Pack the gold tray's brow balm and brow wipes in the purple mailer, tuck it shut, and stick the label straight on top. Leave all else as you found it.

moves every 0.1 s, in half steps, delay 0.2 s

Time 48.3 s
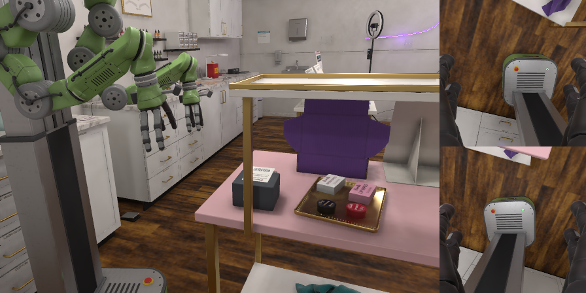C517 R456557468515598512490514401126t518426647i518574647m482574647r482426647e377528464 L472575570511599489498489401126t518574647i518426647m482426647r482574647e394541562

hold
R498500499 L498500499
Re506510499
Rt500502500i500499500m500499500r500501500e508518499 Lt500498500i500502500m500502500r500498500e500500500
R501510483491508498500t500507500i500493500m500493500r500507500 L501498496t500493500i500507500m500507500r500493500
R499526459480518497500t500512500i500488500m500488500r500512500 L505496491500502497500t500490501i500509501m500509501r500491501
R501538430465530493500t500511500i500489500m500489500r500511500 L508498486501502496500t500486504i500521505m500521505r500479505
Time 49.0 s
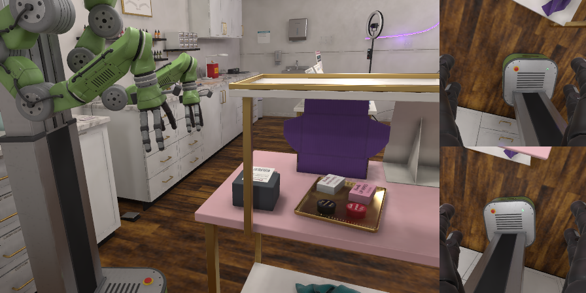C517 R456557468515598512490513401126t518427647i518573647m482573647r482427647e377530464 L471575570511599489498489401126t518574647i518426647m482426647r482574647e394541562

R504542404450540486500t500509499i500490499m500490499r500510499e488516499 L512498481501502496500t500500499i500501500m500501500r500499500e498494499
R509534393443542479500t500506500i500489500m500489500r500511500 L514496475499502494500t500501499i500501499m500501499r500499499
R511518395441538469500t500505500i500489500m500489500r500511500 L518496471501504493500i500495497m500495497r500505497
R519496404441530459500t500505500i500488500m500488500r500512500 L520496468501504493500t500498500i500500499m500500499r500500499
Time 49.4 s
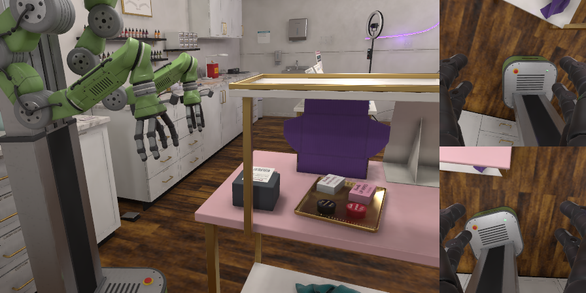C517 R457564453520597484469491405104t518440647i518560647m482560647r482440647e374535463 L474575567513599489496490401104t518561649i518441650m482441650r482559650e395541562

R528478415443520453500t500506500i500489500m500489500r500511500 L521496463499504492500t500480502i500527502m500527502r500473502
R535462436446510445500t500508500i500489500m500489500r500511500 L522496462499504492500t500499499i500500499m500500499r500500499
R542448456450500441500t500508500i500488500m500488500r500512500 L524496463500506490500
R549434482457488438500t500509500i500488500m500488500r500512500 L522496462500506490500t500510498
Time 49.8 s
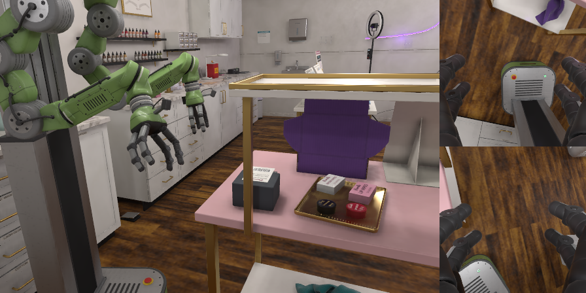C517 R461564431535574442443467424084t518447647i518547647m482547647r482453647e366541461 L478574560518598489493490401102t518560648i518442648m482442648r482558648e396541562

R555428507462476438500t500509500i500488500m500488500r500512500 L522496462499504492500
R556428536468464440500t500509500i500488500m500489500r500511500 L524494463499504492500
R556432561475456445500t500511500i500495500m500495500r500505500 L524496463499506492500
R552442583482448451500t500512500i500495500m500495500r500505500 L524496463500506490500
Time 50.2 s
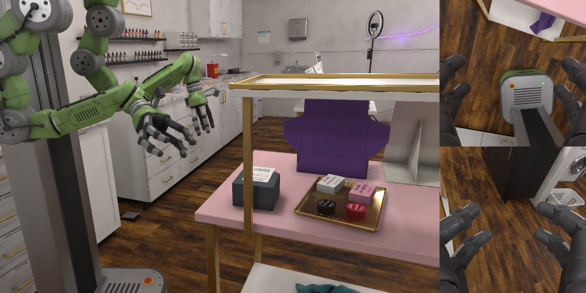C517 R472550425562531428434472431060t518457647i518533647m482533647r482467647e359543458 L483573551523597488488491401109t518563647i518438647m482438647r482562647e398542562

R548452598488440457500t500512500 L521496463500504490500
R541466608492436468500t500506499i500487497m500486497r500514497 L522494462499504489500
R531478613494436478500t500501500i500499500m500499500r500501500 L522496462499506492500
R525488611498438486500t500501500 L524496463499506492500
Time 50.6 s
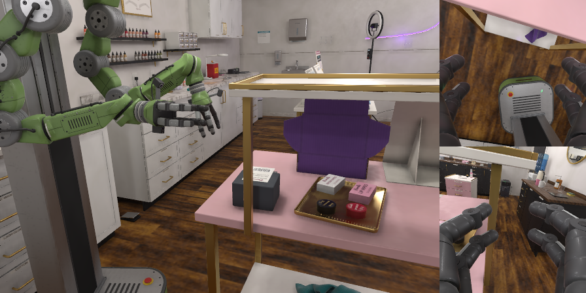C517 R485536442588495454453482413039t518471647i518526647m482526647r482474647e354544456 L489573543529595488484492402110t518563647i518438646m482438646r482562646e400543561

R520498604501438493500 L524496463499504492500
R515508595500440500500t500502500 L524494463500504490500e516510492
R511514584499444507500 L522496462500506490500
R506518568499450512500 L522496462499506492500
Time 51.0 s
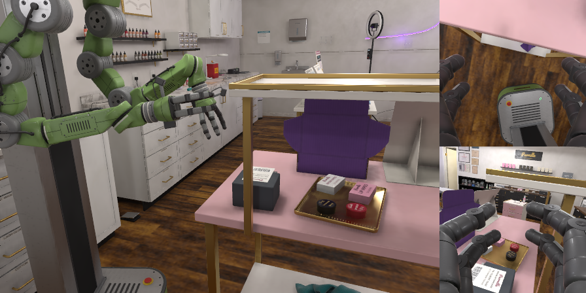C517 R491533466598483495493484402034t518474647i518524647m482524647r482476647e353545458 L494572535534593486480493402110t518563647i518438646m482438646r482562646e404544560

R504522551498454516500 L523494464499506492500
R504530531497460520500 L521496463500504490500
R504536511495466526500 L524494463500504490500
R504542485493474532500 L522496462499506492500
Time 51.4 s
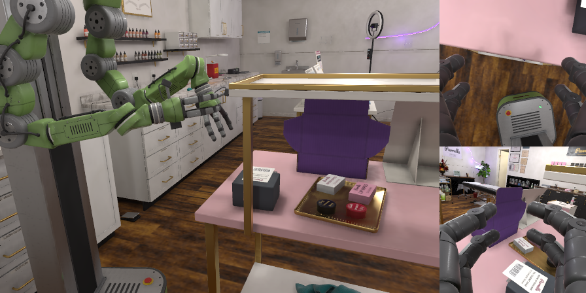C517 R493537482595491531529484406034t518475647i518525647m482525647r482475647e357547464 L500571527539591485476494403110t518563647i518438646m482438646r482562646e408545558

R503546460490482535500 L522496462499506492500
R499550433488492541500 L522496462499504489500
R492552410486500547500 L521496463500504490500
R482552387485510549500 L521496463499506492500
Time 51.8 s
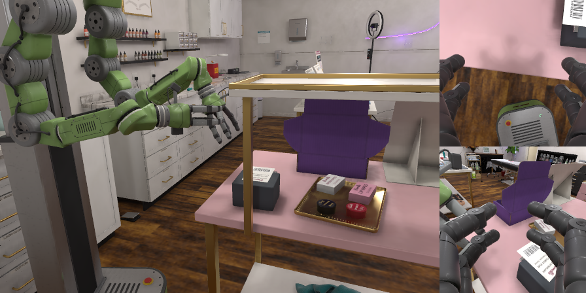C517 R494547480587513548550489414034t518475647i518525647m482525647r482475647e366548470 L505570518545588484472496404110t518563647i518438646m482438646r482562646e411545555

R472550367484518551500 L521494463499506492500
R459544357484524551500 L519496469499504492500
R446536357485530549500 L518494471499504492500
R436526361484534546500 L513496477501502493500
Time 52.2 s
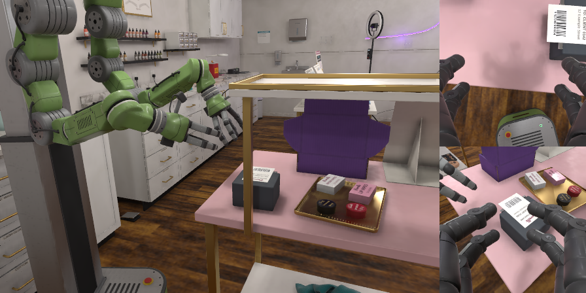C517 R490559456579546541547498412034t518475647i518525647m482525647r482475647e378548471 L511570510549585482468498405110t518563647i518438646m482438646r482562646e415545552

R426518367487536543500 L509496482499502494500
R431512390489532537500 L505498486
R445508421491524528500 L506498489500502497500
R468502457493514515500
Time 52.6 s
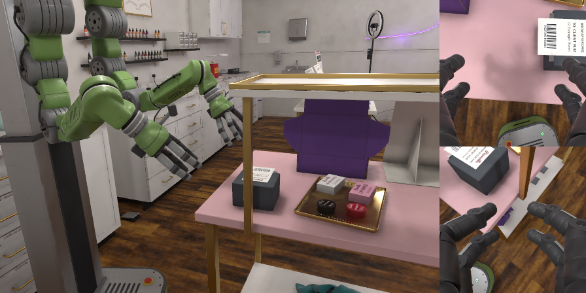C517 R477566425566573518525502403034t518475647i518525647m482525647r482475647e386546467 L514569504553583481467500406110t518563647i518438646m482438646r482562646e417544550

R488500486 L500498500
hold
R499498504499500502500
hold
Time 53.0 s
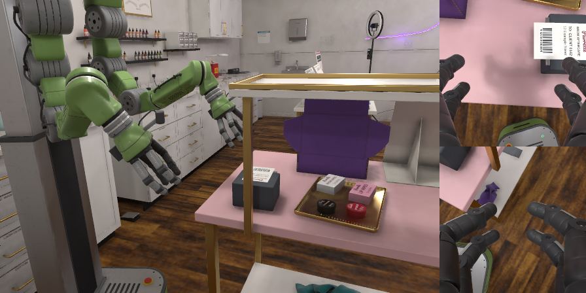C517 R469568413557582508513501401034t518475647i518525647m482525647r482475647e389545465 L515569503554582480466500406110t518563647i518438646m482438646r482562646e418544550

R499498502
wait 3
R498498503 L496498502
hold
hold
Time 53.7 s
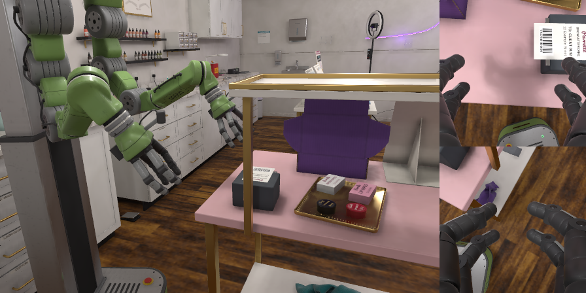C517 R469568413557582508513500401034t518475647i518525647m482525647r482475647e389544465 L515569503554582480466500406110t518563647i518438646m482438646r482562646e418544550

R499498502
hold
B501501499
B507506493
B516514483
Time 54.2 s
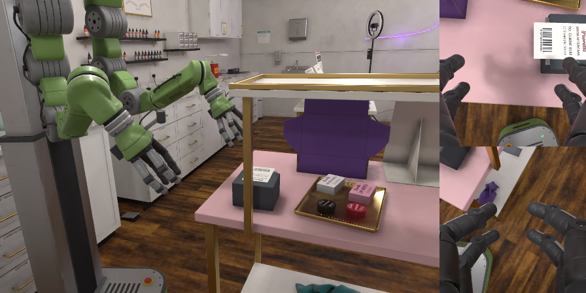C517 R469568414557582508513500401034t518475647i518525647m482525647r482475647e389544465 L515569503554582480466500406110t518563647i518438646m482438646r482562646e418544550

B526523474
B534530466
B541535459
L506502505 B546539454
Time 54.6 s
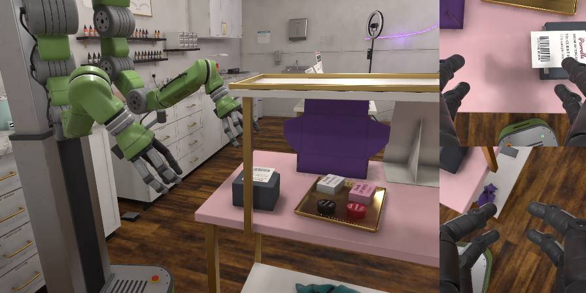C517 R470568414557582505507500400034t518475647i518525647m482525647r482475647e393544470 L521568501553582477460500408110t518563647i518438646m482438646r482562646e426544553

B549541452
B550541451
B548539453
B544536457
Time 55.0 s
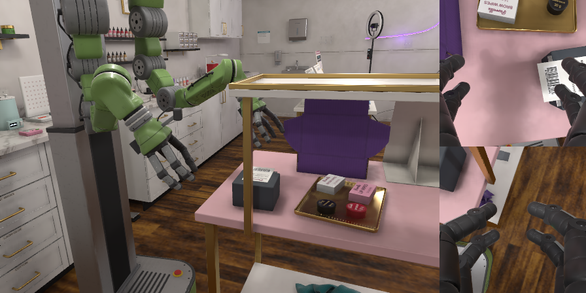C517 R478568418557582496493500400034t518475647i518525647m482525647r482475647e407544482 L541569497549582470448500415110t518563647i518438646m482438646r482562646e451544560

B538532462
B530526469
B521519478
B512511488
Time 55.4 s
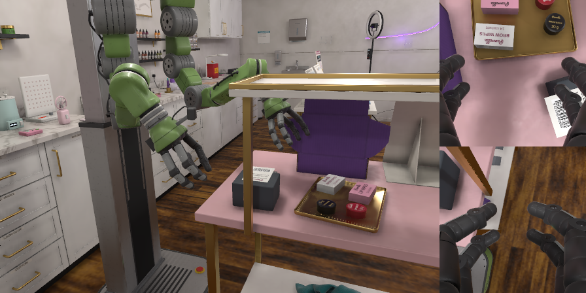C517 R485568419556582489481500402034t518475647i518525647m482525647r482475647e423544492 L557569489544582464438500422110t518563647i518438646m482438646r482562646e476544564

hold
hold
hold
hold
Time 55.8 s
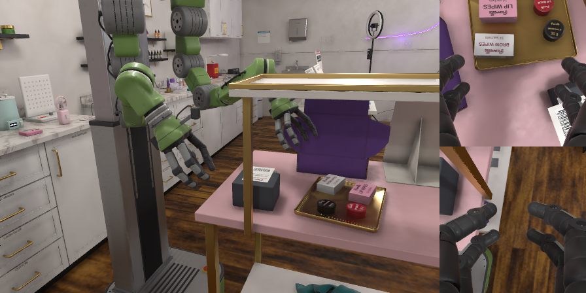C517 R486568420556582487478500402034t518475647i518525647m482525647r482475647e429544495 L560569488543582463435500424110t518563647i518438646m482438646r482562646e485544565

hold
hold
hold
hold
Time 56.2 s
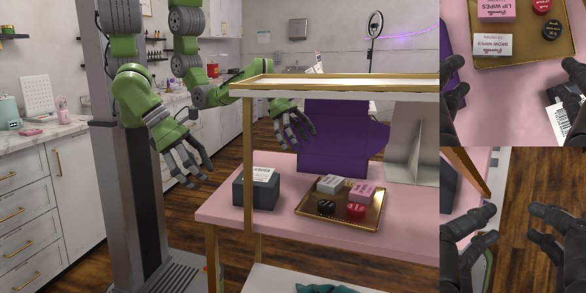C517 R486568419556582488478500402034t518475647i518525647m482525647r482475647e428544495 L560569487544582463435500424110t518563647i518438646m482438646r482562646e485544564

hold
hold
L514508498
L535522494
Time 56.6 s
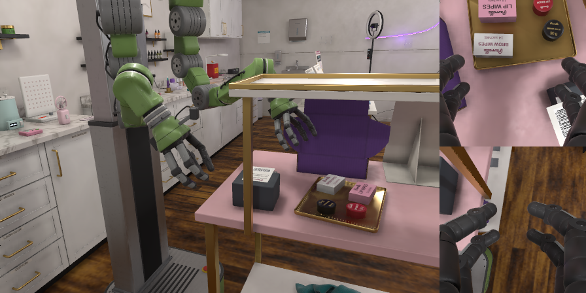C517 R486568419556582488478500402034t518475647i518525647m482525647r482475647e428544495 L560569487544582463435500424110t518563647i518438646m482438646r482562646e485544565

L556534490
L568544487
L574546486
L570544488
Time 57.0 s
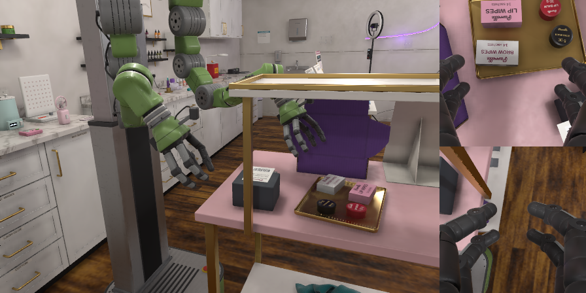C517 R486568419556582488478500402034t518475647i518525647m482525647r482475647e428544495 L569574485543582463436500424110t518563647i518438646m482438646r482562646e488544562

L555532492
L536520495
L516510499
L503502502
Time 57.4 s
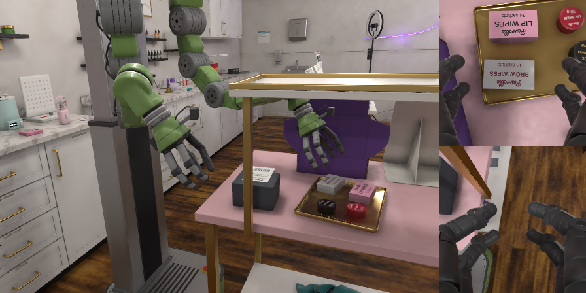C517 R486568419556582488478500402034t518475647i518525647m482525647r482475647e428544495 L583583482543582463435500424110t518563647i518438646m482438646r482562646e497541557

hold
hold
L504512498t500497500i500502500m500502500r500498500
L511528493
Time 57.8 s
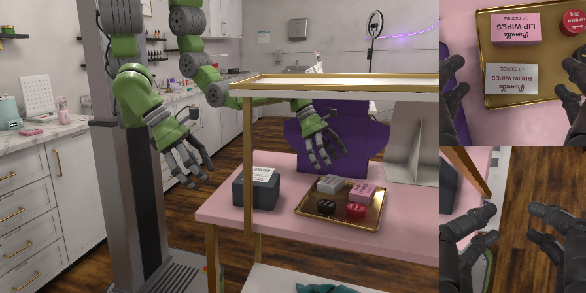C517 R486568419556582488478500402034t518475647i518525647m482525647r482475647e428544495 L584584482544582463435500424110t518563647i518438646m482438646r482562646e499541556

L515538491
L513540493
L508538496
L501534498
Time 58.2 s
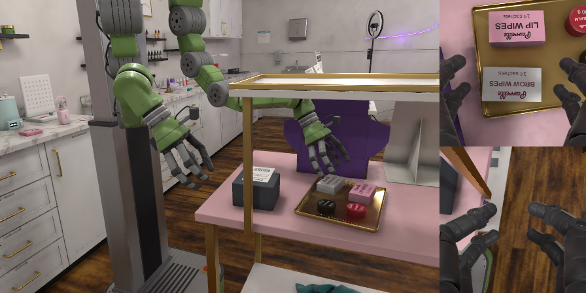C517 R486568419556582488478500402034t518475647i518525647m482525647r482475647e428544495 L586590480543582463435500424105t518560647i518439646m482439646r482561646e501540555

L499530502
L498524503
L498514503
L499504502
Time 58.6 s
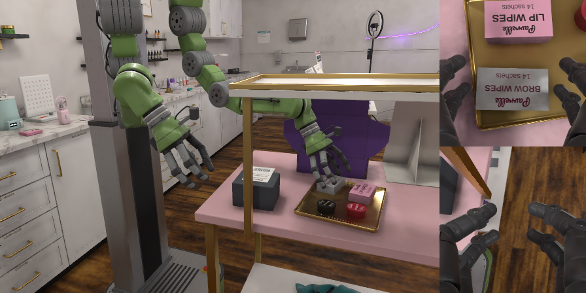C517 R486568419556582488478500402034t518475647i518525647m482525647r482475647e428544495 L587598480543582463435500424105t518560647i518439646m482439646r482561646e502540554

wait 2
Lt500499500i500504500m500504500r500496500
Lt500493500i500509500m500509500r500491500
Lt500489500i500506500m500506500r500494500
Lt500491500i500506500m500506500r500494500
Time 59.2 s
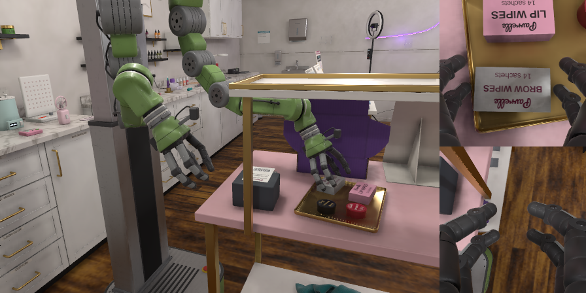C517 R486568419556582488478500402034t518475647i518525647m482525647r482475647e428544495 L587599480544582463435500424104t518560647i518440646m482440646r482560646e502540554

Lt500503501i500503501m500504501r500496501
Lt500500501i500512501m500513501r500487501
Lt500493501i500521500m500523500r500477500
Lt500484500i500526498m500529498r500470498
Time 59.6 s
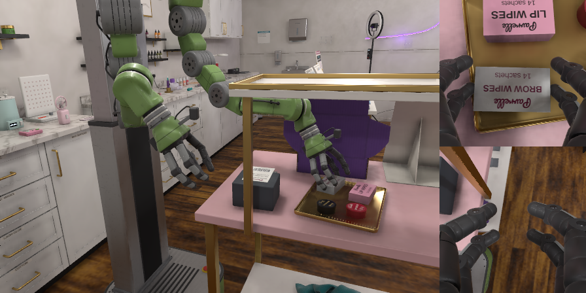C517 R486568419556582488478500402034t518475647i518525647m482525647r482475647e428544495 L587599480544582463435500424088t518551647i518448646m482446646r482554646e502540554

Lm500529498
Lt500506499i500485500m500503500r500497500
Lt500509499i500479501m500503500r500496500
Lm500504500
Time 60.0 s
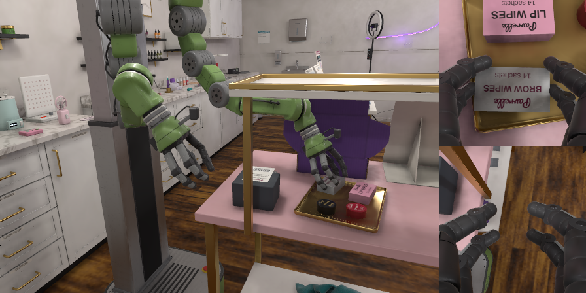C517 R486568419556582488478500402034t518475647i518525647m482525647r482475647e428544495 L587599480544582463435500424053t518541648i518472646m482448647r482552647e502540554

Lm500506500r500494500
Lm500507500r500493500
L499496502m500508500r500492500
L499488502
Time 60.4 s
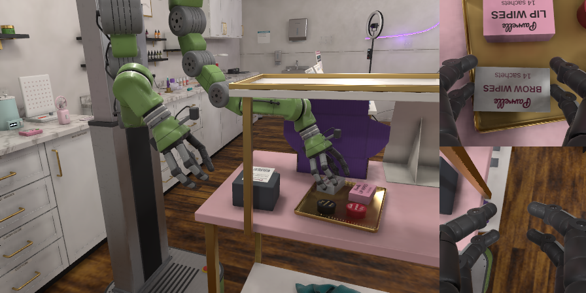C517 R486568419556582488478500402034t518475647i518525647m482525647r482475647e428544495 L587599480544582463435500424082t518549647i518452647m482446646r482554646e502540554

L499476502m500509500r500491500
L499458502m500510500r500490500
L498438503500502500500r500489501
L494418505500508500500m500511501
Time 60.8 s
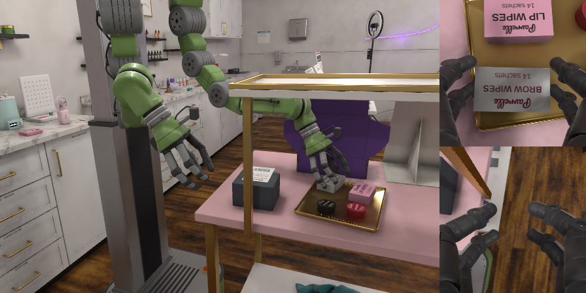C517 R486568419556582488478500402034t518475647i518525647m482525647r482475647e428544495 L587597480544582463435500424082t518549647i518451647m482447646r482553646e502540554

L488404506500512500500m500512501r500488501
L483396509500516500500r500487501
L480392510500520500500m500513500r500487500
L481390508502522501500m500514500r500486500
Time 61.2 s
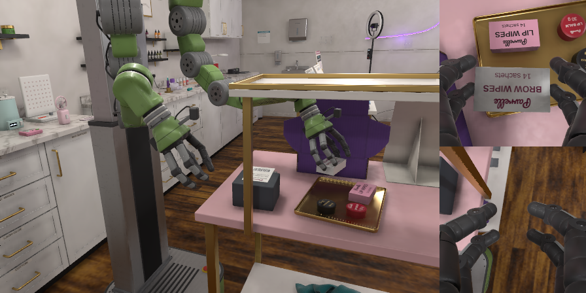C517 R486568419556582488478500402034t518475647i518525647m482525647r482475647e428544495 L586583480543582461433500426082t518549647i518451647m482447646r482553646e501539555

L483390509502522501500e519472495
L483390512500522503500m500515500r500485500e525472494
L485390516500522503500m500516500
L488390526500522500500r500484500
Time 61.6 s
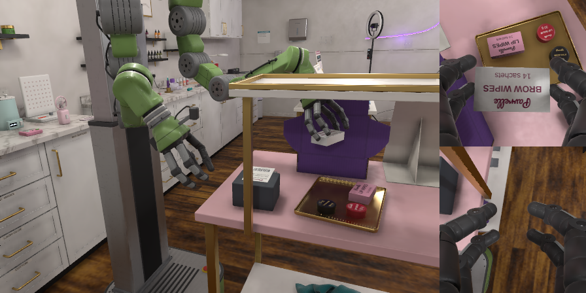C517 R486568419556582488478500402034t518475647i518525647m482525647r482475647e428544495 L582558482536582455422501438083t518549647i518451647m482447646r482553646e503534555

L492396539500524500500m500517500r500483500
L497408559500526503500
L504420574500526503500m500518500r500482500
L506442591502526501500m500519500
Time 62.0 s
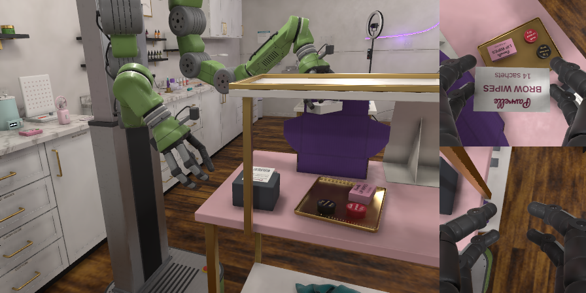C517 R486568419556582488478500402034t518475647i518525647m482525647r482475647e428545495 L579535487529581450413501451083t518549647i518451647m482447646r482553646e508527556

L506466603502526501500r500481499
L508486610502526501500m500520500r500480499
L510500611502528501500e515488552
L513518601502530501500m500521500r500480499
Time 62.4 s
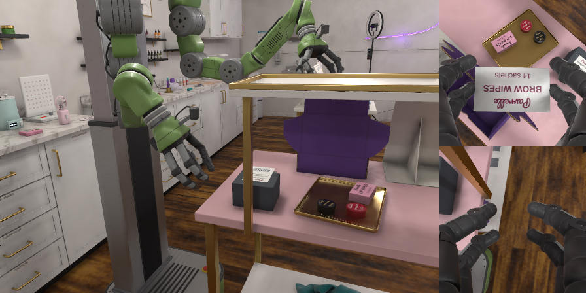C517 R486568419556582488478500402034t518475647i518525647m482525647r482475647e428545495 L580523505518582445405501469083t518549647i518451647m482447646r482553646e513519564

L518538585504534501500m500522500r500479499
L524564551508536499500
L526584518510534497500m500523499r500478499
L526598495508532499500
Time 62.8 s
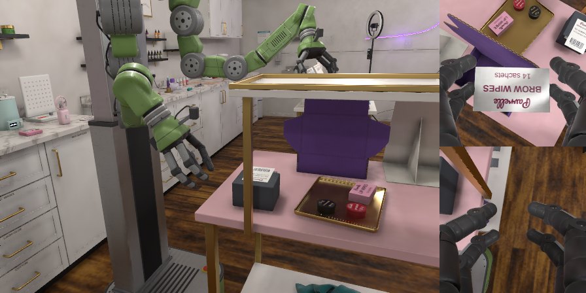C517 R486568419556582488478500402034t518475647i518525647m482525647r482475647e428545495 L582527526506583444400501490083t518549647i518451647m482447646r482552646e516517574

L523600483504530501500m500524499r500477499
L518604481500528500500m500525499
L513604483496526499500r500476499
L511602483494522501500m500526499
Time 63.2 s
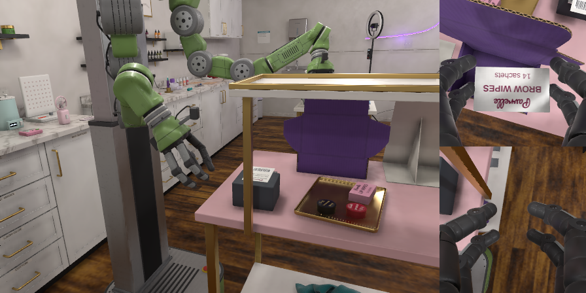C517 R486568419556582488478500402034t518475647i518525647m482525647r482475647e428545495 L588547527492585448401500516083t518550647i518451647m482447646r482552646e522521573

L508596483493520502500
L505576486494516501500m500527498r500475498
L503550490496510499500
L502524494498504499500r500474498
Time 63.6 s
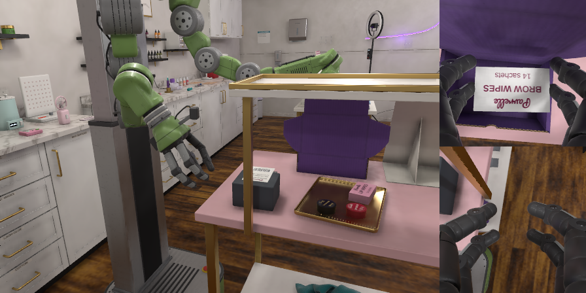C517 R486568419556582488478500402034t518475647i518525647m482525647r482475647e428545495 L591569523481583447406499534083t518550647i518451647m482448647r482552646e527525571

L498506499m500528498
Lr500473498
Lm500529497
Lr500472498
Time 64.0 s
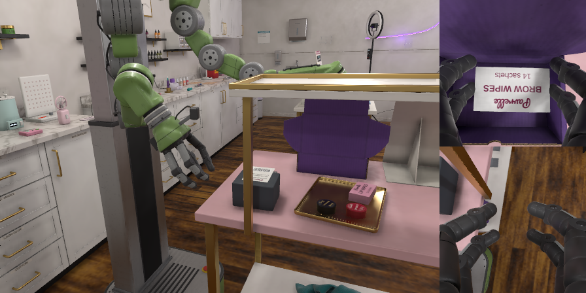C517 R486568419556582488478500402034t518475647i518525647m482525647r482475647e428545495 L591576521477582447408499538083t518550647i518451647m482448646r482552646e530524571

Lm500530497
Lr500471498
L498498499m500530497
Lm500531497r500470498
Lr500470497
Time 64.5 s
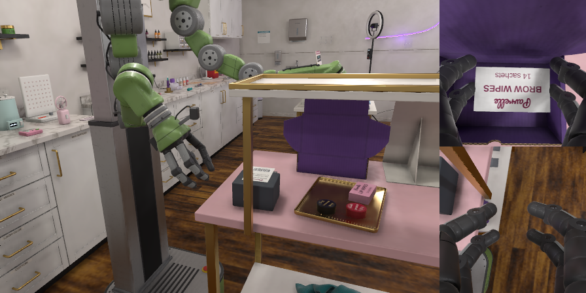C517 R486568419556582488478500402034t518475647i518525647m482525647r482475647e428545495 L591576521478582447408500538083t518550647i518451647m482448646r482552646e529525571

Lr500469497
Lm500532496
L499506502r500468497
L499524502m500533496
L497544500r500467497
L497562500m500533496
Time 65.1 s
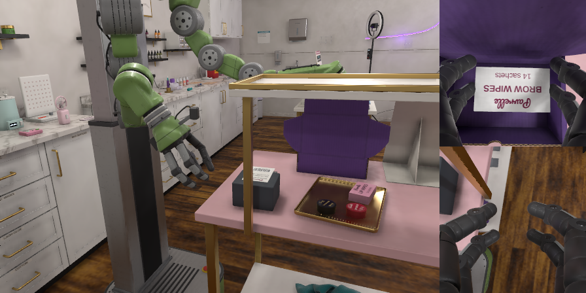C517 R486568419556582488478500402034t518475647i518525647m482525647r482475647e428545495 L591576521478582447408500538083t518550647i518451647m482448646r482552646e530525571

L496566502m500534496r500466497
L499554502r500466496
L499540502
L497532500m500535496r500465496
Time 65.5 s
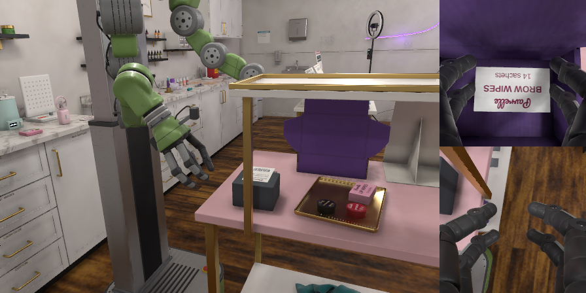C517 R486568419556582488478500402034t518475647i518525647m482525647r482475647e428545495 L591589521477582447408499538083t518550647i518451647m482448646r482552646e531526570

L497528500
L497524500r500464496
L499518502m500536495
L499508502
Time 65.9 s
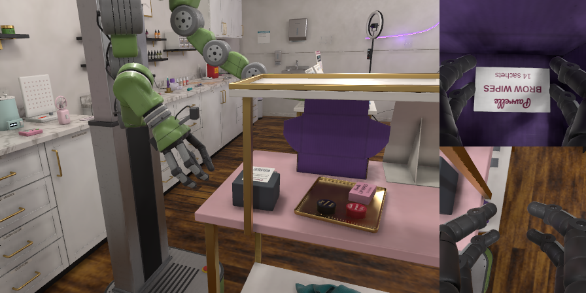C517 R486568419556582488478500402034t518475647i518525647m482525647r482475647e428545495 L591597521478582447408500538083t518550647i518451647m482448646r482552646e532525570

Lr500463495
Lm500537495
Lr500462495
hold
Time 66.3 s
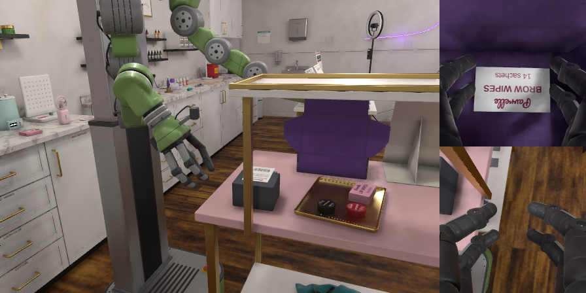C517 R486568419556582488478500402034t518475647i518525647m482525647r482475647e428545495 L592599521478582447408500538083t518550647i518451647m482448646r482552646e533524570

Lm500538495r500461495
L496496502m500538494
Lm500539494
Lr500460494
hold
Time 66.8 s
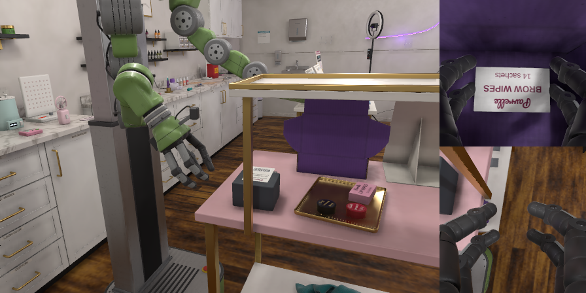C517 R486568419556582488478500402034t518475647i518525647m482525647r482475647e428545495 L591599521478582447408500538083t518550647i518451647m482448646r482552646e533524570

hold
Lt500506500i500493500m500534497r500465497
Lt500511500i500489500m500529500r500470500
Lm500527501r500472501
Li500494500m500526501r500473501
Lm500525500r500475500
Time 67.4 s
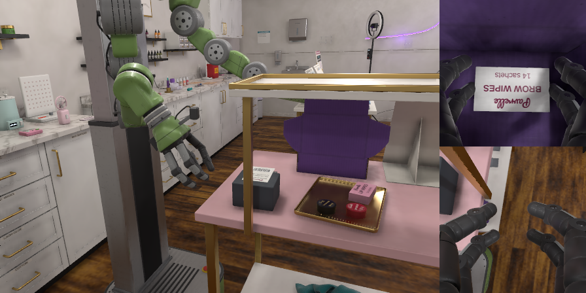C517 R486568419556582488478500402034t518475647i518525647m482525647r482475647e428545495 L591599521478582447408500538098t518557647i518443647m482448647r482552647e533524570

Lm500523500r500477500
Lm500522500r500478500
Lm500520500r500480500
Lm500519500r500482500
Lm500517501r500483500
Lm500516501r500485500
Lm500514501r500487500
Lm500513500r500488500
Lm500511500r500490500
Lm500510500r500491500
Lm500508500r500492500
Lm500507500r500494500
Lm500506500r500495500
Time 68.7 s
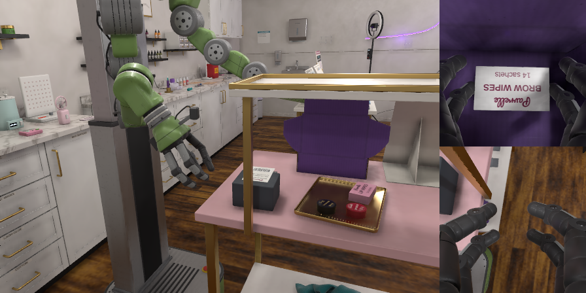C517 R486568419556582488478500402034t518475647i518525647m482525647r482475647e428545495 L591599521478582447408500538105t518560647i518440647m482446648r482553648e533524570

Lm500504500r500497500
Lm500503500r500498500
Lm500502500r500499500
Lm500501500r500500499
Lm500499500r500501500
Lr500502500
Lm500498500r500503500
Lm500496500r500504500
Lm500495499
L497498500r500503499
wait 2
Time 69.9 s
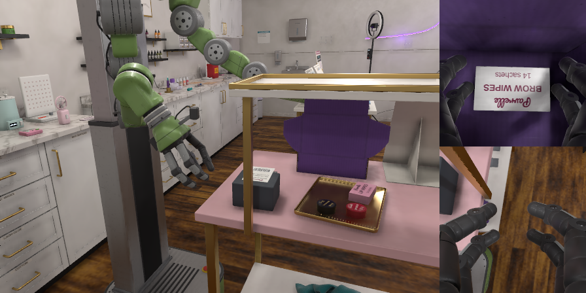C517 R486568419556582488478500402034t518475647i518525647m482525647r482475647e428545495 L591599521478582447408500538105t518560647i518440647m482442647r482559647e533524570

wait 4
L497490500
L497478500
L498464503
L498446506
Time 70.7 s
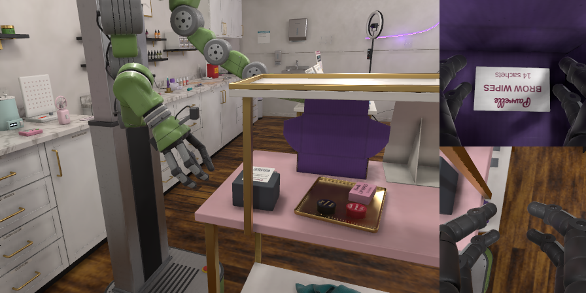C517 R486568419556582488478500402034t518475647i518525647m482525647r482475647e428545495 L591599521478582447408500538105t518560647i518440647m482440646r482560646e533524570

L501430508
L501420508
L501424508
L499442507
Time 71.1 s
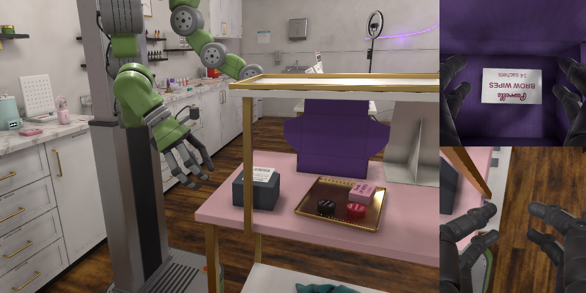C517 R486568419556582488478500402034t518475647i518525647m482525647r482475647e428545495 L592588522479582447407500538105t518560647i518440647m482440646r482560646e530526571

L499466504
L499486502
hold
hold
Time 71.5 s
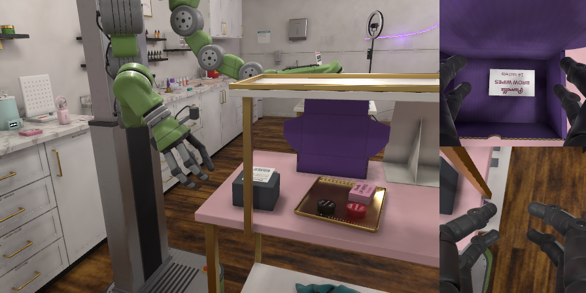C517 R486568419556582488478500402034t518475647i518525647m482525647r482475647e428545495 L592576523479582447407500538105t518560647i518440647m482440646r482560646e530524572

hold
L481492511498498499500t500493500i500505500m500506500r500493500
L460484522500494497500t500487500i500511500m500512500r500488500e452542519
L435478535498490496500t500488500i500512500m500512500r500487500e426560524
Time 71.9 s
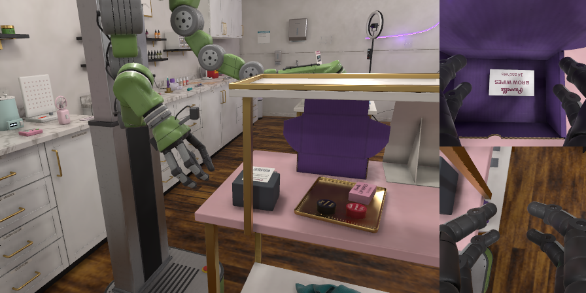C517 R486568419556582488478500402034t518475647i518525647m482525647r482475647e428545495 L592576524478582447408500538105t518560647i518440647m482440646r482560646e530524572

L417472545498488496500i500512500m500512500r500487500
L408468550498486496500t500497500i500511500m500505500r500494500
L406468549498484496500t500497500i500505500m500505500r500494500
L406460536497482498500t500495500i500504500m500504500
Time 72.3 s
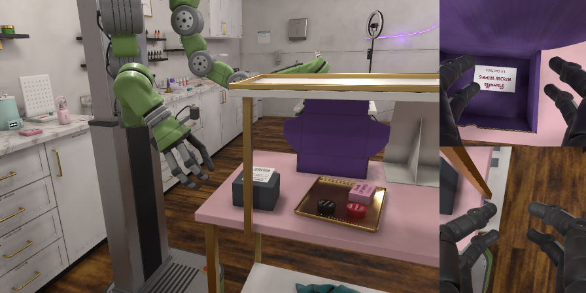C517 R486568419556582488478500402034t518475647i518525647m482525647r482475647e428544495 L580571530485582445405504531081t518548647i518451647m482452646r482547646e515535576

L410452521496480502500t500502500i500504500m500505500r500495500
L417440499494478505500t500496500i500514499m500514499r500486499
L428432475492474507500t500498500i500501500m500501500r500499500
L438434449493474509500t500494500i500505500m500506500r500495500
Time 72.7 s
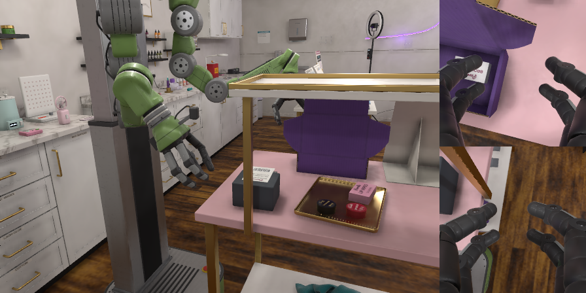C517 R486568419556582488478500402034t518475647i518525647m482525647r482475647e428544495 L561563538496581442402507517070t518544647i518458647m482458646r482541646e492540581

L447444428493476509500t500498500i500494500m500495501r500507501e466498494
L458468411492480507500
L468490404495484504500r500505500
L479508400496486502500r500502500
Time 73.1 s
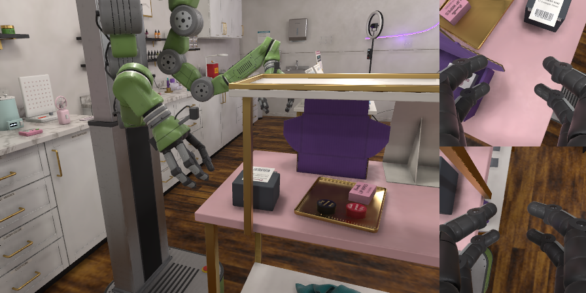C517 R486568419556582487478500402034t518475647i518525647m482525647r482475647e428545495 L548549528504579438400503497061t518541647i518464647m482463646r482536646e481539581

L490522399496488499500
L503532401496488499500
L514540407496488499500
L526546411496488499500
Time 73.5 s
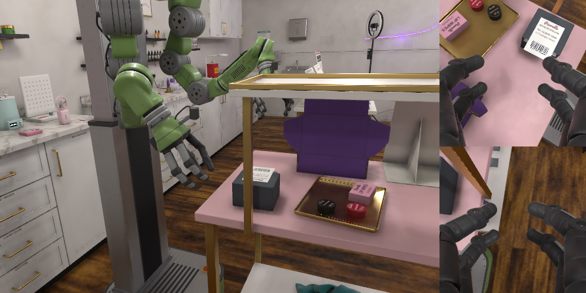C517 R486568419556582487478500402034t518475647i518525647m482525647r482475647e429545495 L544550507510577437401501486066t518541647i518460646m482460647r482541647e479542577

L533550415496486499500
L537550417497484498500
L538552418497484498500
L540552419497486498500
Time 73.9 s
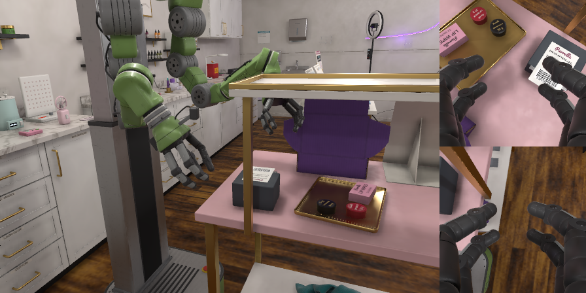C517 R486568419556582487478500402034t518475647i518525647m482525647r482475647e429545495 L549560487515576437403500477066t518541647i518460646m482460647r482541647e485544570

L540552419495486496500
L540550419495484496500
L539550421496484499500
L537550423496486499500
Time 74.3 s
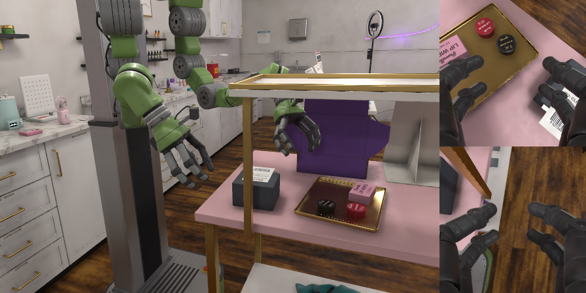C517 R486568419556582488478500402034t518475647i518525647m482525647r482475647e428545495 L558571469522575438406500467066t518541647i518460646m482460647r482541647e491543561

L535546429497486498500
L527534445497490498500
L518522464497494498500
L509512485500496497500
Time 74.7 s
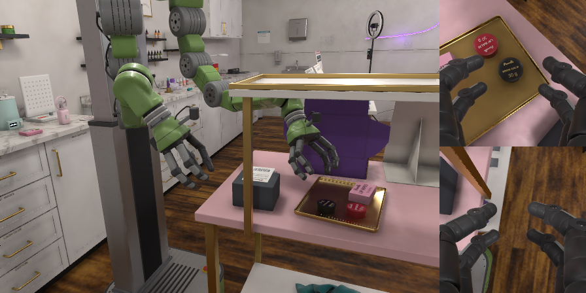C517 R486568419556582488478500402034t518475647i518525647m482525647r482475647e428545495 L566582451528574439410499457066t518541647i518460646m482460647r482541647e498539548

hold
hold
hold
hold
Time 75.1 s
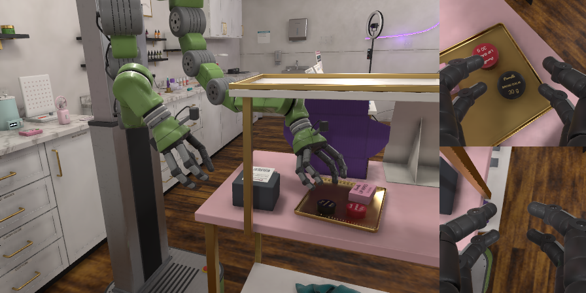C517 R486568419556582488478500402034t518475647i518525647m482525647r482475647e428545495 L569585446531573440411500455066t518541647i518460646m482460647r482541647e500536544

hold
L500500503
L502500504
hold
hold
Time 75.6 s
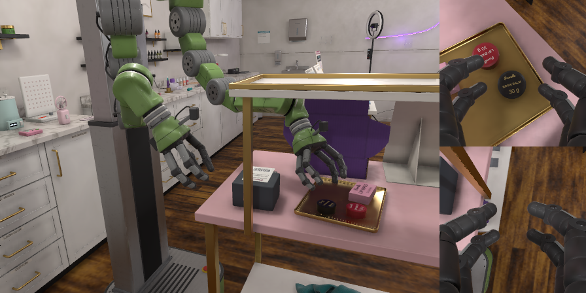C517 R486568419556582488478500402034t518475647i518525647m482525647r482475647e428545495 L569585446531573440411500454066t518541647i518460646m482460647r482541647e500536544

hold
Re499490502 L502512497t500498500i500503500m500502499r500497500e506482492
L505528491t500492499i500511499m500511498r500489499
L503536490t500498500i500503500m500503500r500497500
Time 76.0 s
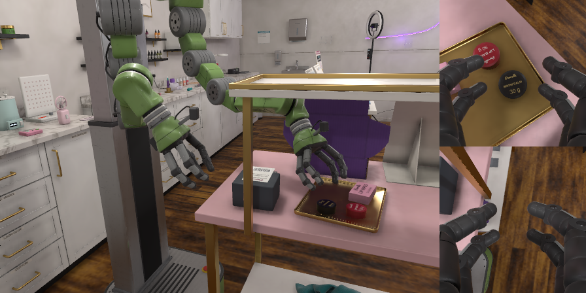C517 R486568419556582488478500402034t518475647i518525647m482525647r482475647e428545495 L569586446531573439411500454066t518541647i518460646m482460647r482541647e500536544

L503542492i500499500m500499500
L504538495
L501534498t500501500m500497500r500502500
L499528502
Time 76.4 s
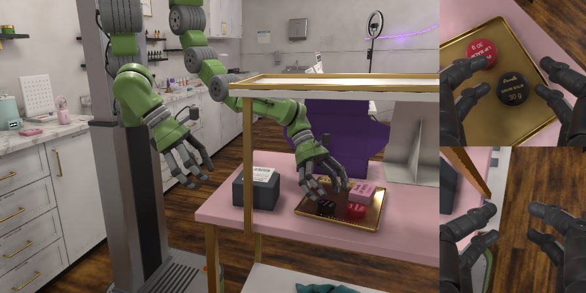C517 R486568419556582488478500402034t518475647i518525647m482525647r482475647e428544495 L571594444531573440411500455059t518538647i518463646m482464646r482537647e503533541

L498522503r500501500
L498512503
hold
hold
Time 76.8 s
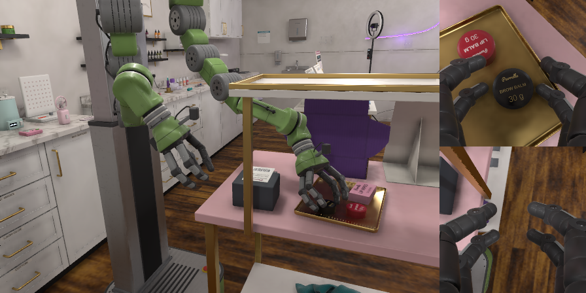C517 R486568419556582488478500402034t518475647i518525647m482525647r482475647e428544495 L571600444531573439411500454061t518539647i518462646m482462646r482538647e504532539

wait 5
Lt500494500i500506500m500506500r500494500
Lt500489500i500511500m500511500r500489500
Lt500496499i500506499m500506499r500493499
Lt500499500i500501500m500501500r500499500
Lt500497500i500503500
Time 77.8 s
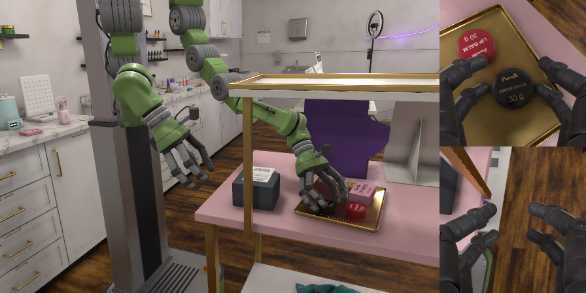C517 R486568419556582488478500402034t518475647i518525647m482525647r482475647e428544495 L571600444531573439411500454052t518534647i518466646m482466646r482534647e504532539

Lt500494500i500507500m500508499r500492499
Lt500488497i500517496m500518496r500482496
Lt500484495i500524493m500527493r500473492
Lm500526492
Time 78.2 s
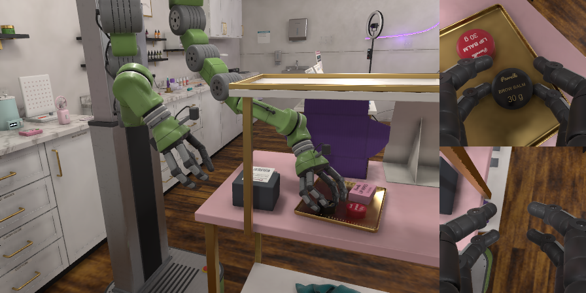C517 R486568419556582488478500402034t518475647i518525647m482525647r482475647e428544495 L571600444531573439411500454042t518529646i518471646m482467646r482532647e504532539

Lt500507502i500489503m500504500r500497500
Lt500512504i500482506r500496500
Lm500505500r500495500
Lm500506500r500494500
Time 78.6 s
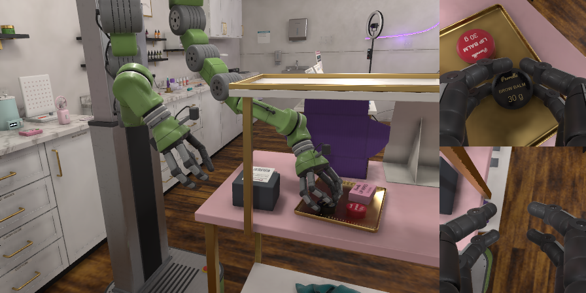C517 R486568419556582488478500402034t518475647i518525647m482525647r482475647e428544495 L571600444531573439411500454010t518516643i518490641m482469646r482531647e504532539

Lm500507500r500493500
L498494503m500508499r500492499
L498484503m500509499r500491498
L499466502m500510498r500490498
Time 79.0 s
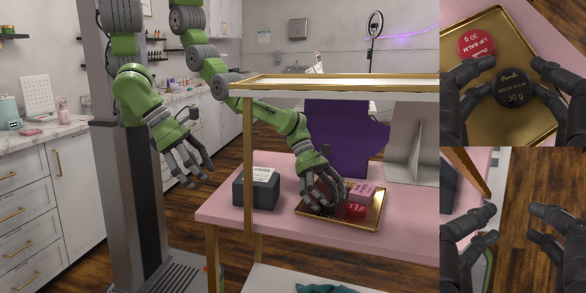C517 R486568419556582488478500402034t518475647i518525647m482525647r482475647e428544495 L571600444531573439411500454038t518527646i518473647m482468647r482532648e504532539

L500446503
L502432517499498502500m500511498r500489498
L507420536497496500500m500512498
L514414554497494500500m500513497r500488497
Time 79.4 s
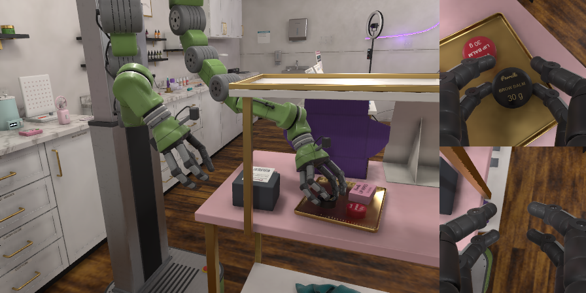C517 R486568419556582488478500402034t518475647i518525647m482525647r482475647e428544495 L570594444531573440411500454038t518527646i518473647m482468648r482531648e503533541

L517412563497492500500
L518412568498492499500m500514497r500487497
L518414568498492499500r500486497
L518414568497490500500m500515496r500486496
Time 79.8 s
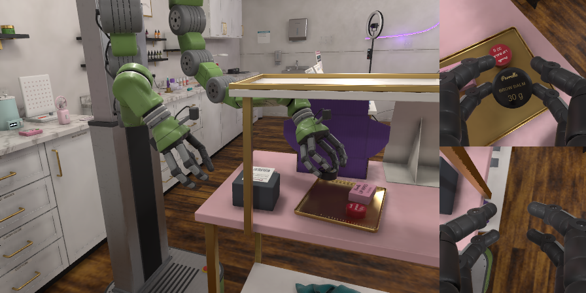C517 R486568419556582488478500402034t518475647i518525647m482525647r482475647e428544495 L573576454534572440413499451038t518527646i518473647m482469647r482531647e500535549

L518414568497490500500m500516496r500485496e500498526
L518414568497492500500r500484496e504496521
L518414568498492499500m500517496r500484496e509490517
L517414569498492499500m500517495r500483495e511486516
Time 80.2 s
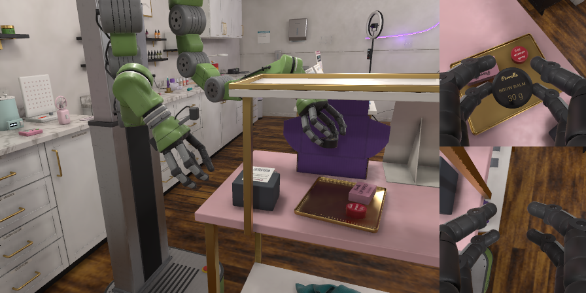C517 R486568419556582488478500402034t518475647i518525647m482525647r482475647e428544495 L576560466538571440416499446038t518527646i518473647m482469647r482531647e498536556

L517412569497492500500m500518495
L519416570499490502500r500482495
L525422572499490502500m500519495r500481495
L534434577500488500500
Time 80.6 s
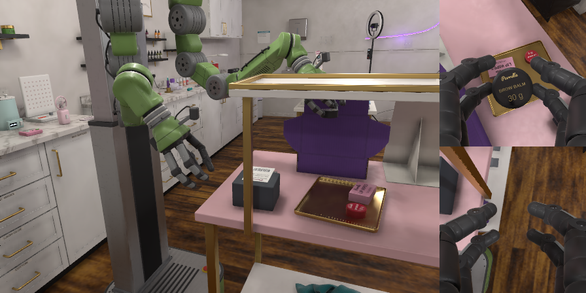C517 R486568419556582488478500402034t518475647i518525647m482525647r482475647e428543495 L581540482542569441420498440038t518527646i518473647m482469647r482531647e500533560

L546448584502486501500m500520495r500480495
L555466586503484502500m500520494r500479494
L561484588506482502500m500521494
L562506583506480502500r500478494
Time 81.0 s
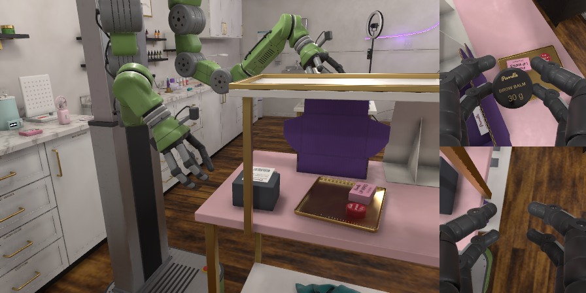C517 R486568419556582488478500402034t518475647i518525647m482525647r482475647e428543495 L588526499547569445426498433038t518527646i518473647m482470647r482531647e504528563

L559528577506478502500m500522494
L549554564504476501500m500522493r500477493
L534582544503474500500m500523493r500476493
L520600526503476500500
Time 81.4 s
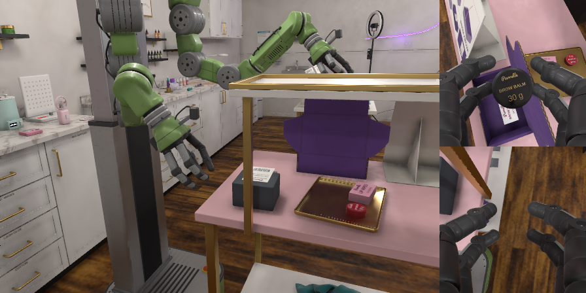C517 R486568419556582488478500402034t518475647i518525647m482525647r482475647e428543495 L602527516553572455436499423038t518527646i518473647m482470647r482531647e510526567

Re500498500 L513604515501478498500m500524493r500475493e475546503
L511606509501480498500
L510608503500480500500m500524492r500474492
L516604492500484500500m500525492
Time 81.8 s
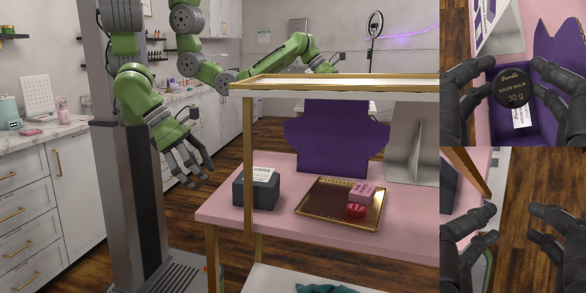C517 R486568419556582487478500402034t518475647i518525647m482525647r482475647e428543496 L609547524559573466450500413038t518527646i518473647m482470647r482531647e506533570

L523598477500488497500r500473492
L525580471500492497500m500526492
L518554474r500472492
L509528482m500527491r500471491
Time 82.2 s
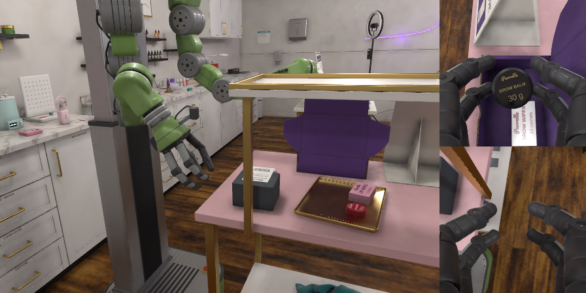C517 R486568419556582488478500402034t518475647i518525647m482525647r482475647e428543496 L613569522562574473461500408038t518527646i518473647m482470647r482531647e504538568

L502510491
Lm500528491
L497498500r500470491
Lr500470490
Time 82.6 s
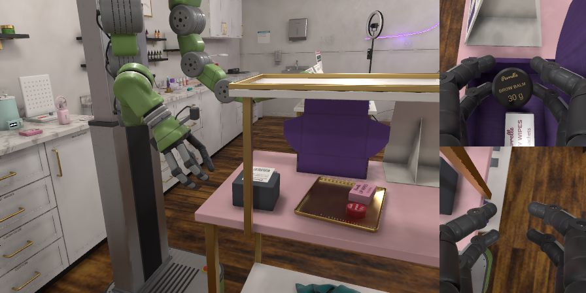C517 R486568419556582488478500402034t518475647i518525647m482525647r482475647e428543496 L616577519563573474462500407038t518527646i518473647m482470647r482530647e506538566

Lm500529490r500469490
hold
L498498499m500530490
Lr500468489
Lm500531489
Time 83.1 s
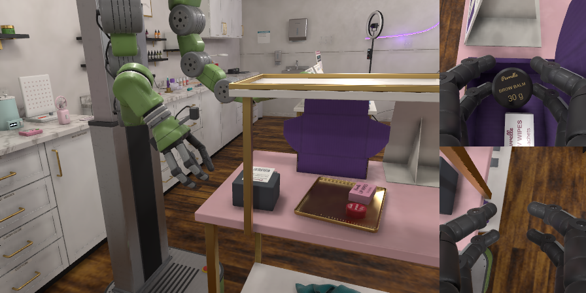C517 R486568419556582488478500402034t518475647i518525647m482525647r482475647e428543496 L616577518563573474462500408038t518527646i518473647m482470647r482530647e506538566

Lr500467489
Lr500467488
L499502502m500532489r500466488
L499516502m500532488
L499534502m500533488
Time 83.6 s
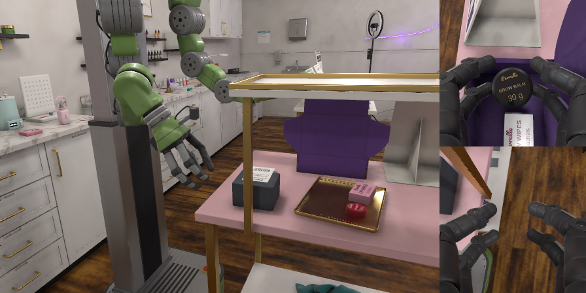C517 R486568419556582488478500402034t518475647i518525647m482525647r482475647e428543496 L616577518563573474462500408038t518527646i518473647m482470647r482530647e506538566

L497554500r500465487
L496568502m500534488
L497560500r500464487
L499546502m500534487r500464486
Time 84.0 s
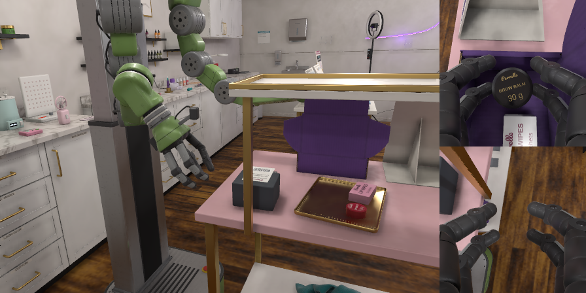C517 R486568419556582488478500402034t518475647i518525647m482525647r482475647e428543496 L616586518563573474462500408038t518527646i518473647m482470647r482530647e506539566

L497536500m500535487
L498530503r500463486
L499526502m500536486
L499524502r500463485
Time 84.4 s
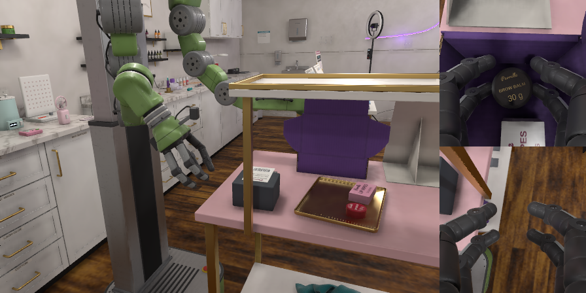C517 R486568419556582488478500402034t518475647i518525647m482525647r482475647e428543496 L616596518563573474462500408038t518527646i518473647m482470647r482530647e507541566

L497514500r500462485
Lm500537486
Lm500537485
Lm500538485r500462484
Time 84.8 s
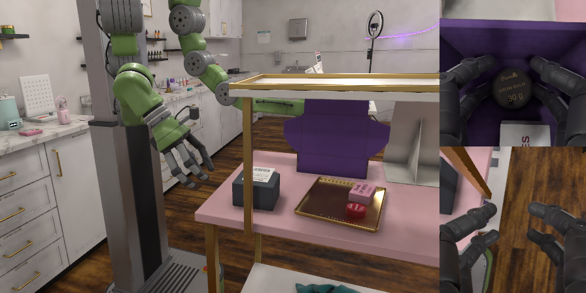C517 R486568419556582488478500402034t518475647i518525647m482525647r482475647e428543496 L616601518563573474462500408038t518527646i518473647m482470647r482530647e507541566

Lt500504501i500496500m500535486r500465486
Lt500510500i500491500m500529488r500470488
Lt500511500i500489500m500526490r500473489
Lm500525490r500475490
Lm500524491r500476491
Lm500523492r500478492
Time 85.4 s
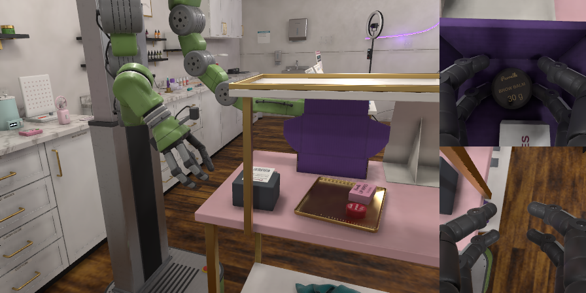C517 R486568419556582488478500402034t518475647i518525647m482525647r482475647e428543496 L616601518563573474462500408056t518537646i518464647m482469646r482530646e507541566

Lm500521493r500479492
Lm500520494r500481493
Lm500518494r500482494
Lm500517495r500483495
Lm500516496r500485496
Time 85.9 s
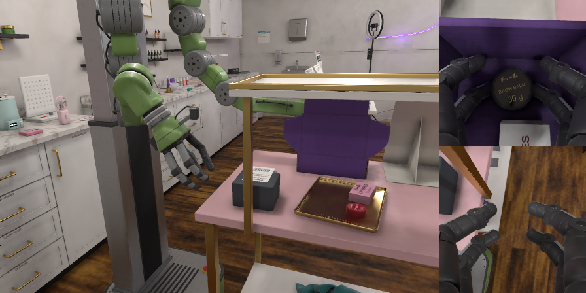C517 R486568419556582488478500402034t518475647i518525647m482525647r482475647e428543496 L616601518563573474462500408061t518538646i518462647m482469645r482530645e507541566

Lm500514497r500486497
Lm500513497r500487497
Lm500511498r500489498
Lm500510498r500490498
Lm500509498r500491499
Lm500507499r500493499
Lm500506499r500494500
L499496502m500505500r500495500
L499486502m500503500r500496500
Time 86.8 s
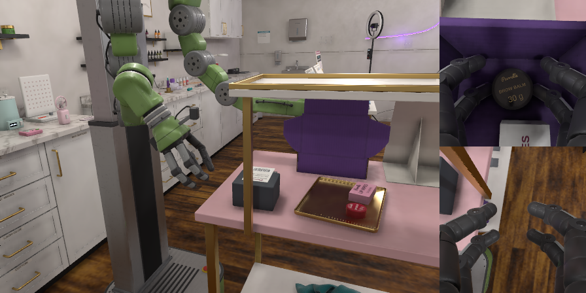C517 R486568419556582488478500402034t518475647i518525647m482525647r482475647e428543496 L616601518563573474462500408061t518538646i518462647m482469645r482532646e507541566

L498472503m500502500r500497500
L495454504m500501500r500499500
L492438504m500499500r500499500
L490424503m500498500r500501500
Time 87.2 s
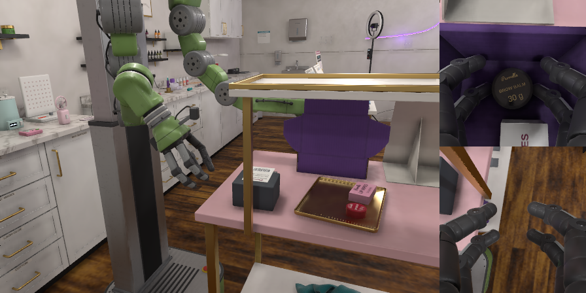C517 R486568419556582488478500402034t518475647i518525647m482525647r482475647e428543496 L616598518563573474462500408061t518538646i518462647m482468646r482532646e507541566

L489420504m500498500r500502500
L492434504m500495500r500505500
L495454504r500506500
L499476502m500496500
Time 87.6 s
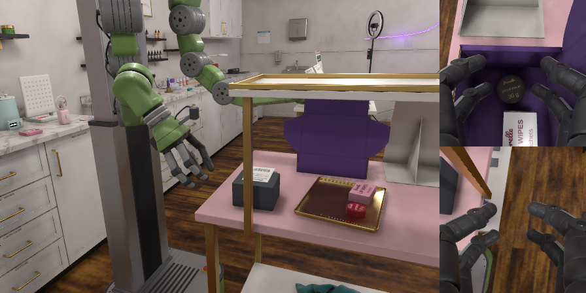C517 R486568419556582488478500402034t518475647i518525647m482525647r482475647e428543496 L614583519563573474462500408061t518539646i518462647m482467646r482533646e504540567

hold
hold
hold
L482492514502504501500t500497500i500503500m500502500r500497500
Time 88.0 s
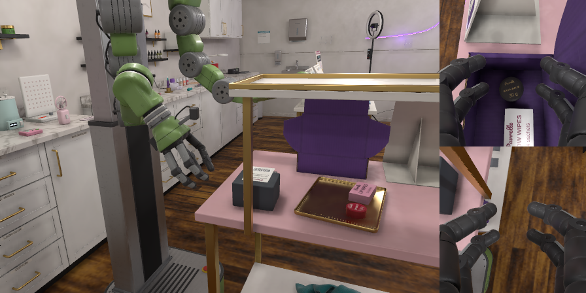C517 R486568419556582488478500402034t518475647i518525647m482525647r482475647e428543496 L614577519563573474462500408061t518539646i518462647m482463646r482538646e504539567

L464484530502508504500t500492500i500508500m500508500r500492500
L443476544504512508500t500488500i500512500m500512500r500488500
L427470552504512508500t500495500i500504500m500504500r500496500
Re501498498 L414468549505512506500t500495499i500508498m500508499r500492499e443518531
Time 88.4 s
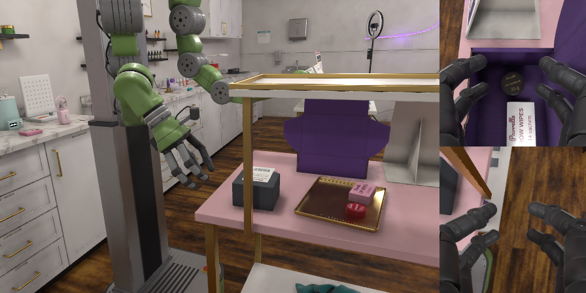C517 R486568419556582488478500402034t518475647i518525647m482525647r482475647e428543496 L610576522561574473459500409056t518536646i518464647m482464646r482536646e501540569

L407468544505510506500t500498500i500502500m500501500r500498500e437514529
Re501504498 L402470538505508506500t500496500i500504500m500504500r500496500e435508525
L401470532504506505500t500495499i500507499m500507499r500493499e431504527
L400474531504504505500t500499500i500501500m500501500r500499500e430504524
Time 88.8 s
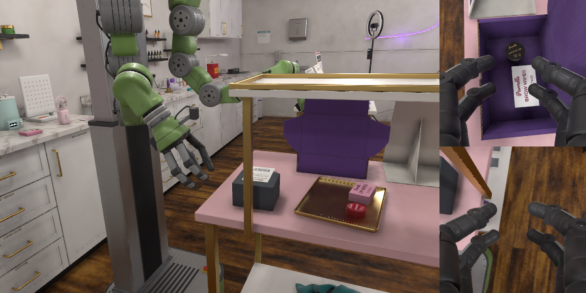C517 R486568419556582488478500402034t518475647i518525647m482525647r482475647e428543496 L593569532555578470452501412039t518528646i518473646m482473646r482527646e489543576

L400472528504504505500t500497499i500505499m500504499r500495499
L396474526504504505500t500501501i500498501m500498501r500502501
L398474520504506505500m500499501
L400480508501508506500i500498501
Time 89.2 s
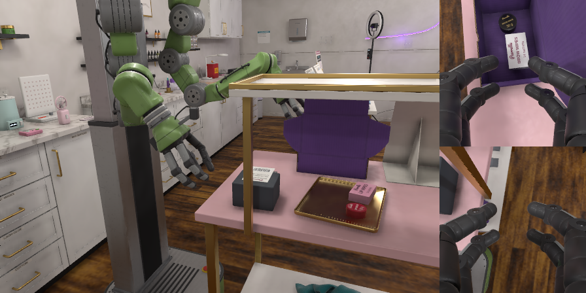C517 R486568419556582488478500402034t518475647i518525647m482525647r482475647e428543495 L571563538552580470449502414032t518524646i518476646m482476646r482524646e472544582

L405484495499508504500
L426492488499506504500
L450496489498506503500
L475498493499504502500
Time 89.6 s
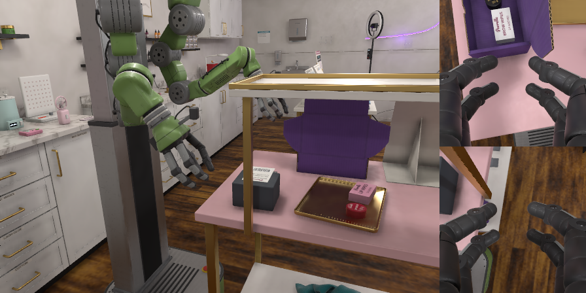C517 R486568419556582488478500402034t518475647i518525647m482525647r482475647e428543495 L550559540549581469445501417034t518525647i518475647m482475646r482525647e457541589

L491500498
hold
L500500500
hold
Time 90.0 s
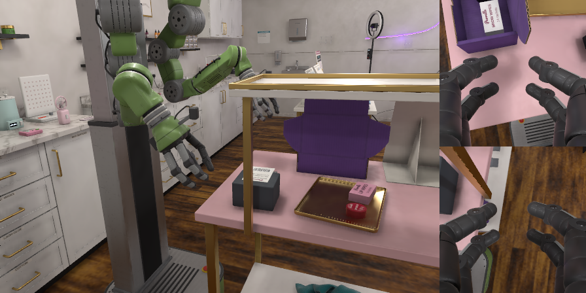C517 R486568419556582488478500402034t518475647i518525647m482525647r482475647e428543495 L543558538547582467443500418034t518525647i518475647m482475646r482525647e453540591

B499503497
B496510493
B493517487
B490524481
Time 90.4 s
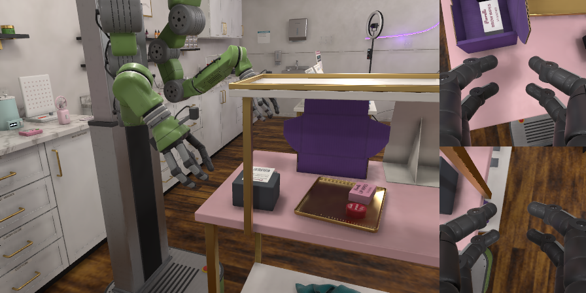C517 R486568419556582487478500402034t518475647i518525647m482525647r482475647e428543496 L544558538547582467442500418034t518525647i518475647m482475646r482525647e453540592

B487530476
B484537472
B483542467
B481548463
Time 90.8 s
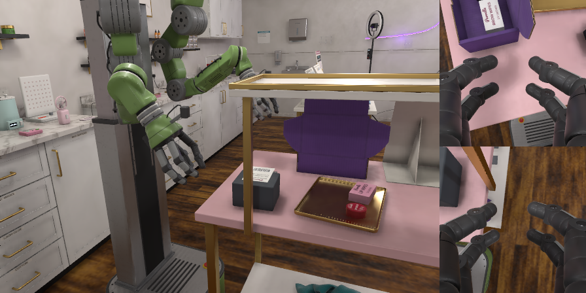C517 R479568427555582485473500404034t518475647i518525647m482525647r482475647e426543507 L543558543545582465438500421034t518525647i518475647m482475646r482525647e455540601

B479552459
B477557456
B477560453
B476563451
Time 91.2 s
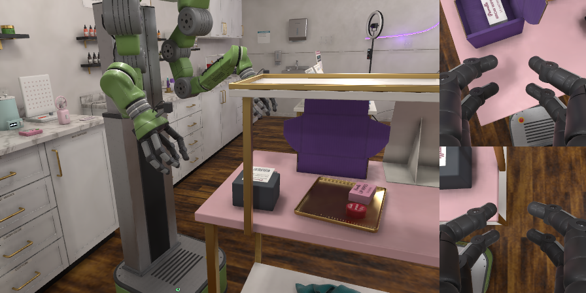C517 R467568444553582479462500407034t518475647i518525647m482525647r482475647e422543529 L543558552541582460430500429034t518525647i518475647m482475646r482525647e462540620

B475565449
B474567448
B473568447
B473568447
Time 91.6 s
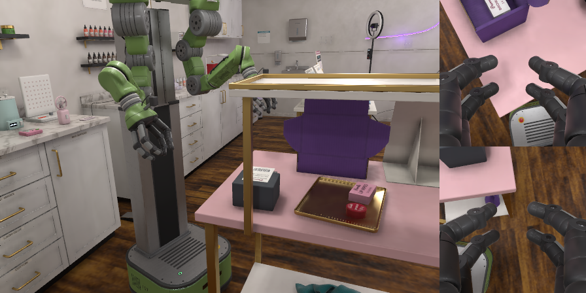C517 R453568469550582471449500414034t518475647i518525647m482525647r482475647e421543559 L544558565535582454420500440034t518525647i518475647m482475646r482525647e474540643

B474567448
B475565450
B476563452
B477559454
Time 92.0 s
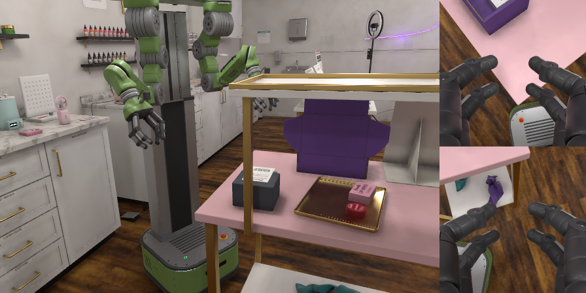C517 R442568498544582464436500423034t518475647i518525647m482525647r482475647e425543591 L547558578527582449412500453034t518525647i518475647m482475646r482525647e491540666

B478555456
B479551459
B481547464
B484541469
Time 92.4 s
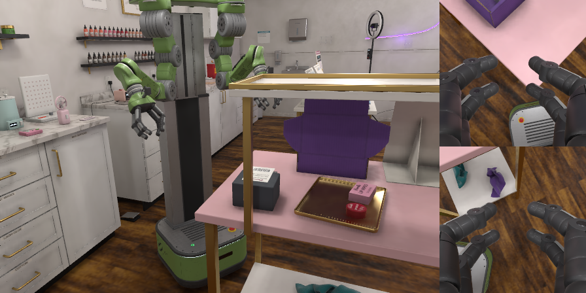C517 R437567524539582458426500433034t518475647i518525647m482525647r482475647e433543619 L553558589520582446406500466034t518525647i518475647m482475646r482525647e508540684

B486535473
B488528477
B491522483
B494515488
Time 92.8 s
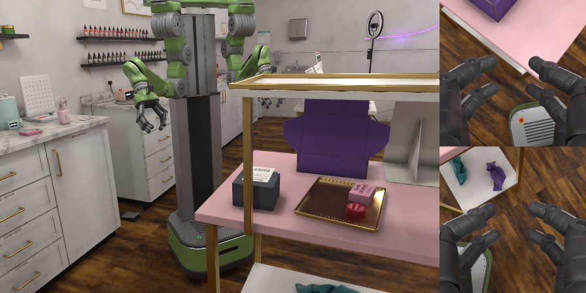C517 R436567543534582454420500440034t518475647i518525647m482525647r482475647e441543638 L557558597514582444403500475034t518525647i518475647m482475646r482525647e522540695

B496508494
B499503497
B501504497
B501509493
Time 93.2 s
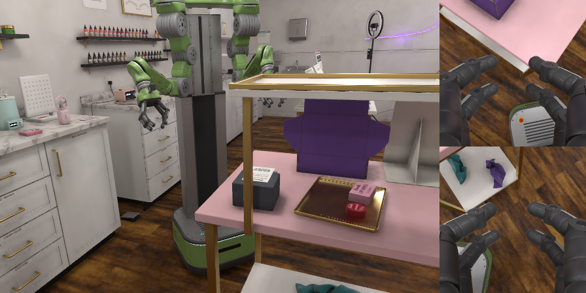C517 R436567551532582453418500443034t518475647i518525647m482525647r482475647e445543645 L559558599512582444402500479034t518525647i518475647m482475646r482525647e528540699

B501516489
B502521485
B504526482
B504531479
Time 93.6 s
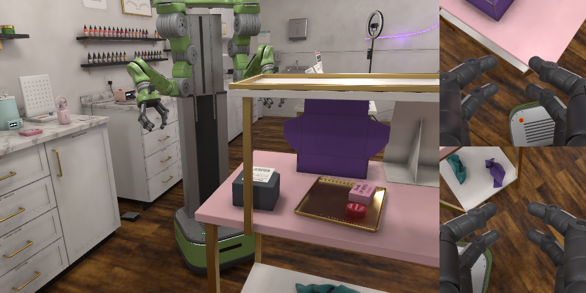C517 R435568552532582453417501445034t518475647i518525647m482525647r482475647e448543647 L559558598511582444402501481034t518525647i518475647m482475646r482525647e532540699

B504536475
B505540471
B506545468
B507549466
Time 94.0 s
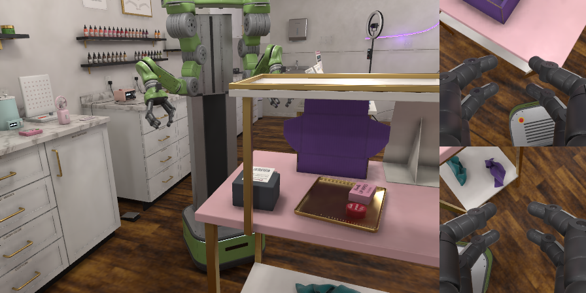C517 R441568559529582450413500450034t518475647i518525647m482525647r482475647e458543653 L568558597508582443401500487034t518525647i518475647m482475646r482525647e545540700

B507552463
B508555460
B509558458
B509561457
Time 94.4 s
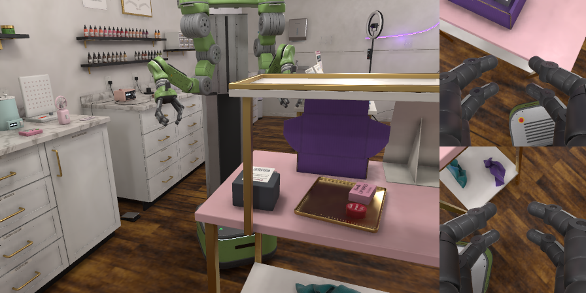C517 R449568569524582448409500459034t518475647i518525647m482525647r482475647e475543661 L578558594502582443400500497034t518525647i518475647m482475646r482525647e567540699

B509564455
B510566453
B510567452
B510568452
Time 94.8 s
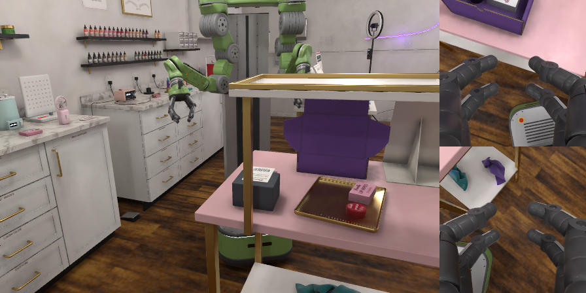C517 R460568581517582445404500471034t518475647i518525647m482525647r482475647e498543668 L592558589494582443401500510034t518525647i518475647m482475646r482525647e594540694

B510569451
B511569450
B511569451
B510568451
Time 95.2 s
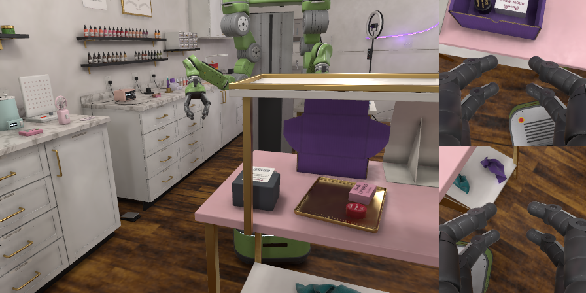C517 R474568592508582443401500486034t518475647i518525647m482525647r482475647e525543673 L606558581486582444403500524034t518525647i518475647m482475646r482525647e623540685

B510567452
B510566453
B509565454
B509563455
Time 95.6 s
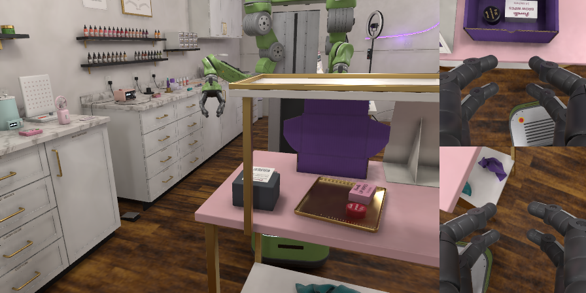C517 R488568600501582443400500499034t518475647i518525647m482525647r482475647e552543674 L618558572479582447407500537034t518525647i518475647m482475646r482525647e651540671

B509560457
B508557460
B507553462
B507550464
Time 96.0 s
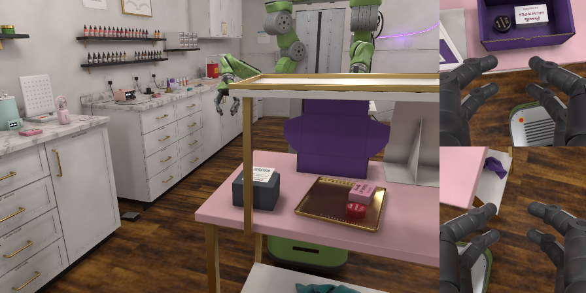C517 R506568608492582443401500514034t518475647i518525647m482525647r482475647e577543671 L630558560471582450414500551034t518525647i518475647m482475646r482525647e675540655

B506546467
B506542471
B505537474
B504533476
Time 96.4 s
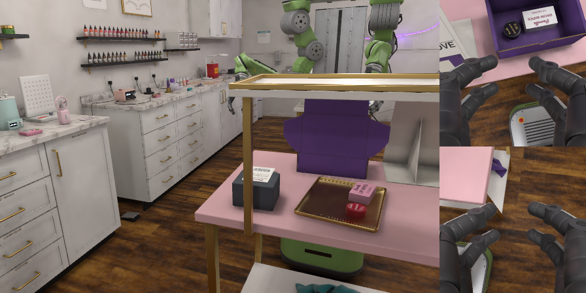C517 R520568611486582445403500525034t518475647i518525647m482525647r482475647e597543667 L637558550466582454420500560034t518525647i518475647m482475646r482525647e692540640

B503528480
B503523484
B502518487
B501513491
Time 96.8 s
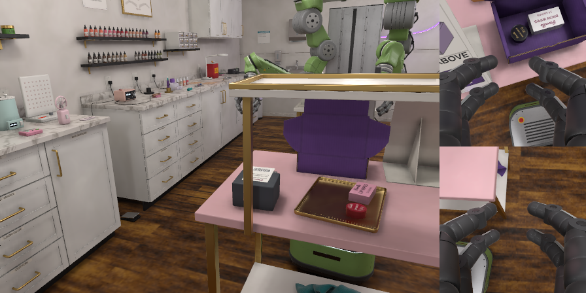C517 R529568612482582446405500531034t518475647i518525647m482525647r482475647e610543662 L641558543462582457424500565034t518525647i518475647m482475646r482525647e703540629

B501507495
hold
hold
hold
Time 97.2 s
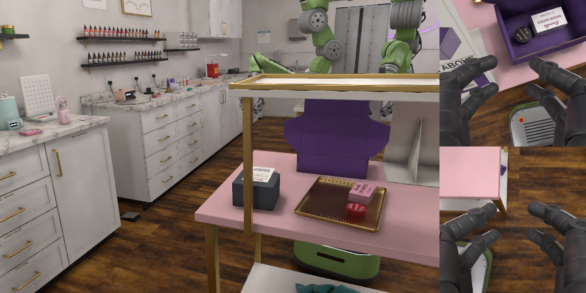C517 R532568613480582446406500534034t518475647i518525647m482525647r482475647e615543660 L643558540461582458426500567034t518525647i518475647m482475646r482525647e707540624

R500508503e500508500 L500506503e500508500
R503522500e500524500 L503522500e500524500
R503536500e500538500 L503538500e500538500
R503542500e500544500 L503544500e500544500
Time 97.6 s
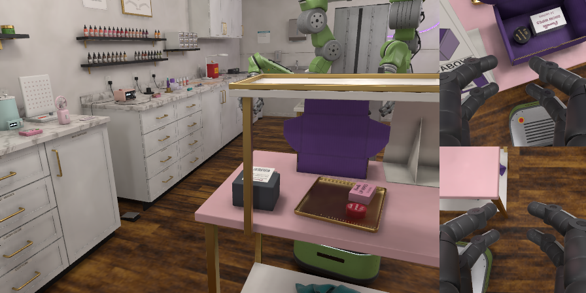C517 R531569613481582446406500534034t518475647i518525647m482525647r482475647e615544660 L642559541461582458426500567034t518525647i518475647m482475646r482525647e707541624

R500540500e500542500 L500540500e500542500
R500528500e500530500 L500528500e498530499
Le500514500
hold
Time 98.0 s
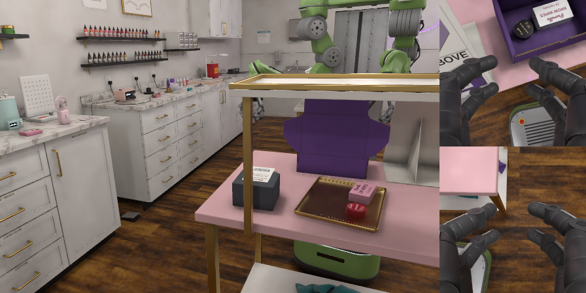C517 R532577613481582446406500534034t518475647i518525647m482525647r482475647e615552660 L643568540461582458426500567034t518525647i518475647m482475646r482525647e707550624

hold
R502500501
hold
R502500497500496500500t500501500i500498500m500498500r500502500 L498496499498502499500t500499500i500501500m500501500r500499500
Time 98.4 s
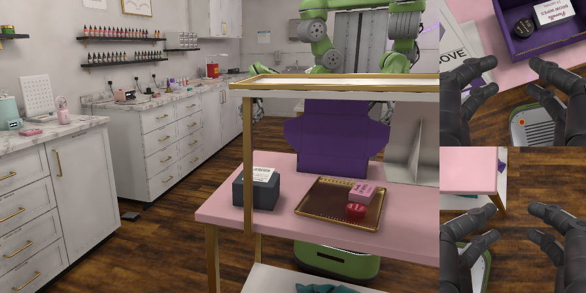C517 R532579613481582446406500534034t518475647i518525647m482525647r482475647e615554660 L643569540461582458426500567034t518525647i518475647m482475646r482525647e707551624

R510496480499486502500t500506498i500490497m500490497r500510497 L492488491498508496500t500494499i500509498m500508498r500492498
R518494464496476502500t500501500i500498500m500498500r500502500 L484478482497514490500t500499500i500501500m500501500r500499500
R521494453496468502500t500500501i500501500 L478468473495520486500
R522492449494464501500t500499501i500504501 L475462468494524485500t500501501i500497501m500498501r500502501
R523492447493464502500 L475460468494524482500
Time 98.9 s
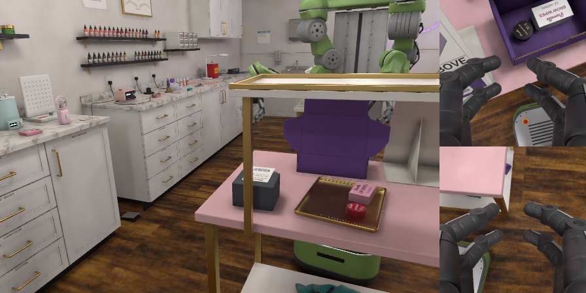C517 R533578610484581444404500528026t518478646i518520646m482520646r482480646e613554660 L641567539461582458429502570027t518522646i518479646m482478646r482522646e704551620

R525492448493464502500 L475462468494524482500
R526492450495464504500 L476462469494524482500
R526490450493464502500 L475460470492524484500
R528492448494462501500 L475460470492524484500
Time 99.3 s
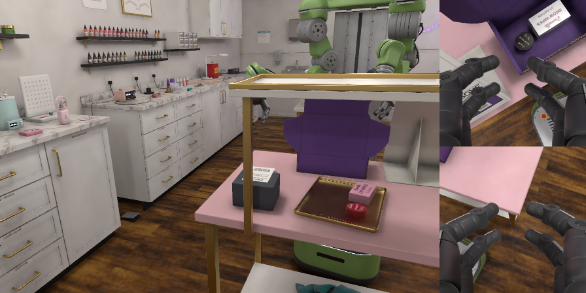C517 R539577597500579439400498499029t518477647i518523646m482522647r482478647e608553659 L635559531465585461445515582030t518523647i518477647m482477646r482523647e695548607

R530492448496462502500 L476462469492524484500
R535494449495464504500 L476462469494524485500
R540494448495464504500 L475460470494524485500
R546496450495464504500 L476458472492524484500
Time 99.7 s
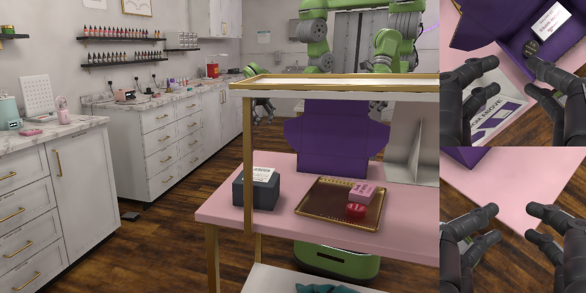C517 R545575585516577438404496471029t518477647i518523646m482522647r482478647e602552655 L629551524469588463463526590030t518523647i518477647m482477647r482523647e686543596

R554498451495464504500 L476460472492524484500
R561500451496464505500e492502478 L475462470494524482500
R564500451496464505500e493504477 L475462470494524482500
R568500452496464505500e494500475 L473462469492526484500
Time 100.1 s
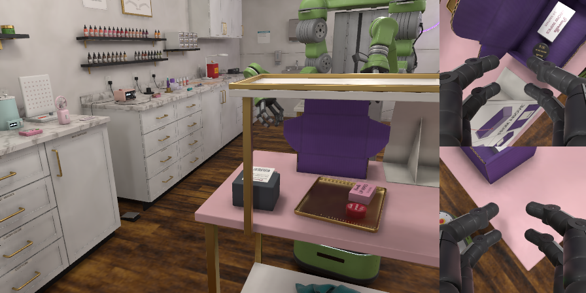C517 R555575574530576442416492447029t518477647i518523646m482522647r482478647e598551651 L624543518474589464484533593030t518523647i518477647m482477647r482523647e678535587

R571502451496464505500e495500474 L475462468494526485500
R571502451498464506500 L473464469494524485500
R571502451498464506500 L472468471492524484500
R570502453496464505500 L471472472491524485500
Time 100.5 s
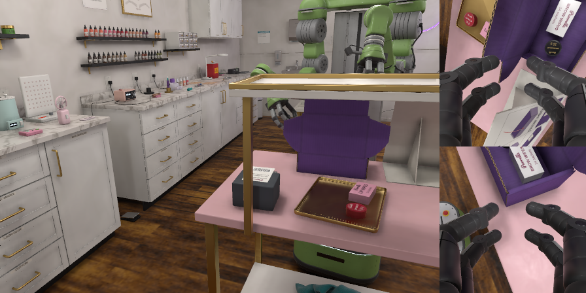C517 R570575563541576450433488427029t518477647i518523646m482522647r482478647e597551646 L618535511479591464506538592030t518523647i518477647m482477647r482523647e670527578

R566500455496468505500 L472476474493522487500
R551500464496474505500 L477482477494520488500
R536500477498482503500 L482486484495516491500
R519500489 L492492494
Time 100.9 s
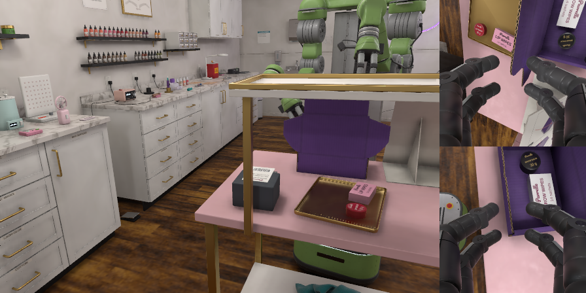C517 R585576553550578461455484412029t518477647i518523646m482522647r482478647e596550638 L611529504483592463527540588030t518523647i518477647m482477647r482523647e662520571

R507496498498498499500 L499496502
hold
hold
R500500503
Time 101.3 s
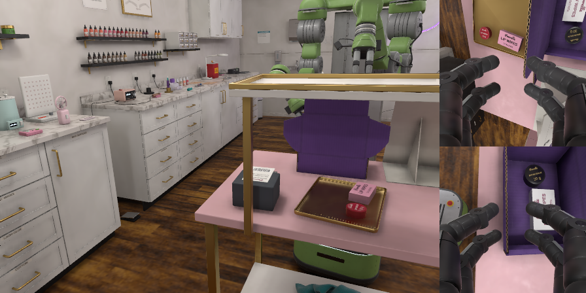C517 R590576549552578464463483409029t518477647i518523646m482522647r482478647e596549635 L609528501485591463535540585030t518523647i518477647m482477647r482523647e659519569

hold
R500500503
R500500503
hold
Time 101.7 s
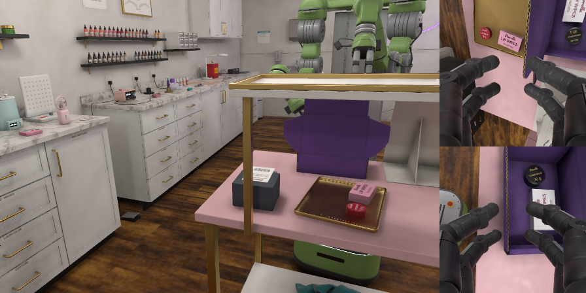C517 R589576550552577464463483409029t518477647i518523646m482522647r482478647e596549635 L609528502484591462534541585030t518523647i518477647m482477647r482523647e659519569

hold
R504510501t500501500i500499500m500499500r500501500 L502508501504500498500t500498500i500501500m500501500r500499500
R508524499t500505500i500496500m500495500r500505500 L502520501508500496500t500494500i500505500m500505500r500495500
R512536497 L500528503511500496500
R514542498t500505500i500496500m500495500r500505500 L500534503512500494500t500495500i500505500m500505500r500495500
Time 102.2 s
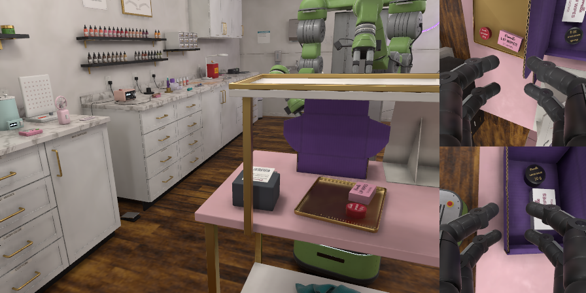C517 R590577550552577464463483409029t518477647i518523646m482522647r482478647e596550635 L609528502485592463535540585030t518522647i518477647m482477647r482523647e659518569

R514542498t500501500i500498500m500499500r500501500 L502534501511500496500t500497499i500503499m500503499r500497499
R513536500t500507498i500490497m500489496r500511496 L502530501508500496500t500492497i500511497m500510497r500489497
R511528499t500501500i500499500m500499500r500501500 L503524502507500498500t500500499i500502500m500502500r500498500
R508522499t500505498i500494498m500493497r500507497 L503518502t500502501m500500501
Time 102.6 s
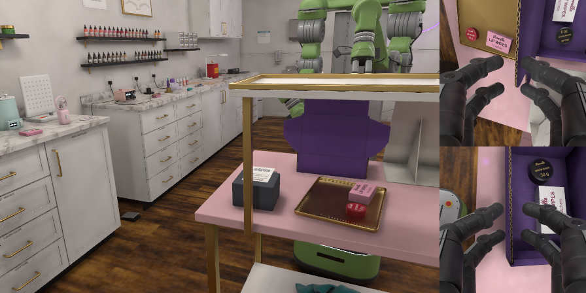C517 R592586549552577464463483409020t518483647i518519646m482517647r482483647e598553637 L609535502488595471536531588018t518516647i518482647m482482646r482517647e659518568

R504512501t500498501i500502502m500504502r500496502 L502510501
L502502501500500500500r500502501
hold
Lr500501500
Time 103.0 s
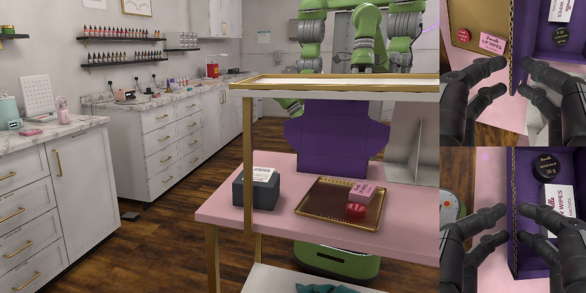C517 R594591548552577464463483409011t518487645i518514645m482512645r482488645e599554637 L609540502490596474536528589015t518516647i518485646m482485646r482515646e659519568

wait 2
R502498501
R503496500
hold
R502498501
hold
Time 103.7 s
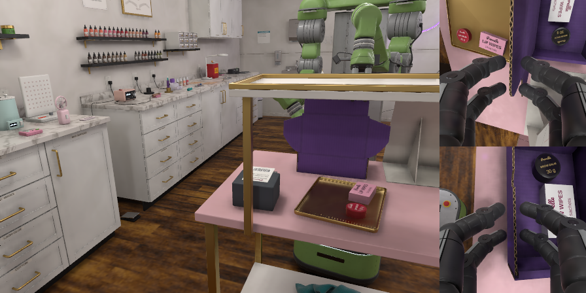C517 R594591548552577464463483409015t518484647i518516647m482516647r482484647e599554637 L609540502490596474536528589016t518516647i518484647m482485646r482516647e659519568

hold
Rt500505500i500494500m500495500r500505500 Lt500494500i500505500m500505500r500495500
hold
Rt500505500i500494500m500494500r500506500 Lt500494500i500505500m500505500r500495500
Rt500505500i500494500m500494500r500506500 Lt500494500i500505500m500505500r500495500
Rt500505500i500494500m500494500r500506500 Lt500494500i500505500m500505500r500495500
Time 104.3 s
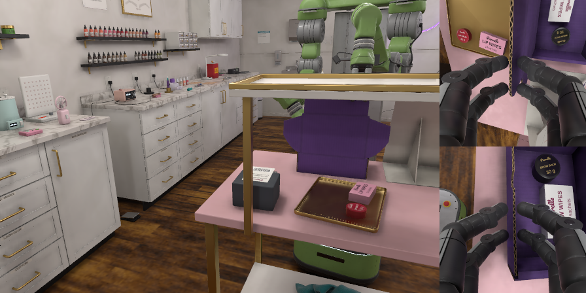C517 R594591548552577464463483409007t518489647i518512647m482512647r482488647e599554637 L609540502490596474536528589007t518511647i518488647m482488647r482512647e659519568

Rt500505500i500494500m500494500r500506500 Lt500495499i500505500m500505500r500495500
Rt500503498i500494497m500494497r500506497 Lt500499499i500501500m500501500r500495500
Rt500513493i500479488m500479488r500522488 Lt500485492i500520489m500520489r500481490
Rt500517489i500473482m500473482r500528482 L501500506493500502500t500472482i500537474m500537474r500465475
R500498503t500510495i500483491m500483491r500518491 L503500512481502508500t500464473i500547459m500547459r500455460
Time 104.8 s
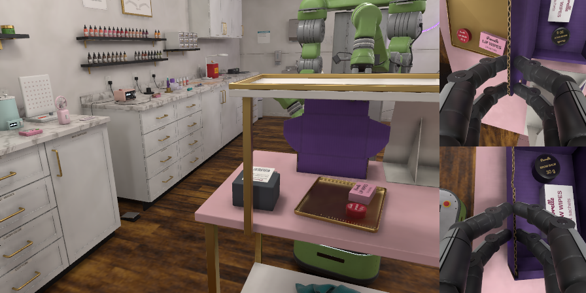C517 R594591548552577464463483409000t518493647i518507648m482508648r482492648e599554637 L609540502490596474536528589001t518508648i518491648m482491648r482508647e659519568

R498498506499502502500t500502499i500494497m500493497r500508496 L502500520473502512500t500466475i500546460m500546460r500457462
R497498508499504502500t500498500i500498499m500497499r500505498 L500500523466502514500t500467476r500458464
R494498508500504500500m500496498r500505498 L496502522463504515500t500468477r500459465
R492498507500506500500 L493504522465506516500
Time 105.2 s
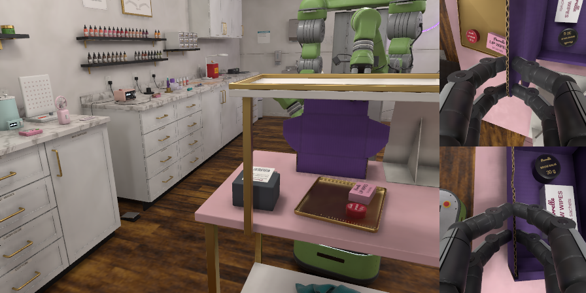C517 R593591548552577464462483409000t518494645i518506646m482507646r482492647e599554638 L609540503485592464536539585000t518504645i518492646m482492646r482505645e662527573

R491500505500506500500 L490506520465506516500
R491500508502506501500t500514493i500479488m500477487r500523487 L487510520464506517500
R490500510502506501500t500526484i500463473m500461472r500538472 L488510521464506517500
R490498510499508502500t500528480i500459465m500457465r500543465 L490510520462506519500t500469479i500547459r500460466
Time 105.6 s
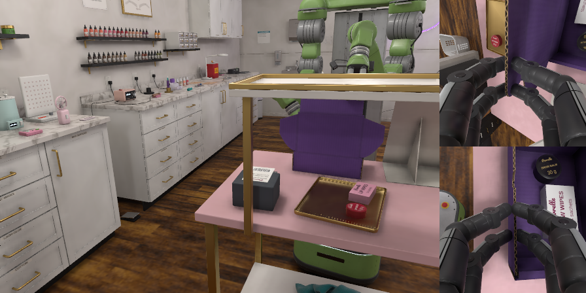C517 R592591550550577461458483411000t518492645i518506646m482508647r482492647e599555639 L607541507473578443533563570000t518504645i518492646m482492647r482504645e667541583

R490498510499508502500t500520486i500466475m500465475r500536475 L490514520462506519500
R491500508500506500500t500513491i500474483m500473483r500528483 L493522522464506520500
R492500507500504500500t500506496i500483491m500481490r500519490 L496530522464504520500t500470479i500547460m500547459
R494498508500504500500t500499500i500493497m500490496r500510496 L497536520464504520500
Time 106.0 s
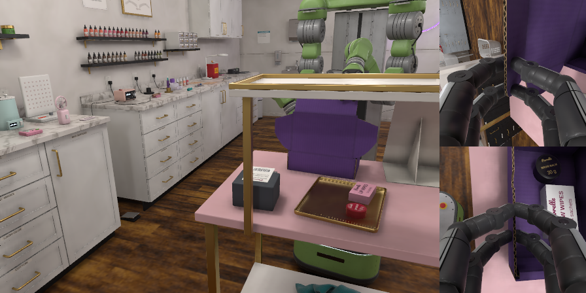C517 R589591551548578459453483413000t518497643i518506645m482506646r482494646e600555641 L604543511462557428527582550000t518503645i518492646m482492647r482504645e677553595

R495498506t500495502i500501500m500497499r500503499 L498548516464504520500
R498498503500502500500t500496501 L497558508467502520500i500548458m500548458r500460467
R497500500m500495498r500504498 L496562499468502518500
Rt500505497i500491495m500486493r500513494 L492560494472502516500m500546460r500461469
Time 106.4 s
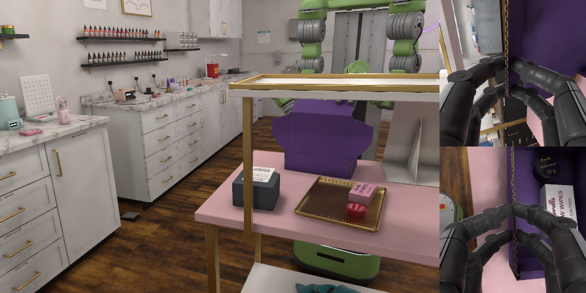C517 R588591552547577457451483415000t518493644i518506646m482507647r482493646e600555642 L603548515453530417515595526000t518503645i518492646m482492646r482503644e691560606

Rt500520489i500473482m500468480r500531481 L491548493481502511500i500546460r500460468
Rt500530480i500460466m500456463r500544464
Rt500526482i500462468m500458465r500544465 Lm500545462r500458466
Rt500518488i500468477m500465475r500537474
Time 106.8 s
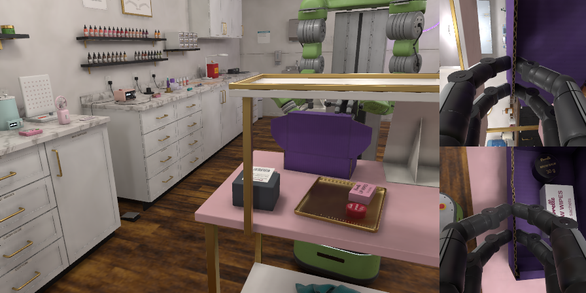C517 R587591552547577457450483415000t518494643i518505645m482506646r482493646e600555642 L602556514450507414504600505000t518505646i518493645m482493645r482505645e697564610

Rt500511492i500476484m500472482r500529482
Rt500507494i500481487m500476485r500525485 L500506500510498497500t500482490i500527484m500526484r500475485
R500496503t500494500i500498497m500492494r500509494 L500496500520498490500t500499500i500501500m500501500r500499500
Rt500479503i500518503m500512500r500489500 L501484498528500484500t500501500i500499500m500499500r500501500
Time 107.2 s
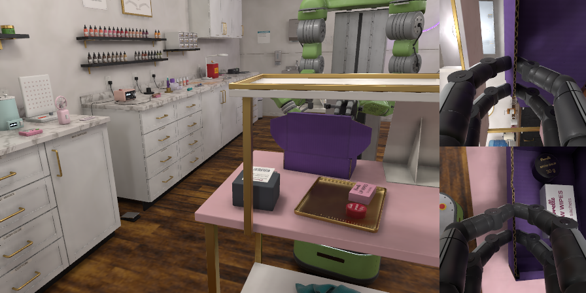C517 R587591552547577457450483415000t518496642i518505644m482506646r482493646e600555642 L601557514449506414504600505000t518505646i518493645m482493645r482505645e697564610

Rt500474504i500526504m500519501r500482501 L500478500533500480500t500501500i500499500m500499500r500501500
R500496503t500481503m500520501r500479501 L500474500535500481500t500502499i500499499m500499499r500501499
Rt500493501i500512501m500513501r500487501 L500472500535500481500t500502499i500499499m500499499r500502499
Rt500500501i500502500m500504500r500496500 L498470499535500481500t500510500i500492500m500492500r500510500
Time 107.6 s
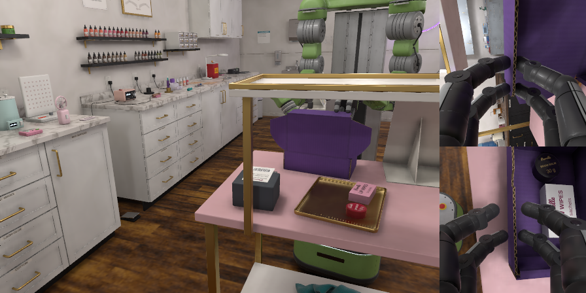C517 R587591553547577457450483415032t518474645i518522647m482518646r482482646e600555642 L601553514452528417514596524001t518507647i518490646m482490646r482508646e693562607

R500498500t500502501 L498470499533500480500t500515501i500484501m500484501r500515501
R500496500t500502501i500498500 L501470498533500480500t500514501i500481501m500480501r500515501
R500494503 L508470496532500482500t500509500i500490500m500489500
R499486504t500501500i500498499 L528472486529500482500i500498500m500498500
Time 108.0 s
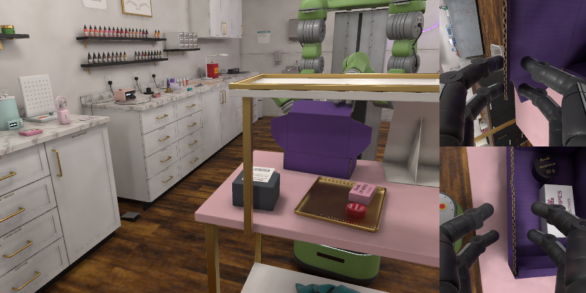C517 R587590552547577457450483415041t518472646i518529647m482526646r482474646e600555642 L601548514457553427527585546023t518519647i518480646m482480646r482518646e682556600

R496474505t500501500 L558478471524500486500
R488458506500502503500t500501500 L571484464524500488500e494474455
R478442506t500501500i500499500e487490487 L565488465526502492500
R464436500499506504500 L546490473529504495500
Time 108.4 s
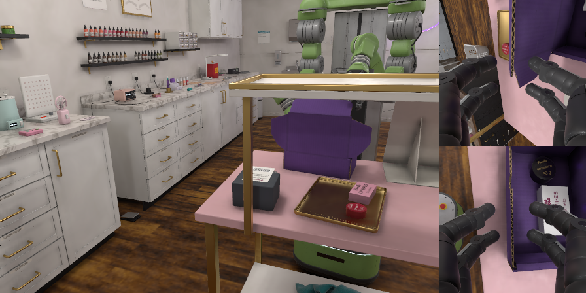C517 R586586553546577457450483415037t518473646i518526647m482525646r482475646e600554642 L609544510464571439536570561035t518525646i518474646m482474646r482525646e675548590

R449440494498510509500t500501500i500499500 L525492484534506499500
R440444489499512512500 L509492492536506500500
R437446487497512513500 L504494495537506501500
R438448482497512513500 L503494492536508503500
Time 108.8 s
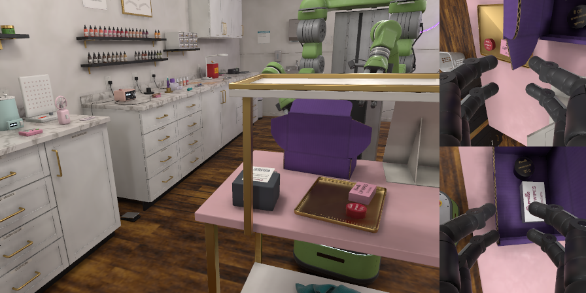C517 R577574552540579454446479418035t518474646i518526647m482525646r482475646e596551639 L618542505464584458540554574034t518525646i518475646m482475646r482525646e675541580

R439446478497512513500 L504498488536508503500
R441448475499510512500 L504504482536508503500
R442448470498508509500 L504510475535508504500
R446450468499508507500 L502516468535508504500
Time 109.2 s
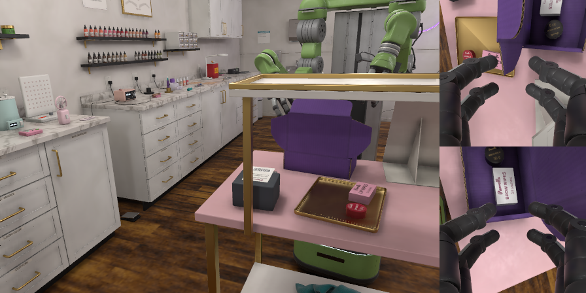C517 R563562548528582450442473423035t518475646i518526646m482525646r482475646e590546634 L618542503462591484544533583034t518525646i518475646m482475646r482525646e674529570

R452454468498506506500 L498522460536508503500
R461464472498504506500 L499524459533506503500
R474474482499504504500 L499524462528504504500
R486482492 L501516476518504504500
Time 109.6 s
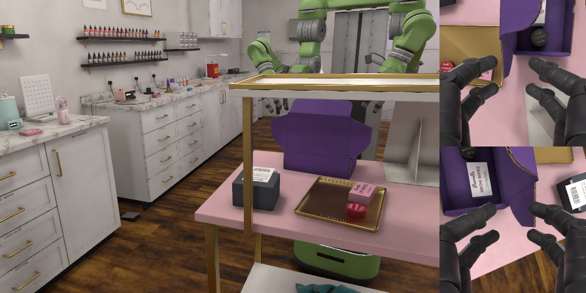C517 R551553540522582448440470426035t518475646i518526646m482525646r482475646e582538625 L617546496460591512549511586034t518525646i518475646m482475646r482525646e673518557

L502506491
hold
hold
L502498504500498500500
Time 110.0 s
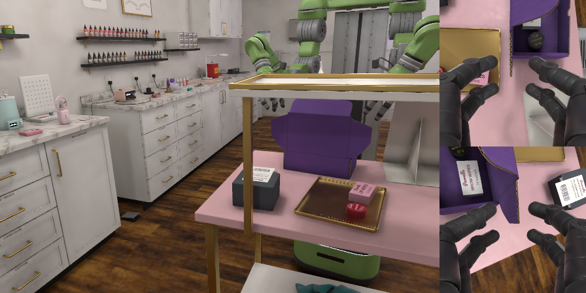C517 R548550538520583448439469427035t518475646i518526646m482525646r482475646e579535623 L617549491459588523551502586034t518525646i518475646m482475646r482525646e672511548

hold
L500500500500500500500
hold
hold
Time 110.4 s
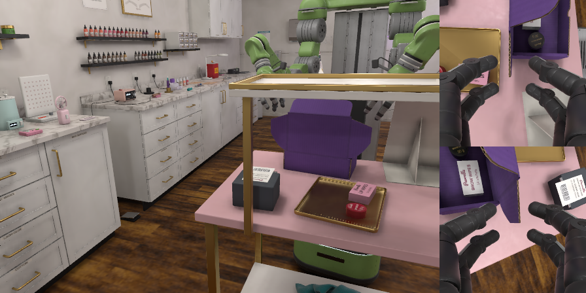C517 R548550538520583447439469427035t518475646i518526646m482525646r482475646e580535623 L617549492459588522550501586034t518525646i518475646m482475646r482525646e672511548

hold
hold
L504496505
R500498503
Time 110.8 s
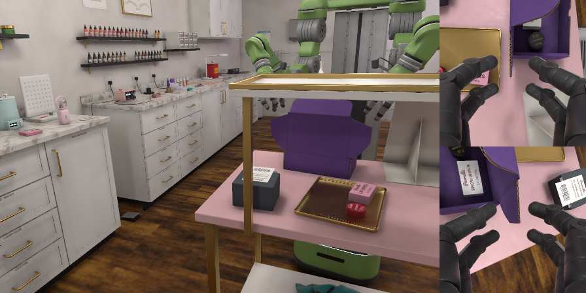C517 R548550538520583447439469427035t518475646i518526646m482525646r482475646e580535623 L617549492459588522551502586034t518525646i518475646m482475646r482525646e672511548

L502498504
hold
hold
R503514492t500504500i500495500m500496500r500504500 L492514504501500498500t500495500i500505500m500504500r500495500
R506530482504502498500 L484530505504500498500
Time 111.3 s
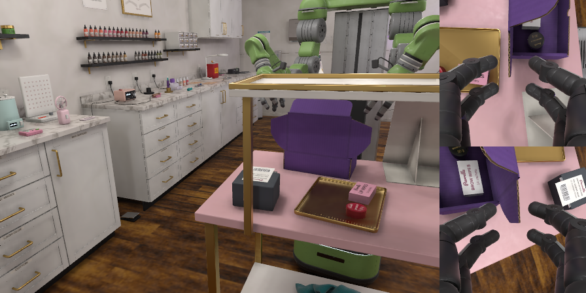C517 R548550538520583447439469427035t518475646i518526646m482525646r482475646e579535623 L617549492459588523551502586034t518525646i518475646m482475646r482525646e672511548

R508540473t500504500i500495500m500496500r500504500 L478540506504502498500t500495500m500504500
R508540471504502498500t500504500i500495500m500496500r500504500 L478542508504502498500t500495500i500505500m500504500r500495500
R508536476t500504500i500496500m500496500r500504500 L483538509501500498500m500504500
R509526485t500501500i500499500m500499500r500501500 L487528510t500497499i500504499m500504499r500496499
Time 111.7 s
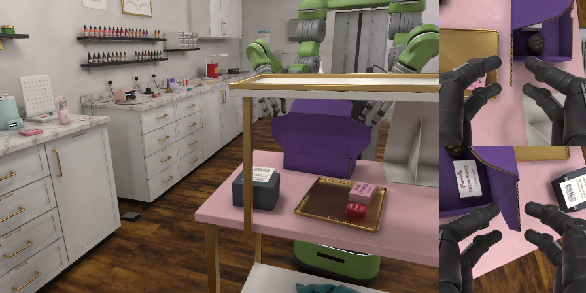C517 R549557534521584449438471427026t518479646i518521646m482522646r482479646e580536621 L614556493460588525551498586024t518520646i518480646m482479646r482520646e670513547

R506514495t500508497i500487495m500487496r500513496 L494514511t500488495i500517493m500517493r500482493
R504502501t500501500i500499500m500499500r500501500 Lt500499500i500502500m500501500r500498500
Rt500506498i500491497m500491497r500509497 Lt500494498i500510497m500509497r500490497
Rt500514494i500480491m500481491r500519491 Lt500507503i500491504m500493504r500509504
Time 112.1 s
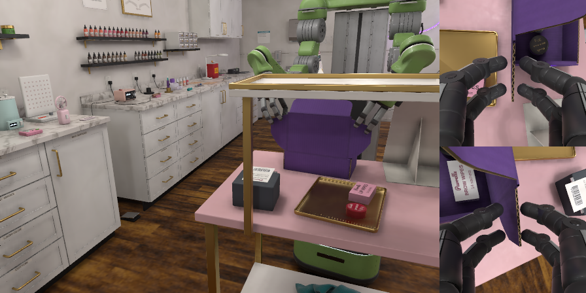C517 R550562531521584450438472427013t518485645i518513645m482514645r482486645e581538619 L611561494461588526551498586006t518511644i518490643m482489643r482510644e668516548

Rt500520491i500472485m500473486r500527486 Lt500505502i500493503
Rt500494503i500509504m500508504r500491504 Li500492503
Rt500490505i500514505m500512505r500488505 L502498501
R500498500t500488504i500515505m500514505r500487505 L502498501r500501500
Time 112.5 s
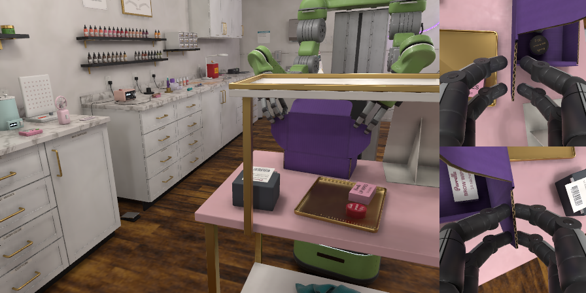C517 R550562531521584450438472427000t518492643i518506642m482507642r482492642e581538619 L611561494461588525551498586016t518516646i518485647m482485646r482515647e668516548

Rt500495502i500508502m500507502r500493502
Rt500500499i500501500m500501500r500499500
Rt500502499i500498499m500498499r500502499
hold
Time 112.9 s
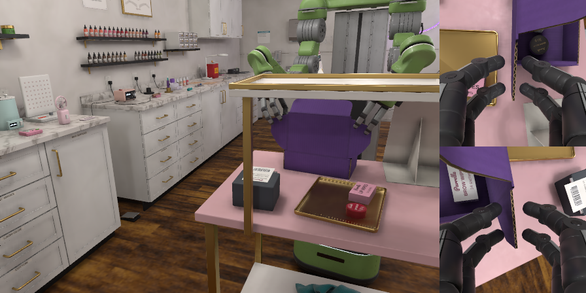C517 R550562530521584450438472427022t518481647i518520647m482519647r482481647e581538619 L611561494461588525551498586018t518517647i518483647m482483647r482517647e668516548

Rt500504500i500494500m500494500r500505500 Lt500495500i500506500m500505500r500494500
Ri500495500m500495500
Rt500504500i500495500m500495500r500504500 Lt500495500i500506500m500505500r500494500
Rt500504500i500494500m500495500r500505500 Lt500495500i500506500m500505500r500494500
Rt500504500i500495500m500495500r500505500 Lt500495500i500506500m500505500r500494500
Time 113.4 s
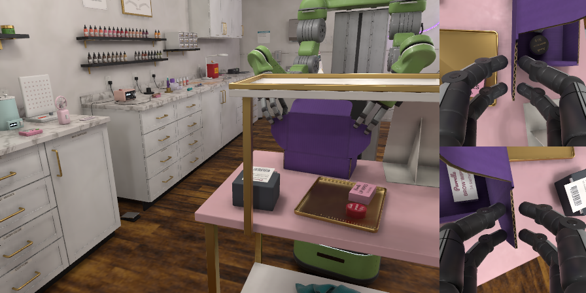C517 R550562530521584450438472427012t518486646i518514647m482514647r482485647e581538619 L611561494461588525551498586010t518513647i518487647m482487647r482512647e668516548

Rt500504500i500495500m500495500r500505500 Lt500495500i500506500m500505500r500494500
Rt500504501i500494500m500495500r500505500 Lt500495500m500506500
Rt500504500i500495500m500495500r500505500 Lt500492496i500513494m500512495r500488494
Rt500504498i500494497m500493497r500506497 Lt500485491i500524486m500523487r500476486
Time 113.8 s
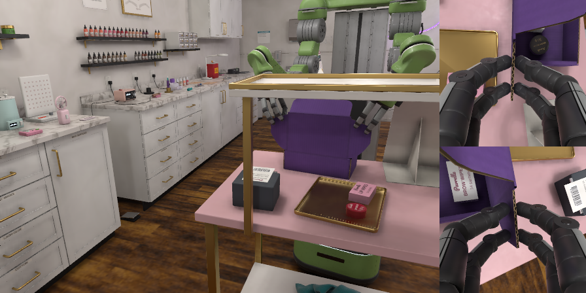C517 R550562530521584450438472427003t518490646i518509647m482509647r482490647e581538619 L611561494461588525551498586000t518508647i518492648m482491647r482508648e668516548

Rt500512493i500482490m500482490r500518490 Lt500479486i500533477m500531479r500468478
Rt500519488i500472481m500471481r500528482 Li500532479r500469479
Rt500521488i500470480m500470480r500530481 Lt500480488i500531480m500529481
Rt500519489i500471481m500471481 Lr500470480
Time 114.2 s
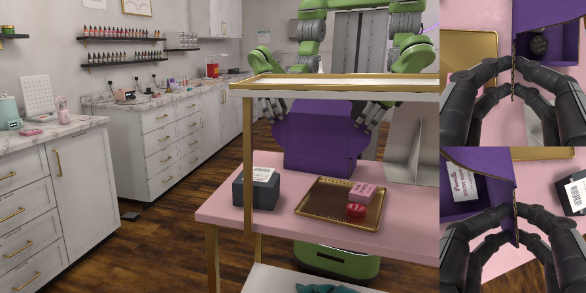C517 R550562530521584450438472427000t518492646i518507646m482507646r482492646e581538619 L611562494461588526551498586000t518507646i518494646m482493646r482506646e668516548

hold
R504496505501506498500 L504498505500492500500e503510502
R505496509505518496500r500529483 L505498509500480500500e508526516
R509498512509528492500 L507498513500470500500
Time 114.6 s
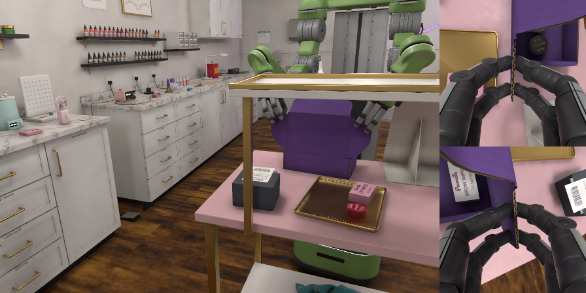C517 R550562530521584450438472427000t518493645i518506646m482506646r482493645e581538619 L611561494461588525551498586000t518507646i518494646m482493646r482506646e668516548

R511498511512532491500e510502500 L509498515500466500500
R511498511513534490500e510504497 L508498516500464500500
R511496509511536489500 L505498516500462500500
R511496509510536487500 L502498514500462500500
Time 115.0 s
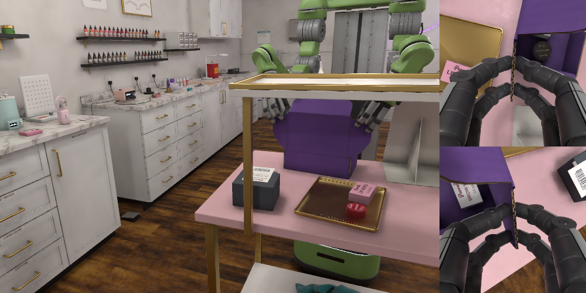C517 R552562532516587453422481440000t518493645i518506646m482506646r482493645e583538620 L612561496456588516530498595000t518507646i518494646m482493646r482505646e671523554

R511498509508534486500 L501498516501462498500i500530481r500471482
R514498508507534485500 L501498516501462498500
R515498507507534485500 L501498516500464500500
R516498505505534484500t500520489i500473483r500527483 L499498517500464500500
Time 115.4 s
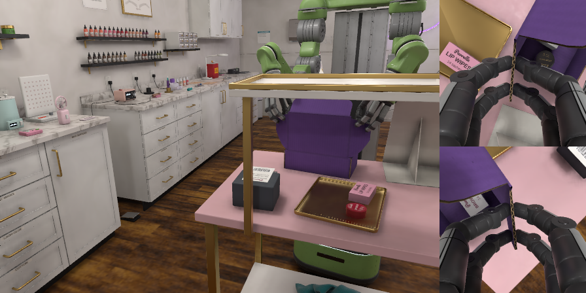C517 R554562534512589455408493461000t518492645i518505645m482506646r482494645e585538620 L612561498454589503502498600000t518507646i518494646m482493646r482505646e674529562

R515498504504536485500 L496498518503464500500
R515498504502536484500 L495498516506464502500
R516498502499534484500 L495498516509464505500
R517498501498534483500 L495500516512464504500
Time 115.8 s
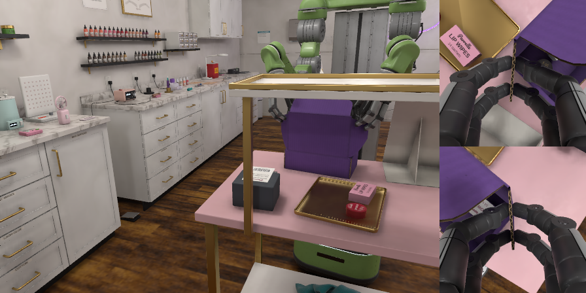C517 R557562535510589456401505486000t518492645i518505645m482506645r482493646e587538622 L612561501455589491475497597000t518507646i518494646m482493646r482505646e675532569

R516498499498534483500 L493500515514466505500
R516498499497534485500i500474484m500473483r500529482 L492500514514466508500
R516498499494534485500 L492498514513466510500
R519502502488532486500 L492498514511466511500
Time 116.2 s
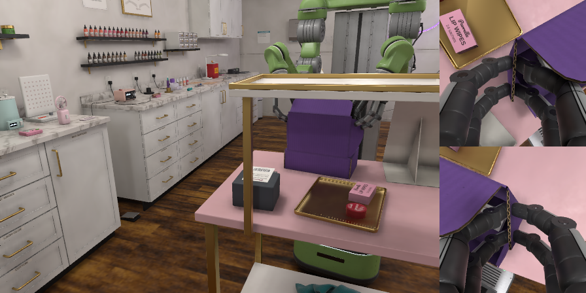C517 R559562535509588453402517512000t518492646i518505645m482505645r482493646e590538624 L611561503455588487451488586000t518507646i518494646m482493646r482505646e676534574

R523506510480528490500e512512517 L492500517510468513500e506518518
R525508517472524496500t500521488i500475485m500474485 L495502519506470518500
R527514524466520501500 L498506526497474523500
R528516526464514505500 L503510532489478527500
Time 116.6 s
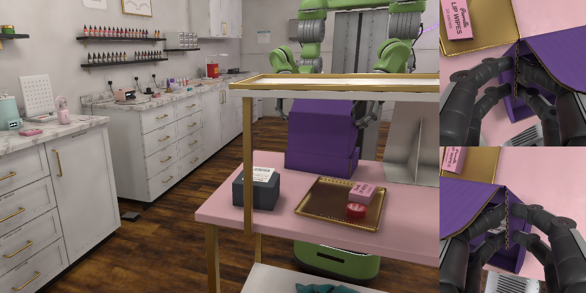C517 R563562535505582444409527531000t518492646i518505645m482505644r482492646e594542630 L610561506452586482433478571000t518507646i518494646m482493646r482506647e677536578

R526520528461508508500 L509514535484484528500i500528482r500470480
R524526528460502512500 L510520533481490528500
R520530526461498515500t500522487m500475486r500531480 L510522533478494528500
R519532525462496516500 L511526531475498526500
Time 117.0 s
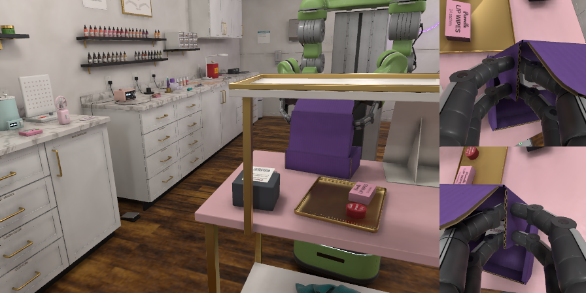C517 R567565540495565425411531533000t518491646i518505645m482505644r482491647e605552647 L611563511441573465427471562000t518508646i518495645m482493646r482506647e685545591

R517536523464494517500i500475486m500476487 L509528530473504525500
R517538521464494517500 L511530529472506524500
R515542519462494519500 L511532529472506524500
R515544517462492519500 L509534525471506521500
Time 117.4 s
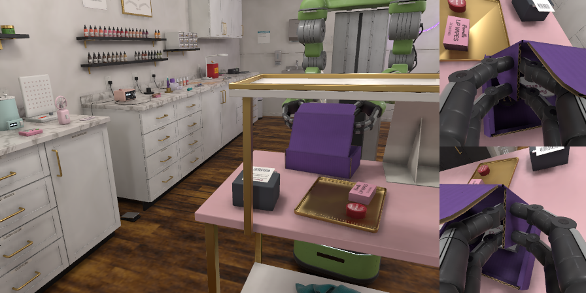C517 R570570546490543410407527524000t518491646i518505645m482504644r482491647e614558664 L614568517430552452432471567000t518508646i518494645m482493646r482507647e696553608

R513546515464492520500 L507536523471508521500i500528484r500468479
R511544511467494517500 L507538521471508521500
R509542507471494515500 L505540519471508521500
R506532502477494513500t500523486m500476488r500533479 L505540514472508519500
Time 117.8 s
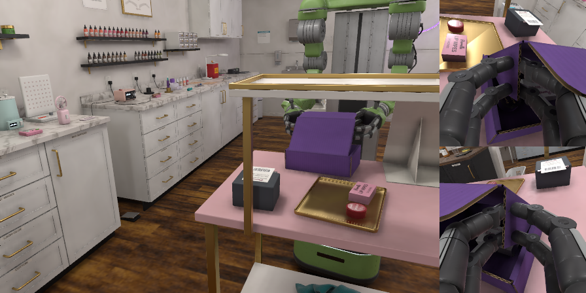C517 R573577550488518402403519515000t519491646i518505645m482505644r482491647e621561674 L616574522422529444438477575000t518508646i518494645m482493646r482507647e704558621

R503518500 L503536512475508516500
L501526506483506512500
L499512504
L498502503496504502500
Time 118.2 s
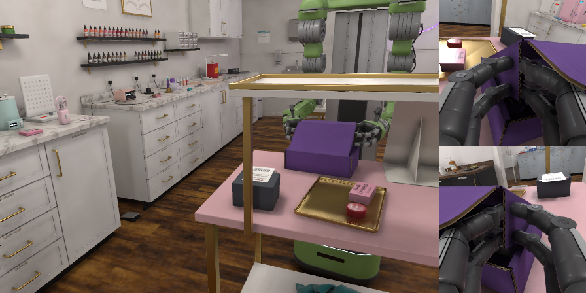C517 R573582550488505401402514512000t518491647i518505645m482506645r482491647e622564676 L618581524419507442442485580000t518508646i518494645m482494645r482507648e706563626

Ri500476487 Li500528484m500528483r500467477
hold
hold
Rt500513494i500487494m500487494r500518491 Lt500488495i500515494m500515493r500482491
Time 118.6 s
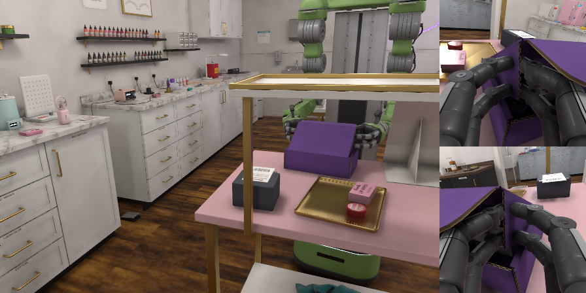C517 R573582550489505401402514512000t518490647i518505645m482506645r482492647e622564675 L618582524419505442442486580000t519508646i518494646m482494645r482507648e706563626

Rt500499500i500499500m500499500r500501500 Lt500499500i500501500m500501500r500499500
Ri500501500m500501500r500499500 Lt500501500i500499500m500499500r500501500
Rt500498499i500502500m500502500r500499499 Lt500502500i500498500m500498500r500501500
Rt500499499i500502499m500503500r500498499 Lt500502499i500499499r500502499
Rt500498499i500502499m500503500r500498499 Lt500503499i500499499m500498499r500502499
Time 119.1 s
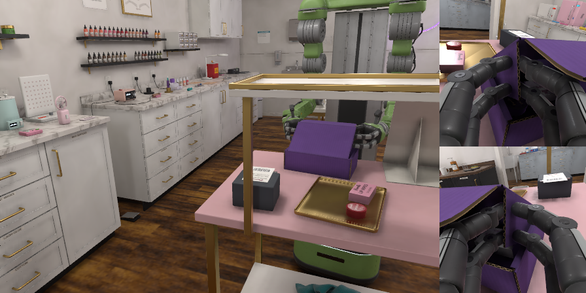C517 R573582550489505401402514511002t518488647i518506645m482507645r482490648e622564675 L618582524418505443443486581003t519510647i518491646m482492646r482509648e706563626

Rt500492500i500510500m500510500r500491500 Lt500508500i500492500m500491500r500510499
Rt500489500i500515501m500516500r500488500 Lt500513500i500485500m500483500r500515499
Rt500492501i500515502m500513501 Lt500517500i500478500m500480501r500518499
Ri500509501m500507501r500494500 Lt500518500i500476500m500480501r500518500
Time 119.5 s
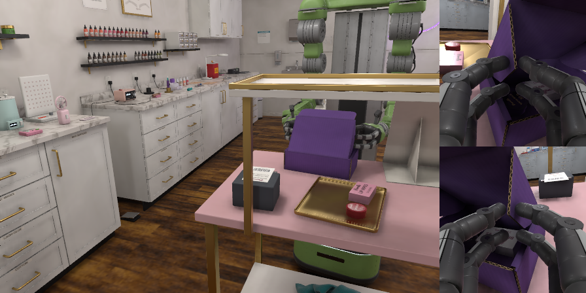C517 R573582550490505401402514510013t518483646i518513645m482513645r482485647e622564675 L618582524418505444444486581013t519516647i518486646m482487645r482514647e706564626

Rt500499500i500503501 Lt500518500i500480500m500481501r500518500
Lt500514500i500486500m500486500r500515500
Lt500508500i500493500m500491500
hold
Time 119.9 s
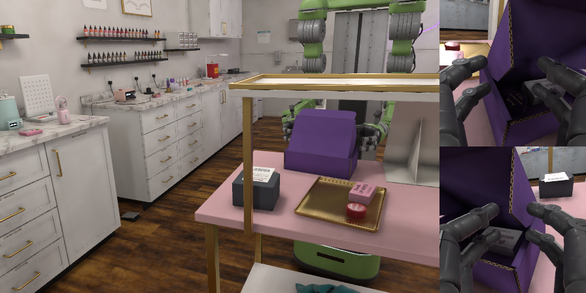C517 R573582550490505401402514510030t518477647i518524646m482523646r482477647e622564675 L618582524417505444444486582060t519538647i518462646m482463647r482535647e706564626

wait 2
R502498501 Lr500501500
hold
L502498501
hold
R504494508507502501500 L504494508502500494500
R511484519520504498500 L509488517508498483500
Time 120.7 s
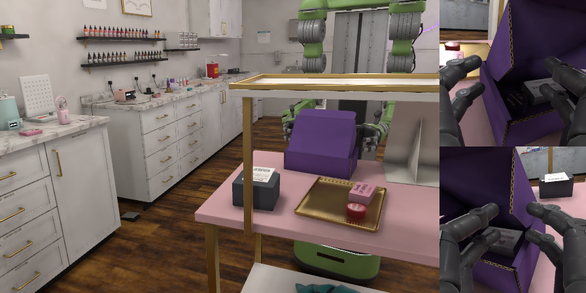C517 R574582550490505401402514510030t518477646i518523647m482523646r482477647e622564675 L618582524417505444444486582070t519543647i518457646m482457646r482543647e706564626

R509478527527506498500 L516482525511498476500
R501480531533510500500 L522476527511496473500
R488486529533512503500e506484515 L522474530511498470500
R476492524532514507500e499490504 L522468537512502471500e509480512
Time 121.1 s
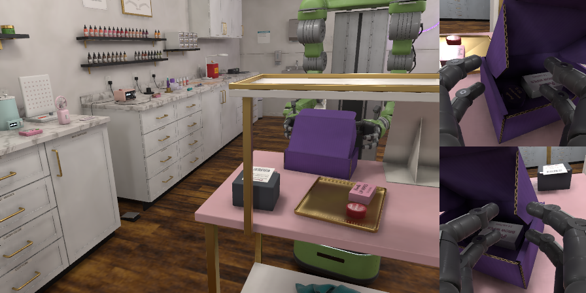C517 R575580553488517402402514514030t518477646i518523647m482523646r482477647e624561679 L619580527419516444442489581070t519543647i518457646m482457646r482543646e708561629

R468498521534514509500e497496500 L521460544511510476500e512474524
R467500520535514510500 L521452554508520481500
R465496516535512510500 L514442554508526483500
R463496512534512509500 L501438544509530485500
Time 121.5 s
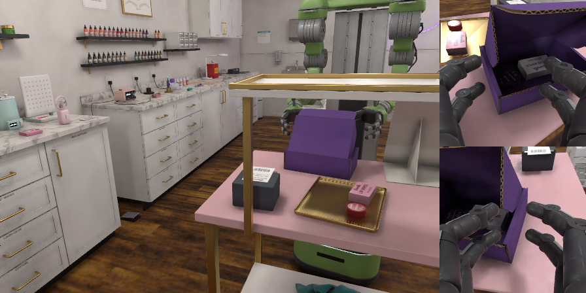C517 R571579559478539411403505525030t518477646i518523647m482523646r482477647e625559681 L624573535423536447442494581070t519543647i518457646m482457646r482543646e711555635

R456494494530508503500 L488436526508530483500
R451494469529502495500 L477434510508530483500
R447490441521494486500 L470436499508530483500
R446488420512486479500 L466440494508530483500
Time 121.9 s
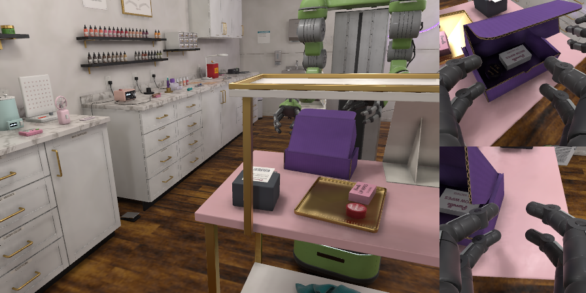C517 R562578561469557424406492532030t518477646i518523647m482523646r482477647e620559673 L625561545420548465458496591070t519543647i518457646m482457646r482543646e708551633

R449488410505482474500 L462444493508532483500
R451486406502482471500 L461450492505532484500
R459486410503482470500 L462460491504532485500
R472492415505484468500 L460470489504532485500
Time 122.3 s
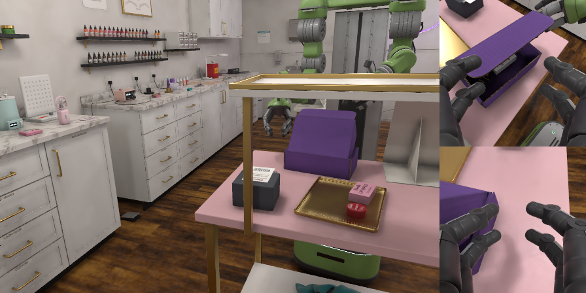C517 R551577546484569429403503524030t518477646i518523647m482523646r482477647e604558649 L618549544421560485477495597070t519543647i518457646m482457646r482543646e699549614

R490500424507488468500 L457476487503532487500
R510510432509492466500 L455482486503532490500
R527518442510494467500 L455490483503530490500
R539522449513498467500 L455496483503530490500
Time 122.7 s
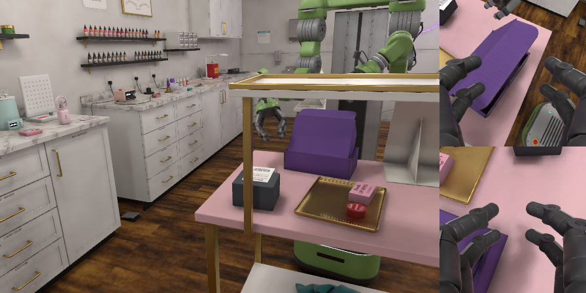C517 R545576527509572431404525514030t518477646i518523647m482523646r482477647e587548629 L609542542427568504500494600070t519543647i518457646m482457646r482543646e688541595

R546524454514498465500 L454500482502532491500
R549526457513498467500 L454502482501532493500
R550528458515500468500 L452502480499532492500
R550528458515500468500 L452502480500532490500
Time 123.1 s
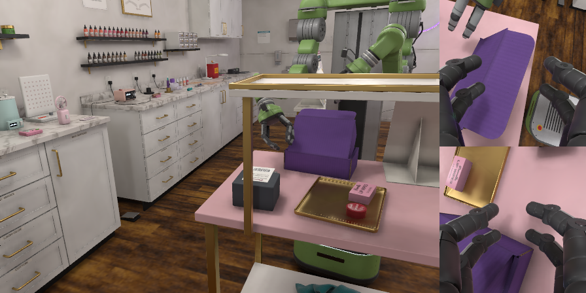C517 R553581515529573439413547514030t518477646i518523647m482523646r482477647e580539616 L599542538436573523523490597070t519543647i518457646m482457646r482543646e677532581

R545524462513500470500 L455500483502528491500
R536520470511498476500 L463502486501524493500
R525510484507500485500 L475500493498516496500
L490498500498506499500
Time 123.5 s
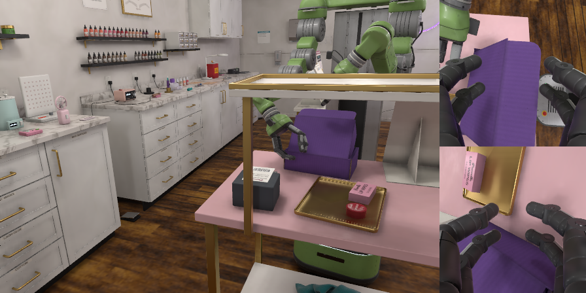C517 R563587506547570447426564520030t518477646i518523647m482523646r482477647e575529603 L589542534449577538545487589070t519543647i518457646m482457646r482543646e665522569

R506498505
hold
hold
hold
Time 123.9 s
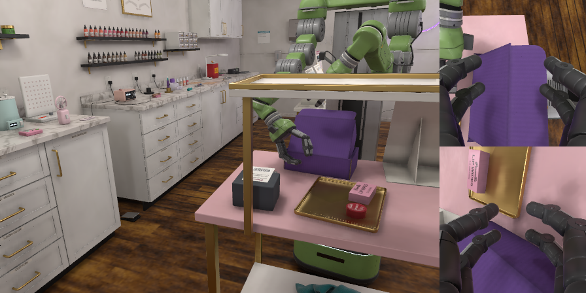C517 R566589503552569449431569522030t518477646i518523647m482523646r482477647e573523598 L585543533453578541551486585070t519543647i518457646m482457646r482543646e661518565

L501500498
L501500498
L502500501
hold
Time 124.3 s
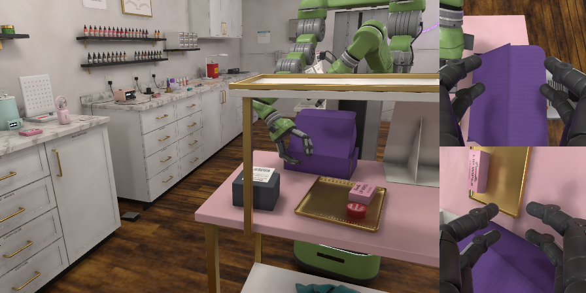C517 R566589503552569449431569522030t518477646i518523647m482523646r482477647e573523598 L586543533453578541551486585070t519543647i518457646m482457646r482543646e661518565

hold
R516504499 L505520506
R529514495 L507542511
R543522493 L511550516
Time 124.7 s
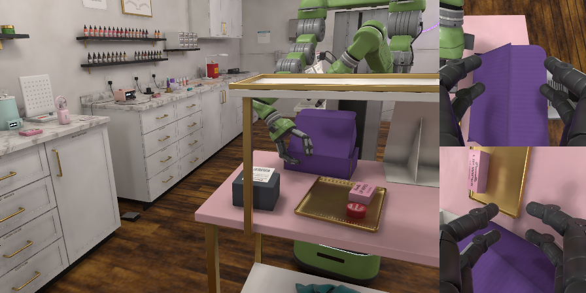C517 R566589503552569449431569522030t518477646i518523647m482523646r482477647e573523598 L586543533453578541551486585070t519543647i518457646m482457646r482543646e661518565

R549524492 L512544517499500502500
R544520496 L514542521
R533516503 L514538524499500502500
R527510508 L514536524496500502500
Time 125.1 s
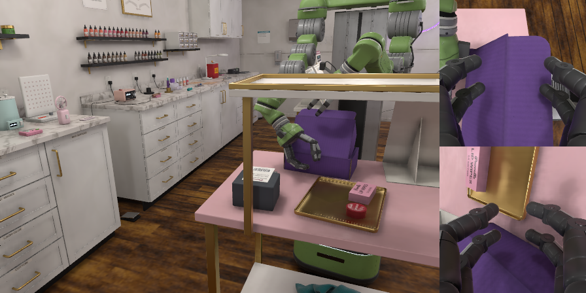C517 R574593501552569449431569522030t518477646i518523647m482523646r482477647e577525597 L587553536453578541551486585070t519543647i518457646m482457646r482543646e664525568

R521506512 L514536524494500505500e516544522
R514504508 L514536524489500507500
L513538523487500507500
L512538520481500511500
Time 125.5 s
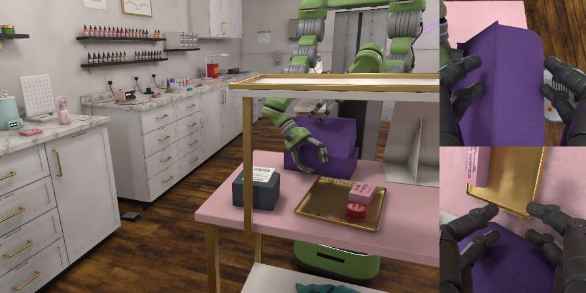C517 R580596501552569449430568522030t518477646i518523647m482523646r482477647e581530600 L590561540451578538551490586070t519543647i518457646m482457646r482543646e668533574

L509538517476500514500
L505528506473500515500
L496516495475500513500r500496500
L493510487481500511500m500502500
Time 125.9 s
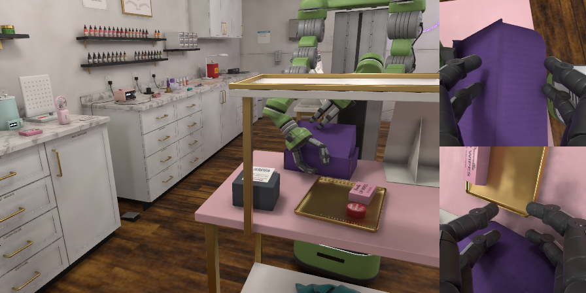C517 R580597502552569449431569522030t518477646i518523647m482523646r482477647e581531600 L592568544444579527551506586070t519543647i518457646m482456646r482546646e674543583

L491506483489500507500r500495500
L489506481
L488506483r500494500
L491508485503500500500
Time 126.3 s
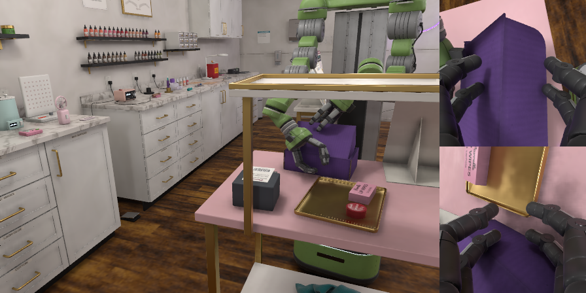C517 R580597502552569449430569522030t518477646i518523647m482523646r482477647e581531600 L591571541439577516550522584070t519543647i518457646m482457646r482546646e677547587

L493512487m500499500r500493500
L493516489503500500500
L496516492r500493500
L498510496501500498500
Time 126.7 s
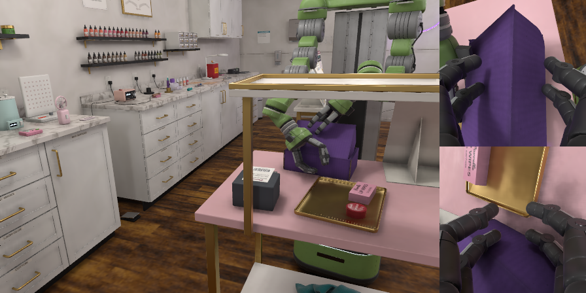C517 R580597502552569449430569522030t518477646i518523647m482523646r482477647e581531600 L588573538439577518550520584070t519543647i518457646m482457646r482545646e675547583

Rm500499501 Lm500501501r500494501
L502502501
hold
Lm500502500
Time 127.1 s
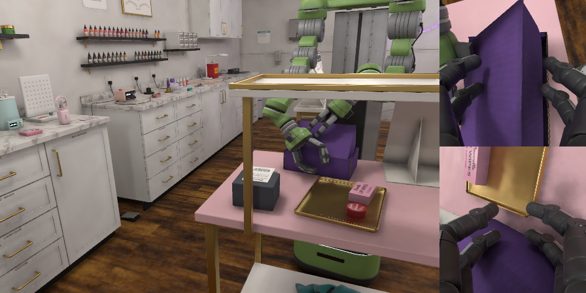C517 R580597502552569449430569521030t518477646i518523647m482523647r482477647e581530600 L588575536440577519550519584070t519543647i518457646m482456646r482543646e674546582

Rm500500499 Lm500503500
L500510503499500502500r500496500
L502520504496500502500
L504524508496500502500m500503500
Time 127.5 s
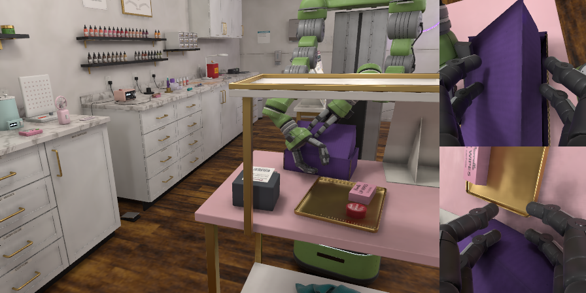C517 R580597502552569449430569521030t518477646i518523647m482522647r482477647e581530600 L588575536440577519550519584070t519543647i518457646m482456647r482542647e674546582

L505522509
L507520513508500496500r500496499
L509516515517500491500m500506500
L507514511525500484500r500495499
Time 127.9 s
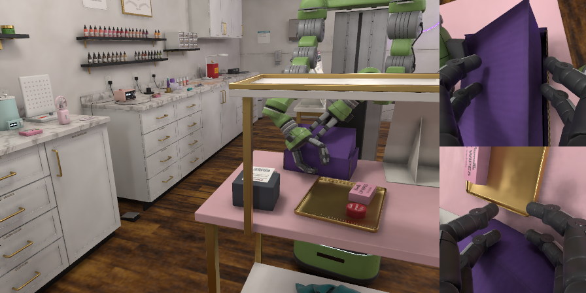C517 R580597502552569449430569521030t518477646i518523647m482523646r482477647e581530599 L588579537439577517550521584070t519543647i518457646m482454646r482543647e675548584

L504516508530500481500m500509500
L502510504529500482500m500510500r500498500
L503508502527500485500m500510500
L503504502517500491500m500508500r500501500
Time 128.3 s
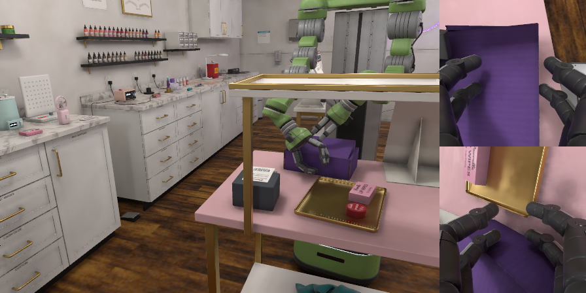C517 R580597502552569449431569522030t518477646i518523647m482523646r482477647e581531600 L589582539447579531551501586070t519543647i518457646m482454646r482540646e672545580

Lr500503500
hold
Lr500503500
Lm500502501
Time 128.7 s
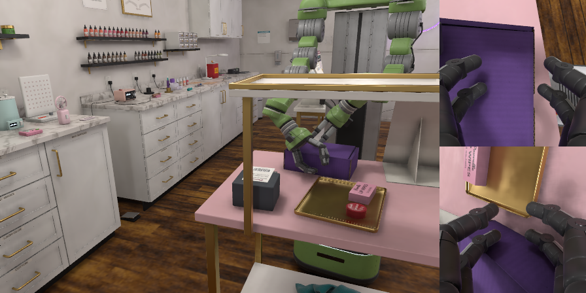C517 R580597502552569449431569522030t518477646i518523647m482523646r482477647e581531600 L589582539451578539551490585070t519543647i518457646m482460646r482541646e669541575

L500504503
L502508504m500500501
Lm500499500
L502506504m500499500
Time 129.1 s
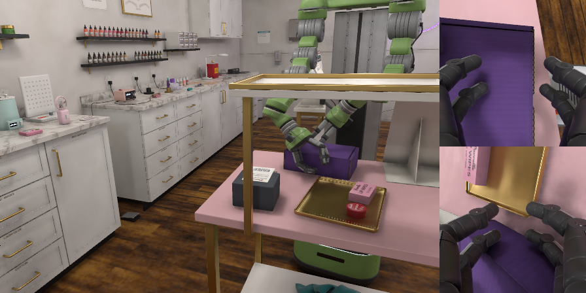C517 R580597502552569449431569522030t518477646i518523647m482523646r482477647e581531600 L590583539451578539551490585070t519543647i518457646m482461647r482543646e669541575

L502504504m500498500
hold
Lm500497500
hold
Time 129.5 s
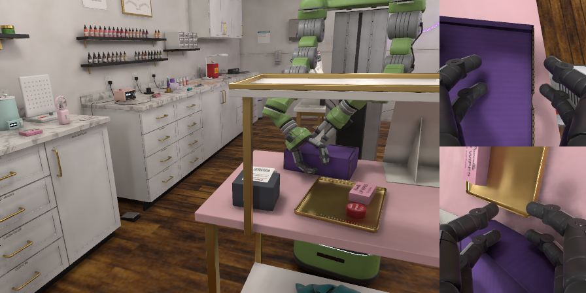C517 R580597502552569449431569522030t518477646i518523647m482523646r482477647e581531600 L590583540451578538551490585070t519543647i518457646m482460646r482543646e669542576

R500494503t500502500i500497500m500498500r500503500 L500500503t500497500i500503500m500503500r500497500
R493476502t500504500i500495500m500495500r500505500 L500490503t500492500i500509500m500509500r500491500
R485456503t500504500i500495500r500505500 L502476501501498498500t500488500i500512500m500512500r500488500
R475436503499498504500t500502500i500499500m500499500r500501500 L505462496502492497500t500488500i500512500m500512500r500488500
R469426501498494509500t500508498i500488496m500489497r500512496 L507458491505488494500t500488500i500512500m500511500r500488500
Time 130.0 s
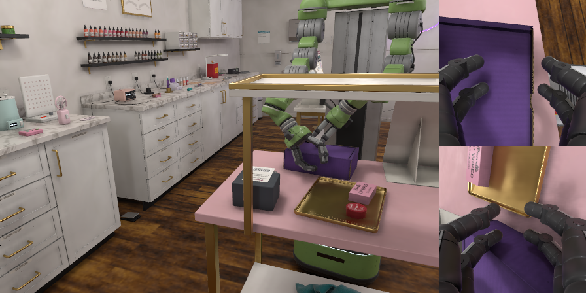C517 R579594502552569449430569522024t518480646i518520647m482520646r482480647e581531600 L590582540451578539551489585060t519538647i518462646m482464646r482538646e669541576

R467442500496488518500t500502500i500498500m500498500r500502500 L510464487508484493500t500495500i500510500m500505500r500494500
R468466498495484526500t500506498i500489497m500490497r500511497 L511474483509480492500t500495500i500505500m500504500r500495500
R472486496493482532500t500498502i500504502m500503502r500496502 L511486483510478490500t500498500i500501500m500501500r500499500
R477494497493480532500t500498501m500503501 L510488480510478490500t500491497i500509497m500512497r500489497
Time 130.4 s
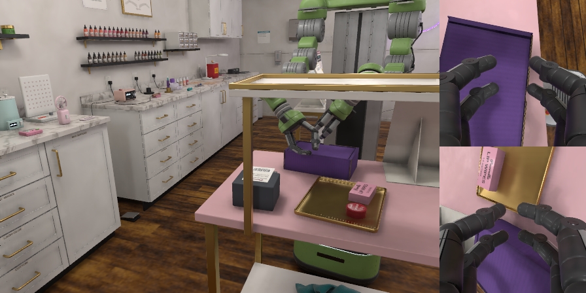C517 R572581501548572450423562516013t518485646i518514645m482514645r482486645e579527600 L591575537451579537541483590035t519526647i518475646m482475646r482526646e669538575

R478498498493480532500 L511492483510478490500t500499500i500501500m500501500r500498500
R478498498491482531500 L512492484510478490500t500495499i500507499m500507499r500493499
R478498498490482533500r500499500 L511492486510476490500t500503502i500497502m500495502r500503502
R480498500491482534500 L511492486509476492500t500502501e502496491
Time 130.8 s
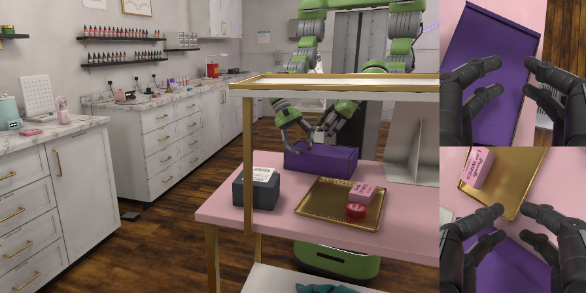C517 R566581500537580452409542501017t518483647i518516647m482516646r482484647e579525599 L593573533451580535524474593025t519521646i518479645m482481645r482521645e669535573

R481498498493482532500 L512492484509478492500m500496501e502496491
R481498498493482532500 L511492483510478490500e499492489
R481498498493482532500 L509492485510478490500e499488489
R481500498493482532500 L509492485510478490500e500488490
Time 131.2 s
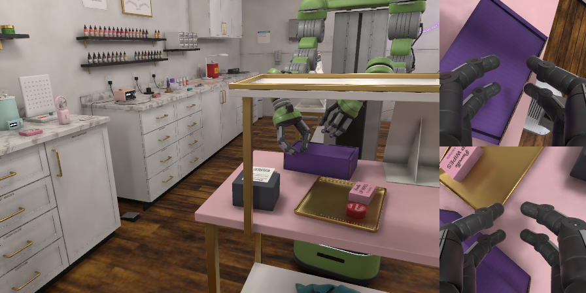C517 R561581499524584451403519486018t518483647i518517647m482517646r482483647e581528599 L595571529450580533506466594029t519522647i518478647m482477647r482523647e670534572

R481500498491482534500 L509492485510478490500e500490490
R482500501491482534500e506510502 L511492486510478490500e499492489
R482498501493482532500 L511492486510478490500
R481498498491482531500 L509492485509478492500
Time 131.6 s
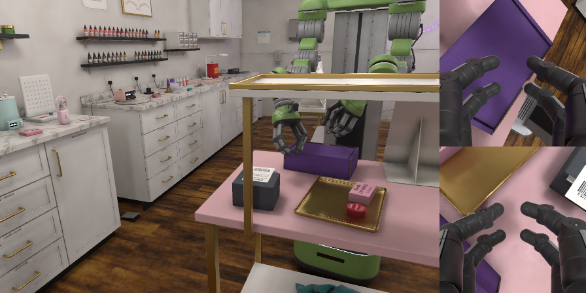C517 R556581499510585449404494472018t518483647i518517647m482517646r482483647e583531600 L597570525451582531488458590029t519523647i518477647m482477647r482523647e670532570

R483502499491482531500 L509494485509478492500
R481498498491482534500 L511492483509478489500
R480500500491482534500 L512492484509478489500
R480500500491482531500 L509490485510478490500
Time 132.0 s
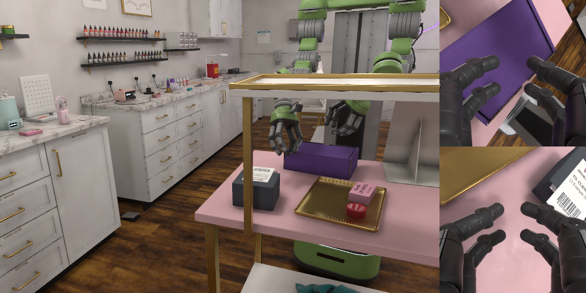C517 R551581498497583444413470460018t518483647i518517647m482517646r482483647e585534603 L599569521452583529470453583029t519523647i518477647m482477647r482523647e670530568

R480500500491482531500 L509492485510478490500
R478498498491482534500 L509492485510478490500
R480500500491482534500 L509492485509478492500
R480502500493482532500 L512492484509478492500
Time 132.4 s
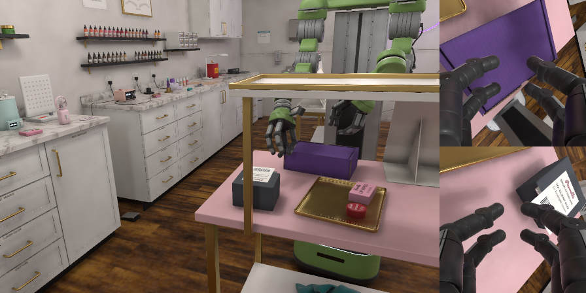C517 R546581497486577438430448451018t518483647i518517647m482517646r482483647e587538606 L601567518454584528453450573029t519523647i518477647m482477647r482523647e670527566

R477502500491482531500 L512492484510478490500
R476500499491482531500 L511490483510478490500
R476500499491482534500 L511492483509478489500
R476500499491482534500 L509492485509478489500
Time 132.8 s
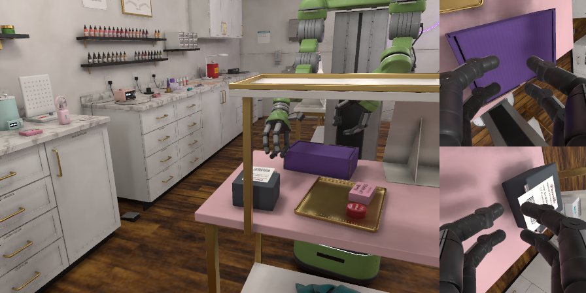C517 R541581496478569431451431446018t518483647i518517647m482517646r482483647e588542609 L604566513455585527439449560029t519523647i518477647m482477647r482523647e670524564

R476500499492482529500 L508492486509480492500
R480500500494486524500 L509494489506484495500
R489498501495492514500 L506496495502492497500
hold
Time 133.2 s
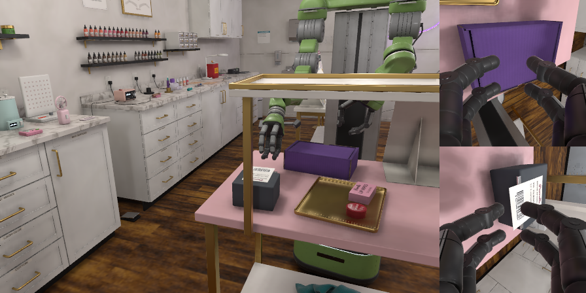C517 R536581495473560425476420445018t518483647i518517647m482517646r482483647e588545611 L605565510457586526427450546029t519523647i518477647m482477647r482523647e670520561

R500498503
hold
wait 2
L500498503
L502496504
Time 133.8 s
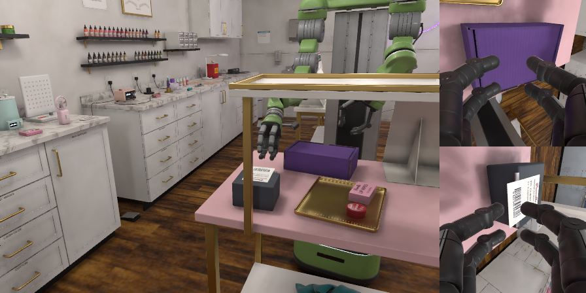C517 R534582495472557423480418446018t518483647i518517647m482517646r482483647e587546612 L606565509457587525426450544029t519523647i518477647m482477647r482523647e670519561

hold
hold
hold
R497510488
R491522473
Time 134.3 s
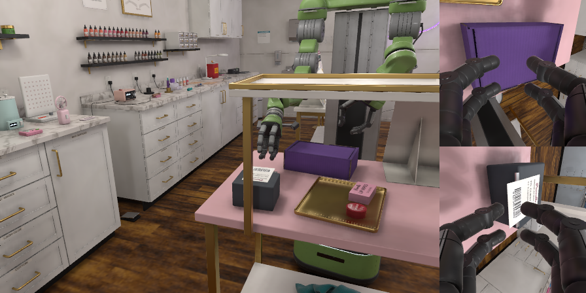C517 R535581495472557423480418446018t518483647i518517647m482517646r482483647e587546612 L606564509457587525426450545029t519523647i518477647m482477647r482523647e670519561

R487524467
R489524469
R491520473
R493514479
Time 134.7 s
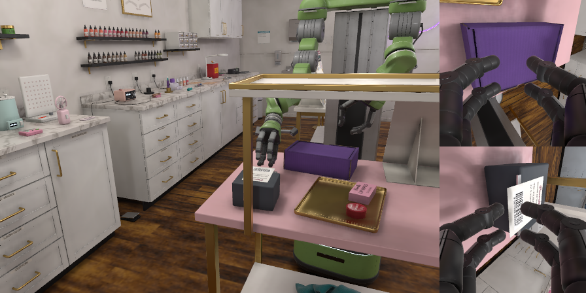C517 R532586489472557423480418446018t518483647i518517647m482517646r482483647e585541607 L606564509457587525426450545029t519523647i518477647m482477647r482523647e670519561

R497508490
hold
hold
hold
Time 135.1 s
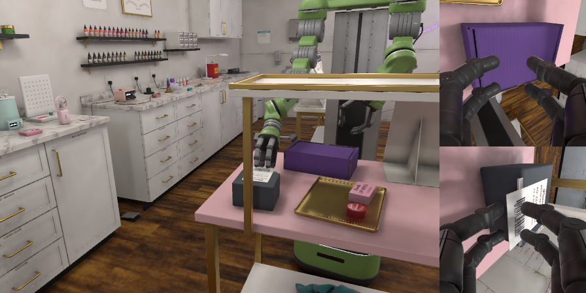C517 R531590485472557423480418446018t518483647i518517647m482517646r482483647e582535601 L606564509457587525426450545029t519523647i518477647m482477647r482523647e670519561

R500496503
hold
Rt500505500i500495500m500496500r500505500
hold
Rt500505500i500494500m500496500r500505500 L500498503
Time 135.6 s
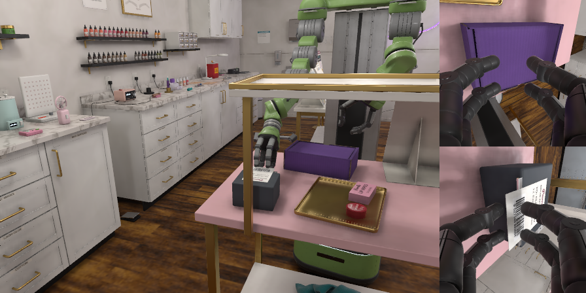C517 R531590485472557423480418446018t518483647i518517647m482517646r482483647e582534600 L606564509457587525426450545029t519523647i518477647m482477647r482523647e670519561

Rt500505500i500494500m500495500r500505500
Rt500505500i500494500r500505500
Rt500505500i500494500m500495500r500505500
Rt500505500i500499499m500495500r500506500
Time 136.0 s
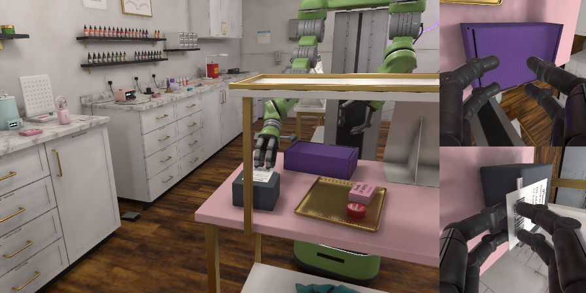C517 R531590485472557423480418446004t518490647i518510647m482511646r482489647e582534600 L606564509457587525426450545029t519523647i518477647m482477647r482523647e670519561

Ri500499499m500495500
Rt500504498i500493497m500496498r500504498
Rt500506496i500486494m500491495r500508495
Rt500509495i500482492m500486493r500513493
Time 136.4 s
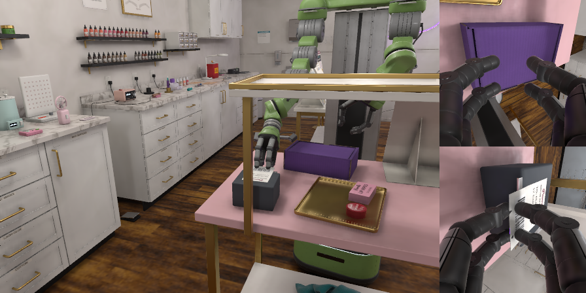C517 R531589485472557423480418446001t518493647i518510647m482509648r482493648e582535601 L606564509457587525426450545029t519523647i518477647m482477647r482523647e670519561

Ri500484493r500512494
Rm500488494
Ri500486494
hold
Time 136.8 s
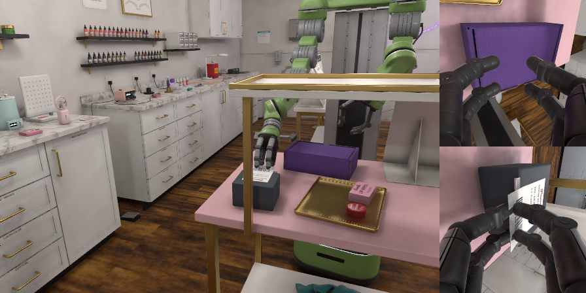C517 R531589484472557423480418447000t518494646i518507647m482508646r482494646e582534600 L606564509457587525426450545029t519523647i518477647m482477647r482523647e670519561

hold
R504496508
R504482511
R506470515
R508460519
R508450522
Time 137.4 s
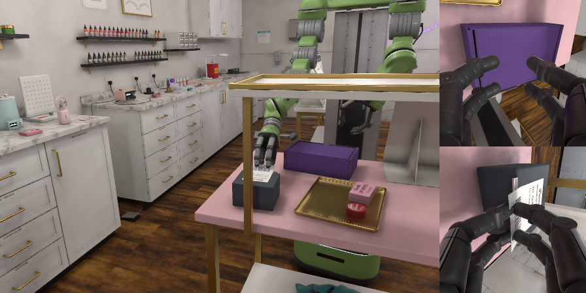C517 R531588485472557423480418446000t518495646i518507646m482507645r482495646e583536601 L606564509457587526426450544029t519523647i518477647m482477647r482523647e670519561

R510442526
R511434531
R513428535
R511432534
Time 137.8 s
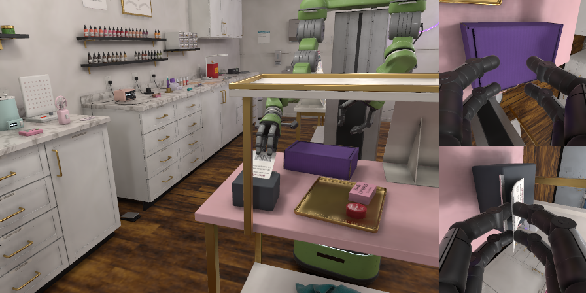C517 R533578489472557423480418446000t518495646i518506646m482507645r482495646e585540607 L606564510457587525426450545029t519523647i518477647m482477647r482523647e670519561

R509448527
R506468515
hold
R500498503
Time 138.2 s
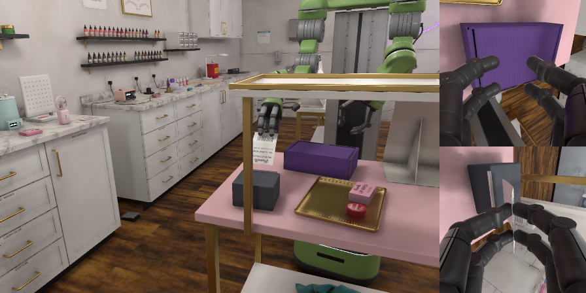C517 R535565496472557423480418446000t518495646i518506646m482507645r482495646e587543612 L606564509457587525426450545029t519523647i518477647m482477647r482523647e670519561

hold
hold
R520498513500502500500
R544500529499504502500
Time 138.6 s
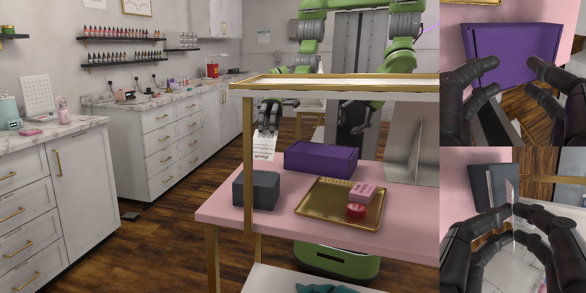C517 R535563497472557423480418446000t518495646i518506646m482507645r482495646e587543613 L606564509457587525426450544029t519523647i518477647m482477647r482523647e670519561

R568502543499506502500
R582504554499508502500
R593504560497510500500
R596506559497510500500
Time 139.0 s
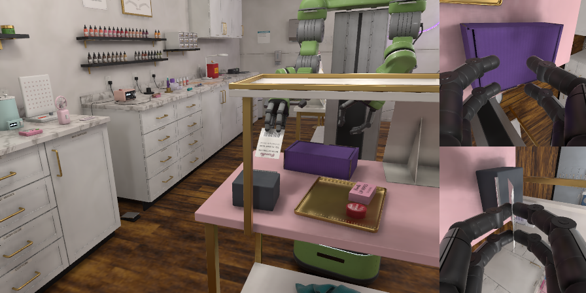C517 R543564502470557424479418447000t518495646i518506646m482507645r482495646e593548618 L606564509457587525426450545029t519523647i518477647m482477647r482523647e670519561

R596506559496510502500e548534562
R595506561498510503500e543530562
R595506561499510502500e539522561
R594504558497510500500e529514558
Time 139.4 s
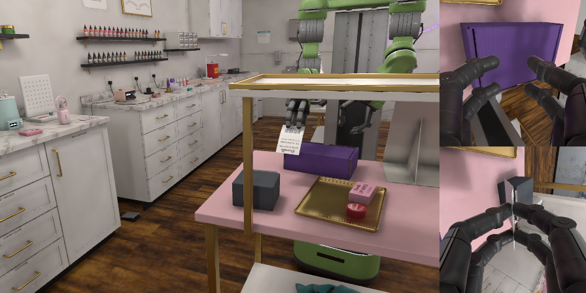C517 R563565515464555425476416450000t518495646i518506646m482507645r482495646e604556632 L606564509457587525426450545029t519523647i518477647m482477647r482523647e670519561

R587506555497508500500e521512552
R576506549497508500500e514508544
R553514533e507506531
R528524519500502500500e504506518 L498500503
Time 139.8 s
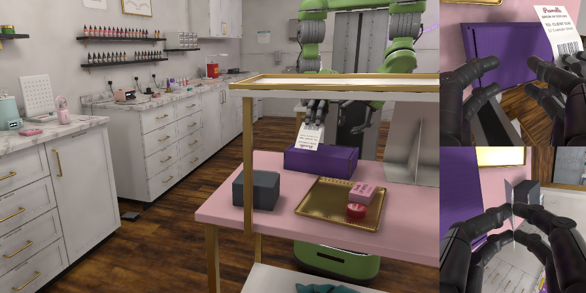C517 R583566527458553426474415453000t518495646i518506646m482507645r482495646e611560645 L606564509457587525426450545029t519523647i518477647m482477647r482523647e670519561

R513532513 L481506508
R510532513 L458512515
R508532516 L436522524
R509532517 L423528531
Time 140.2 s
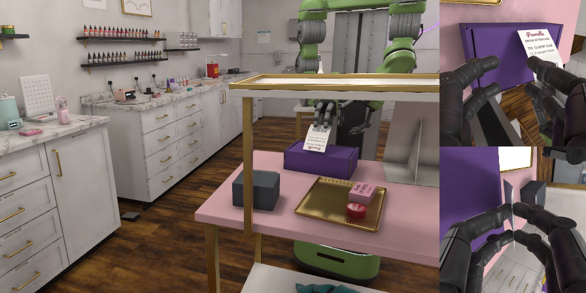C517 R590571532456553427473415455000t518495646i518506646m482507645r482495646e612561651 L604565510457587526426450544029t519523647i518477647m482477647r482523647e669520561

R509530517 L431528533
R508532516 L445526531
R507530513 L457528532
R507526511 L464528533
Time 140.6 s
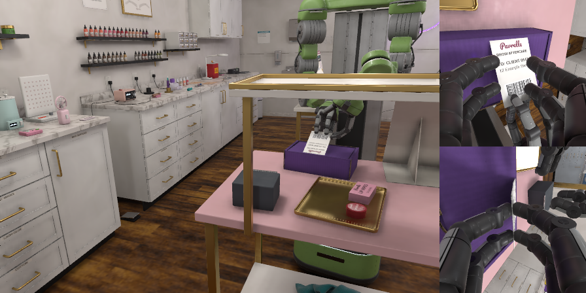C517 R592578535456553427472415455000t518495646i518506646m482507645r482495646e612562656 L590570515457587526426450545029t519523647i518477647m482477647r482523647e662521562

R505516506 L469526529
L476524524
L486526515
L495528506
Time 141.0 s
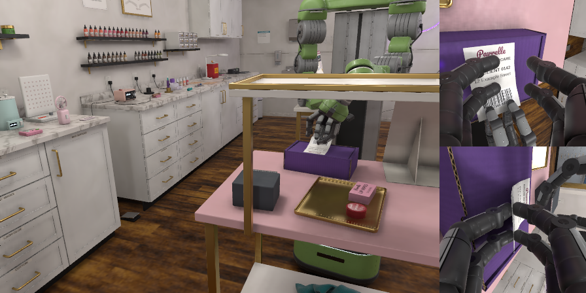C517 R593583537456553427473415455000t518495646i518506646m482507645r482495646e612563658 L581577522457587526426450544029t519523647i518477647m482477647r482523647e658523564

L502528501
L503524502
Re500498497 L503522502e500516497
L502520501
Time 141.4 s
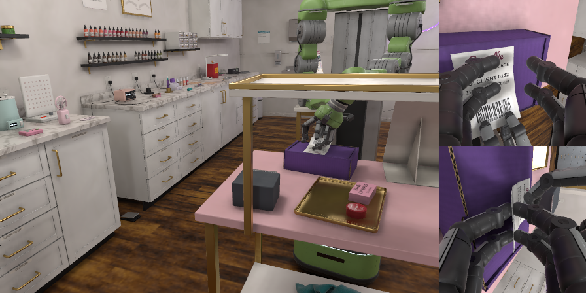C517 R593583537457553427473415455000t518495646i518506646m482507645r482495646e612563658 L579583523457587526426450545029t519523647i518477647m482477647r482523647e657526565

L502516504m500496501
L502514504i500496501m500493502
Li500495502m500492503
Li500493502m500490503
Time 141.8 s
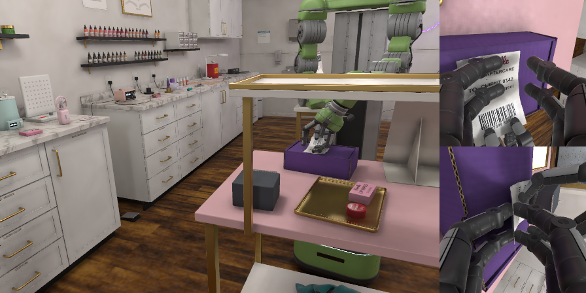C517 R593583537456553427473415455000t518495646i518506646m482507645r482495646e612563658 L579585523457587525426450545026t519523647i518481645m482483645r482523647e657527565

Rt501500500i500502500m500502500r500501500 Lm500489504
Rt500501500r500501500 Li500491503m500487504
Rt500501500i500503500m500503500 Lm500486504
Rt500501499r500501499 Li500490503m500486504
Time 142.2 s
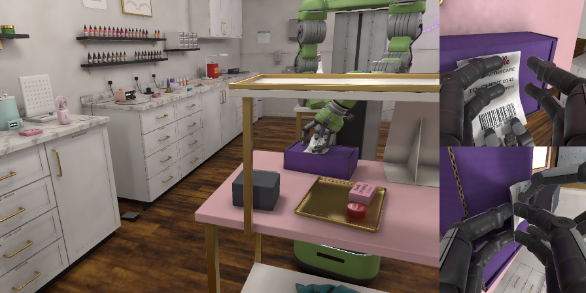C517 R593584537456553427473415455000t518494646i518507647m482507645r482495646e612563658 L579585523457587525426450545025t519523647i518481645m482483645r482523647e657528565

Ri500503500m500503500 Li500490503m500485504
Li500489503m500484504
L502514504i500489503
Li500488503m500483503
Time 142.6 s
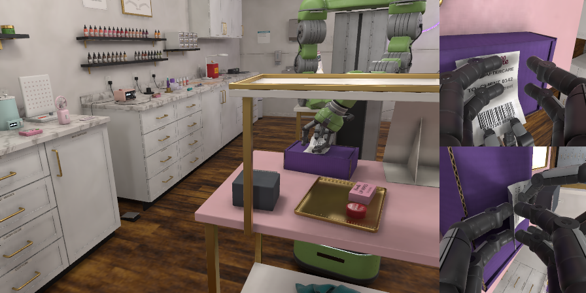C517 R593583537456553427473415455000t518493646i518510647m482510645r482494646e612563658 L579585523457587525426450545027t519523647i518480646m482481646r482523647e657527565

Lm500483503
Li500488503m500482503
Ri500503500m500503500 Li500488503m500482503
Li500488503m500482503
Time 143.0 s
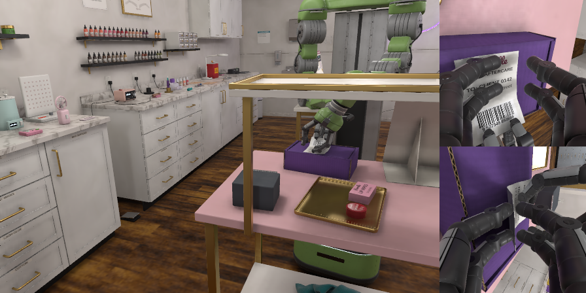C517 R593583537456553427473415455002t518493646i518511647m482512646r482494646e612563658 L579585523457587525426450545028t519523647i518479646m482480646r482523647e657527565

Li500487503m500481503
R502498504i500503500m500503500
R505498509500498500500i500503500 Lm500481503
R509498517500494500500i500503500m500503500 Li500487503
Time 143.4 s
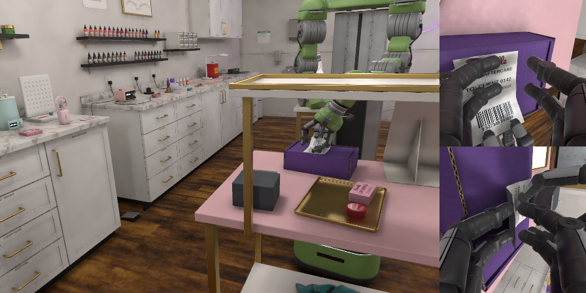C517 R593583537456553427473415455004t518493646i518514647m482514646r482494646e612563658 L579585523457587525426450544028t519523647i518478646m482479646r482523647e657527565

R511496521500492500500i500503500m500503500 Lm500480503
R513494523500490500500i500503500m500503500
R514496524500490500500 Li500489503m500482503
R513498523500492500500m500502500 Li500491502m500486503
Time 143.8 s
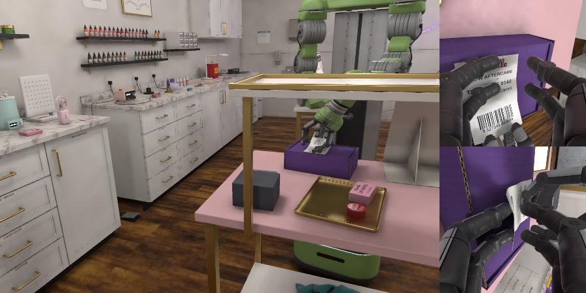C517 R594583539459553426474415454009t518492647i518517647m482517646r482493646e611563661 L579584523457587525426450545030t519523647i518477647m482476646r482523647e657527565

R512498524500492500500i500501500 Li500491502
R512498527500492500500 Lm500487503
R510498520500492500500i500501500
R509500515500494500500i500501500m500501501
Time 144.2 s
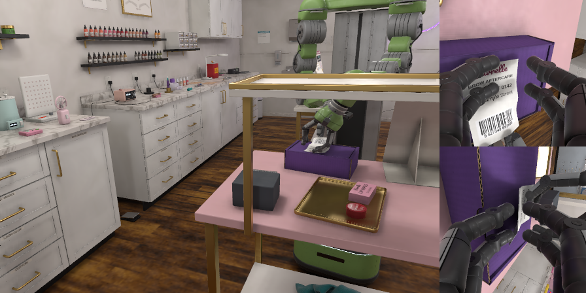C517 R597583544464553423478415452008t518495645i518519647m482520646r482494646e611562667 L579584523457587525426450545030t519523647i518477647m482475646r482523647e657527565

R505500509500496500500i500501500
Ri500501500 Lm500488503
Ri500501500
hold
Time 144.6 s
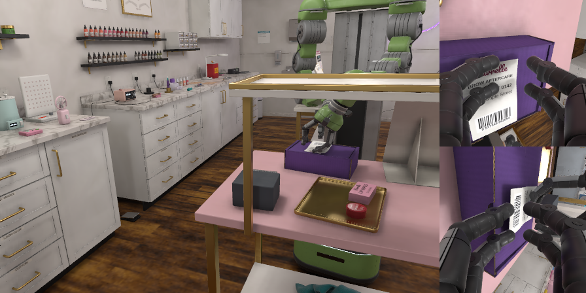C517 R599583547468553421480415451009t518495645i518520647m482521646r482495645e610562672 L579584523457587525426450545030t519523647i518477647m482475646r482523647e657527565

Lm500489504
Lm500489504
R500500497
R500502497 Li500491501m500489503
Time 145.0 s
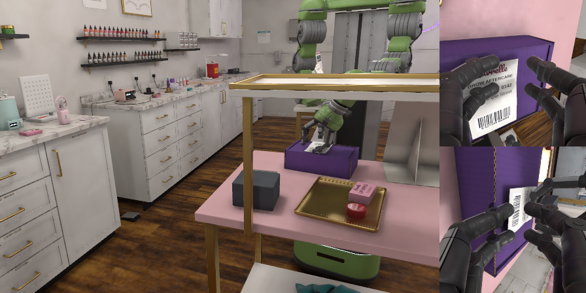C517 R599583547468553421480415451010t518495645i518521647m482521647r482495645e610562672 L579584523457587525426450545030t519523647i518477647m482475646r482523647e657527565

R498502499
hold
Lm500489503
hold
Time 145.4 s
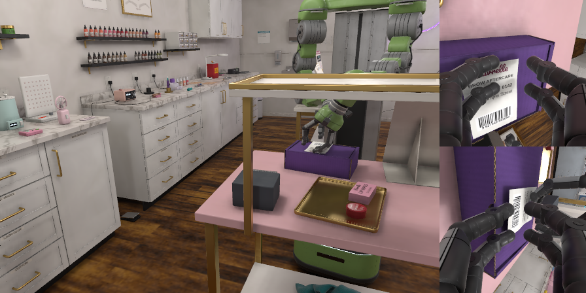C517 R599583547468553421480415451010t518495645i518521647m482521647r482495645e610562672 L579584523457587525426450545030t519523647i518477647m482476647r482523647e657527565

R495496509500504500500t500488501i500497500m500497500r500487501 L504510508
R489490527500512500500t500482501i500503500m500502500r500481501 L506494512
R481484541500520497500t500478501i500508500m500508500r500477501 L513482525i500493502m500490502
R473480548499528492500t500484500i500511500m500511500r500483501 L524478541
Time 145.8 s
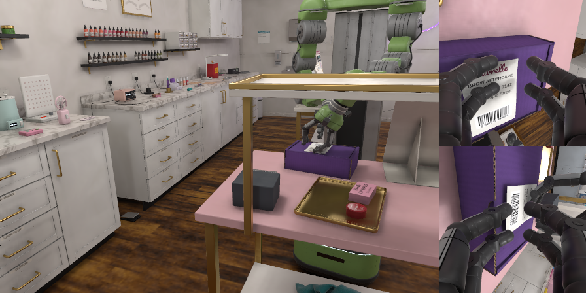C517 R598583548466553422479415451015t518489646i518520647m482520647r482490646e610562672 L579584523457587525426450545032t519523647i518475647m482475648r482523647e657527565

R469478539498528483500i500508500m500508500r500490500 L532482553i500505500m500500499
R469478524496524476500t500497500 L538492562i500508499m500508498
R470482509495522471500 L531506552m500509498
R469484504493520469500 L516522528503502500500i500504499m500508498
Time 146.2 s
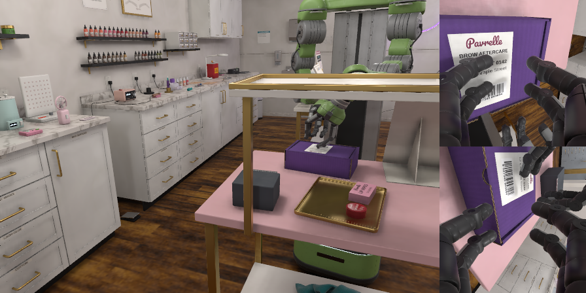C517 R592579557458556428462418458044t518470646i518530647m482530647r482471647e609560676 L584581532457587525426450545036t519523647i518471648m482468649r482523647e662530572

R468486503495518471500 L505528509i500502499m500504499
R469486504495518471500 L502526501
R471484505493520469500 L502518501
R471484508493520469500
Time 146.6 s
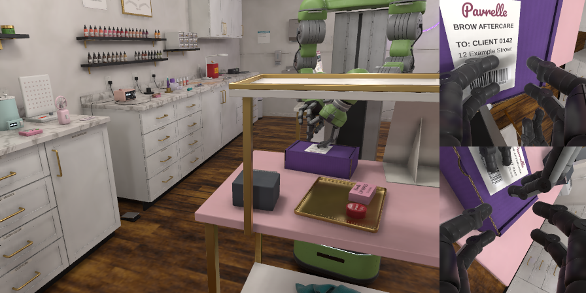C517 R585576558461562432440427468045t518470647i518531647m482530647r482470646e612560675 L587585537457587526426450545029t519523647i518478646m482477647r482523647e667534577

R471484505495518471500 L504498505i500496502
R469484504495518471500 L501478506i500494502m500496501e500500500
R469486504496518469500 L507458501493502499500
R471484505493518469500 L519444492483506499500i500498500m500499500
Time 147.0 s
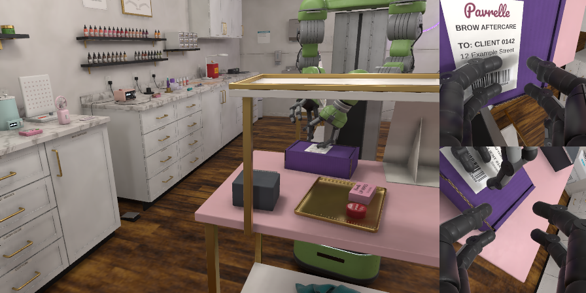C517 R579572559467567434421442481045t518470647i518531647m482530647r482470646e614559671 L588585537457587526426450545028t519523647i518479646m482478646r482523647e667534577

R472484506493520469500 L531448486476510499500i500501500
R474484508495520471500 L539460482470514499500m500501500
R472484506495518471500 L542472479466514499500
R469484504495518471500 L542476479466514499500
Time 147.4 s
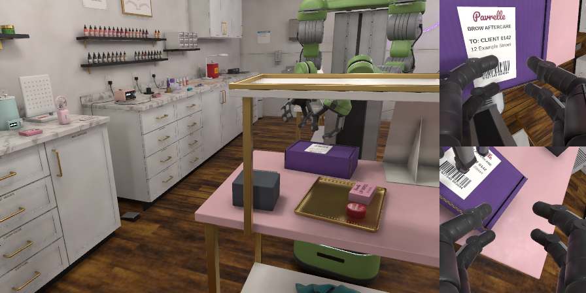C517 R573570559473571435409459493045t518470647i518531647m482530647r482470646e614558666 L591576535458589518428456553031t519523647i518476647m482476647r482523647e669533580

R468484505495518471500 L540476478466514499500
R468484505493518469500 L540474478464514497500
R469486507495518471500 L540474481464514497500
R474486508497516475500 L542474482464514500500
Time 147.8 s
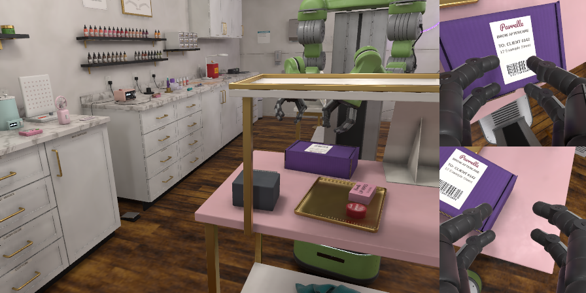C517 R566566561481574435402483509045t518470647i518531647m482530647r482470646e612556661 L601569529459591496435474571030t519523647i518477647m482477647r482523647e675536585

R482490504496512482500 L540476481467512500500
R493494502 L536480483471510498500
R499498502 L524486488478508498500
L511494496
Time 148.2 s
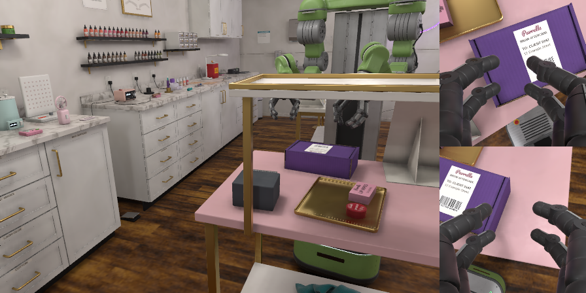C517 R561564561487574434402500519045t518470647i518531647m482530647r482470646e610554657 L609564524459588477442494581030t519523647i518477647m482477647r482523647e681540591

hold
hold
hold
L502498501
R503498502
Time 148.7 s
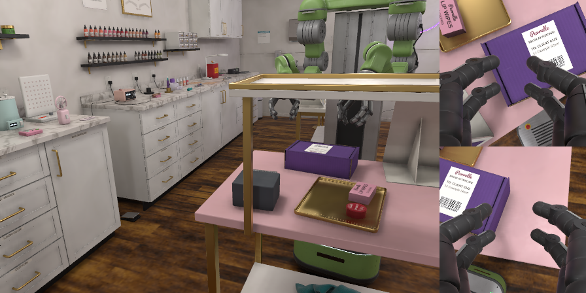C517 R561564561487574434402500520045t518470647i518531647m482530647r482470646e610554657 L611563522458587472444500583030t519523647i518477647m482477647r482523647e683541593

R505498504
hold
hold
hold
hold
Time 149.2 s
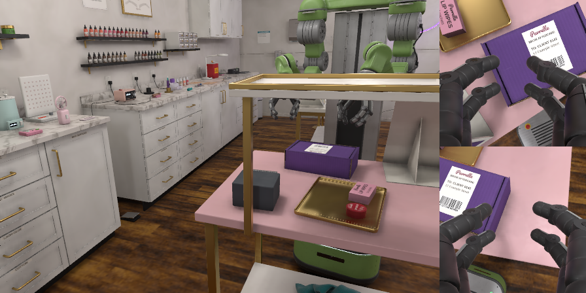C517 R561564562487574434402500520045t518470647i518531647m482530647r482470646e610554657 L612563522458587472444500583030t519523647i518477647m482477647r482523647e683541593

hold
hold
hold
hold
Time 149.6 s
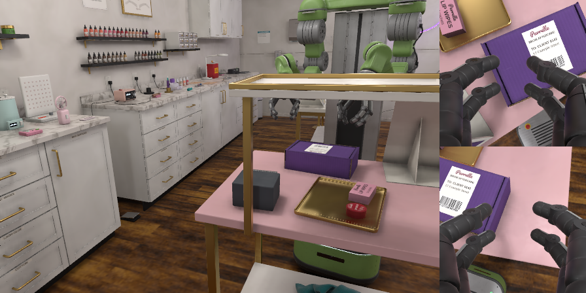C517 R561564562487574434402500520045t518470647i518531647m482530647r482470646e610554657 L611563522458587472444500583030t519523647i518477647m482477647r482523647e683541593

hold
hold
hold
hold
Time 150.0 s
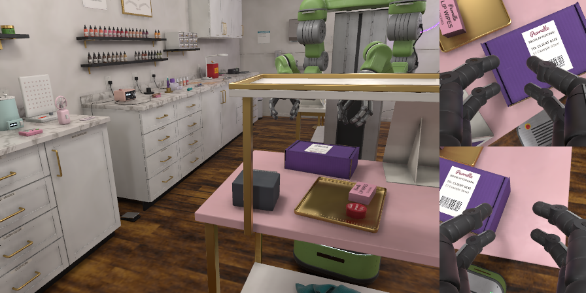C517 R561564562487574434402500520045t518470647i518531647m482530647r482470646e610554657 L611563522458587472444500583030t519523647i518477647m482477647r482523647e683541593

done
